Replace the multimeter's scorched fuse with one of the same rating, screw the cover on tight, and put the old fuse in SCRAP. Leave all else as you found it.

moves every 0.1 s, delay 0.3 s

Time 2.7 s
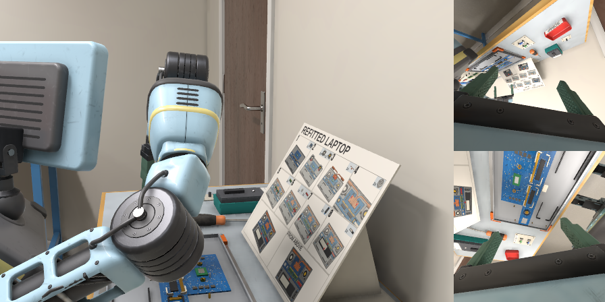C512 R474568476486595526423506436110e476562401 L379554560581557484545458579110e300590576

hold
R500498500 L500499500
R499495500e500498502 L499495500e499496500
R499491500e499494502 L499491500e498491500
R499487499e498490502 L499487499e497487500
R499483499e497486502 L499484499e497483500
R499480500e496482502 L499480500e496480500
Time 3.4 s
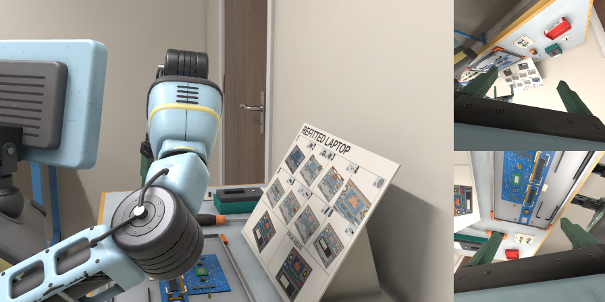C512 R473566476486595526423506436110e476562401 L379552560581557484545458579110e300590576

R500477500500500499500e495479502 L500477500e497477500
R500475500e494478503 L500475500500500499500e499476501
R500477500e494479503 L500477500e499477501
R500481500e496482501 L500481500e497480500
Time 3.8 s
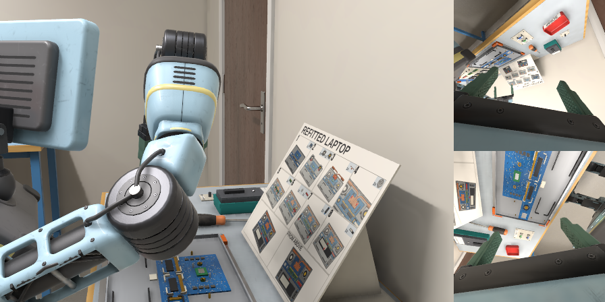C512 R473558476486595526423506436110e474555402 L378544560581557484545458579110e298582576

R500481500e496481500 L500481500e497479500
R500479500e495479500 L500480500e497478500
R500480500e495479500 L500480500e497477500
R500480501e496480500 L500479500e497477500
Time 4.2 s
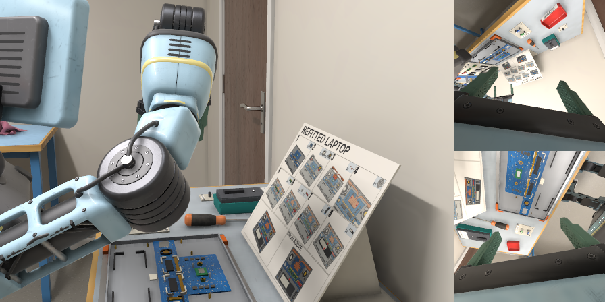C512 R473548476487596526423507436110e472546403 L378534559581556484545458579110e297572577

R501477501e495478501 L501477500e499475501
R501477500e495478501 L501477500e499476501
R500478499e495478501 L500478500e499477500
R500482500e496482500 L500481500e499480500
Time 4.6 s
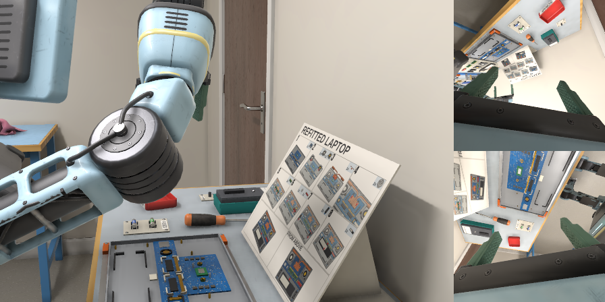C512 R473538476487596526423507436110e470537403 L378524559581557484545458579110e296562577

R500483500e497483501 L500483500e499481501
R500480500e497481501 L500481500e499480501
R500478500e496478501 L500478500e500477501
R500478501e496478501 L500478500e500477501
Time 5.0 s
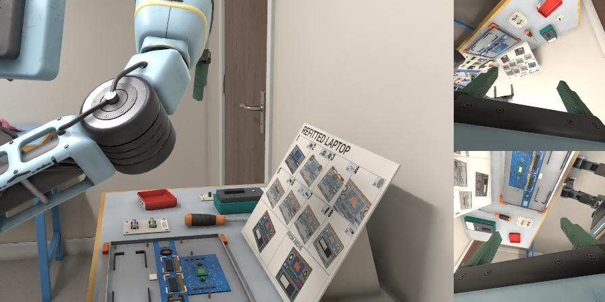C512 R473529476487596526423507436110e467527404 L378515559581556484545458579110e296552577

R501478501e496479501 L500478500e499477500
R501477500e496478501 L501477501e500477501
R500478500e496478500 L501478500e500477501
R500478500e496478500 L500478500e500477501
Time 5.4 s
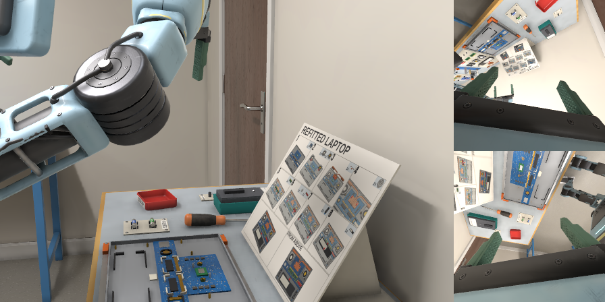C512 R473519476487596526423507436110e466518405 L378506559581556484545458579110e296542577

R500478500e496478500 L500478500e500477501
R500477500e495477500 L500477500e500477501
R500479500e496478500 L500479500e499478500
R500479500e496478500 L500479500e499478500
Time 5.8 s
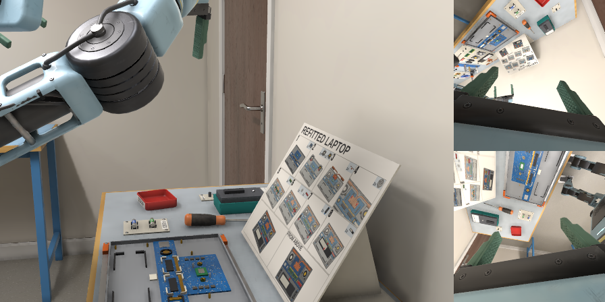C512 R473509476487596526423507436110e464508405 L378495560581556484545458579110e295532578

R500478500e495477500 L500478500e499477500
R500480500e496479500 L500480500e498478500
R501485500e497482499 L500484500e495480498
R501488501e497485498 L501488501500500501500e494483497
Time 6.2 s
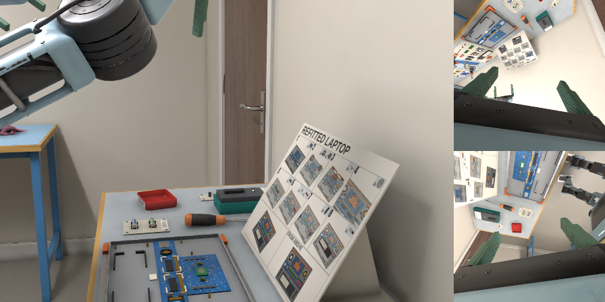C512 R473499476487596526423507436110e462498405 L378486559581556484545458579110e295522578

R501494501500500501500e498491499 L501493501e496488498
R501498500 L501497500e498494499
R501500500 L501499500
hold
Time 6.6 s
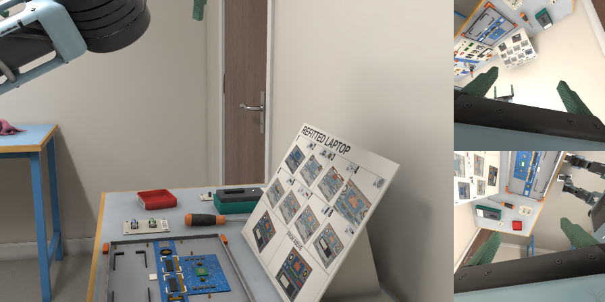C512 R473493476487596526423507436110e460489405 L379479560581557484545459579110e293513578

hold
hold
hold
B501501500
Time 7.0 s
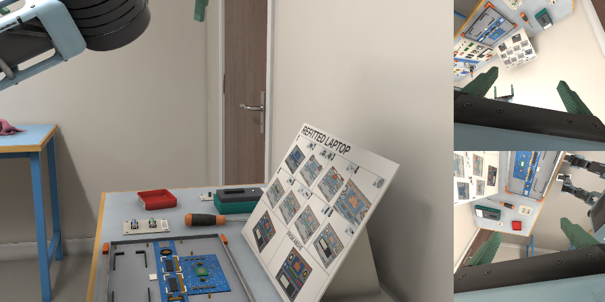C512 R474494476486595526423506436110e460489405 L379479560580557484545459579110e293512577

B502504499
B504508497
B507512496
B510516495
B512519494
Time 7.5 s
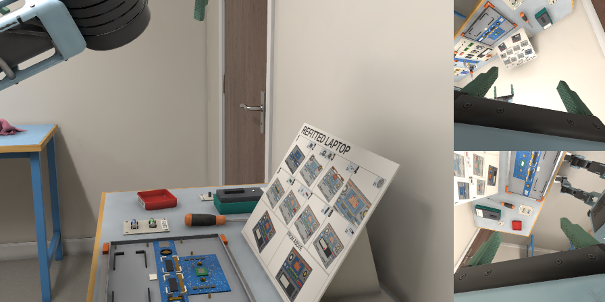C512 R474493476486595526423506436110e460489406 L379479560581557484545458579110e293512578

B513522493
B515525492
B517528491
B518531490
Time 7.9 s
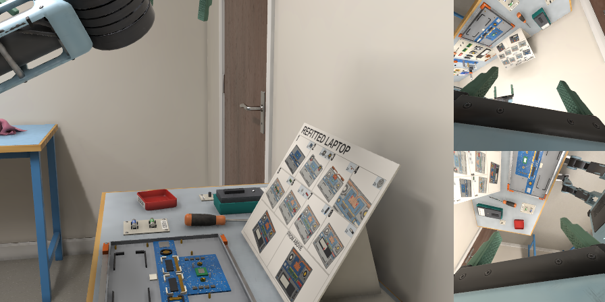C512 R476493482486595526422506438110e461489412 L382479567580557483546458578110e297512587

B519533490
L500500501 B521534489
B522536489
B522537488
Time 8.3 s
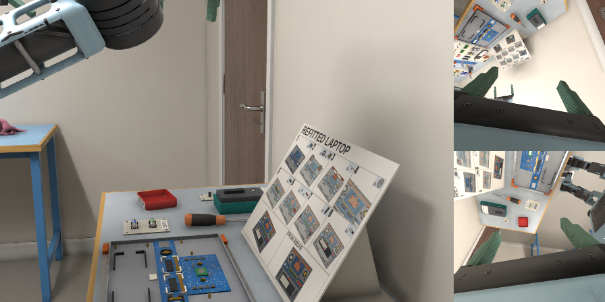C512 R479493493487595527420506440110e463489423 L388479581580557481548458577110e303512602

B522537488
B522537488
B522537489
B522536489
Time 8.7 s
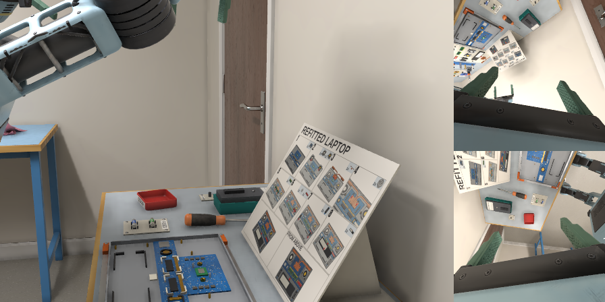C512 R484493507488595527418506443110e465489437 L397479597579557478551458575110e312512622

B521535489
B520534489
B519532489
B518530490
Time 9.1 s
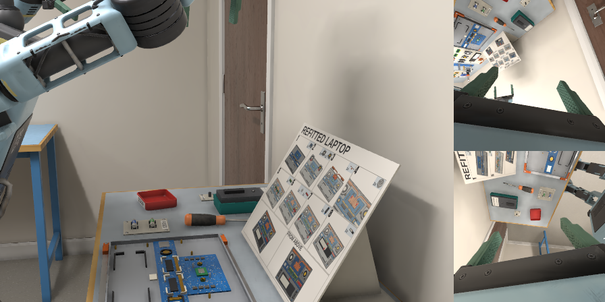C512 R490493521489595528416506446110e469489452 L406479615578557475554458573110e322512642

B517527492
B515524493
B512521493
B510518494
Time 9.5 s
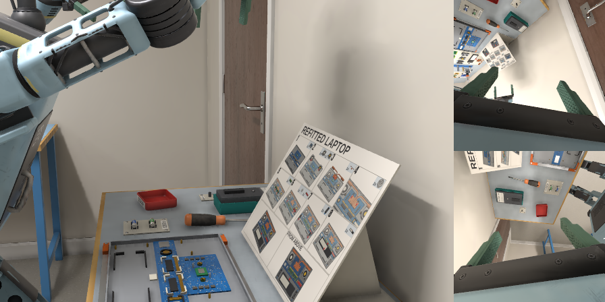C512 R495493533490596528415506448110e472489464 L414479629577557472556459572110e332512659

B508514495
B506510497
B504507498
hold
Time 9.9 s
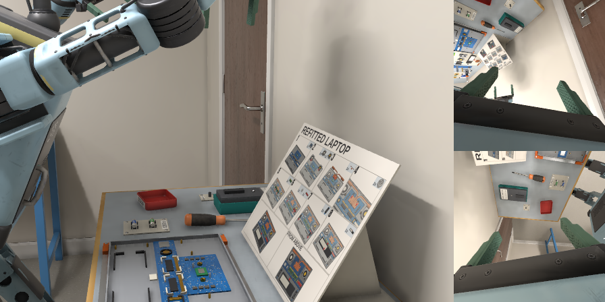C512 R499493541490596528414506450110e474489473 L420479639577557471558459570110e338512671

hold
R499499499
hold
hold
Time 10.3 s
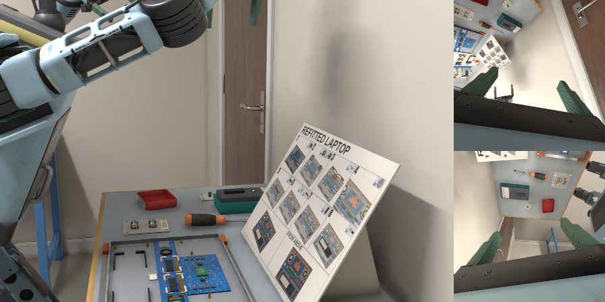C512 R501493543491596528413506451110e475489475 L422479642577557470558459570110e340512674

hold
hold
hold
R498515500499496497460e501503489 L508508492507506500460
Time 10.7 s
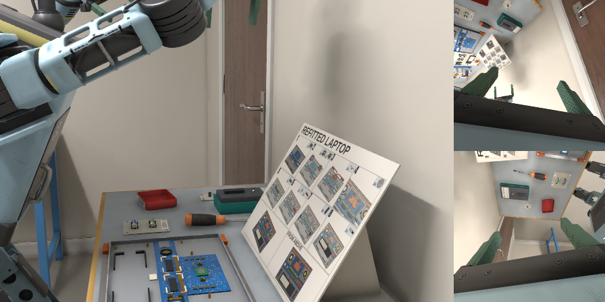C512 R501493543491595528413506451110e475489475 L422479642577557470558458570110e340512674

R497532501499491494460e503508479 L516518485515514500460
R498543500498487492460e502508475 L524527478521520500460
R497546500498486491461e501507476 L528531474526523499467
R496545500498487492500 L527531474526523499500
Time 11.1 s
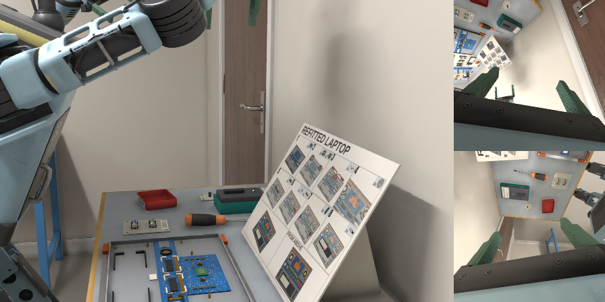C512 R500495543492596527415507448103e475489474 L423480641576558470560455566100e342512675

R496543500498487492500 L526529476524522499500e575516512
R497544501498487492500 L527530477524523500500e568511505
R496546501498486491500 L528532474526526500500
R495550500498486491500 L529533472525528500500
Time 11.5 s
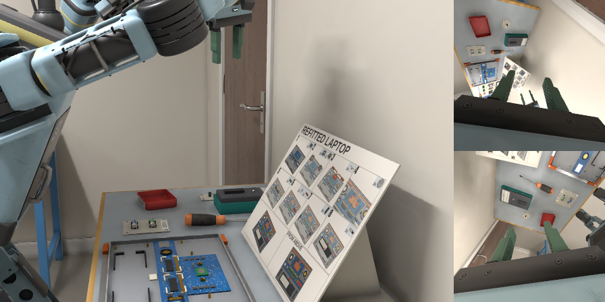C512 R498515543499597523428516432050e476494464 L434493630567568470574438524053e364516682

R495547500498485490500 L530532472523530500500e548505491
R496549500497485491500 L529534473521531501500e538501489
R495549501496485492500 L528533473521531501500e536500489
R495550501495486492500 L529534473520532501500e538501485
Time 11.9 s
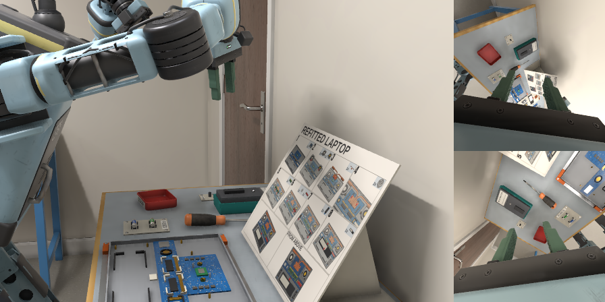C512 R496536544508597521447522418050e478504459 L447507619557578474572438470053e394520681

R496548500494486491500e503524502 L529533473520532501500e538500483
R496549500494486492500e502524503 L529533473519533502500e539502480
R495549501494486492500 L529532473516534502500e534501480
R496548501495485491500 L529532473514535503500e531504480
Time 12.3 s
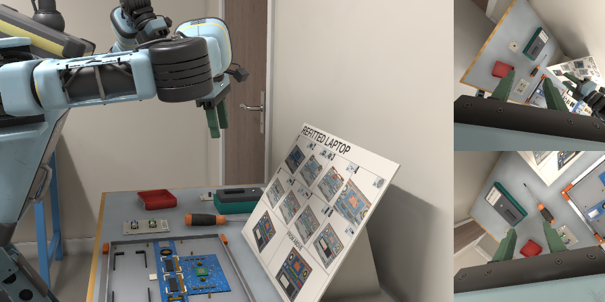C512 R494558544516597518470522407050e480514457 L459522606544587477546457422053e411521675

R495550501495485492500 L529533474513535503500e533508475
R496543501495487493500 L529532474512535503500
R496537500495489494500 L529533474512535504500
R498524500497493496500 L525528478510531503500e525501473
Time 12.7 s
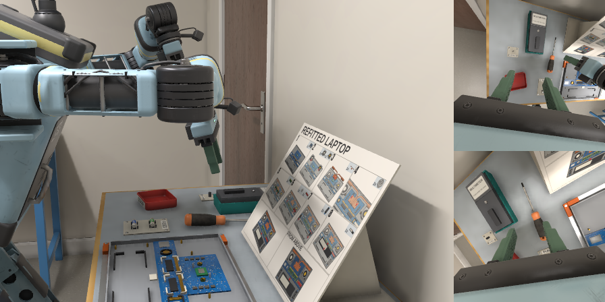C512 R492580544525596514494515401050e481524459 L472536594530594482499481402053e427522666

R499510500 L520521483508524502500e517492480
R499501500500500499500 L512512490505515501500e510493488
L505505496
hold
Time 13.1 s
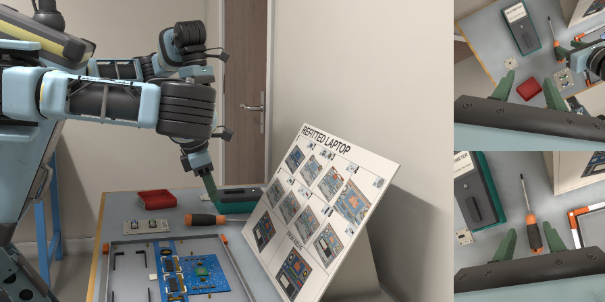C512 R491596544531594512512509401050e481531462 L484550582517598487450497413053e440525653

hold
R501501500 L499500500499500498500
R503510501 L500500500497503491500
R505520503 L502499500494506484500
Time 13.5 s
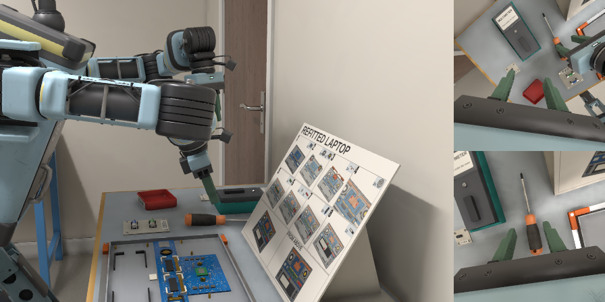C512 R490596544532594512512508401050e481531462 L488553579514598490439501421053e443523649

R506525504 L502498500491508477500
R508525503 L502497500489510473500
R507525502 L501496500488510471500
R506521502500500500460 L500496499488510472500
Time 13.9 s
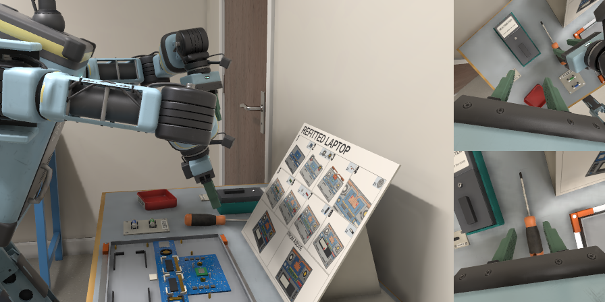C512 R492601545532594512512508401050e480534463 L488553579526595484436505423053e439525654

R503512501500500500460 L499495499490509476500
R501501500501501500460 L499496499493507481500
R500483500501501501466 L500497499496504489500
R501466502501502502500
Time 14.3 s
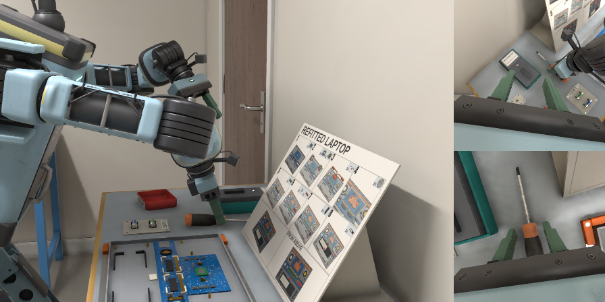C512 R495612546532594512512508401049e480539465 L488552579558572462430520431053e424534667

R506457508505510505500
R510457515511518511500
R515456521515526515500
R519456525518531518500 L500501500
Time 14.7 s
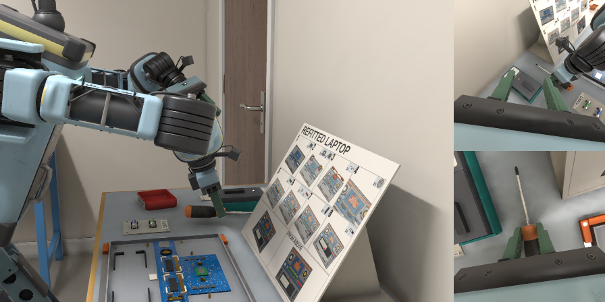C512 R495605546531594512510510401027e480536464 L488550579567557453430528434053e416538671

R520457527519532519500
R519459526519531518500e501494508
R516466522515525514500
R512475516511518510500
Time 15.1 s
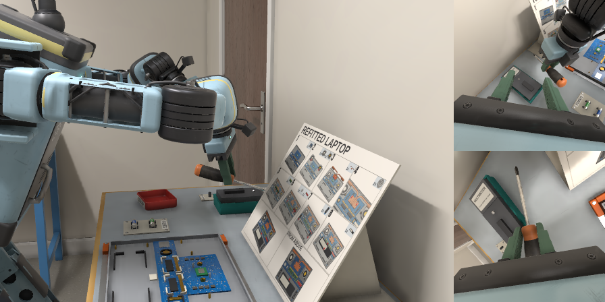C512 R502585555517596524469528409027e481532465 L488550579567558453430528434053e416538671

R507488508506510506500
R502496502
hold
hold
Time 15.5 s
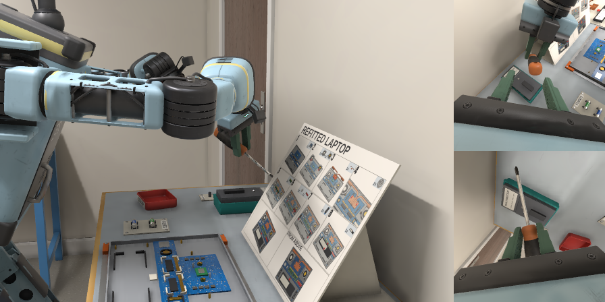C512 R509571565509591541431535436027e481530469 L488550579567558454430528434053e416538671

L507503495495496502500
L514507488491493505500
L518510484491493506500
L521512484493494505500
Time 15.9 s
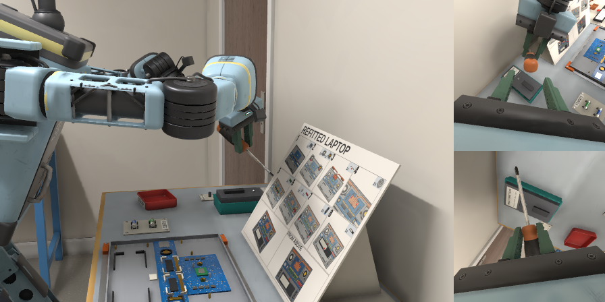C512 R509570565508590542429535439027e481530469 L488550579567558454430528434053e416538671

L521515485495496502500
L520516486
L519516487500499500500
L516514489500500500460
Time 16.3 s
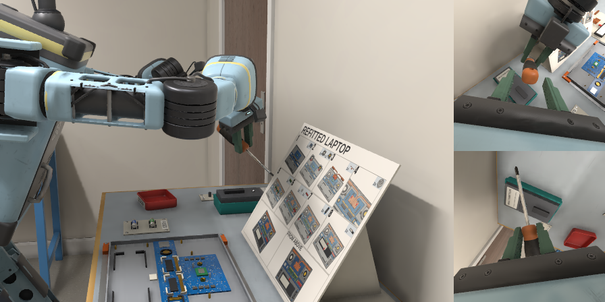C512 R509570565508591542429535439027e481530469 L496554573567557453436514425053e423543665

L509508494500500500460
L503502498500500500460
L500500500500500500461
hold
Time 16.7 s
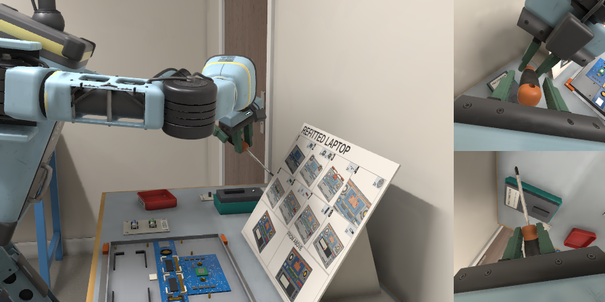C512 R509570565508591542429535439027e481530469 L504561567567557453437512423053e429548658

hold
R500500500500500500520
hold
hold
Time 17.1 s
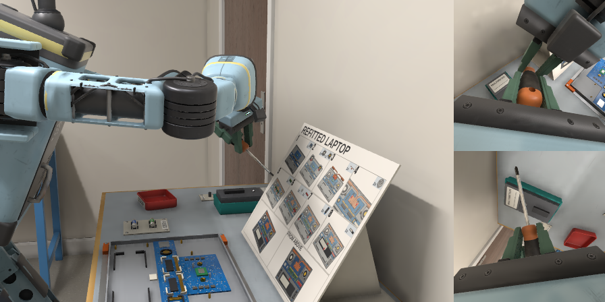C512 R509570565508591542429535439027e481530469 L505562566567557453437512423031e430549657

hold
R500498499
R499491496
R498482491
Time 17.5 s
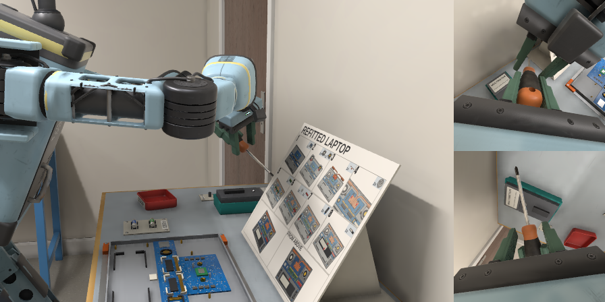C512 R509570565508591542429535439047e481530469 L505562566567557453437512423031e430549658

R498473487
R497469485 L500498501500499501500
R496467485 L502489505502497509500
R494471484499498499500 L505480510503493518500
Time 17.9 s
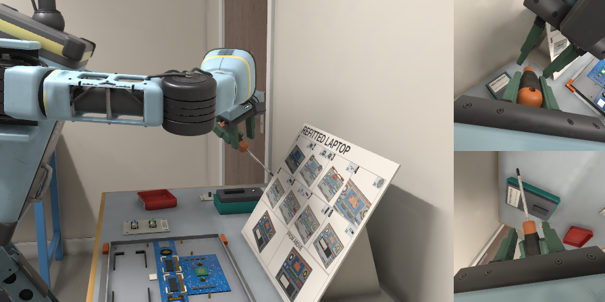C512 R509564563508590542429535439047e481528467 L505562566567557453437512423031e430549657

R486483485496494496500 L508477512504490524500
R479498487493489493500 L509479513506487528500
R474511491491485491500 L510485513508485529500
R472519493489484489500 L512493512509485529500
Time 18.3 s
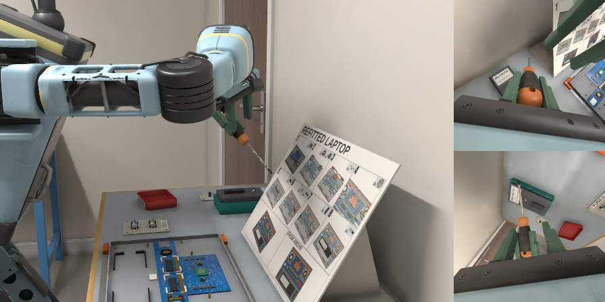C512 R506551556509591541431535437047e481521462 L506556569559570460441503419031e434542656

R474523497488483488500 L514504511510484527500
R478525502488482488500 L514512511512484525500
R485528509489482489500 L512517510511486521500
R493529515489483490500 L510517507510488516500
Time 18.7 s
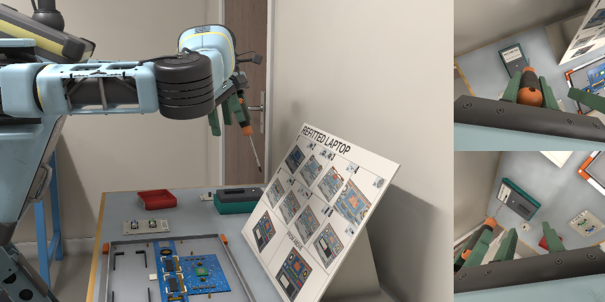C512 R494556552515594530453533418047e481520460 L511551575528594480462492408031e447528643

R500529520490485490500 L507511505506493509500e508492478
R505528523491486491500
R506527524491487492500 L501500501500499500500
R507527524492487492500
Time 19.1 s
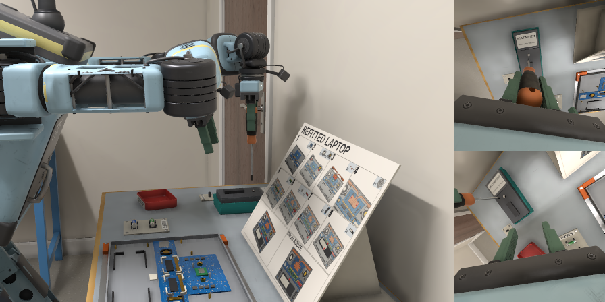C512 R489569557524595518482523404047e482521468 L516559578500600499482499402031e455522625

R508527524493487491500
R507526523492488491500 L500500500
R505521519493490493500
R504516515495492495500
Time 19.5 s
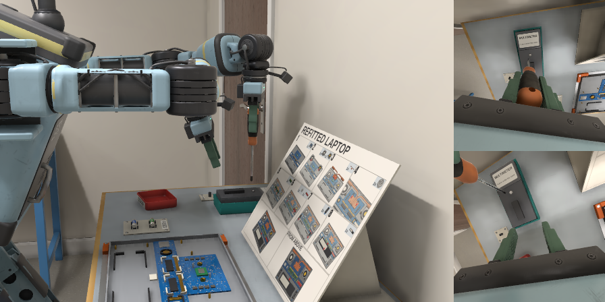C512 R492581567534593512504511401047e482523482 L517559578499600500483500401031e456520623

R503509508498495497500
R501503503
hold
hold
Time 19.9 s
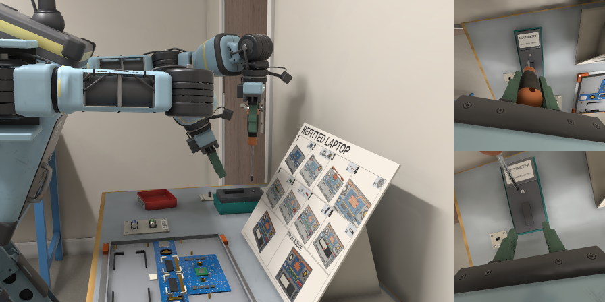C512 R495590575541591508519500402047e480526494 L517559578500600500483500401031e456521623

R505512501 L501505499500495500500
R511523502 L502509498500490499500
R513527502 L503511498500489500500
R512524502 L503509498499490500500
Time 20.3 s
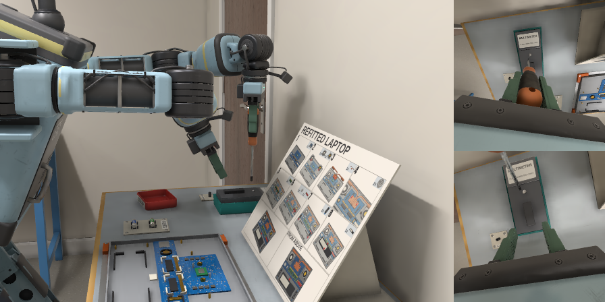C512 R495590575541591509520501402047e480527494 L517559578500600500484500401031e456521623

R506515501 L502506498499494500500
L501502500500498500500
L500499500
R500499500500500500460
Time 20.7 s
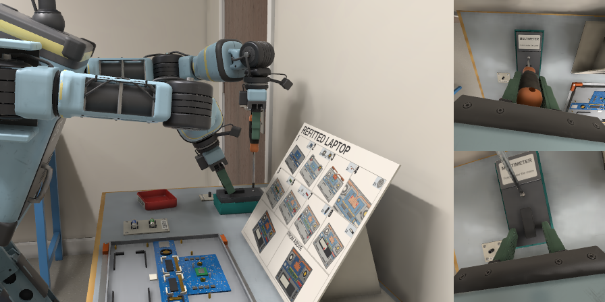C512 R500602576541591509520500402047e479532496 L518564577500600499500499400031e456523622

R501500500500500500460
R501500500500500500460 L500500500
R500500500500500500472
hold
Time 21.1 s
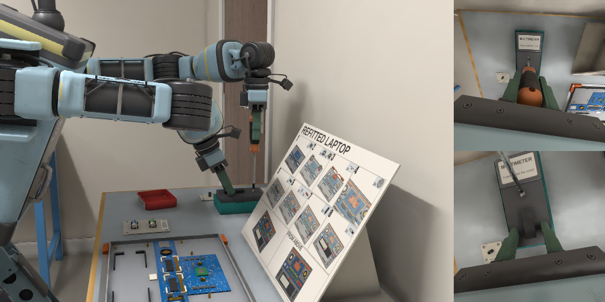C512 R500602576541591509520500402035e479533496 L518564577500600499501499400031e456523622

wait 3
L499503500
L499506500
L500507501
L500505500
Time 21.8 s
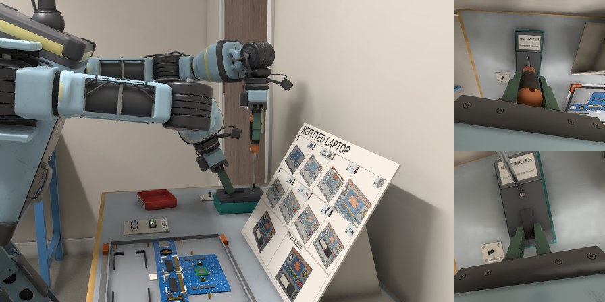C512 R501602576541591509520500402019e479533496 L518564577500600499501499400031e456523622

L500505500
hold
hold
L500505500500477500500
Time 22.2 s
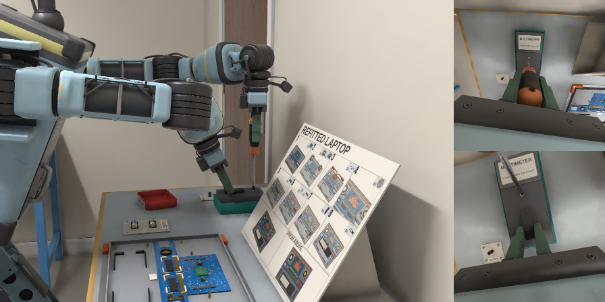C512 R501602576541591509520500402019e479533496 L518565577500600499501499400031e456524622

L500505500500455500500
L500504500500448499500
L500504500500447499500
L501504500500447500500
L501504500500448500500
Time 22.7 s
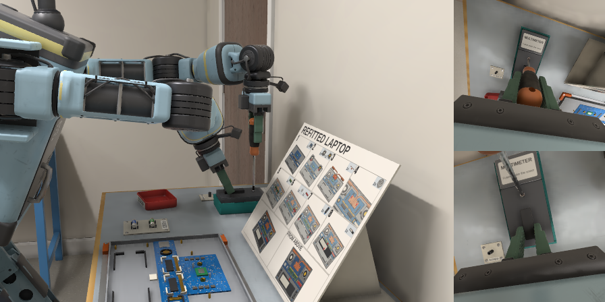C512 R501602576541591509520500402019e479533496 L518566577500600499533499406031e456524622

L500504500500447499500
L500504500500447499500
L501504500500447499500
L501504500500447499500
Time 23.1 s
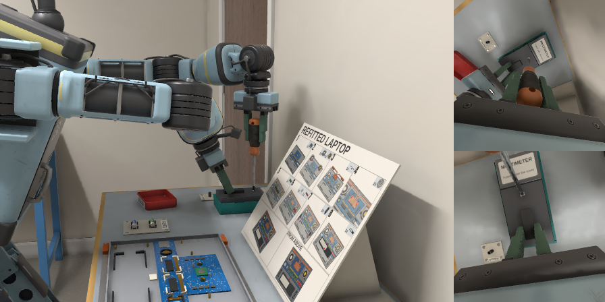C512 R500602576541591509520500402019e479533496 L518566578500600500591500458031e456525622

L500504500500447498500
L500504500500447498500
L501504500500447499500
L502504500500447499500e500500501
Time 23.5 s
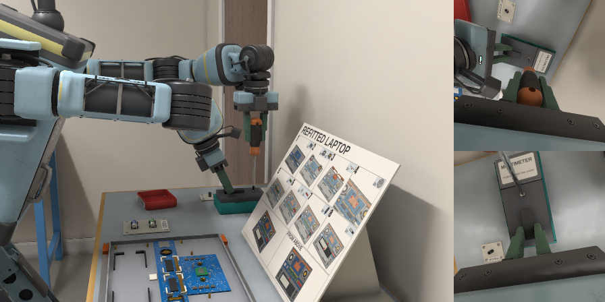C512 R500602576541591509520500402019e479533496 L518566578500600501593500536031e456526622

L501504500501447499500
L501504500501447498500
L501504500501447498500
L501504501501447499500
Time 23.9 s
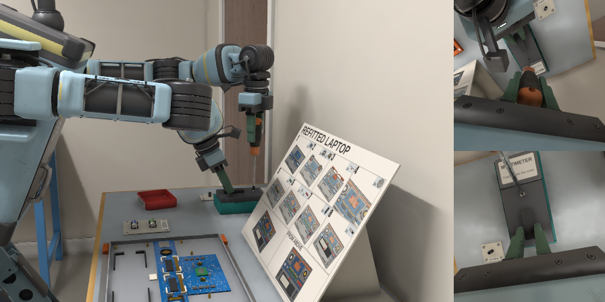C512 R500602576541591509520500402019e479533496 L517565578499600501539500592031e456526622

L502504501501447499500e500498501
L501504501501447499500e499497503
L501504501501447499500
L501504501501447499500
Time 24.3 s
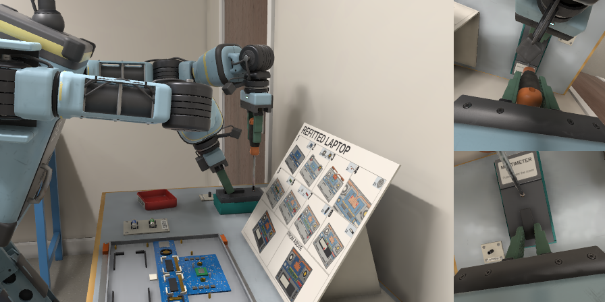C512 R500602576541591509520500402019e479533496 L517565577499600500461499592031e456527621

L501504500502447499500
L501504500502451500500
L501504501501469500500
hold
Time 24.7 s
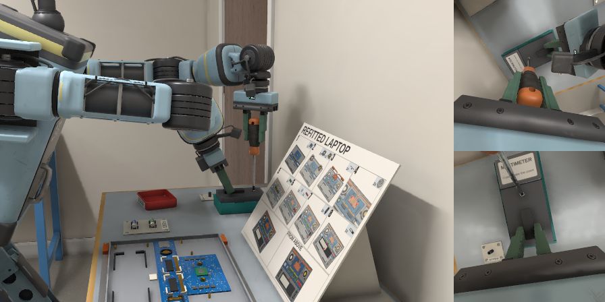C512 R501602576541591509520500402019e479533496 L517565577499600499407499536031e456527622

L500504501500498500500
hold
hold
L500502500
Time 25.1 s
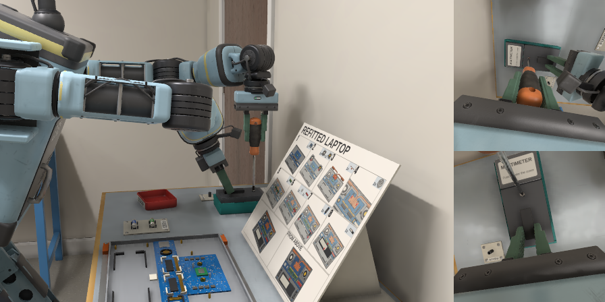C512 R500602576541591509520500402019e479533496 L517565577499600499400499490031e456527621

L500500500
L500496500
L500493500500503500500
L499495500500522500500
L499498500500542500500
L499500500500550500500
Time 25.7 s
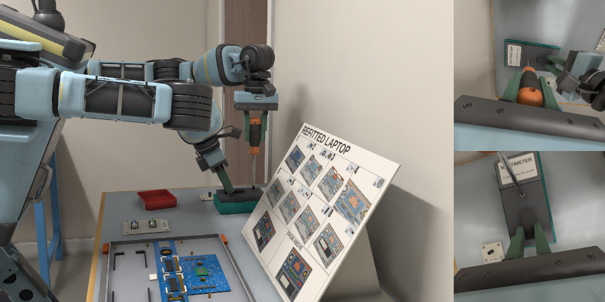C512 R501602576541591509520500402019e479533496 L517565577499600499401499490031e456527621

L499500500500552500500
L500500501500552501500
L500500501499552501500
L500500501499552500500
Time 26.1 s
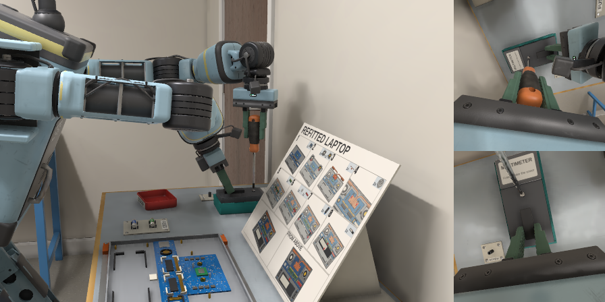C512 R501602576541591509520500402019e479533496 L517564577499600500409499541031e456525621

L500499501499553500500
L500499501500553500500
L500500501500552500500
L500500500500552501500
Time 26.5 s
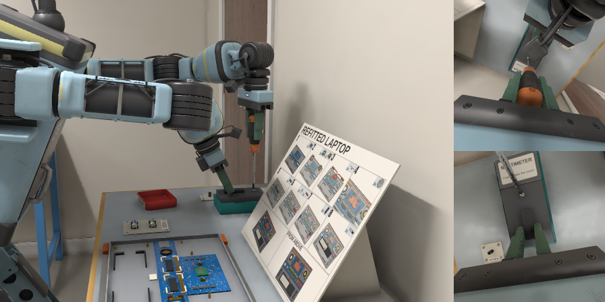C512 R501602576541591509520500402019e479533496 L517564577500600501466499594031e456524622

L501500500499552501500
L501500500499552500500
L501500501499553500500
L501500500500553500500
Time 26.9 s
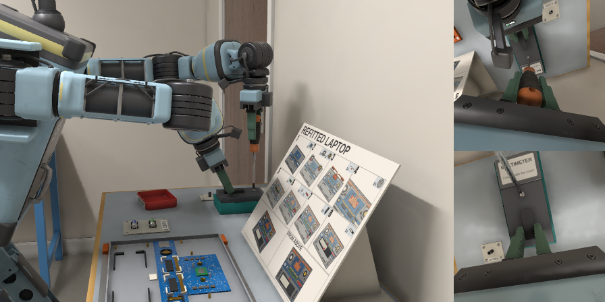C512 R501602576541591509520500402019e479533496 L517564578500600501544499590031e456523623

L501500500500552500500
L500499500500552501500
L501499500500552501500
L501500499499552501500
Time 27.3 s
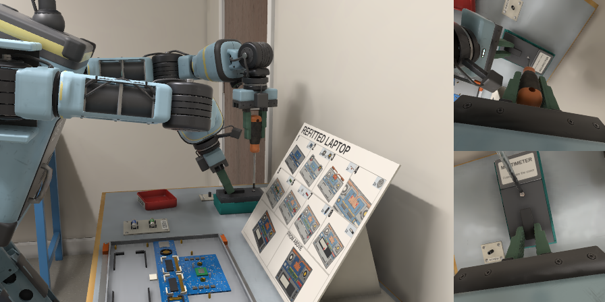C512 R501602576541591509520500402019e479533496 L518564578501600500595499531031e456522624

L500501499499553500500
L500500499500553500500
L500499500500552501500
L500500499500552501500
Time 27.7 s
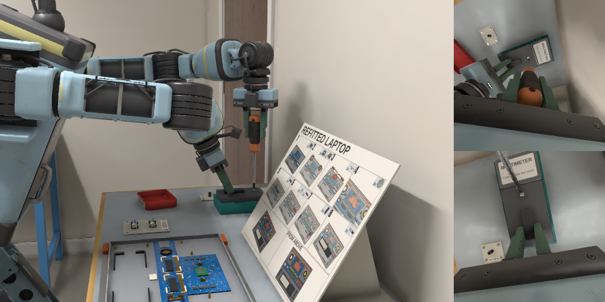C512 R501602576541591509520500402019e479533496 L518564578501600500588499453031e456521623

L500501499499549500500
L500502500500530500500
L500505500500510500500
L500506500
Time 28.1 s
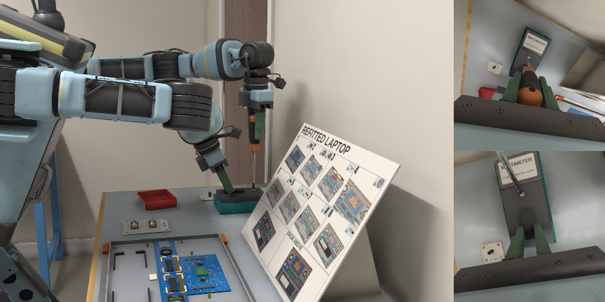C512 R501602576541591509520500402019e479533496 L518564577500600499528499404031e456521623

L500506500
L500503500500500500500
hold
hold
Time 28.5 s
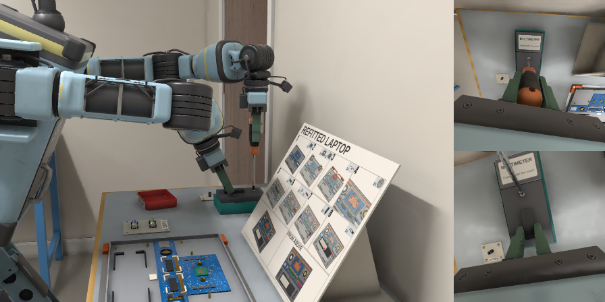C512 R501602576541591509520500402019e479533496 L518565577500600499501499400031e456522623

L500503501500478500500
L500503501500455500500
L500503501500447500500
L500503501501447500500
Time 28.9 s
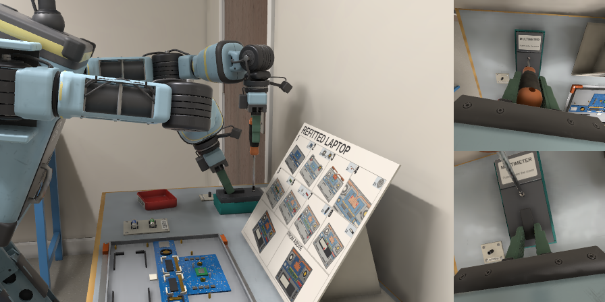C512 R501602576541591509520500402019e479533496 L518565577500600499505499400031e456522623

L500503501501447500500
L500503501500447499500
L499503501500447499500
L499503500501446499500
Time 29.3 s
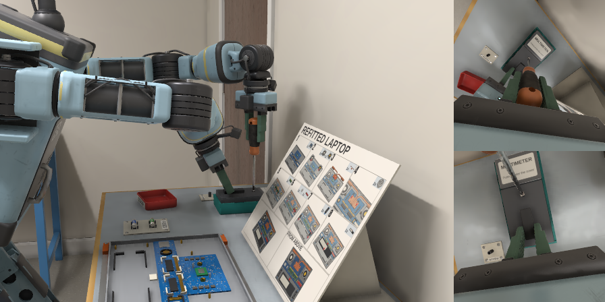C512 R500602576541591509520500402019e479533496 L518565578501600500574499433031e456522623

L500503500501446500500
L500503500500447500500
L499503501500447499500
R500500500 L499503500501447499500
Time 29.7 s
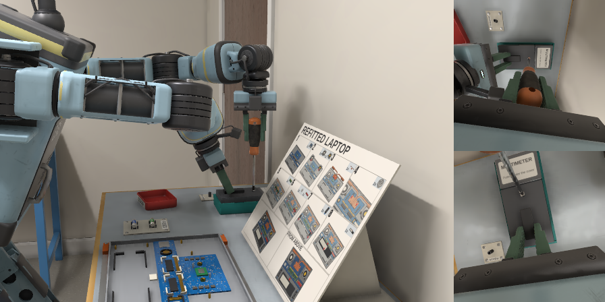C512 R500602576541591509520500402019e479533496 L517565578501600501600499507031e456522624

L500503500501446500500
L500503500501446500500
L500503500501447499500e500508499
L500504500501447499500
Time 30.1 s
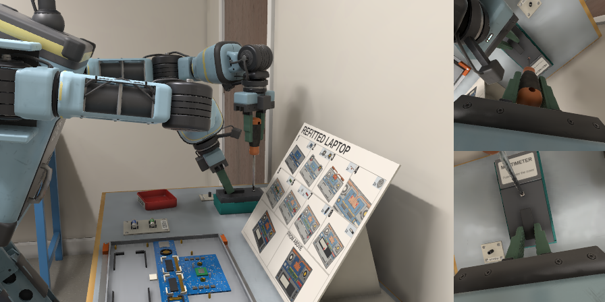C512 R500602576541591509520500402019e479533496 L517565578500600501565499576031e456523623

L500503500501446499500
L500503500501446499500
L500504500501447500500
L501504500501447500500
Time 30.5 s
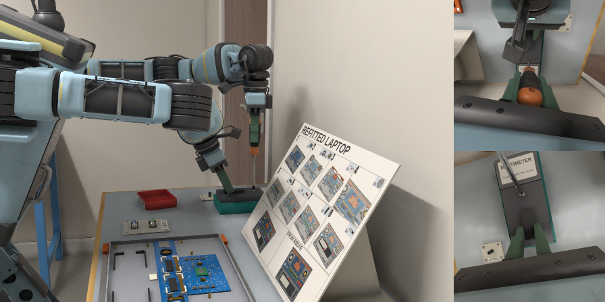C512 R500602576541591509520500402019e479533496 L517565577500600501491499600031e456525622

L501504500501447500500
L501504500501446499500
L500504500501446499500
L501503500500450500500
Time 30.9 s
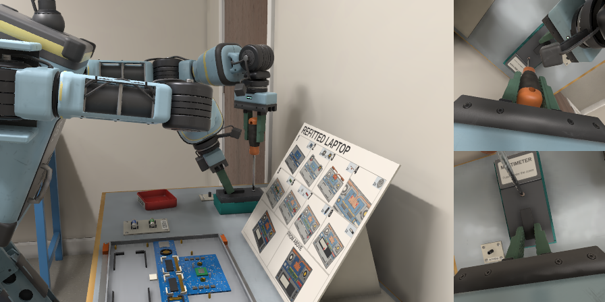C512 R500602576541591509520500402019e479533496 L517565577499600500422499563031e456526622

L501498501500469500500
L500494500500492500500e500492501
L500493500500520500500e500487502
L500496501500542500500
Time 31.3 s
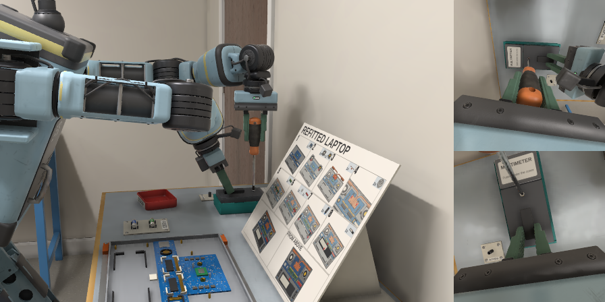C512 R500602576541591509520500402019e479533496 L517565577499600500400499494031e456527621

L499500501500550501500
L499500501499552501500
L499500501499552500500
L500499501500552500500
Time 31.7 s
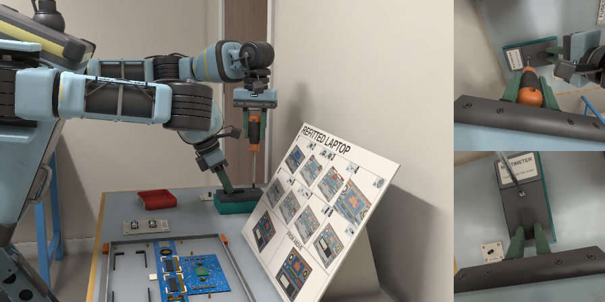C512 R500602576541591509520500402019e479533496 L517563577499600500405499532031e456524622

L500499501500552500500
L500500500499552500500
L500500501499552500500
L500500501500553500500
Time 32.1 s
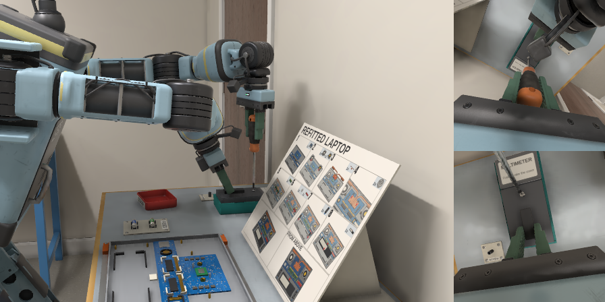C512 R501602576541591509520500402019e479533496 L517563577499600501457499590031e456523622

L500500500500553500500
L501500500500552501500
L501500501500552501500
L501500501499552501500
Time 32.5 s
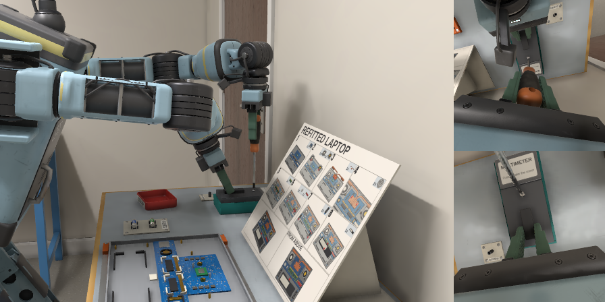C512 R501602576541591509520500402019e479533496 L517564578501600501535499594031e456522623

L501500500499552500500
L501500500499552500500
L500500500500553500500
L500499500500553500500
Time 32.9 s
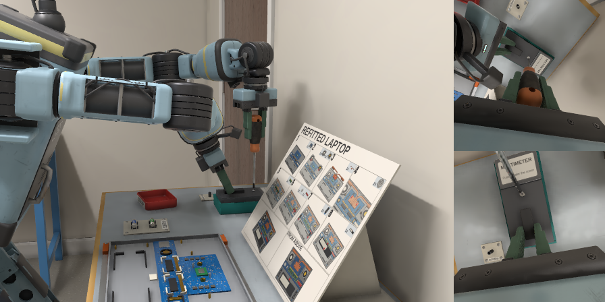C512 R501602576541591509520500402019e479533496 L518564578501600500591499541031e456521623

L501499499500552501500
L501500500500552501500
L500500499500552500500
L500499499499552500500
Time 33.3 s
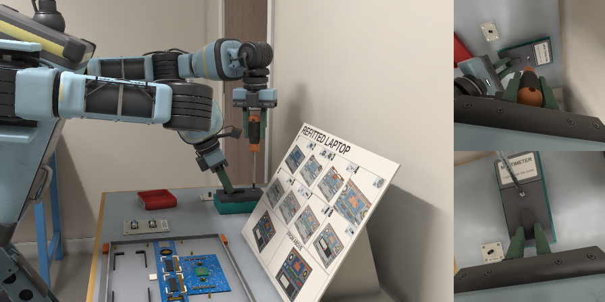C512 R501602576541591509520500402019e479533496 L518563578501600500593499462031e456521624

L500499499499552501500
L500501499500549501500
L500503499500531500500
L500505500
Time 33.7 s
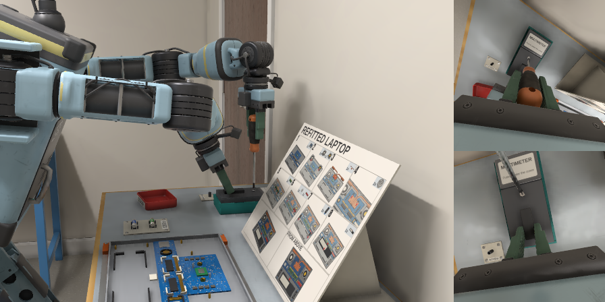C512 R501602576541591509520500402019e479533496 L518563578501600499538499407031e456520624

L500506501
L500505500500500500500
L500503500
hold
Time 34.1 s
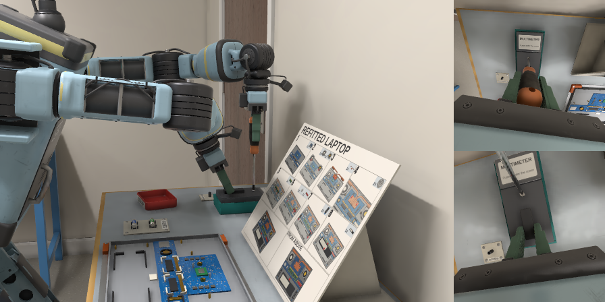C512 R501602576541591509520500402019e479533496 L518565577500600499501499400031e456521623

hold
L500503500500478500500
L500503501501456500500
L500503501501448500500
L500503501500447499500
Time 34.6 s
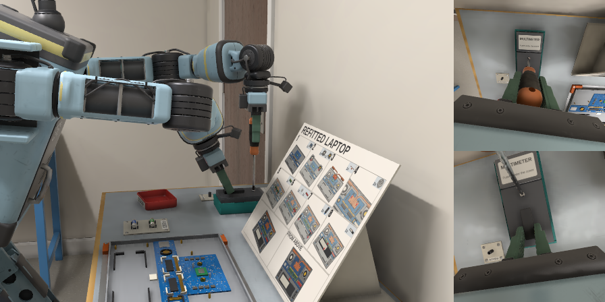C512 R500602576541591509520500402019e479533496 L518565577500600499506499400031e456521623

L500503501500446499500
L500503501500446500500
L500503500501447500500
L499503500501447499500
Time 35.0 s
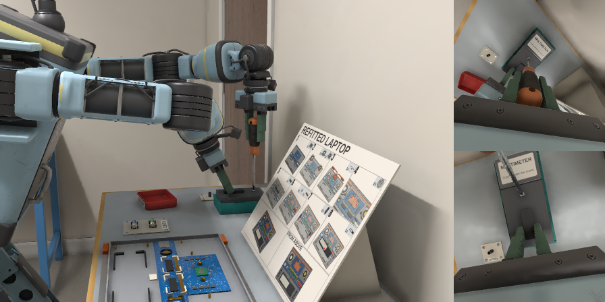C512 R500602576541591509520500402019e479533496 L518565578501600499574499433031e456521624

L499503501501446499500
L500503501500447499500
L500503500500447499500
L500503500501447499500
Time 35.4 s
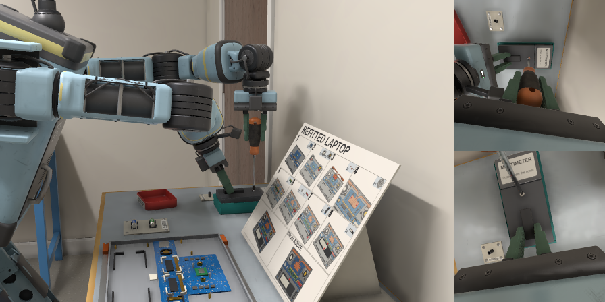C512 R500602576541591509520500402019e479533496 L517565578501600500600499506031e456522624

L500503500501446499500
L500503500501446499500
L500503500501447499500
L500503500501447499500
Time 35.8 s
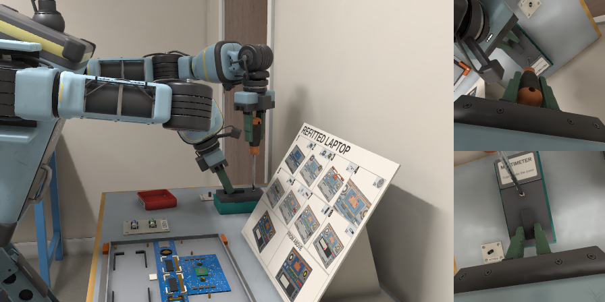C512 R500602576541591509520500402019e479533496 L517565578500600501565499576031e456522623

L500503500501446499500
L500503500501447500500
L501503500501447500500
L501503500501446500500
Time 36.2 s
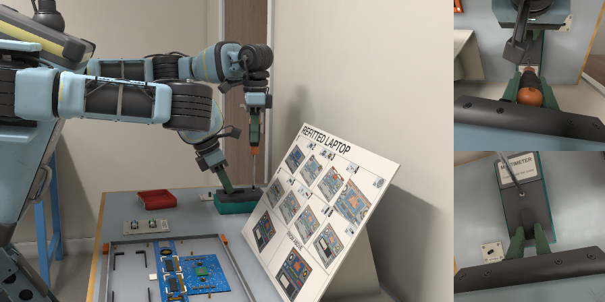C512 R500602576541591509520500402019e479533496 L517565577500600501490499600031e456523623

L500503500501446500500
L500503500501447499500
L500503500501447500500
L501503500501450500500
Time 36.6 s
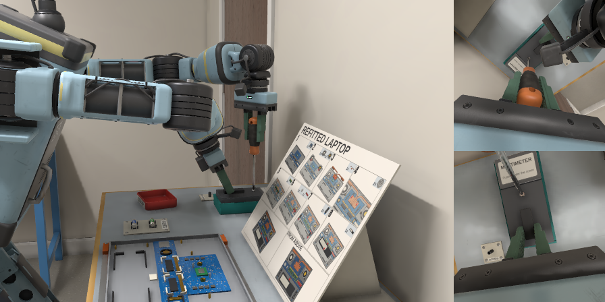C512 R500602576541591509520500402019e479533496 L517565577499600500422499562031e456524622

L501498500501469500500
L500494501500492500500
L500493501500520500500
L499497501500542501500
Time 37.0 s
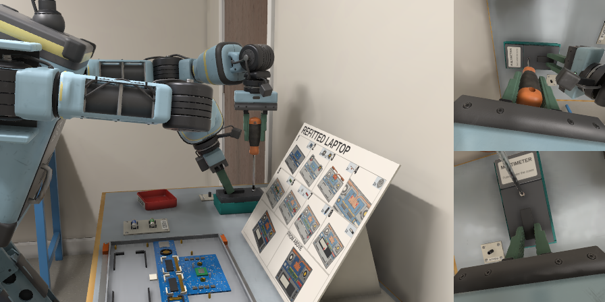C512 R500602576541591509520500402019e479533496 L517565577499600500400499494031e456525622

L499500500500550501500
L499500500499552500500
L500499501499552500500
L500499501500552500500
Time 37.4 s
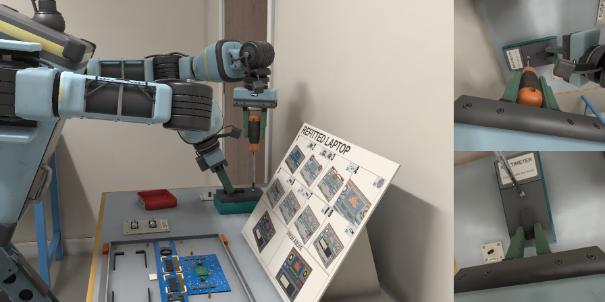C512 R501602576541591509520500402019e479533496 L517563577499600501405499532031e456523622

L500500500500552500500
L500500500499552501500
L500500501499552501500
L500500501500553500500
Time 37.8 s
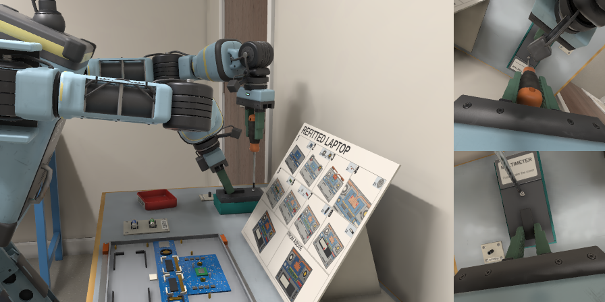C512 R501602576541591509520500402019e479533496 L517563577500600501457499590031e456523622

L500500501500553500500
L500500500499552500500
L501500500499552501500
L501500501500552501500
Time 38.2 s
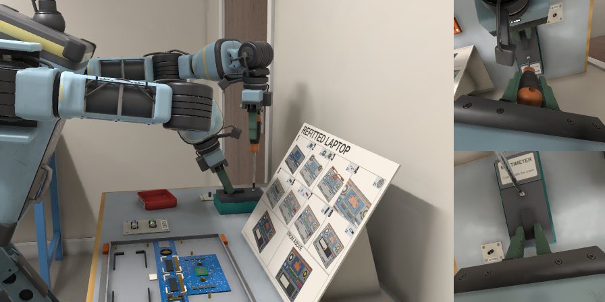C512 R501602576541591509520500402019e479533496 L517563578500600501535499594031e456522623

L501500500500552500500
L501500500499553500500
L501499500499553500500
L501499500500552500500
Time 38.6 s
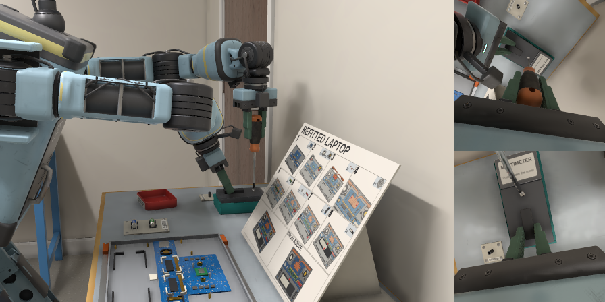C512 R501602576541591509520500402019e479533496 L517563578501600501591499541031e456521623

L500500500500552501500
L500500499500552501500
L500499499500552500500
L500499499499553500500
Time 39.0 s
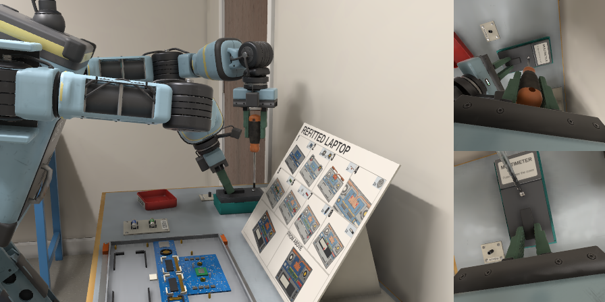C512 R501602576541591509520500402019e479533496 L518563578501600500593499462031e456521624

L500500500499553501500
L500501500500549501500
L500503499500530500500
L500505499500510500500
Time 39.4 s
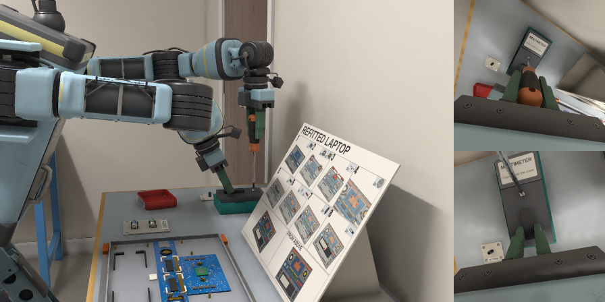C512 R501602576541591509520500402019e479533496 L518563577501600499537499407031e456520624

L500506500
L500505500
L500503500500500500500
hold
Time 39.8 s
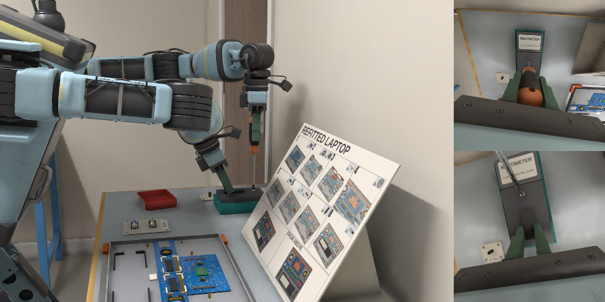C512 R501602576541591509520500402019e479533496 L518565577500600499501499400031e456521623

hold
L500503501500478500500
L500503501500455500500
L500503501500448500500
L500503501501447500500
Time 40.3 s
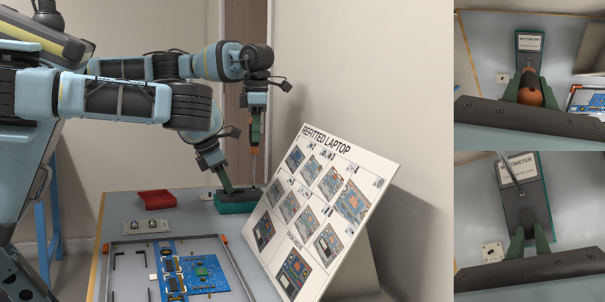C512 R500602576541591509520500402019e479533496 L518565577500600499501499400031e456521623

L500503501501447499500
L499503501501446499500
L499503501500447499500
L500503501500447500500
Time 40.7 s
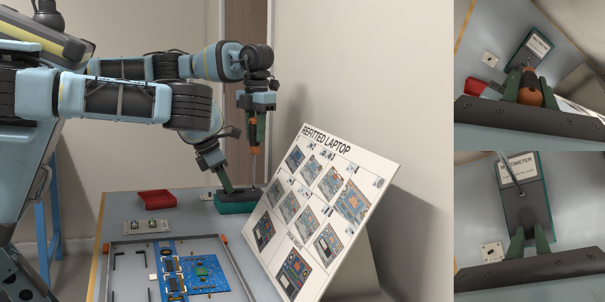C512 R500602576541591509520500402019e479533496 L518565578500600499567499426031e456521623

L500503501500446500500
L499503500501446499500
L499503500501447499500
L500503500501447500500
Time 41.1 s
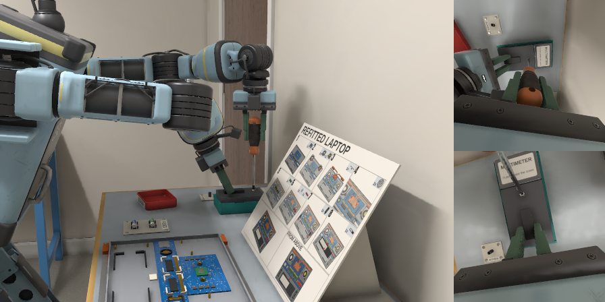C512 R500602576541591509520500402019e479533496 L517565578501600500600499496031e456522624

L500503500501447500500
L499503500501446499500
L499503500501446499500e500507499
L500503500500447500500
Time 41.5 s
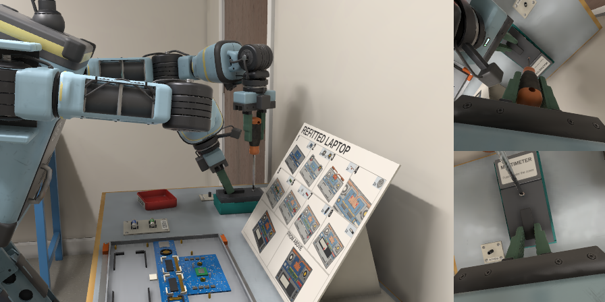C512 R500602576541591509520500402019e479533496 L517565578500600501572499569031e456522623

L500503500500447500500
L500503499501447500500
L500503499501447500500
L500503500501446500500
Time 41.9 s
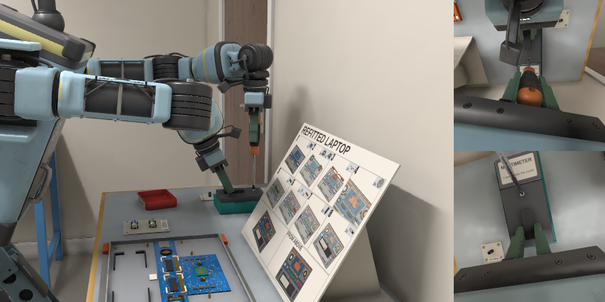C512 R500602576541591509520500402019e479533496 L517565578500600501500499600031e456524623

L500503500501446500500
L500503500501447500500
L501503500501447500500
L501503500500450500500
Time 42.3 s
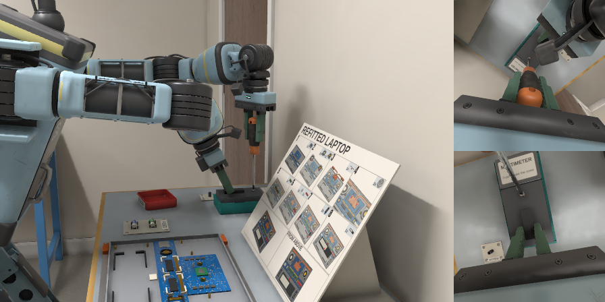C512 R500602576541591509520500402019e479533496 L517565577499600500428499570031e456525622

L500498500500469500500
L500494500500492500500
L500493501500520500500
L499497500500542501500
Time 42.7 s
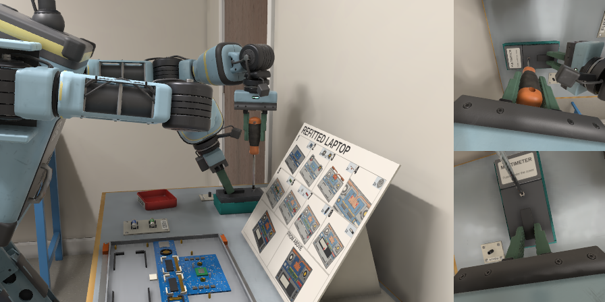C512 R500602576541591509520500402019e479533496 L517565577499600500400499499031e456526621

L499500501500550501500
L500500501499552500500
L500499501499552500500
L499499501500552500500
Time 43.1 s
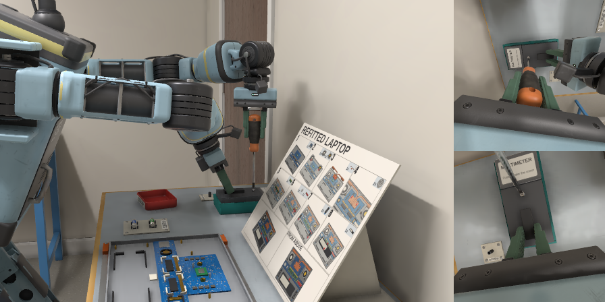C512 R501602576541591509520500402019e479533496 L517563577499600500403499523031e456524621

L499500501500552500500
L500500501499552501500
L500500500499552501500
L500500500500553500500
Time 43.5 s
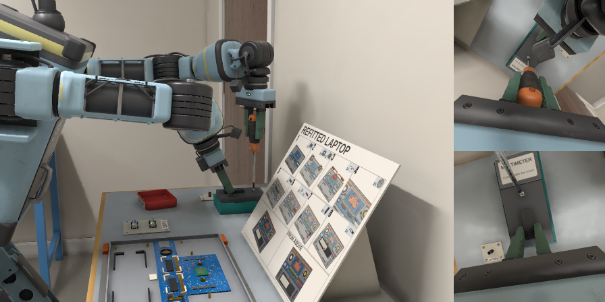C512 R501602576541591509520500402019e479533496 L517563577500600501448499585031e456523622

L501500500500553500500
L501499500499553500500
L501500500499552500500
L500500501500552500500
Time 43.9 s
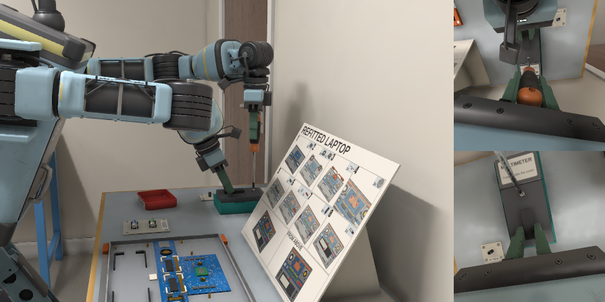C512 R501602576541591509520500402019e479533496 L517563578500600501525499597031e456522623

L500500501500552501500
L501499500500552501500
L501500500499553501500
L501500500499553500500
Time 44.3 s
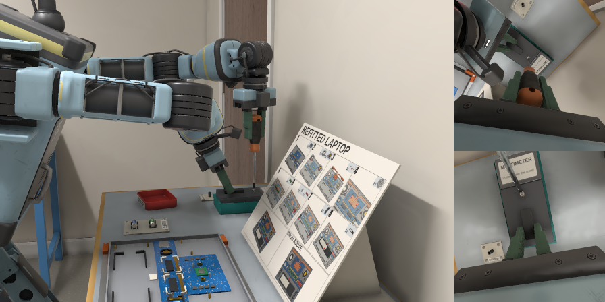C512 R501602576541591509520500402019e479533496 L517563578501600501587499549031e456522624

L501500500499552500500
L500500499500552500500
L500500499500552500500
L500499499500552501500
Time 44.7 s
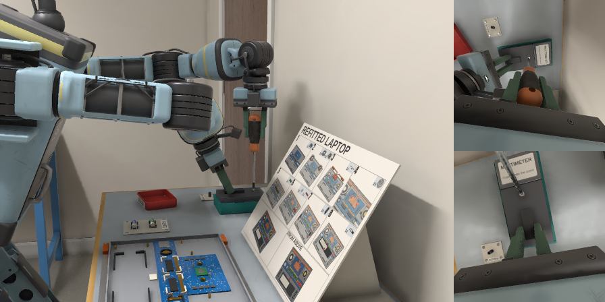C512 R501602576541591509520500402019e479533496 L518563578501600500596499471031e456521624

L501499499500552501500
L500500499500549500500
L500503500500530500500
L500505500500511500500
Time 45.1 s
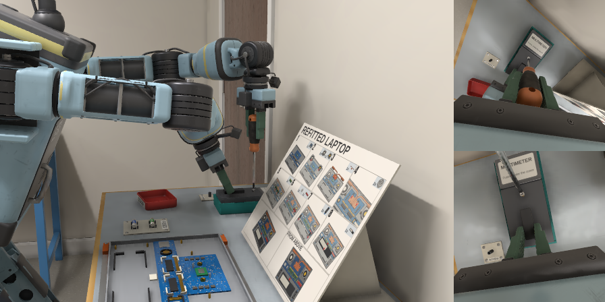C512 R501602576541591509520500402019e479533496 L518563578500600499547499412031e456520623

L500506500
L500505500
L500504500
hold
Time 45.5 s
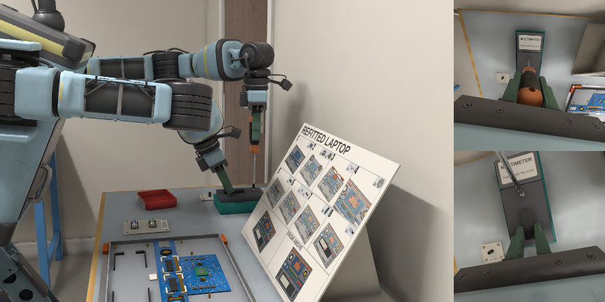C512 R501602576541591509520500402019e479533496 L518564577500600499501499400031e456521623

hold
L500503501500477500500
L500503501500455500500
L500503501500448500500
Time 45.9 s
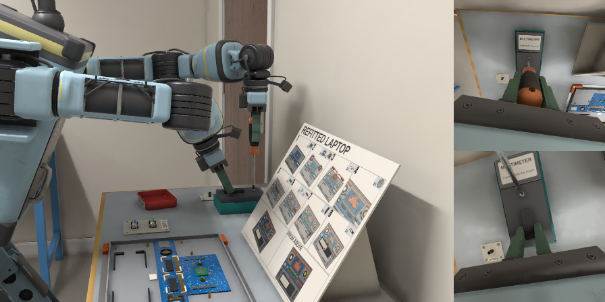C512 R500602576541591509520500402019e479533496 L518565577500600499501499400031e456521623

L500503501500447500500
L500503501501447499500
L500503500501447499500
L500503501500446499500
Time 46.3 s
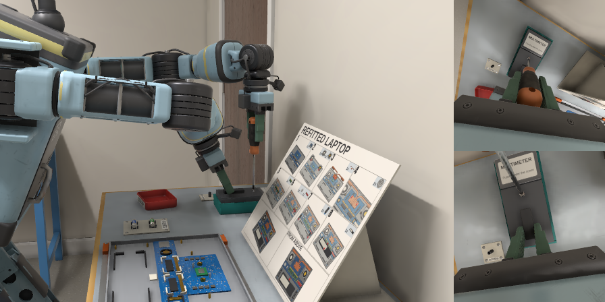C512 R500602576541591509520500402019e479533496 L518565578501600499551499414031e456521623

L499503501500446499500
L499503500500447499500
L500503500501447500500
L500503500501447500500
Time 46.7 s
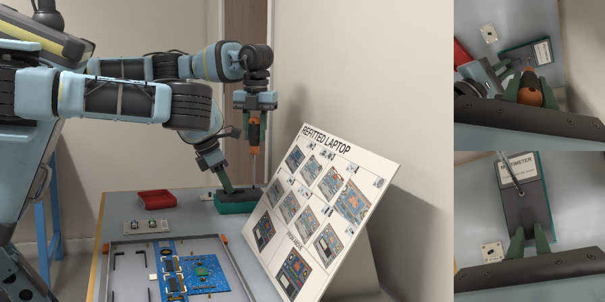C512 R500602576541591509520500402019e479533496 L518565578501600500597499477031e456522624

L499503500500447499500
L499503500500446499500
L500503500501446500500
L500503499501447500500
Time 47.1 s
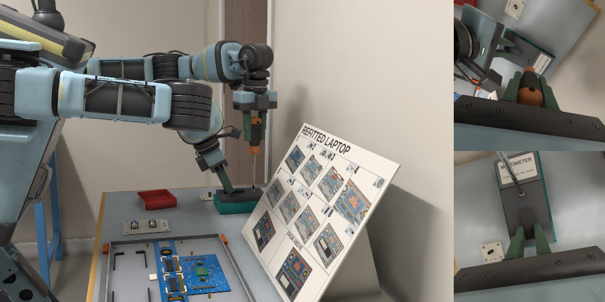C512 R500602576541591509520500402019e479533496 L517565578500600501585499553031e456522623

L500503500501447499500e500508499
L500503500501446499500
L500503500501446500500
L500503500501447500500
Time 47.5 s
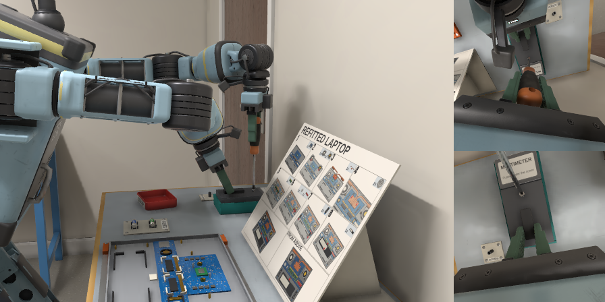C512 R500602576541591509520500402019e479533496 L517565577500600501520499598031e456523623

L500503500501447500500
L500503500501446500500
L500503500501446500500
L500503500501447500500
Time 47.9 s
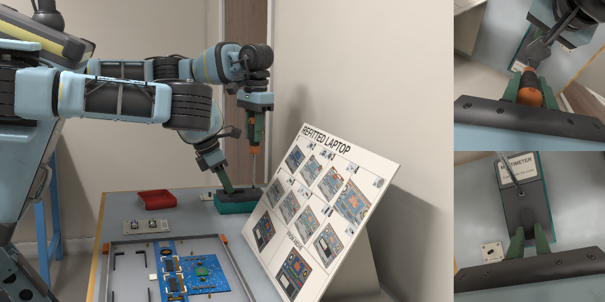C512 R501602576541591509520500402019e479533496 L517565577499600501444499583031e456525622

L501503500500451500500
L500498500500469500500
L500494500500492500500
L500493501500519501500
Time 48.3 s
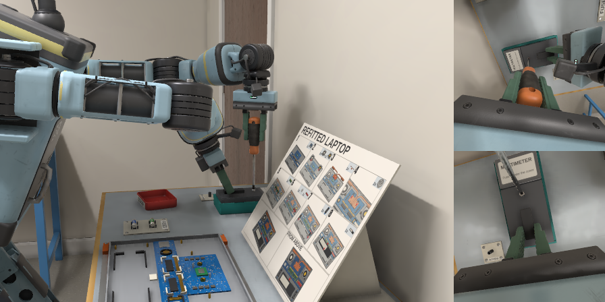C512 R500602576541591509520500402019e479533496 L517565577499600500401499517031e456526621

L499497500500541501500
L499500500500551500500
L499500501499552500500
L500499501499552500500
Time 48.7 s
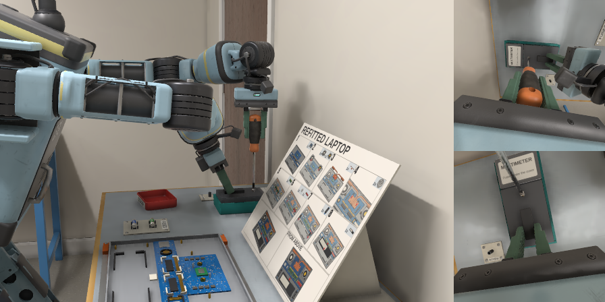C512 R501602576541591509520500402019e479533496 L517563577499600500400499504031e456525621

L500499501500552500500
L500500501500552500500
L500500501499552501500
L500500501499553501500
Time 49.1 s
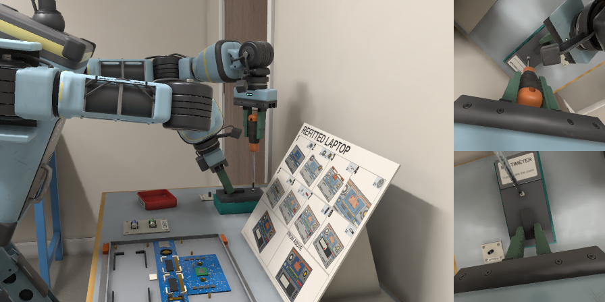C512 R501602576541591509520500402019e479533496 L517563577499600500432499573031e456524622

L500500501500552500500
L500500500500552500500
L501499500499553500500
L501500500499553500500
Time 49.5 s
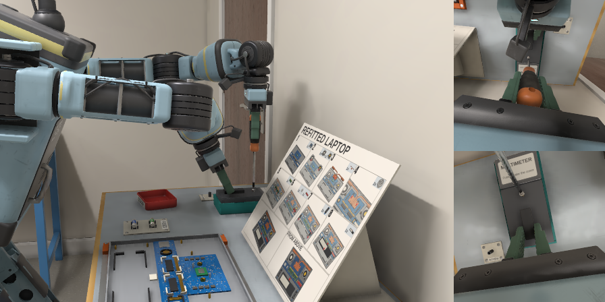C512 R501602576541591509520500402019e479533496 L517563578500600501506499600031e456523623

L501500500500552500500
L501500501500552501500
L501499500500552501500
L500500500499552500500
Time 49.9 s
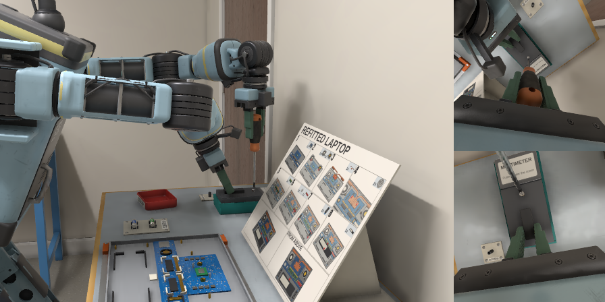C512 R501602576541591509520500402019e479533496 L517563578501600500576499565031e456522624

L500500499499552500500
L501500500500553501500
L501500499500553501500
L500500499500552500500
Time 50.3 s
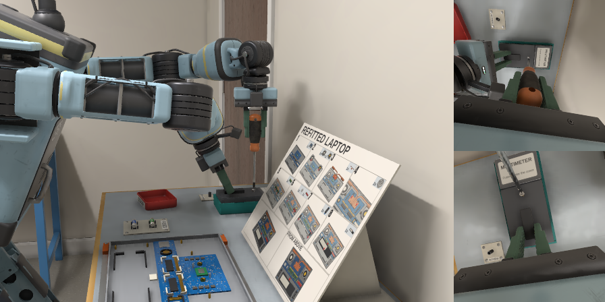C512 R501602576541591509520500402019e479533496 L518563578501600500600499492031e456521624

L500499499499552500500
L500499500499553501500
L500500499500549500500
L500503499500530500500
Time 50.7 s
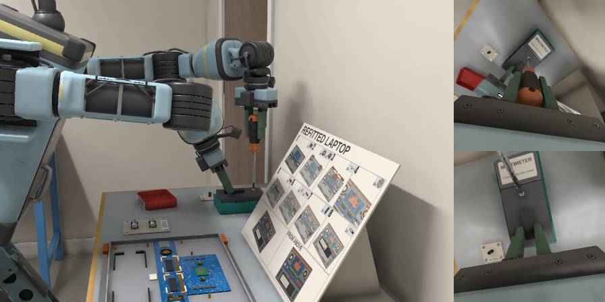C512 R501602576541591509520500402019e479533496 L518563577501600499563499423031e456521623

L500505500500510500500
L500506500
L500505500
L500504500500500500500
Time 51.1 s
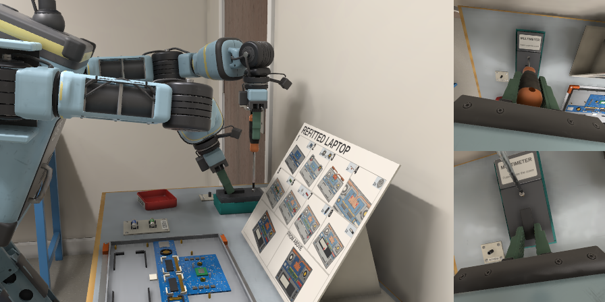C512 R501602576541591509520500402019e479533496 L518564577500600499503499400031e456520623

hold
hold
L500503500500478500500
L500503501500455500500
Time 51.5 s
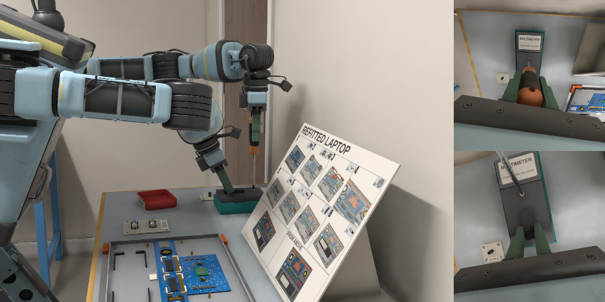C512 R500602576541591509520500402019e479533496 L518565577500600499501499400031e456521623

L500503501500448500500
L500503501500447500500
L500503501500447499500
L499503500500447499500
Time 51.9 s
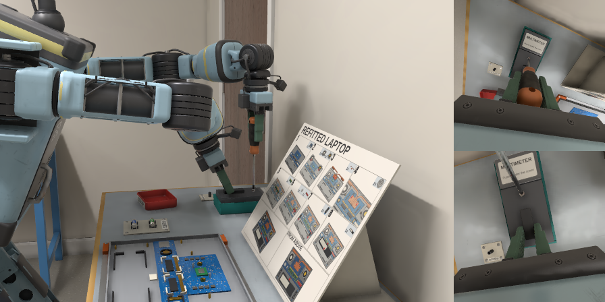C512 R500602576541591509520500402019e479533496 L518565577500600499542499409031e456521623

L499503500500446500500
L500503500500447500500
L500504500500447500500
L499504500500446499500
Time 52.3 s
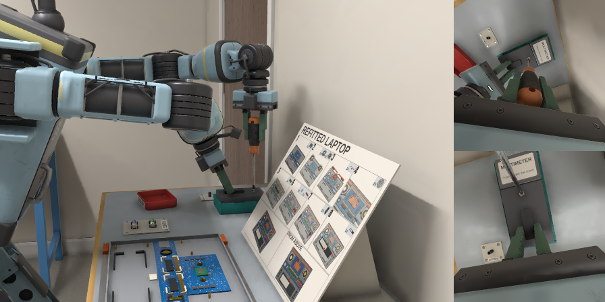C512 R500602576541591509520500402019e479533496 L517565578501600500594499467031e456522624

L499504500501446499500
L500504500501447500500
L500504500500447500500
L499504500500447499500
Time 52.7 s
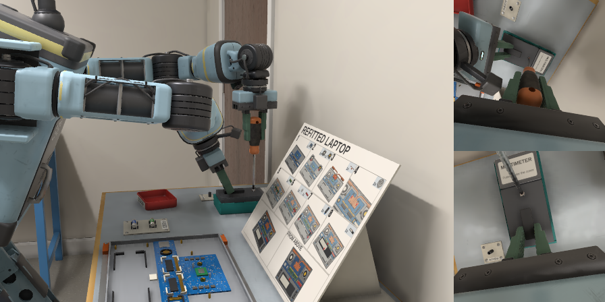C512 R500602576541591509520500402019e479533496 L517565578501600501589499545031e456522624

L499504500501447499500e500508499
L500504500501447500500
L500504500501446500500
L500504500501446500500
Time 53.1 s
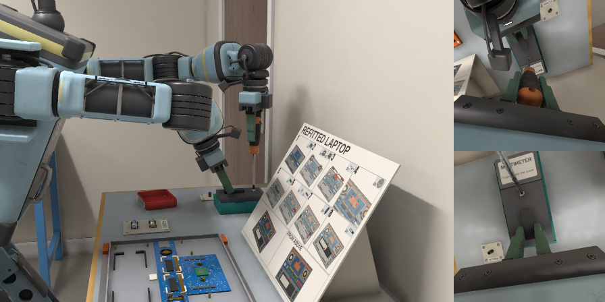C512 R500602576541591509520500402019e479533496 L517565578501600501530499595031e456523623

L500504500500447500500
L500504500500447500500
L501504500501446500500
L501504500501446500500
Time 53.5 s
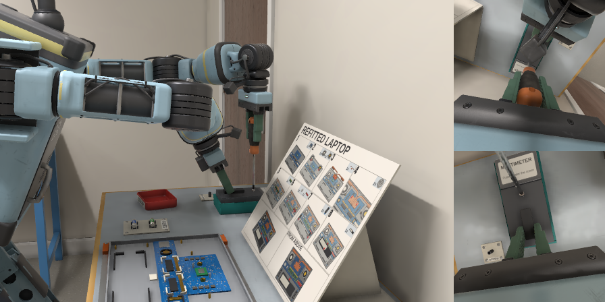C512 R500602576541591509520500402019e479533496 L517565577500600501452499588031e456525622

L501504500501447500500
L501504500501450500500
L500504500500469500500
L500504501500489500500
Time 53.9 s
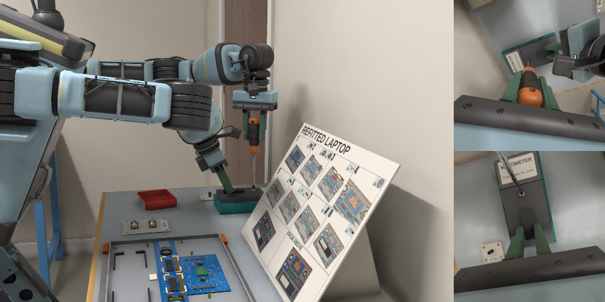C512 R500602576541591509520500402019e479533496 L517565577499600500404499527031e456526621

hold
hold
L500489502e500488502
R500499500 L499474505500499500500e499473506
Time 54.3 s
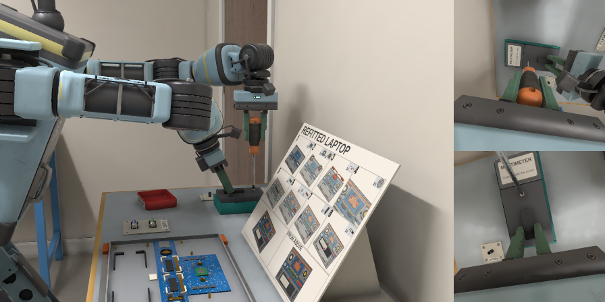C512 R500602576541591509520500402019e479533496 L517565577499600500400499490031e456527621

R500493500 L497468511e498471509
R500487500 L496474516e495477512
R500485500 L498485511
R500486500
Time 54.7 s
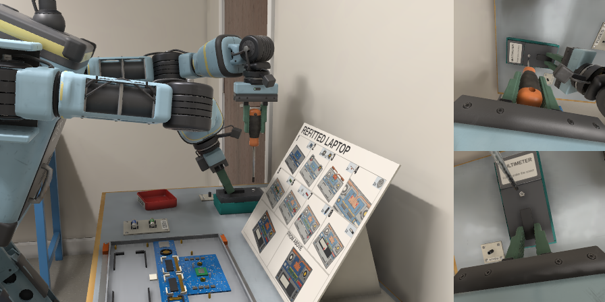C512 R501601576541591509520500402019e479533496 L517558578499600500401499489031e456521622

R500492500 L500501500
R500497500
hold
hold
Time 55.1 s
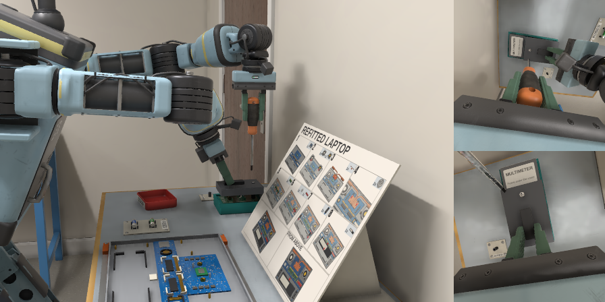C512 R501595576541591509520500402019e479530495 L516552582499600500401499489031e455515626

R502500487 L500500500500508500500
R505499472 L500500500500518500500
R508499461 L500500499500527500500
R509501457 L499500499500534500500
R509507458 L499500500500540500500
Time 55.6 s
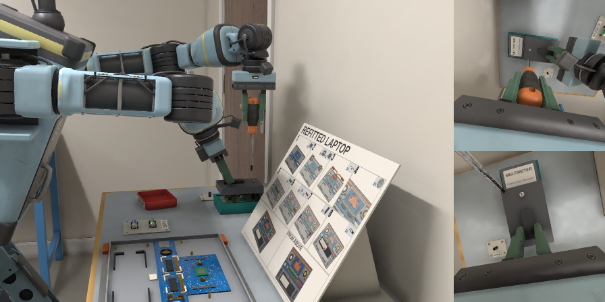C512 R501595574541591509520500402019e480529493 L516552583499600500400499494031e455515626

R508515463 L500500501500543501500
R504524478 L500500501500541501500
R501529491 L499500500500537500500
R501524499 L499500501499529500500
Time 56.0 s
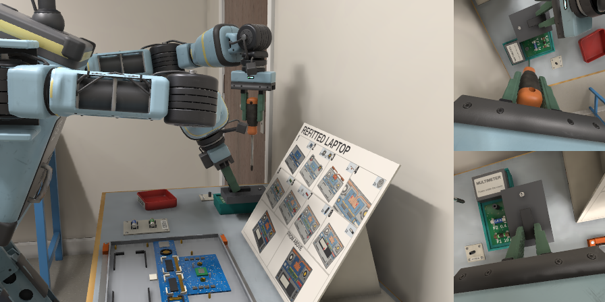C512 R504596556541591509520501402019e482528476 L516552582500600500410499543031e455515626

R500515501500500499523 L500499501499520500500
R500507500 L500499500500510500500
R500502500500500500500
R500500500 L500500500500501500500
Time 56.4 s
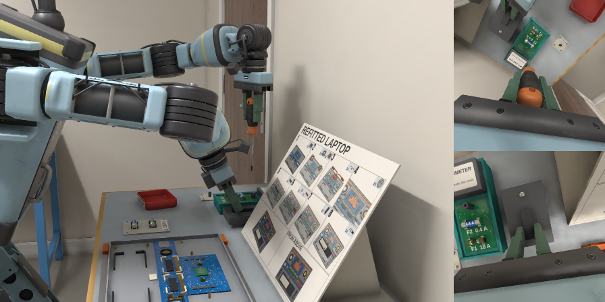C512 R505607550541591509520500402019e481534471 L516553583499600501446499584031e455515626

hold
hold
R499498500
R494487499
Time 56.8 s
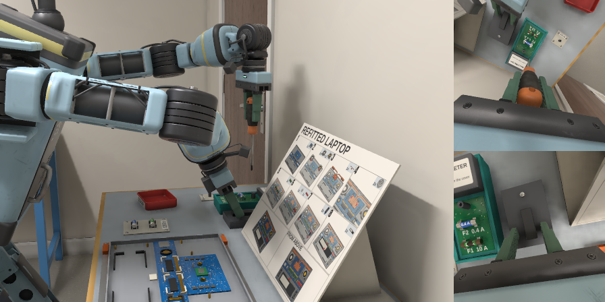C512 R505608550542591509520500402042e481535471 L516552582500600501455499589031e455515626

R489473498e502483496 L500502499
R487463498e503475495 L501513492
R487460501500500500508 L503524485
R489470516 L503527487
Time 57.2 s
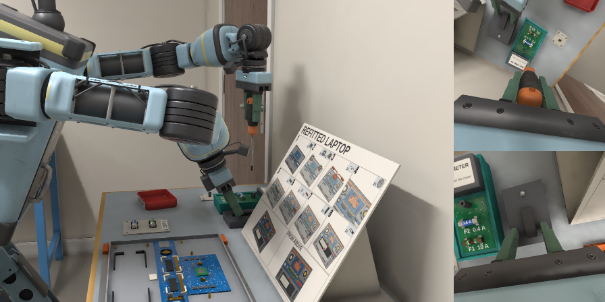C512 R504606550542591509520500402042e481534471 L516553583499600501455499589031e455515626

R493483534 L502521493
R495497544 L500513498
R497505545500500499500 L500504500
R498508539
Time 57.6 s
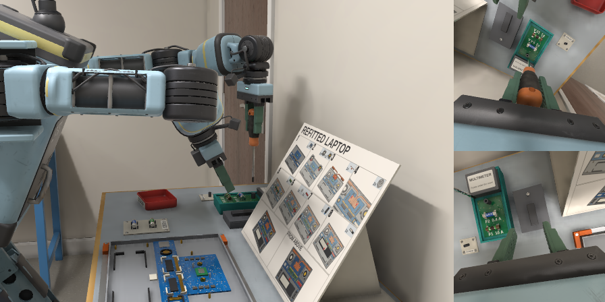C512 R499590552542590509520501402050e482524472 L517561578499600501454499589031e456519623

R499507531500500499500
R500503517
R500501505
hold
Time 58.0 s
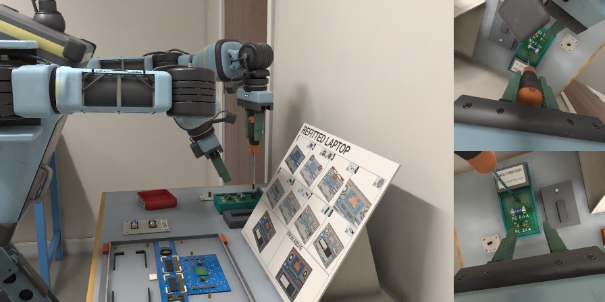C512 R498591571542590509520500402050e481526490 L517564577499600501454499589031e456521623

hold
R500500500
R500503500500500501500 L500501500
R500515500499500504500 L500505500
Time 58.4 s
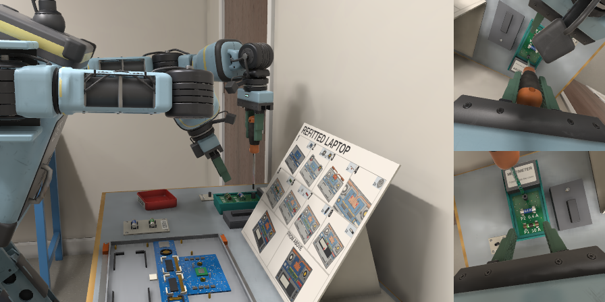C512 R498592575543590509520500402050e480527495 L517564577499600501454499589031e456521623

R501528500498500508500 L500510499
R505533501499500506500 L500511500
R508529502500500502460 L500509500
R506516501500500501460
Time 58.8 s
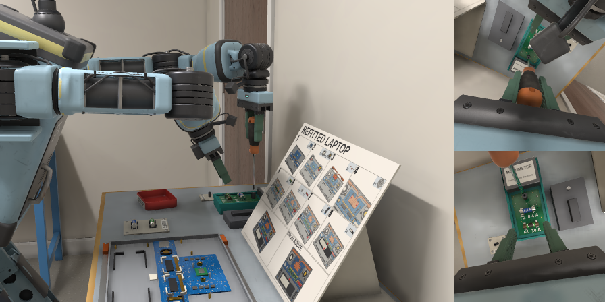C512 R498595575541591508520500402050e480528495 L517565577500600500454499589031e456522623

R503505500500500500460
R502501500500500500490 L500507501
R502500500500500500490
R502496500500500500490
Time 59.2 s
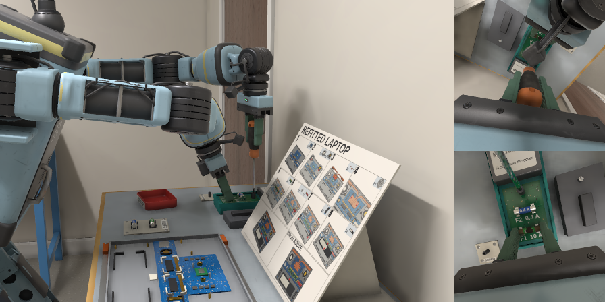C512 R500606576535593507520500402037e478535497 L517567577500600501454499589031e456523623

R501489500
R499478500
R493475500500499500500
R479477503500494500500
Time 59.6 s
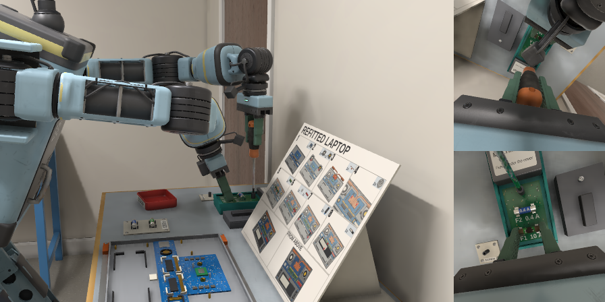C512 R500606576535593507520500402037e478535497 L517567577500600500455500589031e456523623

R464482507500487500500
R454492511499483501500
R449500513499480501500
R447505513499479501500
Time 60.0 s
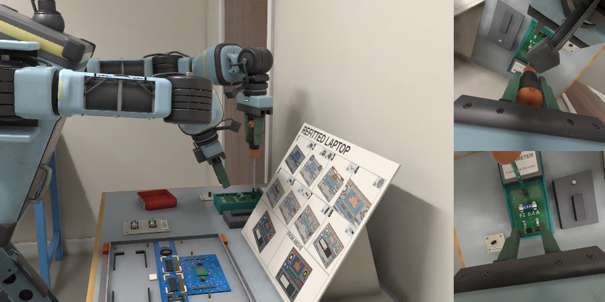C512 R495596576535593509524500403037e480529496 L517567577500600501455499589031e456523623

R448506513500479501500
R448506513500479501500
R450507512499480501500
R461512510499485501500
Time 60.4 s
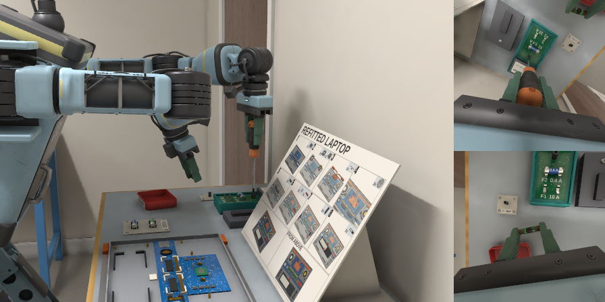C512 R473595582530594517551500414037e479528499 L517567577500600501455500589031e456523623

R474516507500490501500
R488512503
hold
R501501500500500500500
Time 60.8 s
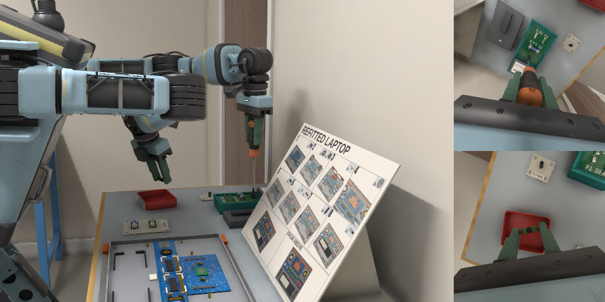C512 R452598587523594524573500432037e476530507 L517567577500600500455500589031e456523623

hold
R501502500
R500510500
R500518500
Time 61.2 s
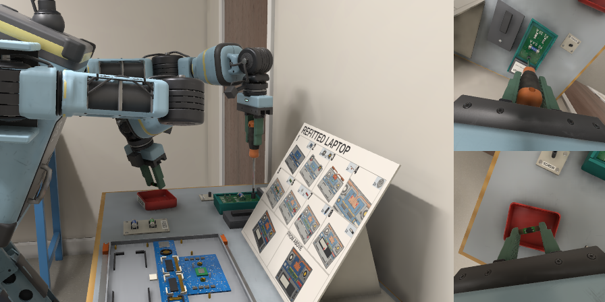C512 R449601588522594526576500435037e475532508 L517567577500600501455499589031e456523623

R500520500
R500518500
R500514500
R501510500500500500511
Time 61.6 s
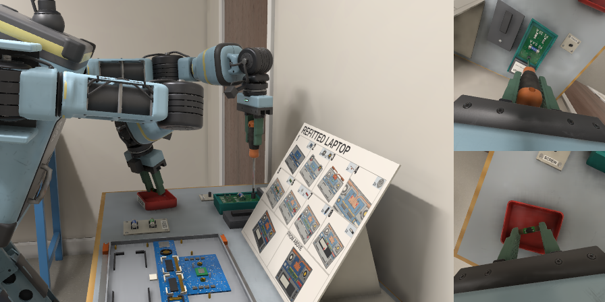C512 R448607588522594526576500435037e474535509 L517567577500600501455500589031e456523623

R501505500
hold
hold
hold
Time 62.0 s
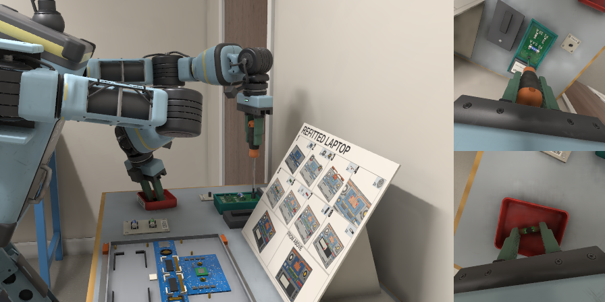C512 R448612588522594526576500435045e474538509 L517567577500600501455500589031e456523623

hold
R501498500
R500487498
R498474495500500500505
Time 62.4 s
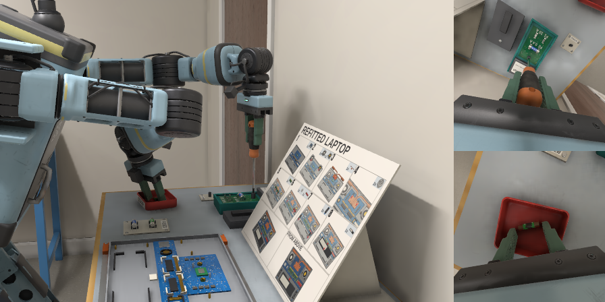C512 R448612588522594526576500435048e474538509 L517567577500600501455500589031e456523623

R499468486500504500500
R499471475500510501500
R500483463499515501500
R502495455499519501500
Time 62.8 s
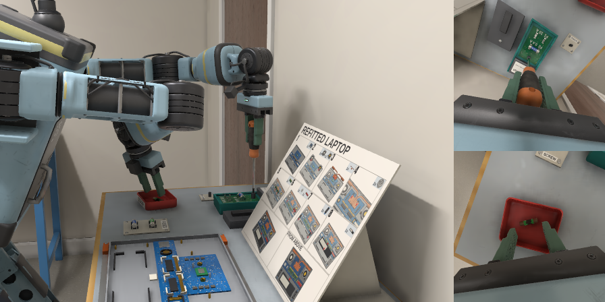C512 R448604586522594526575500434053e475535508 L517567577500600500455500589031e456523623

R503501453499520502500
R503502452499520502500
R503502452499521501500
R502503453499521501500
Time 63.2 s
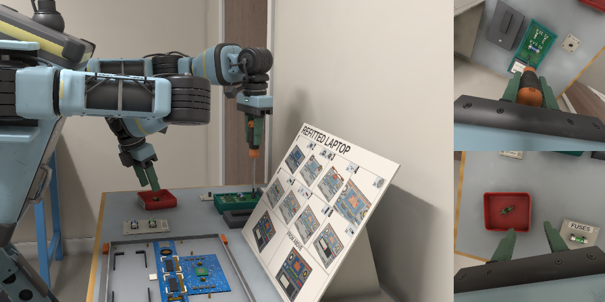C512 R447598569526595519557501418053e479531499 L517567577500600501455500589031e456523623

R502503459499518502500
R502502468499513501500
R501501482499507501500
hold
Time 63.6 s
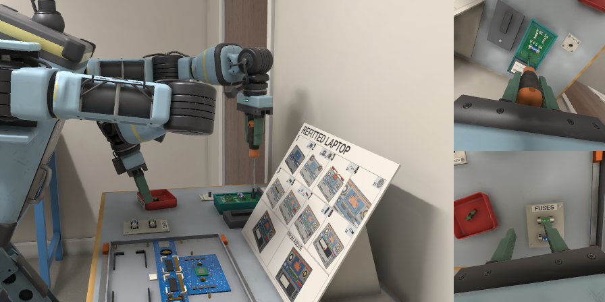C512 R448599548529595510529501404053e481533485 L517567577500600501455500589031e456523623

hold
hold
hold
hold
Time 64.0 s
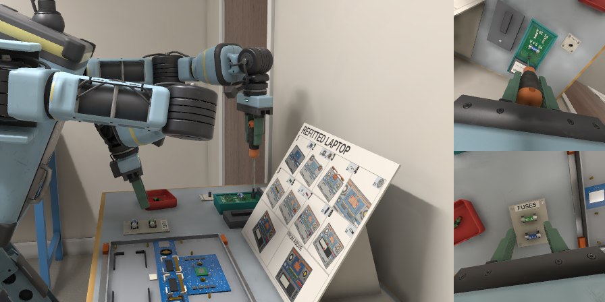C512 R448599541528596506521500402053e481534478 L517567577500600501455499589031e456523623

hold
R501500501
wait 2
R501501500
hold
R503507500
R507519501500501500500
R509528502
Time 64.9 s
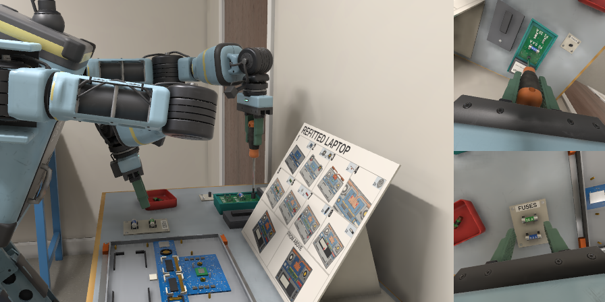C512 R448599541528596506521500402053e481534479 L517567577500600501455500589031e456523623

R509530503
R508522502
R504510500
R501502500
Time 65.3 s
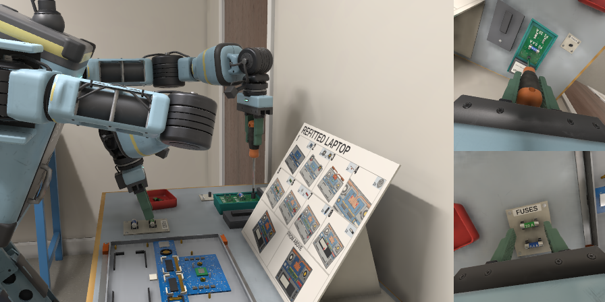C512 R451608542528596506520500402053e481538478 L517567577500600501455499589031e456523623

hold
R500500501500500500460
R501500500500500500460
R501500500500500500460
R501500500500500500463
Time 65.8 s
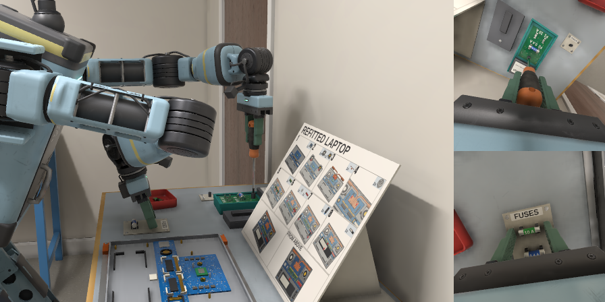C512 R452612542529596506520500402053e480541477 L517567577500600501455500589031e456523623

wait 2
R500493500
R500478500
R506467504
R514465510
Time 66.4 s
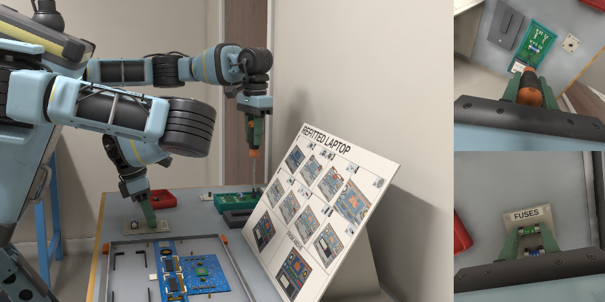C512 R452612542529596506520500402037e480541477 L517567577500600501455500589031e456523623

R523472517500500499500
R533486525500500498500
R539496530500500498500
R541499531
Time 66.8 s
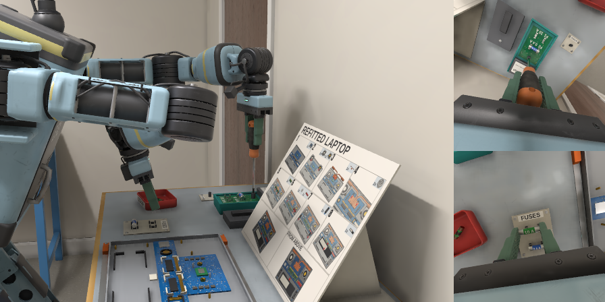C512 R455599544529596506520500402037e482533477 L517567577500600501455500589031e456523623

R541499530501500498500
R541499530
R541499530501500498500
R541500530501500498500
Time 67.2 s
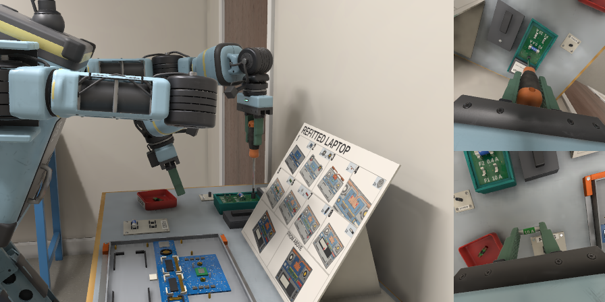C512 R471595556531595506520500402037e482529482 L517567577500600500455500589031e456523623

R537502527501500498500
R531506523501499498500
R523512515
R514519507500500499500
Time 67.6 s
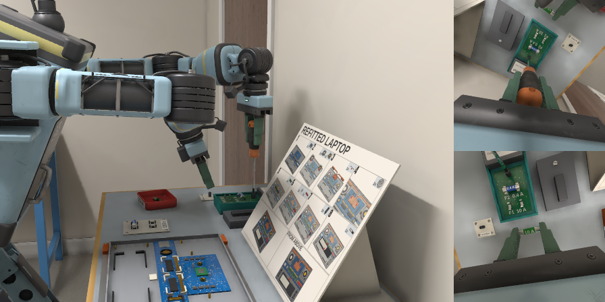C512 R489595569533594506519500402037e481529490 L517567577500600501455500589031e456523623

R507518503
R503509501
R501503500
hold
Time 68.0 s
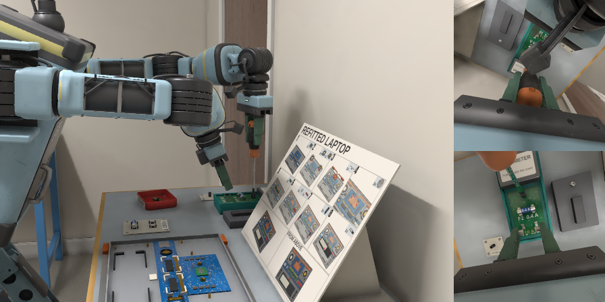C512 R499600576535593507520500402037e479532496 L517567577500600500455500589031e456523623

hold
hold
R500504500
R500508500
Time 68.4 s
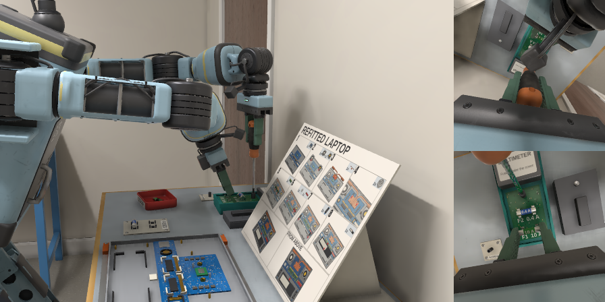C512 R500602576535593507520500402037e479533496 L517567577500600501455500589031e456523623

R500509500
R501508500
R501508501
R500510500
R500513500
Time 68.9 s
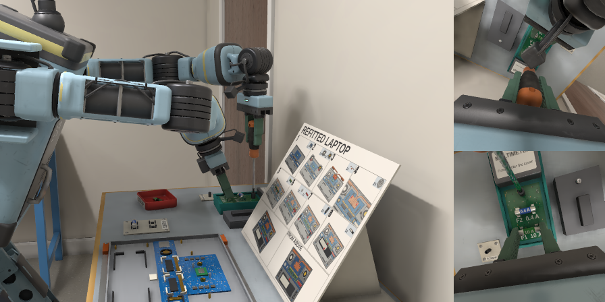C512 R500605576535593507520500402037e479534497 L517567577500600500455500589031e456523623

R500514500
R500512500
hold
R500509500
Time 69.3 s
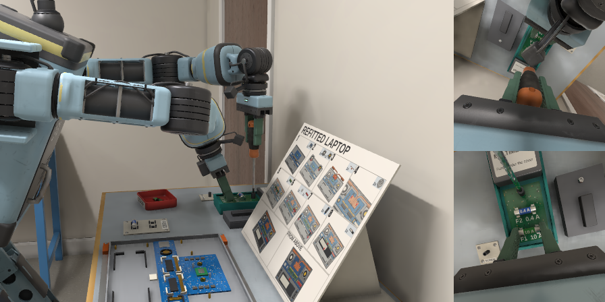C512 R500606576536593508520500402037e478535497 L517567577500600501455500589031e456523623

R500506500
R500502500
R500499500
hold
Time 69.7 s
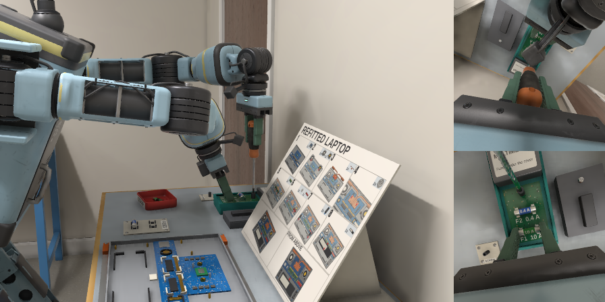C512 R500606576536593508520500402037e478535497 L517567577500600501455500589031e456523624

hold
R500498500
R500497500
hold
hold
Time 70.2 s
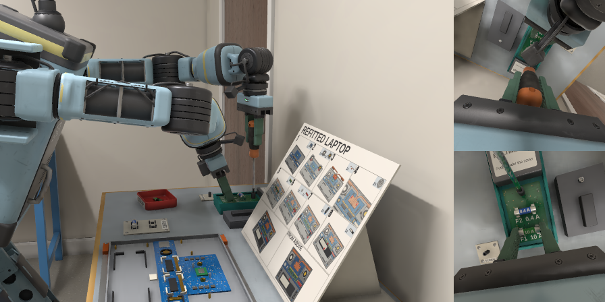C512 R500606576535593507520500402037e479535497 L517567577500600500455500589031e456523624

R500497500500500500513
hold
hold
hold
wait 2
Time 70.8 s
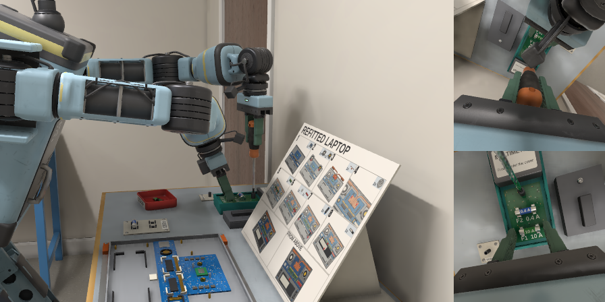C512 R500605576535593507520500402050e479535497 L517567577500600501455500589031e456523623

R498493499 L500501500
R493480498 L500491500
R490469493500500499494 L499479503
R489465485 L498470508
R494473474500500499500 L497471512
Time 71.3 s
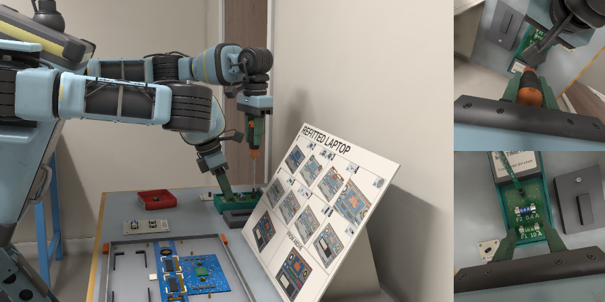C512 R499603576535593507520500402050e479534496 L517567577500600501455499589031e456523623

R502486462500500498500 L498477512
R507497454501500497500 L499486509500495500500
R509502453501500496500 L500494503500486500500
R509511464 L500498500501476500500
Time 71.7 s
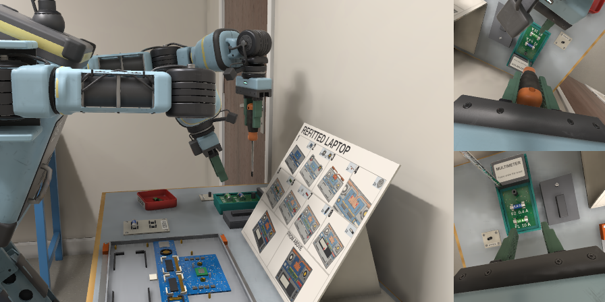C512 R496590567537593508520500402044e481526489 L516555581500600500454499589031e455517625

R508522482500500499500 L500500500501467500500
R506522495 L501501500500460500500
R503511500 L501501500500455500500
L500500499500455500500
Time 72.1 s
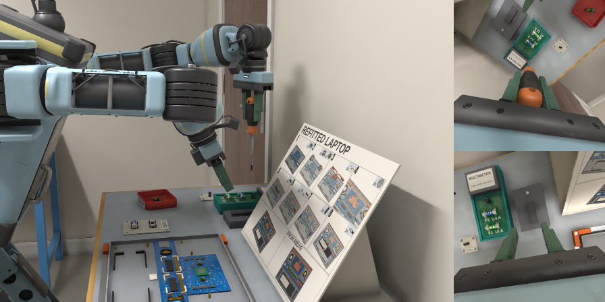C512 R499593549541591509520500402044e482525470 L516552582500600501432499573031e455515626

L500500499500458500500
L500500500500465500500
L500500500501474500500
L500500500501483500500
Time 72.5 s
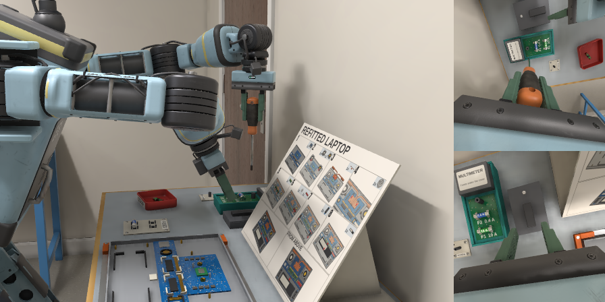C512 R501597549541591509520500402044e482528469 L516552582499600500401499516031e455516626

hold
hold
hold
hold
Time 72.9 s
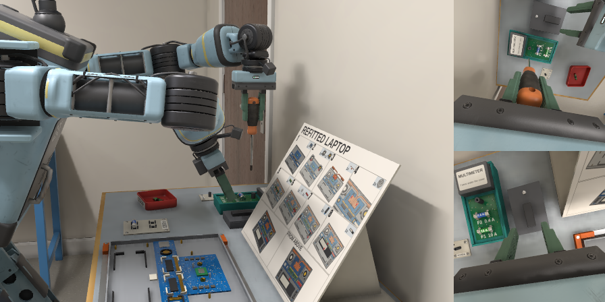C512 R500597549541591509520500402044e482528469 L516552582499600500402499481031e455516625

hold
R499500500
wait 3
R505511501
R510523501500499500500
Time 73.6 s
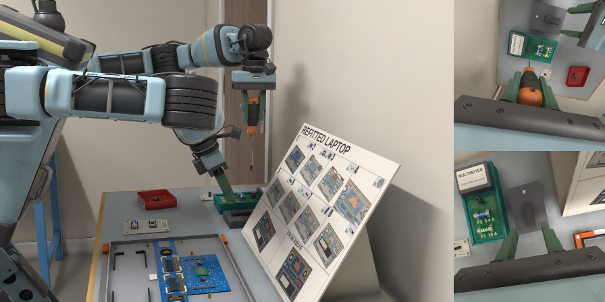C512 R500597549541591509520500402044e482528469 L516552582499600500402499481031e455516625

R512527501500498500500
R511524501
R507514501500499500500
hold
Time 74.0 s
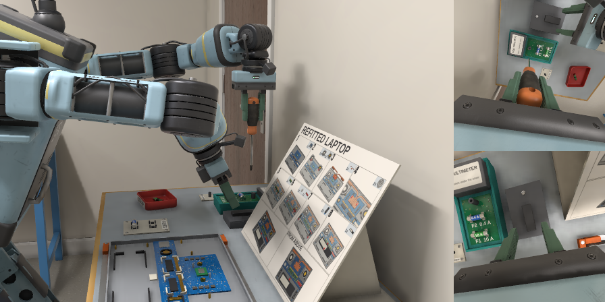C512 R503603549541591509521500402044e482531470 L516552582499600500402499481031e455516625

hold
R500500499500500500460
R500500499500500500460
R500500500500500500460
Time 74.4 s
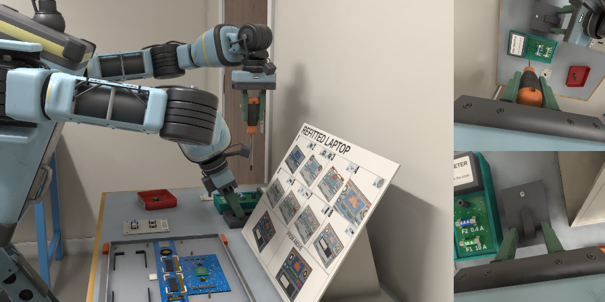C512 R505608550541591509522500403044e481534471 L516552582499600500402499481031e455516625

hold
hold
hold
R500497500
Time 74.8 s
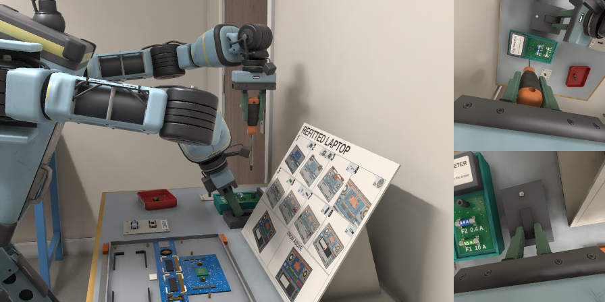C512 R505608549541591509522500403019e481534470 L516552582499600500402499481031e455516625

R500485500
R499472503
R495468515
R492473528
R491484539500501500500
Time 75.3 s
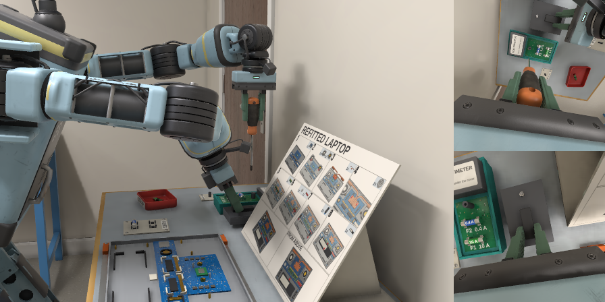C512 R506604550541591509522500403019e481533470 L516552582499600500402499481031e455516625

R490494545500502500500
R491500542
R493503535500501499500
R496508521
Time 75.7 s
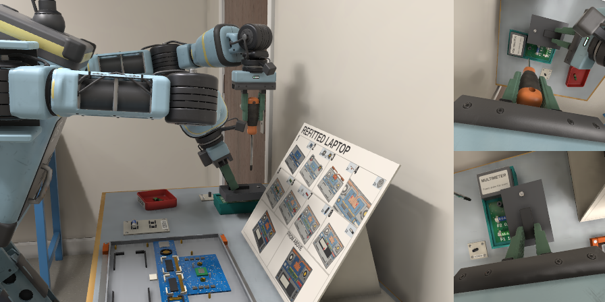C512 R502594563541591509521500402019e482528480 L516552582499600500402499481031e455516625

R498511508
R500508501
R500503500
hold
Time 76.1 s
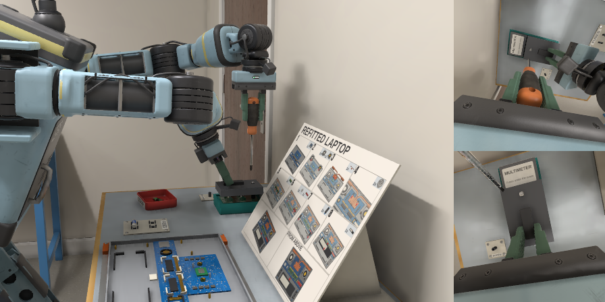C512 R500597576542591508520499402019e480530495 L516552582499600500402499481031e455516625

hold
R501501499
R502502499
R502502499
R500502500
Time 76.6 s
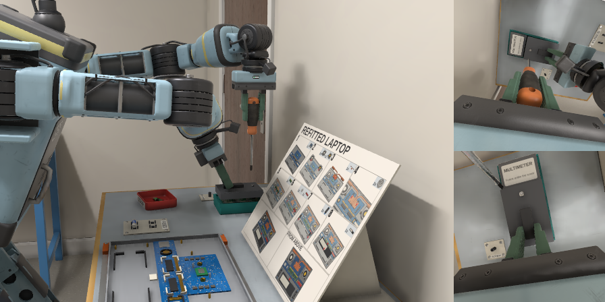C512 R500598576542591508520500402019e479531496 L516552582499600500402499481031e455516625

R500501500
hold
hold
L501502495
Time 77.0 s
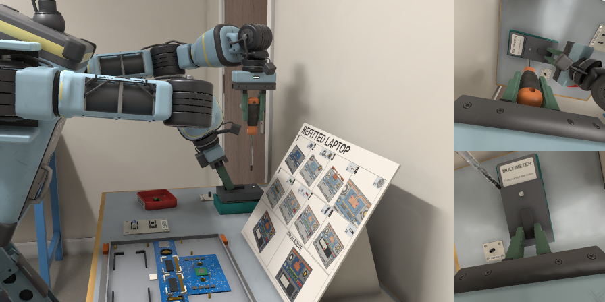C512 R500599576542591508520500402019e479532496 L516552582499600500402499481031e455516625

L502504490
L503505487
L503504488
hold
hold
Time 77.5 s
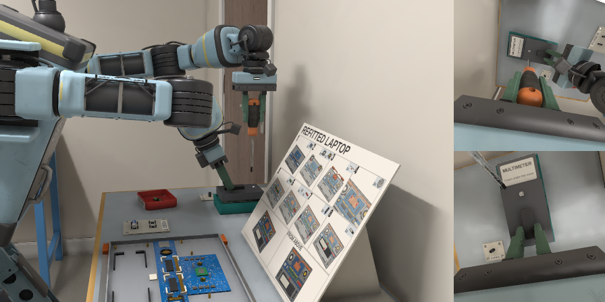C512 R500599576542591508520500402019e479532496 L516553580499600500402499481031e456516624

L500500500
hold
hold
hold
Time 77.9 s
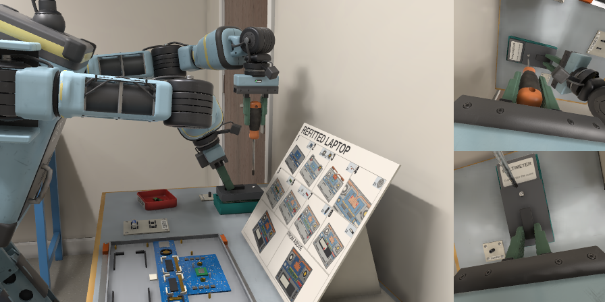C512 R500599576542591508520500402019e479532496 L517554577499600500402499481031e456516621

R500501500
R500503500
R500504500
R500503500
hold
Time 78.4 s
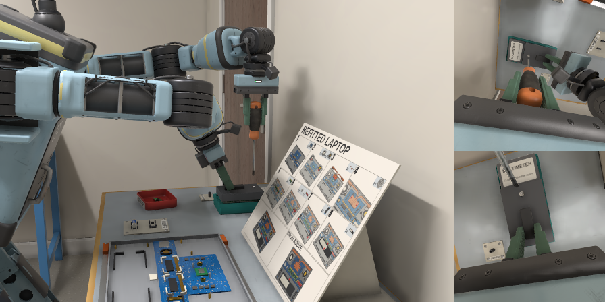C512 R501599576542591508520500402019e479532496 L517555577499600500402499481031e456516621

hold
hold
R499502500 L500507500
R499504501 L500515500
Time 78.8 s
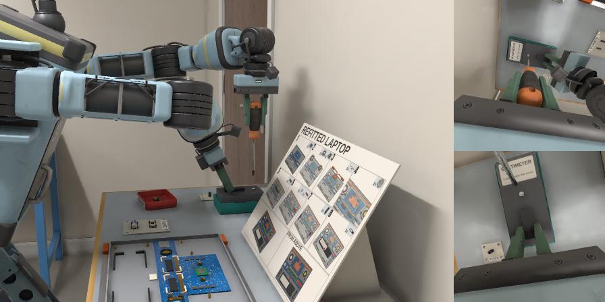C512 R501601576542591508520500402019e479532496 L517555577499600500402499481031e456516621

R500505501 L500517500
R500504500 L500513501
L500508500
L500503500
hold
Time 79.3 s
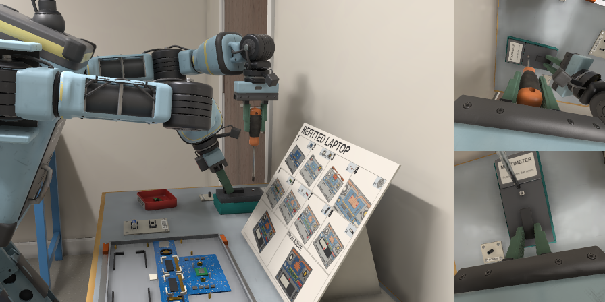C512 R500602576542591508520500402019e479533496 L517560577499600500402499481031e456519622

hold
L500505500
L501510500
L501510500
L500506500
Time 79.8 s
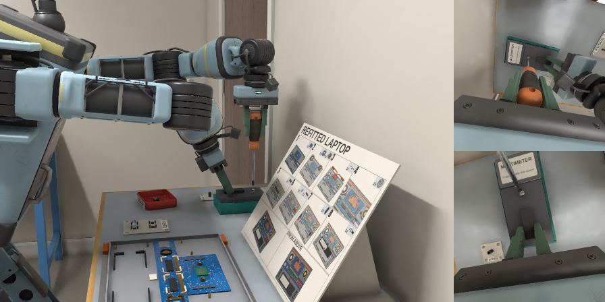C512 R500602576542591509520500402019e479533496 L517562577499600500402499481031e456520622

L500504500
L500504500
hold
hold
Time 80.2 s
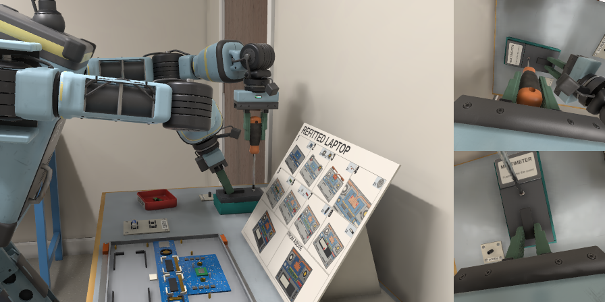C512 R500602576542590509520500402019e479533496 L517565577499600500402499481031e456522622

L500504500499520500500
L500505500499541501500
L500504500500549501500
L499504500500550500500
L499504501499550500500
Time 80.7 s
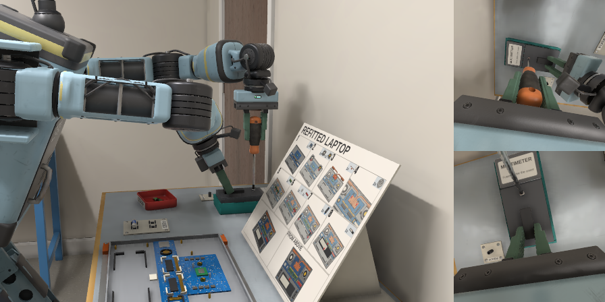C512 R500602576542590509520500402019e479533496 L517565577499600500400499493031e456522622

L500504502499550501500
L500504501500549501500
L500504501500549500500
L500504501500550500500
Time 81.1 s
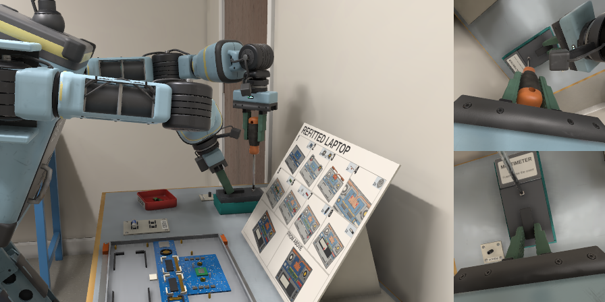C512 R500602576542590509520500402019e479533496 L517565577499600500422499563031e456521623

L501504501500550500500
L501504501500550500500
L501504501500550500500
L502504501500550500500
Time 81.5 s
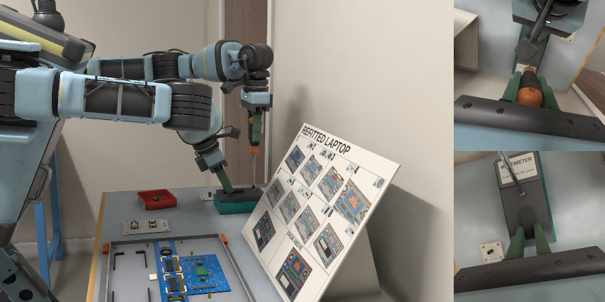C512 R500602576542590509520500402019e479533496 L517565577500600501486499599031e456521623

L502504501500550500500
L502504501499549500500
L502504501499550500500
L502504500500550500500
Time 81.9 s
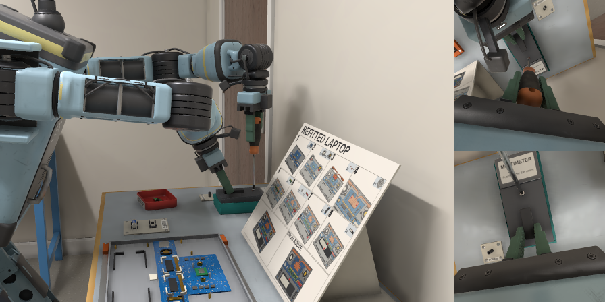C512 R500602576542590509520500402019e479533496 L517565577500600501558499582031e456521623

L502504500500550500500
L502504500499550500500
L501504500499550500500
L501504499499549499500
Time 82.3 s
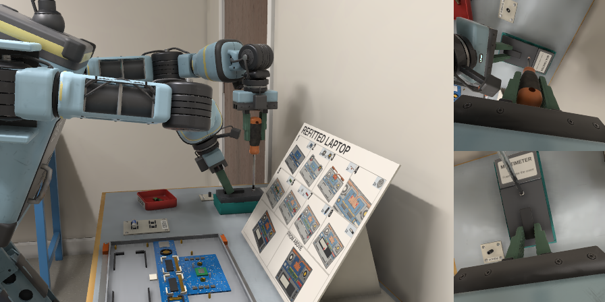C512 R500602576542590508520500402019e479533496 L517565578500600500598500520031e456520623

L501504499499549500500
L502504499499550500500
L501504499499550500500
L501504499499550500500
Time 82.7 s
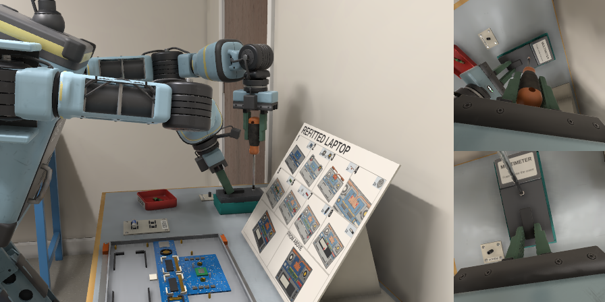C512 R500602576542590508520500402019e479533496 L518565578501600500585499448031e456520624

L501504499499547500500
L501503499500529500500
L500503499500510500500
hold
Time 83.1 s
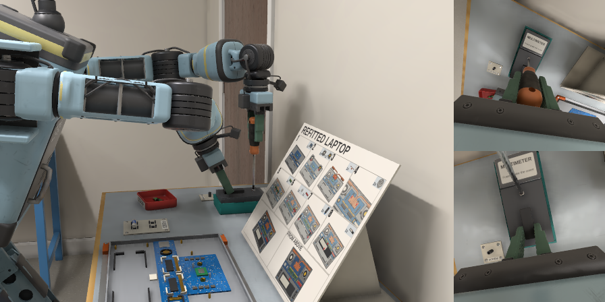C512 R500602576542590508520500402019e479533496 L518565577500600499527499404031e456520623

hold
L500502500
L500500500
L500497500
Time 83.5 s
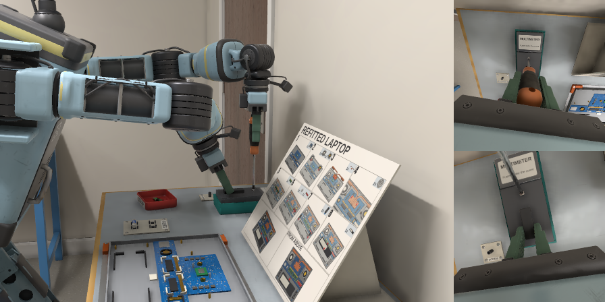C512 R500602576542590508520500402019e479533496 L518565577500600499501499400031e456520623

L500494500500497500500
R501502500500500500500 L500495500500478500500
L500498500500458499500
L500500500500449499500
L500500501500448500500
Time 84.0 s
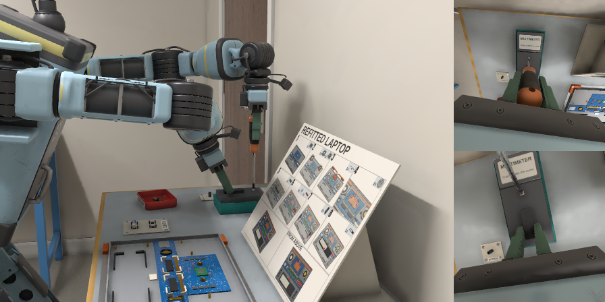C512 R500602576541591508520500402019e479533496 L518563577500600499508499400031e456519623

L500500501500448500500
L499500501500448500500
L499500500500448500500
L500500500501448500500
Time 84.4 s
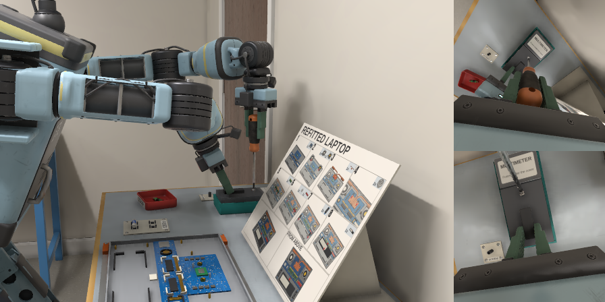C512 R500602576541591508520500402019e479533496 L518563577501600499574499433031e456519624

L500500500501448500500
L500500500501447499500
L499500500500447499500
L499501500500448499500
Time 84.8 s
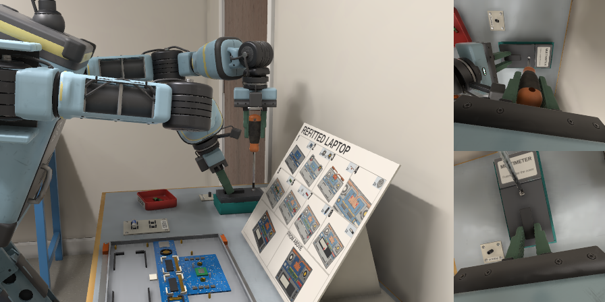C512 R500602576541591508520500402019e479533496 L517563577501600500600499507031e456519624

L500501500500448500500
L500500499500448500500
L500499499501448500500
L500500499501448500500
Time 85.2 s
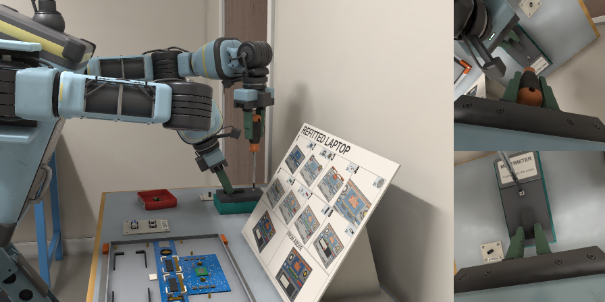C512 R500602576541591508520500402019e479533496 L517563577501600501564499576031e456520624

L500500499500447500500
L500500499500447499500e500497500
L501500500501448499500
L501500500501448500500
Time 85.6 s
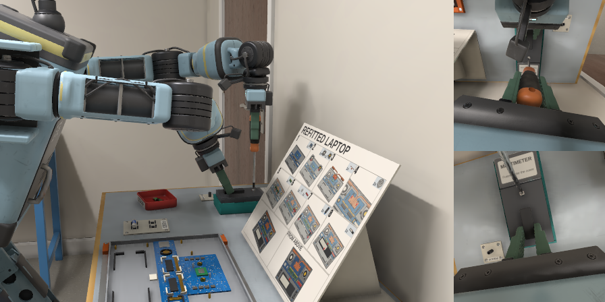C512 R500602576541591508520500402019e479533496 L517563577500600501490499600031e456520623

L500501499500448500500
L501500500500447500500
L501500501500447500500
L501500500500451500500
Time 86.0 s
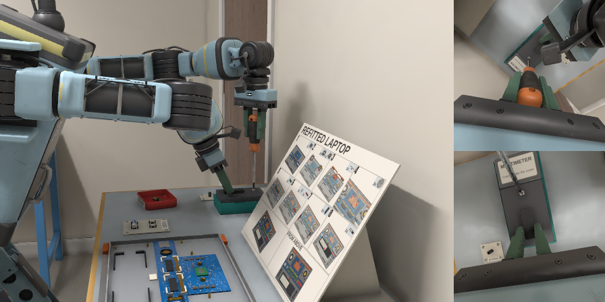C512 R500602576541591508520500402019e479533496 L517563577499600501422499562031e456519622

L501503500501470500500
L500506500501490500500
L500506500
L500505501
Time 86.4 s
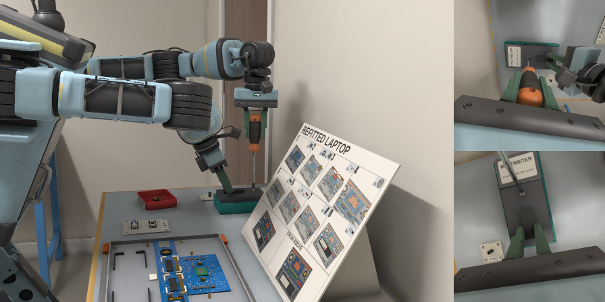C512 R500602576541591508520500402019e479533496 L517563577499600500400499493031e456520622

hold
L500504500500500500500
hold
hold
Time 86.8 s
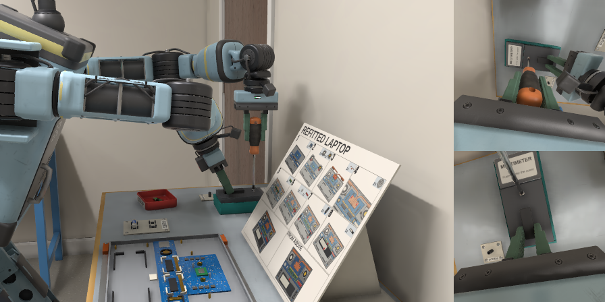C512 R500602576541591508520500402019e479533496 L517565577499600500401499490031e456521622

L500504500500522501500
L500504501499545501500
L500504501499552501500
L499504501499553500500
L499504500500554500500
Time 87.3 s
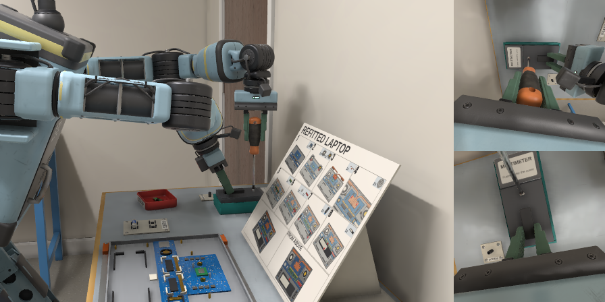C512 R500602576541591508520500402019e479533496 L517565577499600500401499512031e456521622

L500504501500553501500
L501504501500553501500
L500504501500554501500
L500504501500553500500
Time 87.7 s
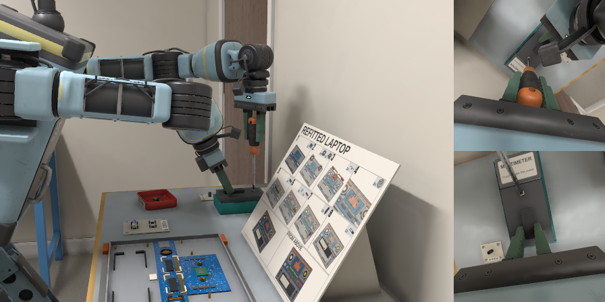C512 R500602576541591508520500402019e479533496 L517565577500600501440499580031e456521623

L500504501499553500500
L501504501499553501500
L501504501500554501500
L501504501500554500500
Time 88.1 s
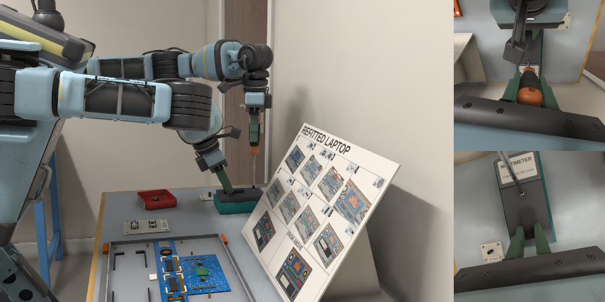C512 R500602576541591508520500402019e479533496 L517565577500600501515499599031e456520623

L501504501499553500500
L502504501499553501500
L502504500499553501500
L501504500499554500500
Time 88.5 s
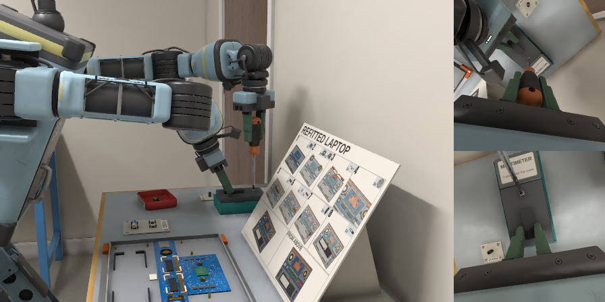C512 R500602576541591508520500402019e479533496 L517565577501600501582499558031e456520624

L501504500499554500500
L501504500499553501500
L502504499500553501500
L501504499499553501500
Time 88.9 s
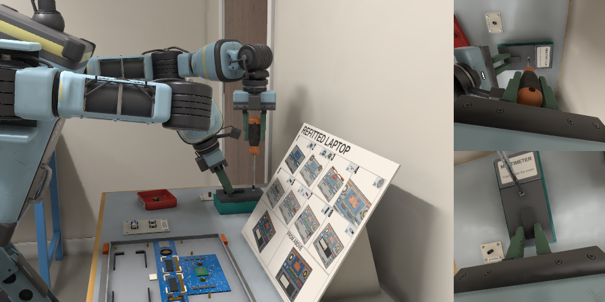C512 R500602576541591508520500402019e479533496 L517565578501600500598499481031e456520624

L501504499499553500500
L500504499499553500500
L500503499499550501500
L501499499499531501500
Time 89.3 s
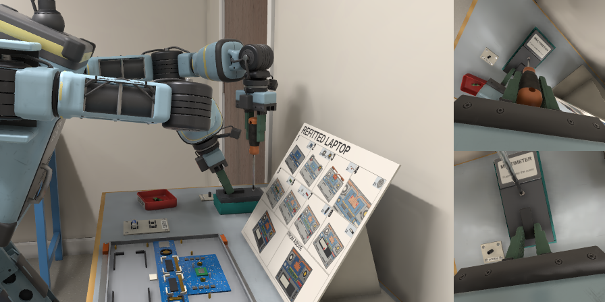C512 R500602576541591508520500402019e479533496 L518565577501600500555499417031e456520624

L500494500500508500500
L500493500500480500500
L500497501500458500500
L500500501500450500500
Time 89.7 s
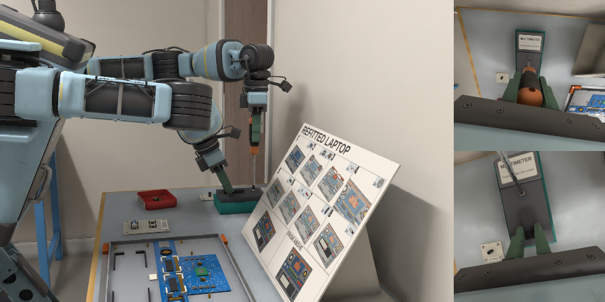C512 R500602576541591508520500402019e479533496 L518565577500600499502499400031e456520623

L500500501500448499500
L500500500501448499500
L500501500500448500500
L500500500500448500500
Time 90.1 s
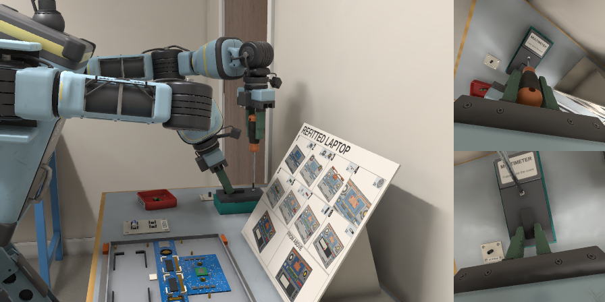C512 R500602576541591508520500402019e479533496 L518563577501600499560499420031e456519624

L499500501500448500500
L499500500500448500500
L499501500501447500500
L500500500501447500500
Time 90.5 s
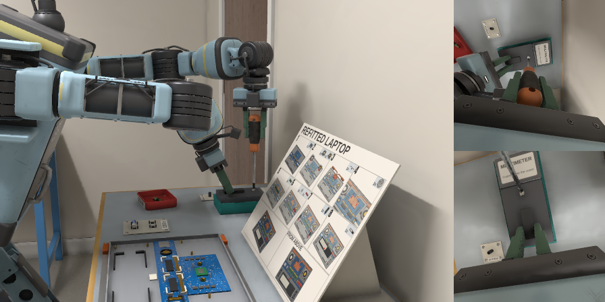C512 R500602576541591508520500402019e479533496 L517563577501600500599499487031e456519624

L500500500501448499500
L500500500500448499500
L500500499500447499500
L500500499500447500500
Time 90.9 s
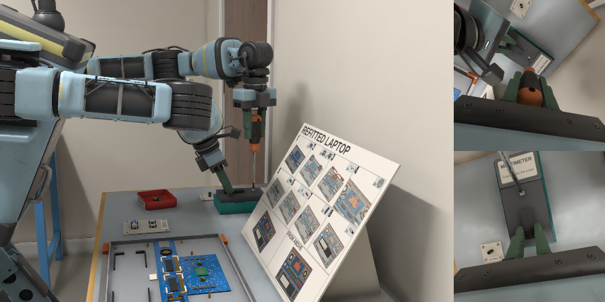C512 R500602576541591508520500402019e479533496 L517563578500600501578499562031e456519624

L500500499500448500500
L500500499501448500500
L500500499501448500500
L500500499500448500500e500497499
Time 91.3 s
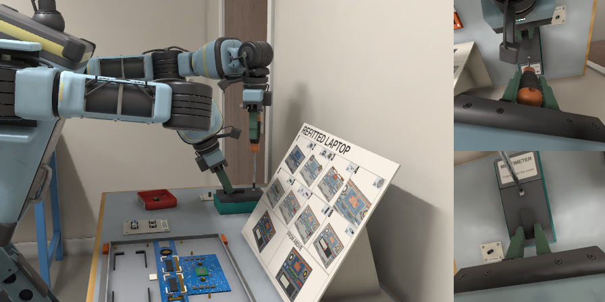C512 R500602576541591508520500402019e479533496 L517563577500600501510499600031e456519623

L501500500500448499500
L501500500501447499500
L500501500500447500500
L501500500500448500500
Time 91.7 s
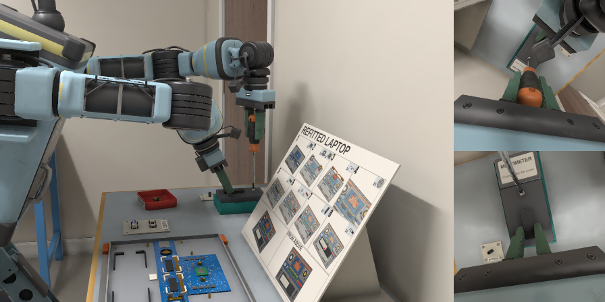C512 R500602576541591508520500402019e479533496 L517563577499600500436499576031e456519623

L501501500500452500500
L501503500500470500500
L501505500500489500500
L500506500
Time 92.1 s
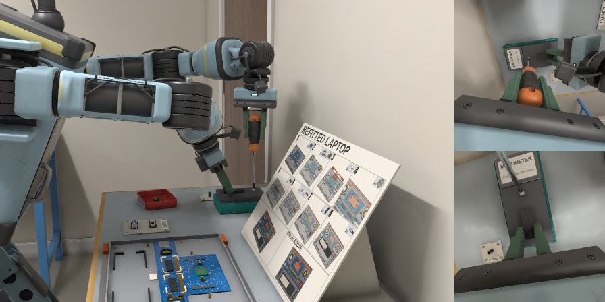C512 R500602576541591508520500402019e479533496 L517563577499600500400499508031e456519623

L500505500
L500504500
hold
hold
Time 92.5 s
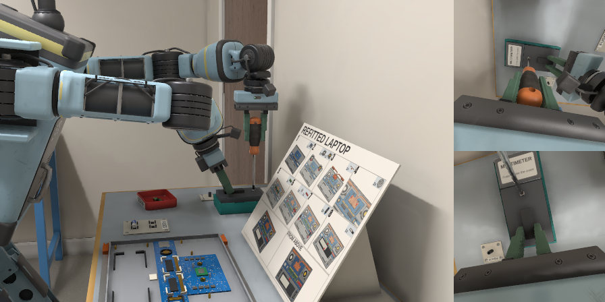C512 R500602576541591508520500402019e479533496 L517565577499600500401499489031e456520623

L500504500500523501500
L500504500500545501500
L499504500500552501500
L499504501499553500500
L500504501499553501500
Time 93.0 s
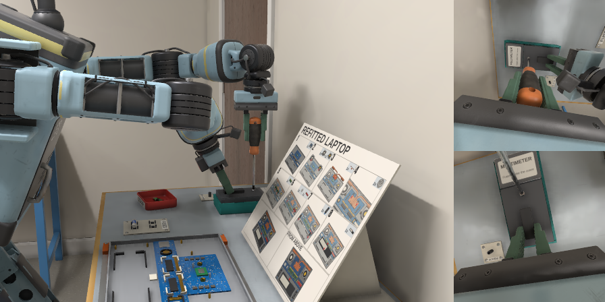C512 R500602576541591508520500402019e479533496 L517565577499600500400499503031e456520622

L500504501499553501500
L500504500500554500500
L500504501500553500500
L501504501499553501500
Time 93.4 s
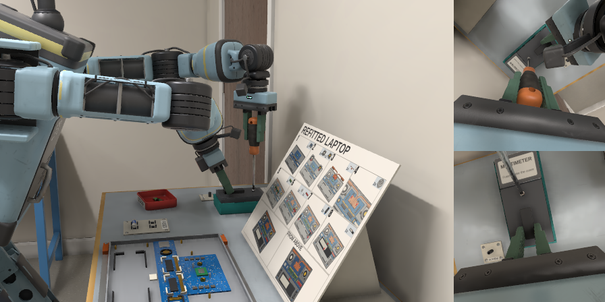C512 R500602576541591508520500402019e479533496 L517565577499600500431499573031e456520623

L501504501499554501500
L501504501499554500500
L501504501499553500500
L501504501499553500500
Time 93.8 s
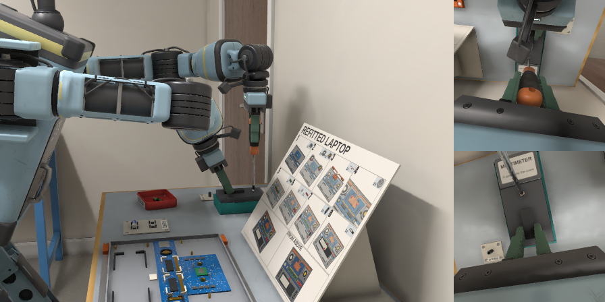C512 R500602576541591508520500402019e479533496 L517565577500600501505499600031e456520623

L501504500499554500500
L501504500499554500500
L501504500499554500500
L502504500499553501500
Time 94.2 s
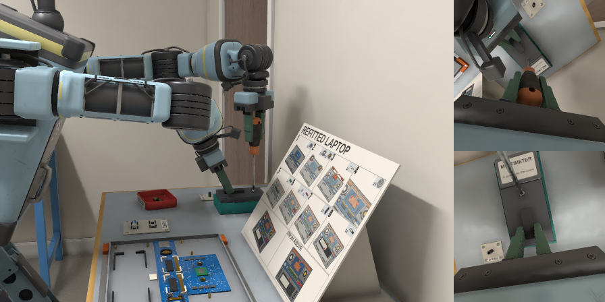C512 R500602576541591508520500402019e479533496 L517565578501600501575499566031e456520624

L502504500499553501500
L501504499499553500500
L501504499499553500500
L501504499499554501500
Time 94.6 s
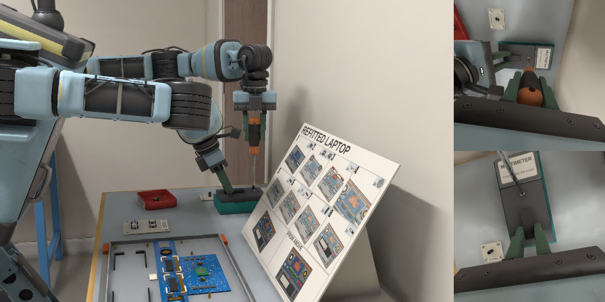C512 R500602576541591508520500402019e479533496 L517565578501600501600499492031e456519624

L501504499499554501500
L500504499499553501500
L500503499499549501500
L500499499499532501500
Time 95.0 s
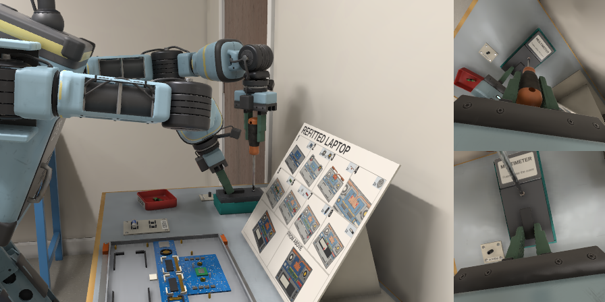C512 R500602576541591508520500402019e479533496 L518565577501600500563499423031e456519624

L500494500499508500500
L500493500500480500500
L500497501500458500500
L500500501500450500500
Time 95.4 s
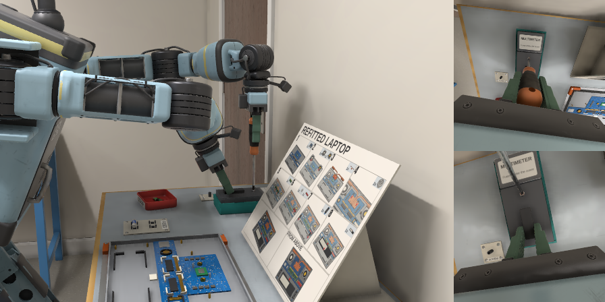C512 R500602576541591508520500402019e479533496 L518565577500600499503499400031e456519623

L500500501500448500500
L500500500501448500500
L500500500501448500500
L499500501500448499500
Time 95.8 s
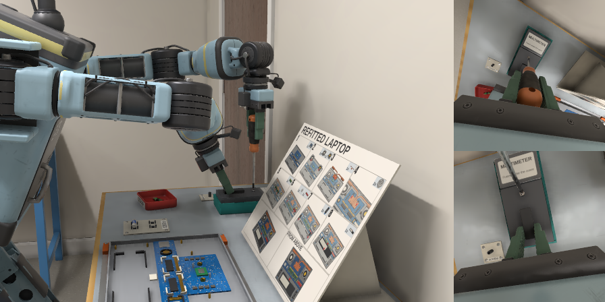C512 R500602576541591508520500402019e479533496 L518564577501600499551499414031e456519624

L499500501500448499500
L499501500500447500500
L500501499500447500500
L500500500501448500500
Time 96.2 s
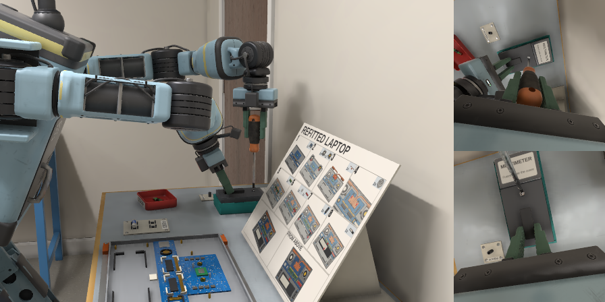C512 R500602576541591508520500402019e479533496 L517563577501600500597499477031e456519624

L500500500501448500500
L500500500501448499500
L499500499500447499500
L500500499500447500500
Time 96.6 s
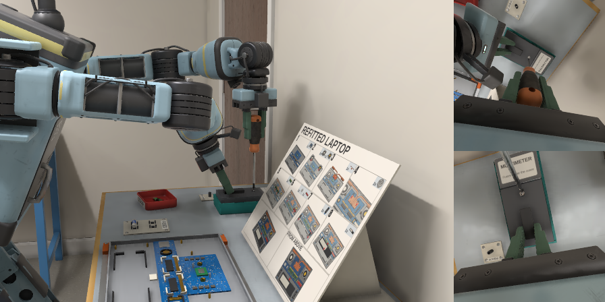C512 R500602576541591508520500402019e479533496 L517564577500600501584499554031e456519624

L500500500500448500500
L500500499501448500500e500497499
L500500499501447500500
L501500499500448499500
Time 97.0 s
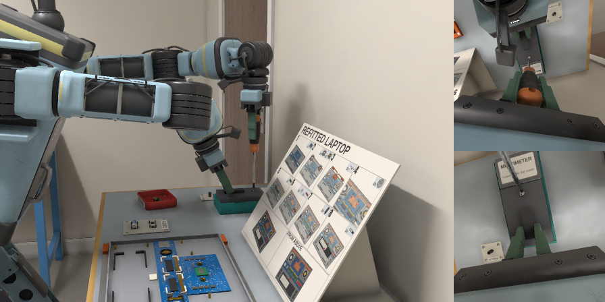C512 R500602576541591508520500402019e479533496 L517563577500600501520499598031e456519623

L501499500500448499500
L501500500500448500500
L501500499501447500500
L501500499501447500500
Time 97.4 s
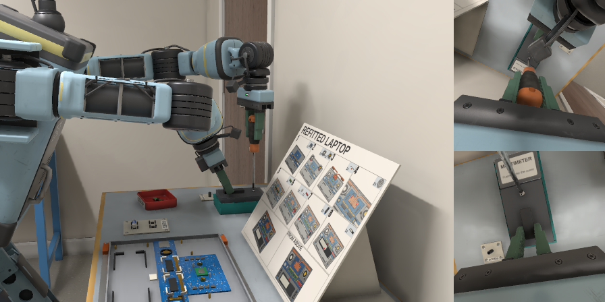C512 R500602576541591508520500402019e479533496 L517564577500600501443499582031e456519623

L501501500500452500500
L500503501500470500500
L500506501500489500500
L500507500
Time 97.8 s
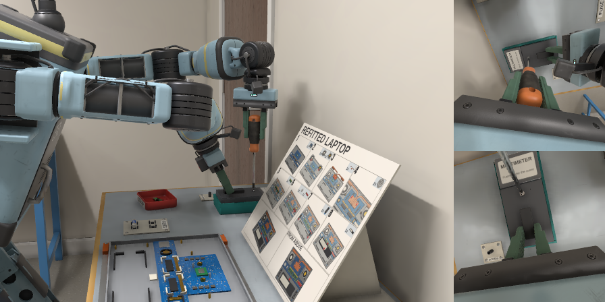C512 R500602576541591508520500402019e479533496 L517563577499600500401499516031e456519622

L500506500
hold
hold
L500504500500523501500
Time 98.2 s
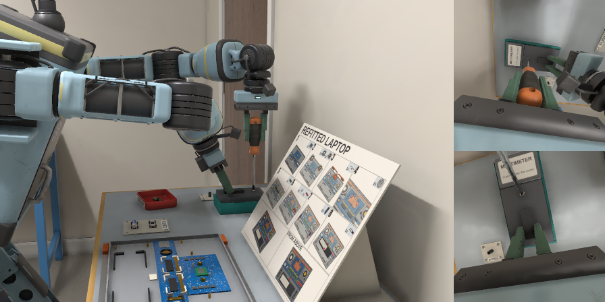C512 R500602576541591508520500402019e479533496 L517565577499600500401499489031e456520623

L500504500500545501500
L499504500500552501500
L499504501499553500500
L500504501499553501500
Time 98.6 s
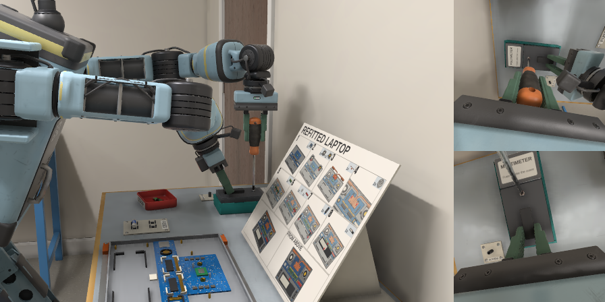C512 R500602576541591508520500402019e479533496 L517565577499600500400499503031e456520623

L500504501500553501500
L500504500500553500500
L500504501499554500500
L500504501499554500500
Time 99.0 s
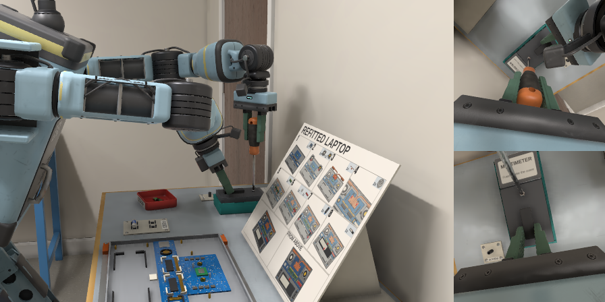C512 R500602576541591508520500402019e479533496 L517565577499600500432499573031e456520623

L501504501500553501500
L501504501500553501500
L501504501499553500500
L501504501499553500500
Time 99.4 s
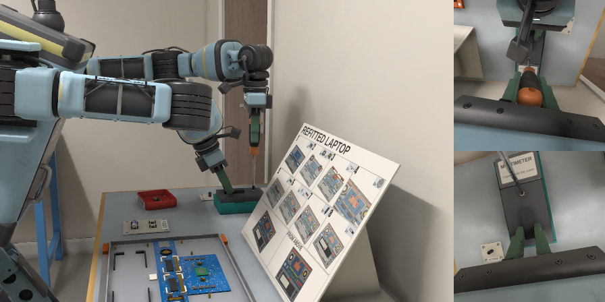C512 R500602576541591508520500402019e479533496 L517565577500600501505499600031e456520624

L501504500499554500500
L501504500499554500500
L502504500499553501500
L502504500499553501500
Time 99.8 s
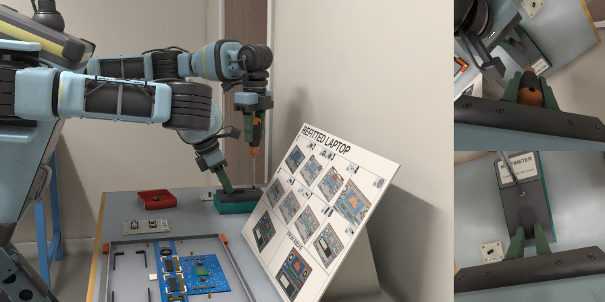C512 R500602576541591508520500402019e479533496 L517565578501600501575499566031e456519624

L501504500499554500500
L501504500499554500500
L501504499499553501500
L501504499499553501500
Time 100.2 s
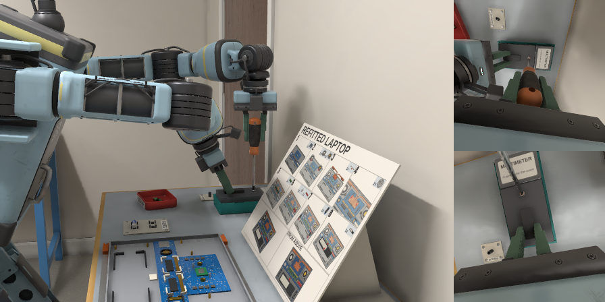C512 R500602576541591508520500402019e479533496 L517565578501600501600499492031e456519624

L501504499499554501500
L501504499499553501500
L500503499499550500500
L500499499499531500500
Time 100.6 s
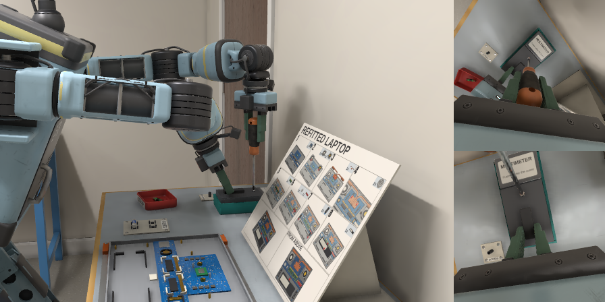C512 R500602576541591508520500402019e479533496 L518565577501600500564499423031e456519624

L500494500499508500500
L500493500500481500500
L500497501500458500500
L500500501500449500500
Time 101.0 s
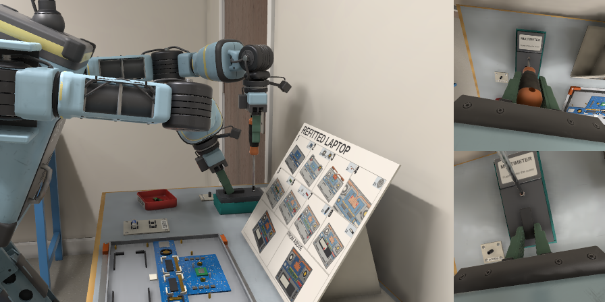C512 R500602576541591508520500402019e479533496 L518565577500600499503499400031e456519624

L500500501500448500500
L500500500501448500500
L500500500501448500500
L500500500500448499500
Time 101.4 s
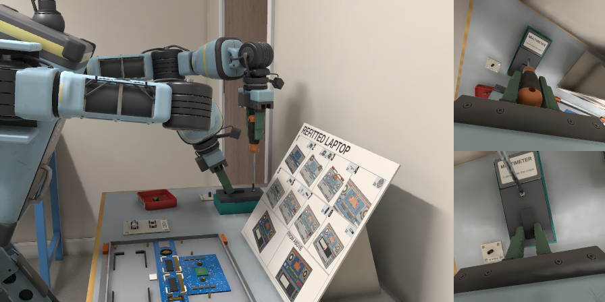C512 R500602576541591508520500402019e479533496 L518564577501600499552499414031e456519624

L499500501500448499500
L499500501500448500500
L500500500500447500500e500496499
L500500499501447500500
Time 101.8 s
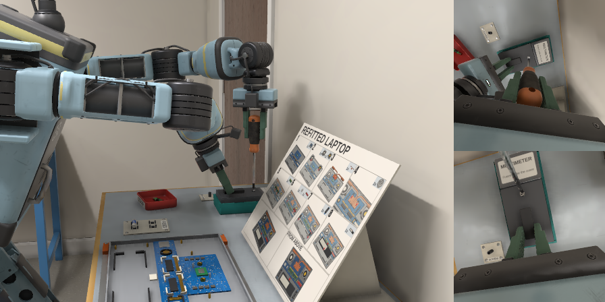C512 R500602576541591508520500402019e479533496 L517564577501600500597499477031e456519624

L500500500501448500500
L499501500500448499500
L500500500500448499500
L500500499500448500500
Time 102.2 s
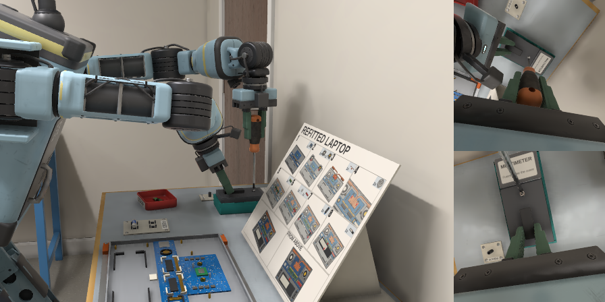C512 R500602576541591508520500402019e479533496 L517564577501600501584499554031e456518624

L500500499501448500500
L500500499501448500500
L500500499500447500500
L500500499500447500500
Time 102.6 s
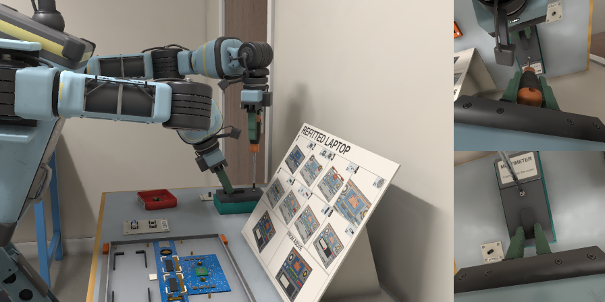C512 R500602576541591508520500402019e479533496 L517564577500600501520499598031e456518624

L501500500501448500500
L501500500501448499500
L501500500500448499500
L501500500500448500500
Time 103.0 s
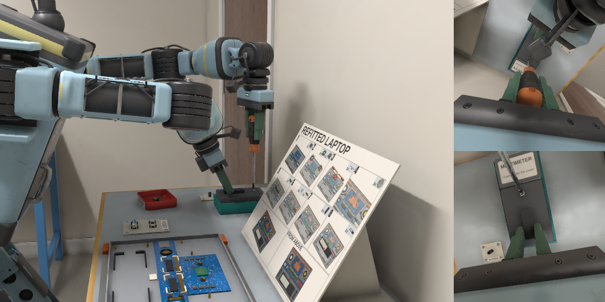C512 R500602576541591508520500402019e479533496 L517564577499600501443499582031e456518623

L501501500500451500500
L501503499500470500500
L500505500500490500500
L500506500
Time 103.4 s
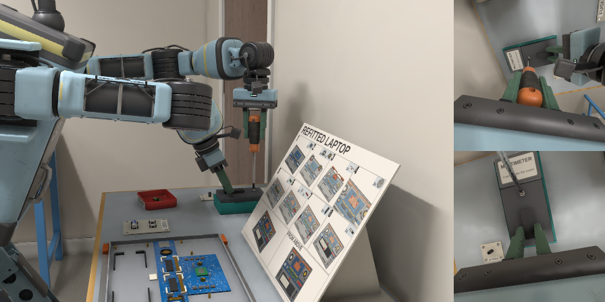C512 R500602576541591508520500402019e479533496 L517564577499600500401499517031e456518623

L500506500
L500504500500500500500
hold
hold
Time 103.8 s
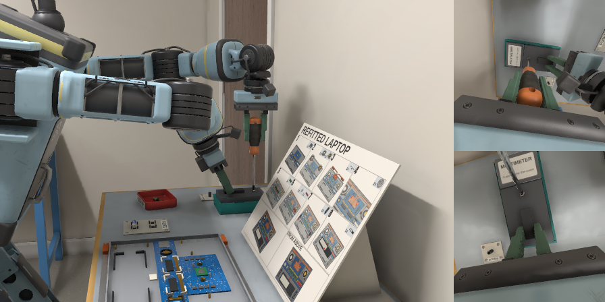C512 R500602576541591508520500402019e479533496 L517565577499600500401499490031e456519623

L500504500500522501500
L500504500499544501500
L500504500499552501500
L499504501499553500500
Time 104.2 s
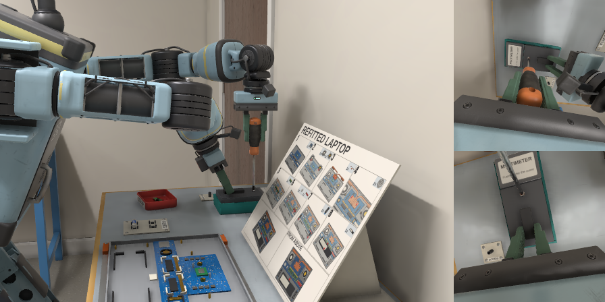C512 R500602576541591508520500402019e479533496 L517566577499600500401499490031e456519623

L499504501499554500500
L500504501500554501500
L500504500500553501500
L500504501500553500500
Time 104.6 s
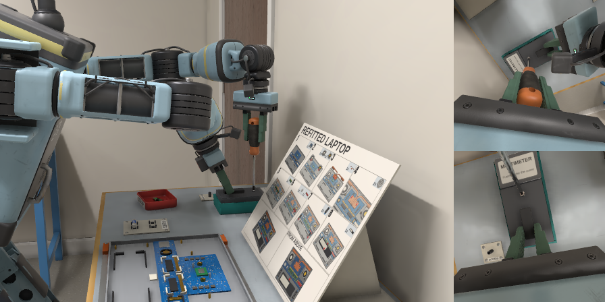C512 R500602576541591509520500402019e479533496 L517566577499600501418499558031e456519623

L500504501499553500500
L501504501499553501500
L501504501499554501500
L501504501499554500500
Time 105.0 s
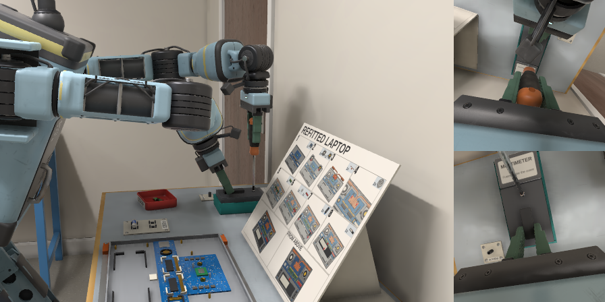C512 R500602576541591508520500402019e479533496 L517566577500600501485499599031e456519623

L501504500499553500500
L501504500499553500500
L501504500499553500500
L501504500499554500500
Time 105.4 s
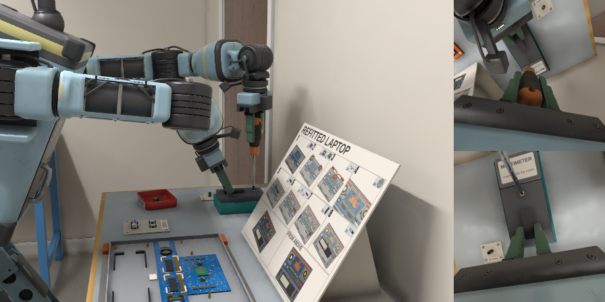C512 R500602576541591508520500402019e479533496 L517566577500600501561499579031e456519624

L502504500499554501500
L502504500499553501500
L501504499499553500500
L501504499499553500500
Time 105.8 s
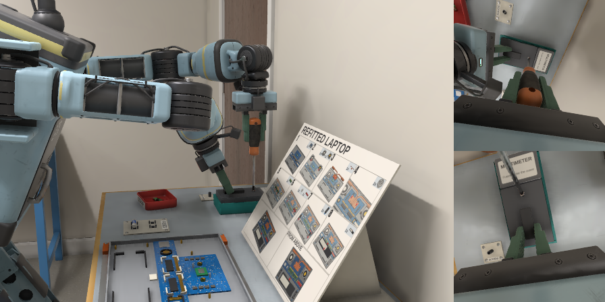C512 R500602576541591508520500402019e479533496 L517566578501600501599499512031e456519624

L501504499499553501500
L501504499499553501500
L501504499499553501500
L500503499499550501500
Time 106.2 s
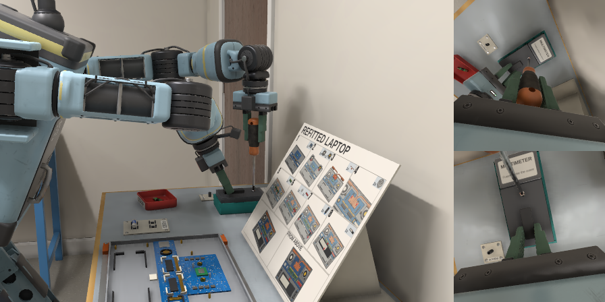C512 R500602576541591508520500402019e479533496 L517566577501600500578499437031e456519624

L500499499499531500500
L500494500499508500500
L500493500499481500500
L500497501500459500500
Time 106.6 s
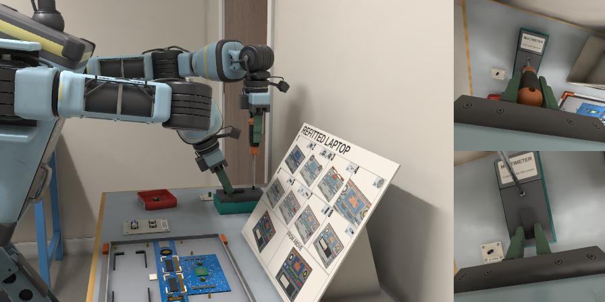C512 R500602576541591508520500402019e479533496 L518566577500600500511500401031e456519623

L500500501501449500500
L500500501501448500500
L500500500500448499500
L500500500500448499500
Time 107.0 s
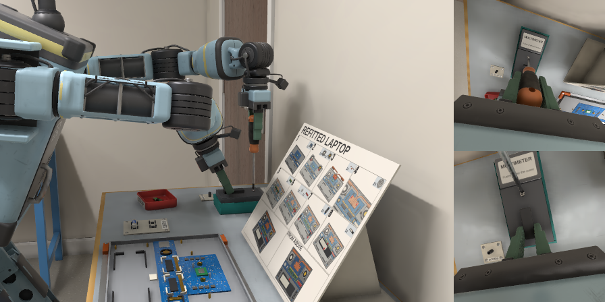C512 R500602576541591508520500402019e479533496 L518564577500600499533499406031e456518624

L500500501500448500500
L499500501500447500500
L499500500500447500500e500496500
L500500500500448500500
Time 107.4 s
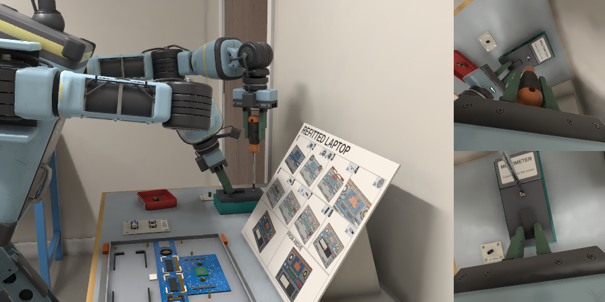C512 R500602576541591508520500402019e479533496 L517564577501600500591499458031e456518624

L500500500501448499500
L499501499501448500500
L500500499500448500500
L500500499500447499500
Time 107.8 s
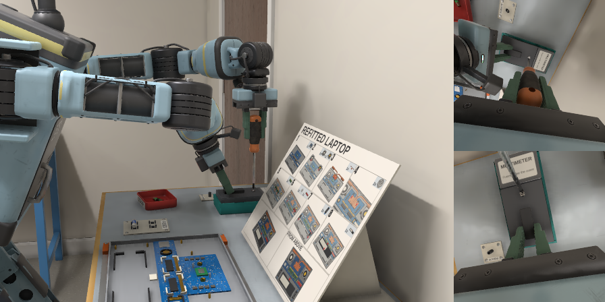C512 R500602576541591508520500402019e479533496 L517564578501600500593499536031e455517624

L500500500501448499500
L500500500501448500500
L500500499500448500500
L500500499500448500500
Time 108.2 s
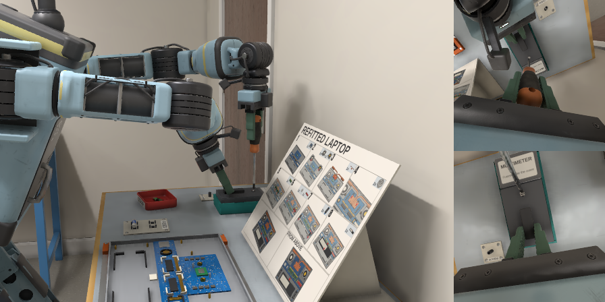C512 R500602576542591508520500402019e479533496 L517564577500600501539499592031e456518624

L501500499500447500500
L501500499501448500500
L500500500501448500500
L501500500501448499500
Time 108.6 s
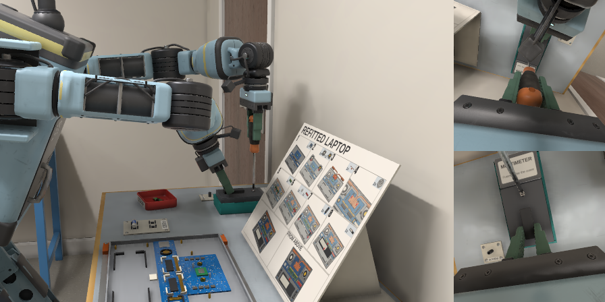C512 R500602576542591508520500402019e479533496 L517564577499600501461499592031e456518623

L501500500500448499500
L501501500500451500500
L501503500500469500500
L500505500
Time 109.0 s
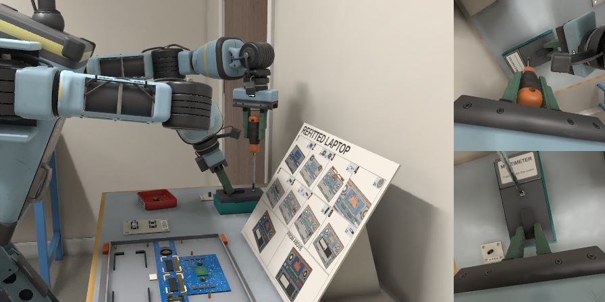C512 R500602576542591508520500402019e479533496 L517564577499600501407499536031e456518622

L500506500
L500506500500500500500
L500504500
hold
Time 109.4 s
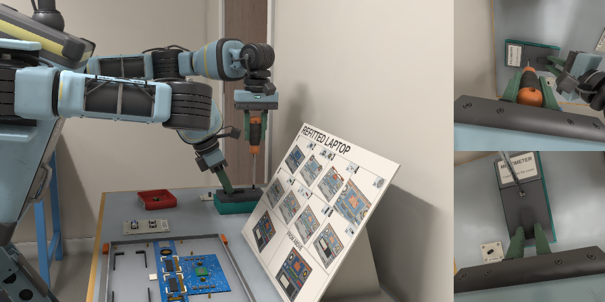C512 R500602576542591508520500402019e479533496 L517565577499600500401499490031e456519623

hold
L500504500500522501500
L500504500500545501500
L500504500499553501500
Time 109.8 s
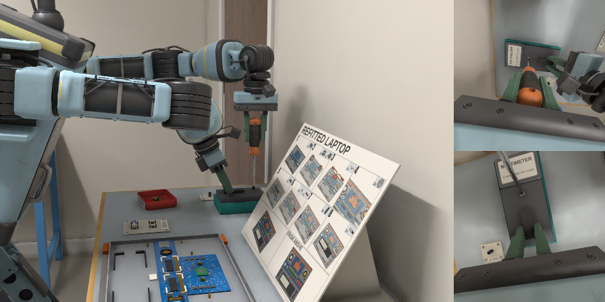C512 R500602576542591508520500402019e479533496 L517566577499600500401499490031e456519623

L500504501499553501500
L499504501499553500500
L499504501499553500500
L500504501500553501500
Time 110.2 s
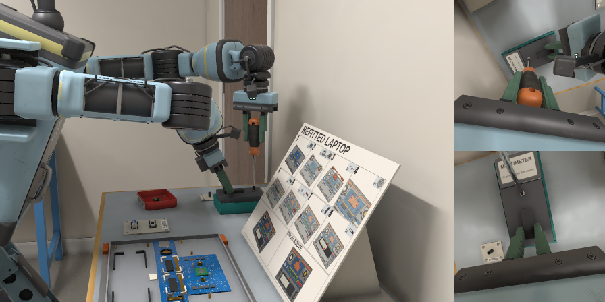C512 R500602576542591508520500402019e479533496 L517566577499600500413499550031e456519622

L501504500500554501500
L501504501499554500500
L500504501499554500500
L501504501499554500500
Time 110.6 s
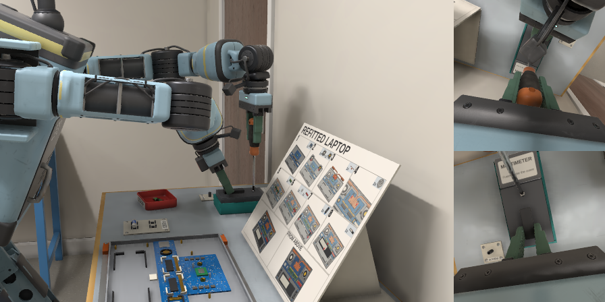C512 R500602576542591508520500402019e479533496 L517566577499600501475499597031e456519623

L501504500499554500500
L501504500499554500500
L501504500499554500500
L502504500499554501500
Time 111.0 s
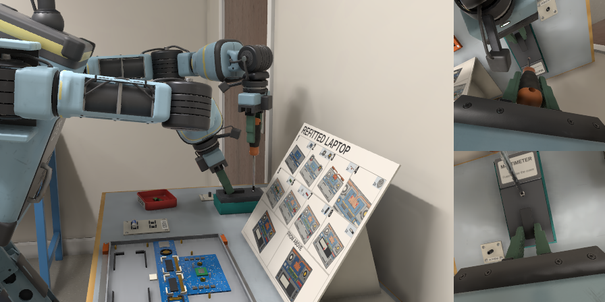C512 R500602576541591508520500402019e479533496 L517566577500600501553499585031e456519624

L502504500499554501500
L501504500499554500500
L501504499499555500500
L501504499499555500500
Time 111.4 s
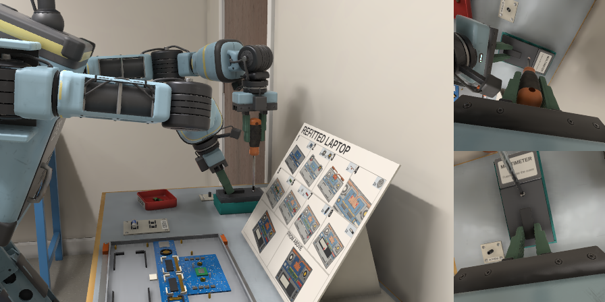C512 R500602576541591508520500402019e479533496 L517566578501600501598499521031e456519624

L501504499499551501500
L501504499499533501500
L501504499499513500500
hold
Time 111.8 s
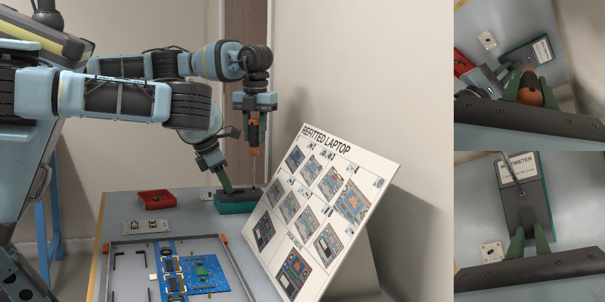C512 R500602576541591508520500402019e479533496 L517566577501600500584499446031e456519624

hold
L500503499499500500500
L500501499499497500500
L500495499
R500502499500500500525 L500490500
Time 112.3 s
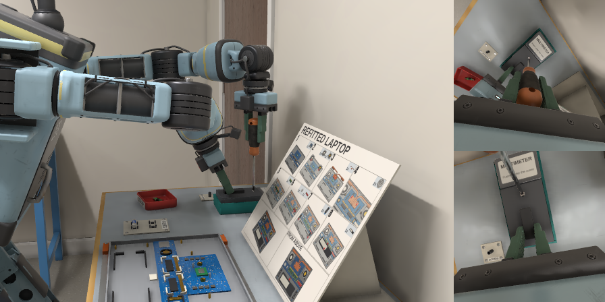C512 R500602576541591508520500402019e479533496 L518566577501600500573499431031e456519624

L500491500
hold
hold
hold
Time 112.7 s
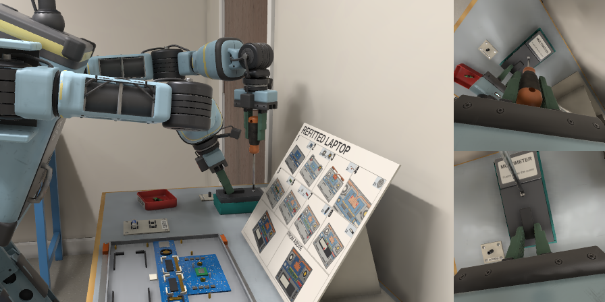C512 R500602576541591508520500402019e479533496 L518564577501600499575499433031e456518624

hold
R500499498
R495488497
R489473494501502501500
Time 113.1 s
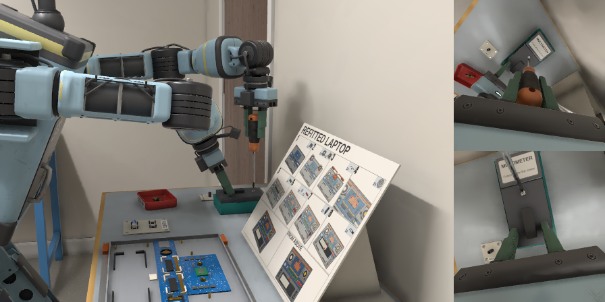C512 R500602576541591509520500402043e479533496 L518563577501600499575499433031e456518624

R484466484504506504500
R483466474507510507500 L500500500500501500500
R484469466509514509500 L500500499500508500500
R486472462510516511500 L500500499500518500500
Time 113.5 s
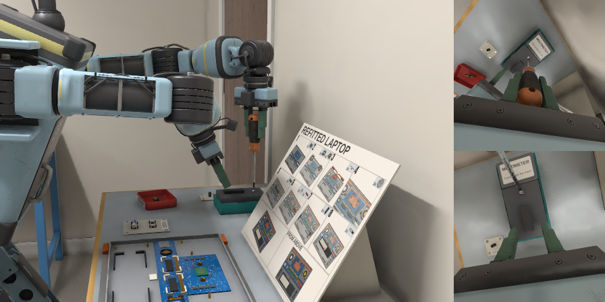C512 R497594574540591509517502402044e480530494 L518563577501600499575499433031e456518624

R487471461511518512500 L499499499500529499500
R490469464512519513504 L498497499500537498500
R498464472514522515500 L496493498499542496500
R507459481515525517500 L494490495498544494500
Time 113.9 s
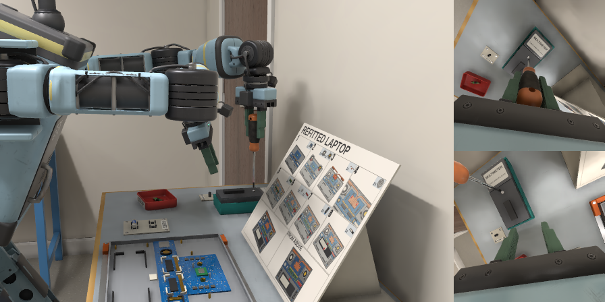C512 R490581559530594515495517402044e482525477 L518563577501600499560499420031e456518624

R515456490516525517500 L490486492497543490500
R519458496516524516500 L486483490496540486500
R517465499513521514500 L482481487496535481500
R512474499510515510500 L479483483495529478500
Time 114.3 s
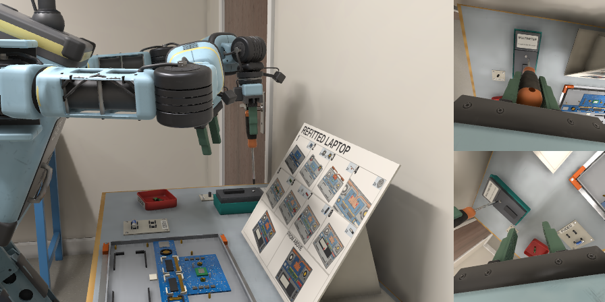C512 R490564548516595528456532416048e480523458 L515559575508600495500495400031e454517628

R507486500505508505500 L477488481493523475500
R503496500 L477494478492518474500
R500500501500500500500 L477503476491513473500
L478511475490509474500
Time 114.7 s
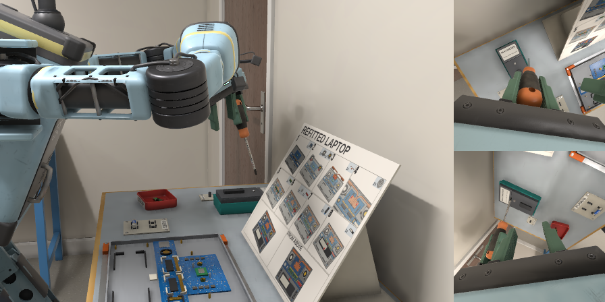C512 R497550547508591542430535438048e479522451 L507551569532592479450497413031e448517642

L481515477490506478500
L485514481491504482500
L492509489495502490500
L498502496
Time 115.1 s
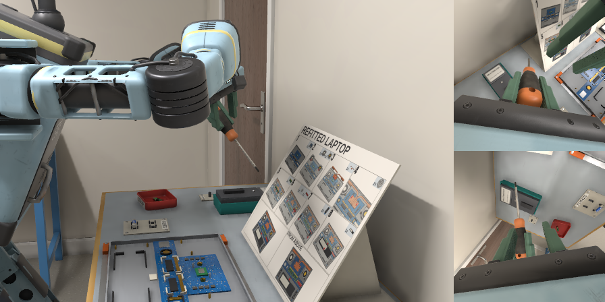C512 R497549547508590542429535439048e479521451 L497554559560569459437509423031e439527654

hold
hold
R501510505 L500500501500500499500
R501519509e502506506
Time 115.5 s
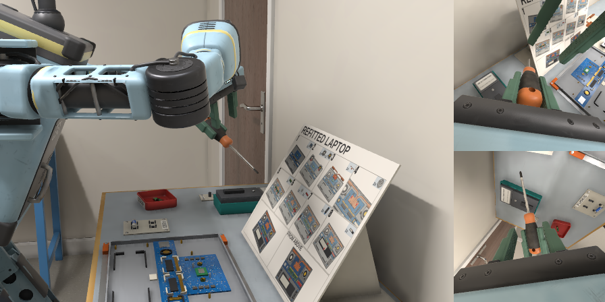C512 R497549547508590542429535439048e479521451 L494556555567558453436511424031e436536655

R502524511e502509506 Le500497501
R503524512e502511507
R502524511501500501500
R501521510501500501460
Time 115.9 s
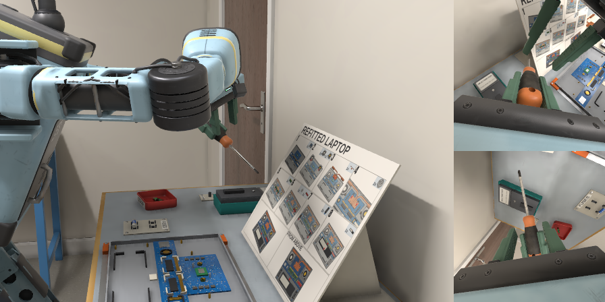C512 R498555550508591542429535439048e479523453 L494557555567557453436512424031e436536655

R501511506500500500460
R500503502500500500460
R500500499500500500468
hold
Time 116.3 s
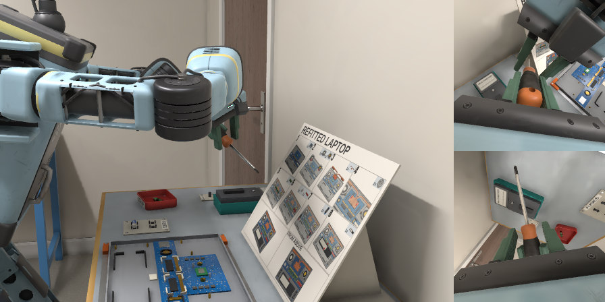C512 R498564554507590542429534439039e480528456 L494557555567557453436512424031e437535656

hold
R500500500 L500500500500500500515
hold
L500500500
hold
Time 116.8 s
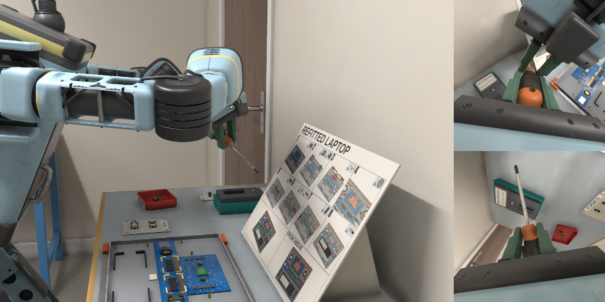C512 R498564555507590542429534439027e480528456 L494557555567557453436512424031e437535655

L498499501
L490492507
L481483513
L474476518
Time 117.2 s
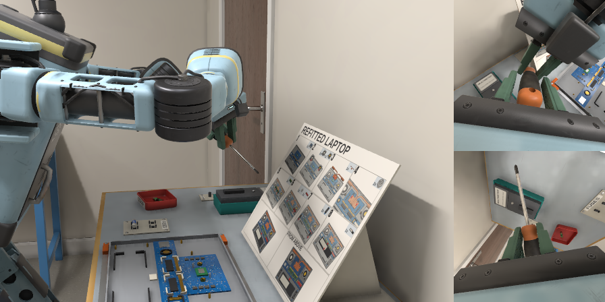C512 R498565554507590542429534439027e480528456 L494556555567557453436512424046e437535655

R499502500499499499500 L472473522
R498511498496493495500 L483471527
R497521496492486491500 L498471530
R496533494487478487500 L510476527499500501500
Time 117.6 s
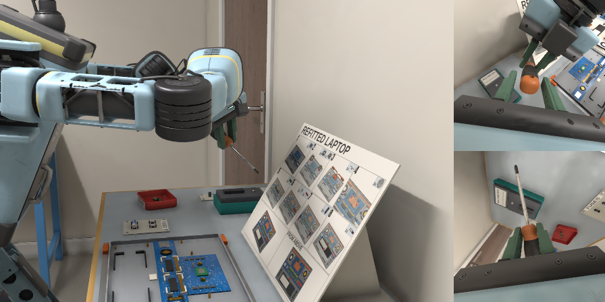C512 R498565555507590542429534439027e480528456 L486550561567557453436512424046e432531661

R495542493483472484500 L515482521
R495547492482469481500 L511491512
R496547492482469481500
R496546493483472483500
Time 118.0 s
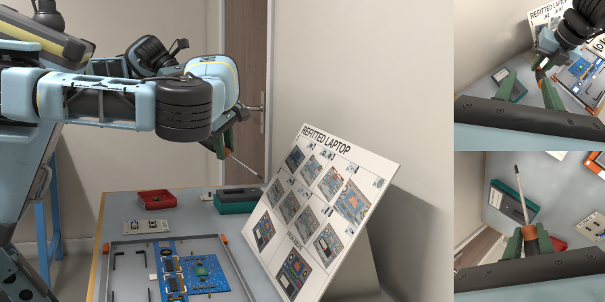C512 R497574553511594533448534422027e480529458 L484538573567557453436512424046e421523670

R496544495486477486500e500507513
R498541497492486492500 L500500500
R499537499497495497500
R499528499
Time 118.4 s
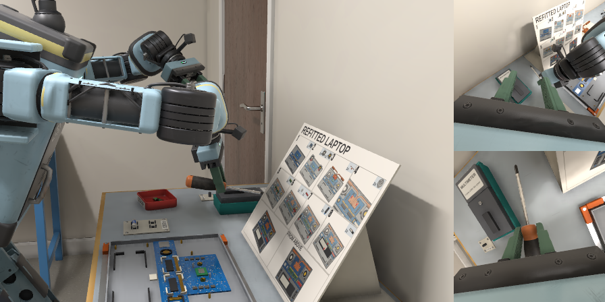C512 R495595550527595515497517401027e481533464 L487536576567557452436511424046e420523671

R500516500
R501507500500500500500
hold
hold
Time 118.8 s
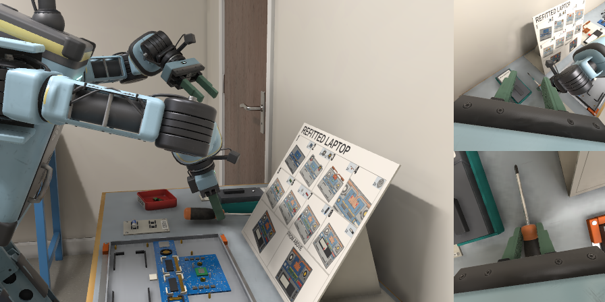C512 R494611549532594512511509401027e480539467 L487536576567558452436511424046e419522671

hold
hold
hold
R500499500
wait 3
R500500500500500500521
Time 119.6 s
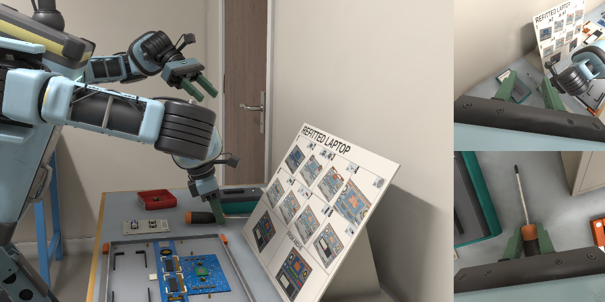C512 R495612549532594512511509401027e480540467 L487536576567557452436511424046e419522671

hold
hold
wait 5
R498492499
R493480497
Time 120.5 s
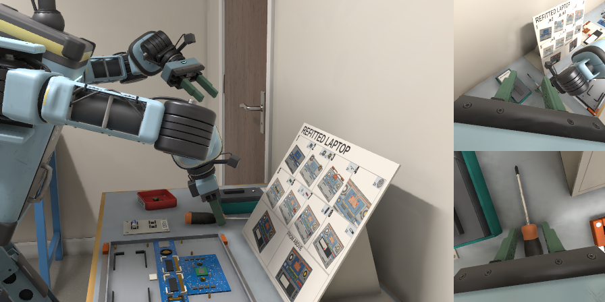C512 R495612549532594512511509401048e480540467 L487536576567557452436511424046e419522671

R490468496
R488460496
R488456495
R489456495500500500500
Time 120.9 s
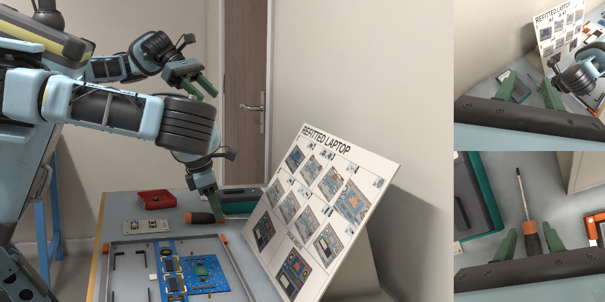C512 R492606548532594512512509401048e480538466 L487536576567557452436511424046e419522671

R490460496
R492465497
R495477498
R498490499
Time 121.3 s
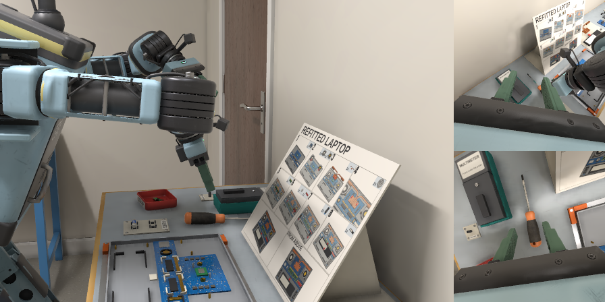C512 R487587546532594512512509401048e481528463 L487536576567557452436511424046e419522671

hold
hold
hold
hold
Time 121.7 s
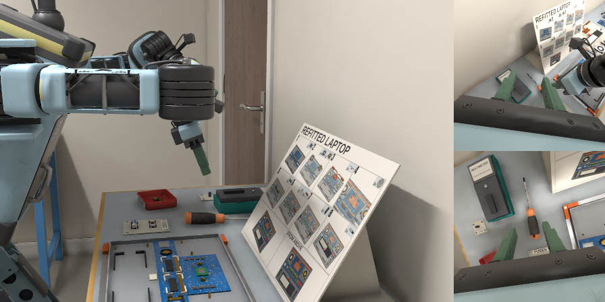C512 R486579545532594512511509401048e481522462 L487536576567557452436511424046e419522671

hold
R500501501
hold
hold
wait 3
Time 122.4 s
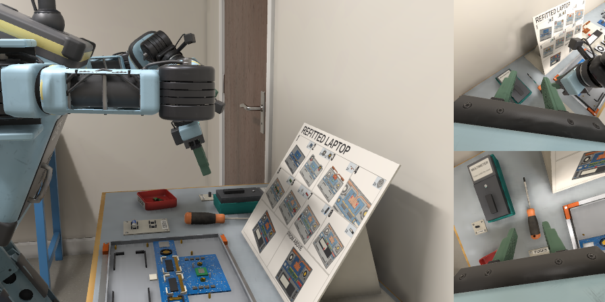C512 R486579545532594512511509401048e481523463 L487536576567557452436511424046e419522671

hold
hold
hold
hold
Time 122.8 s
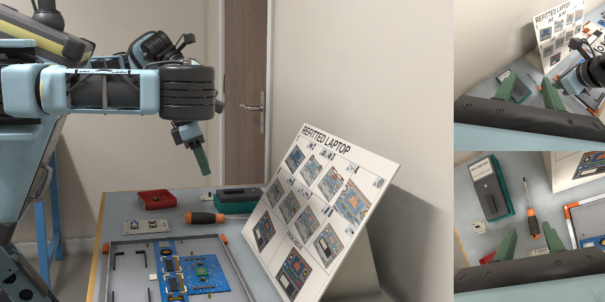C512 R486579545532594512511509401048e481523463 L487536576567557452436511424046e419522671

hold
hold
hold
hold
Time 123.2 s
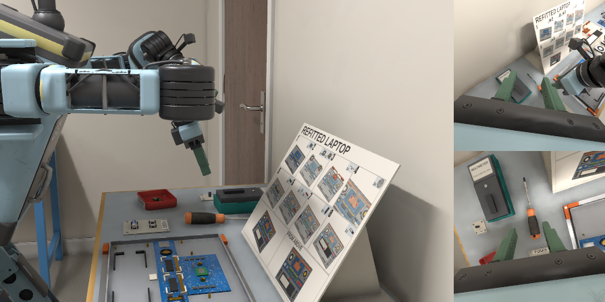C512 R486579545532594512511509401048e481523463 L487536576567557452436511424046e419522671

done
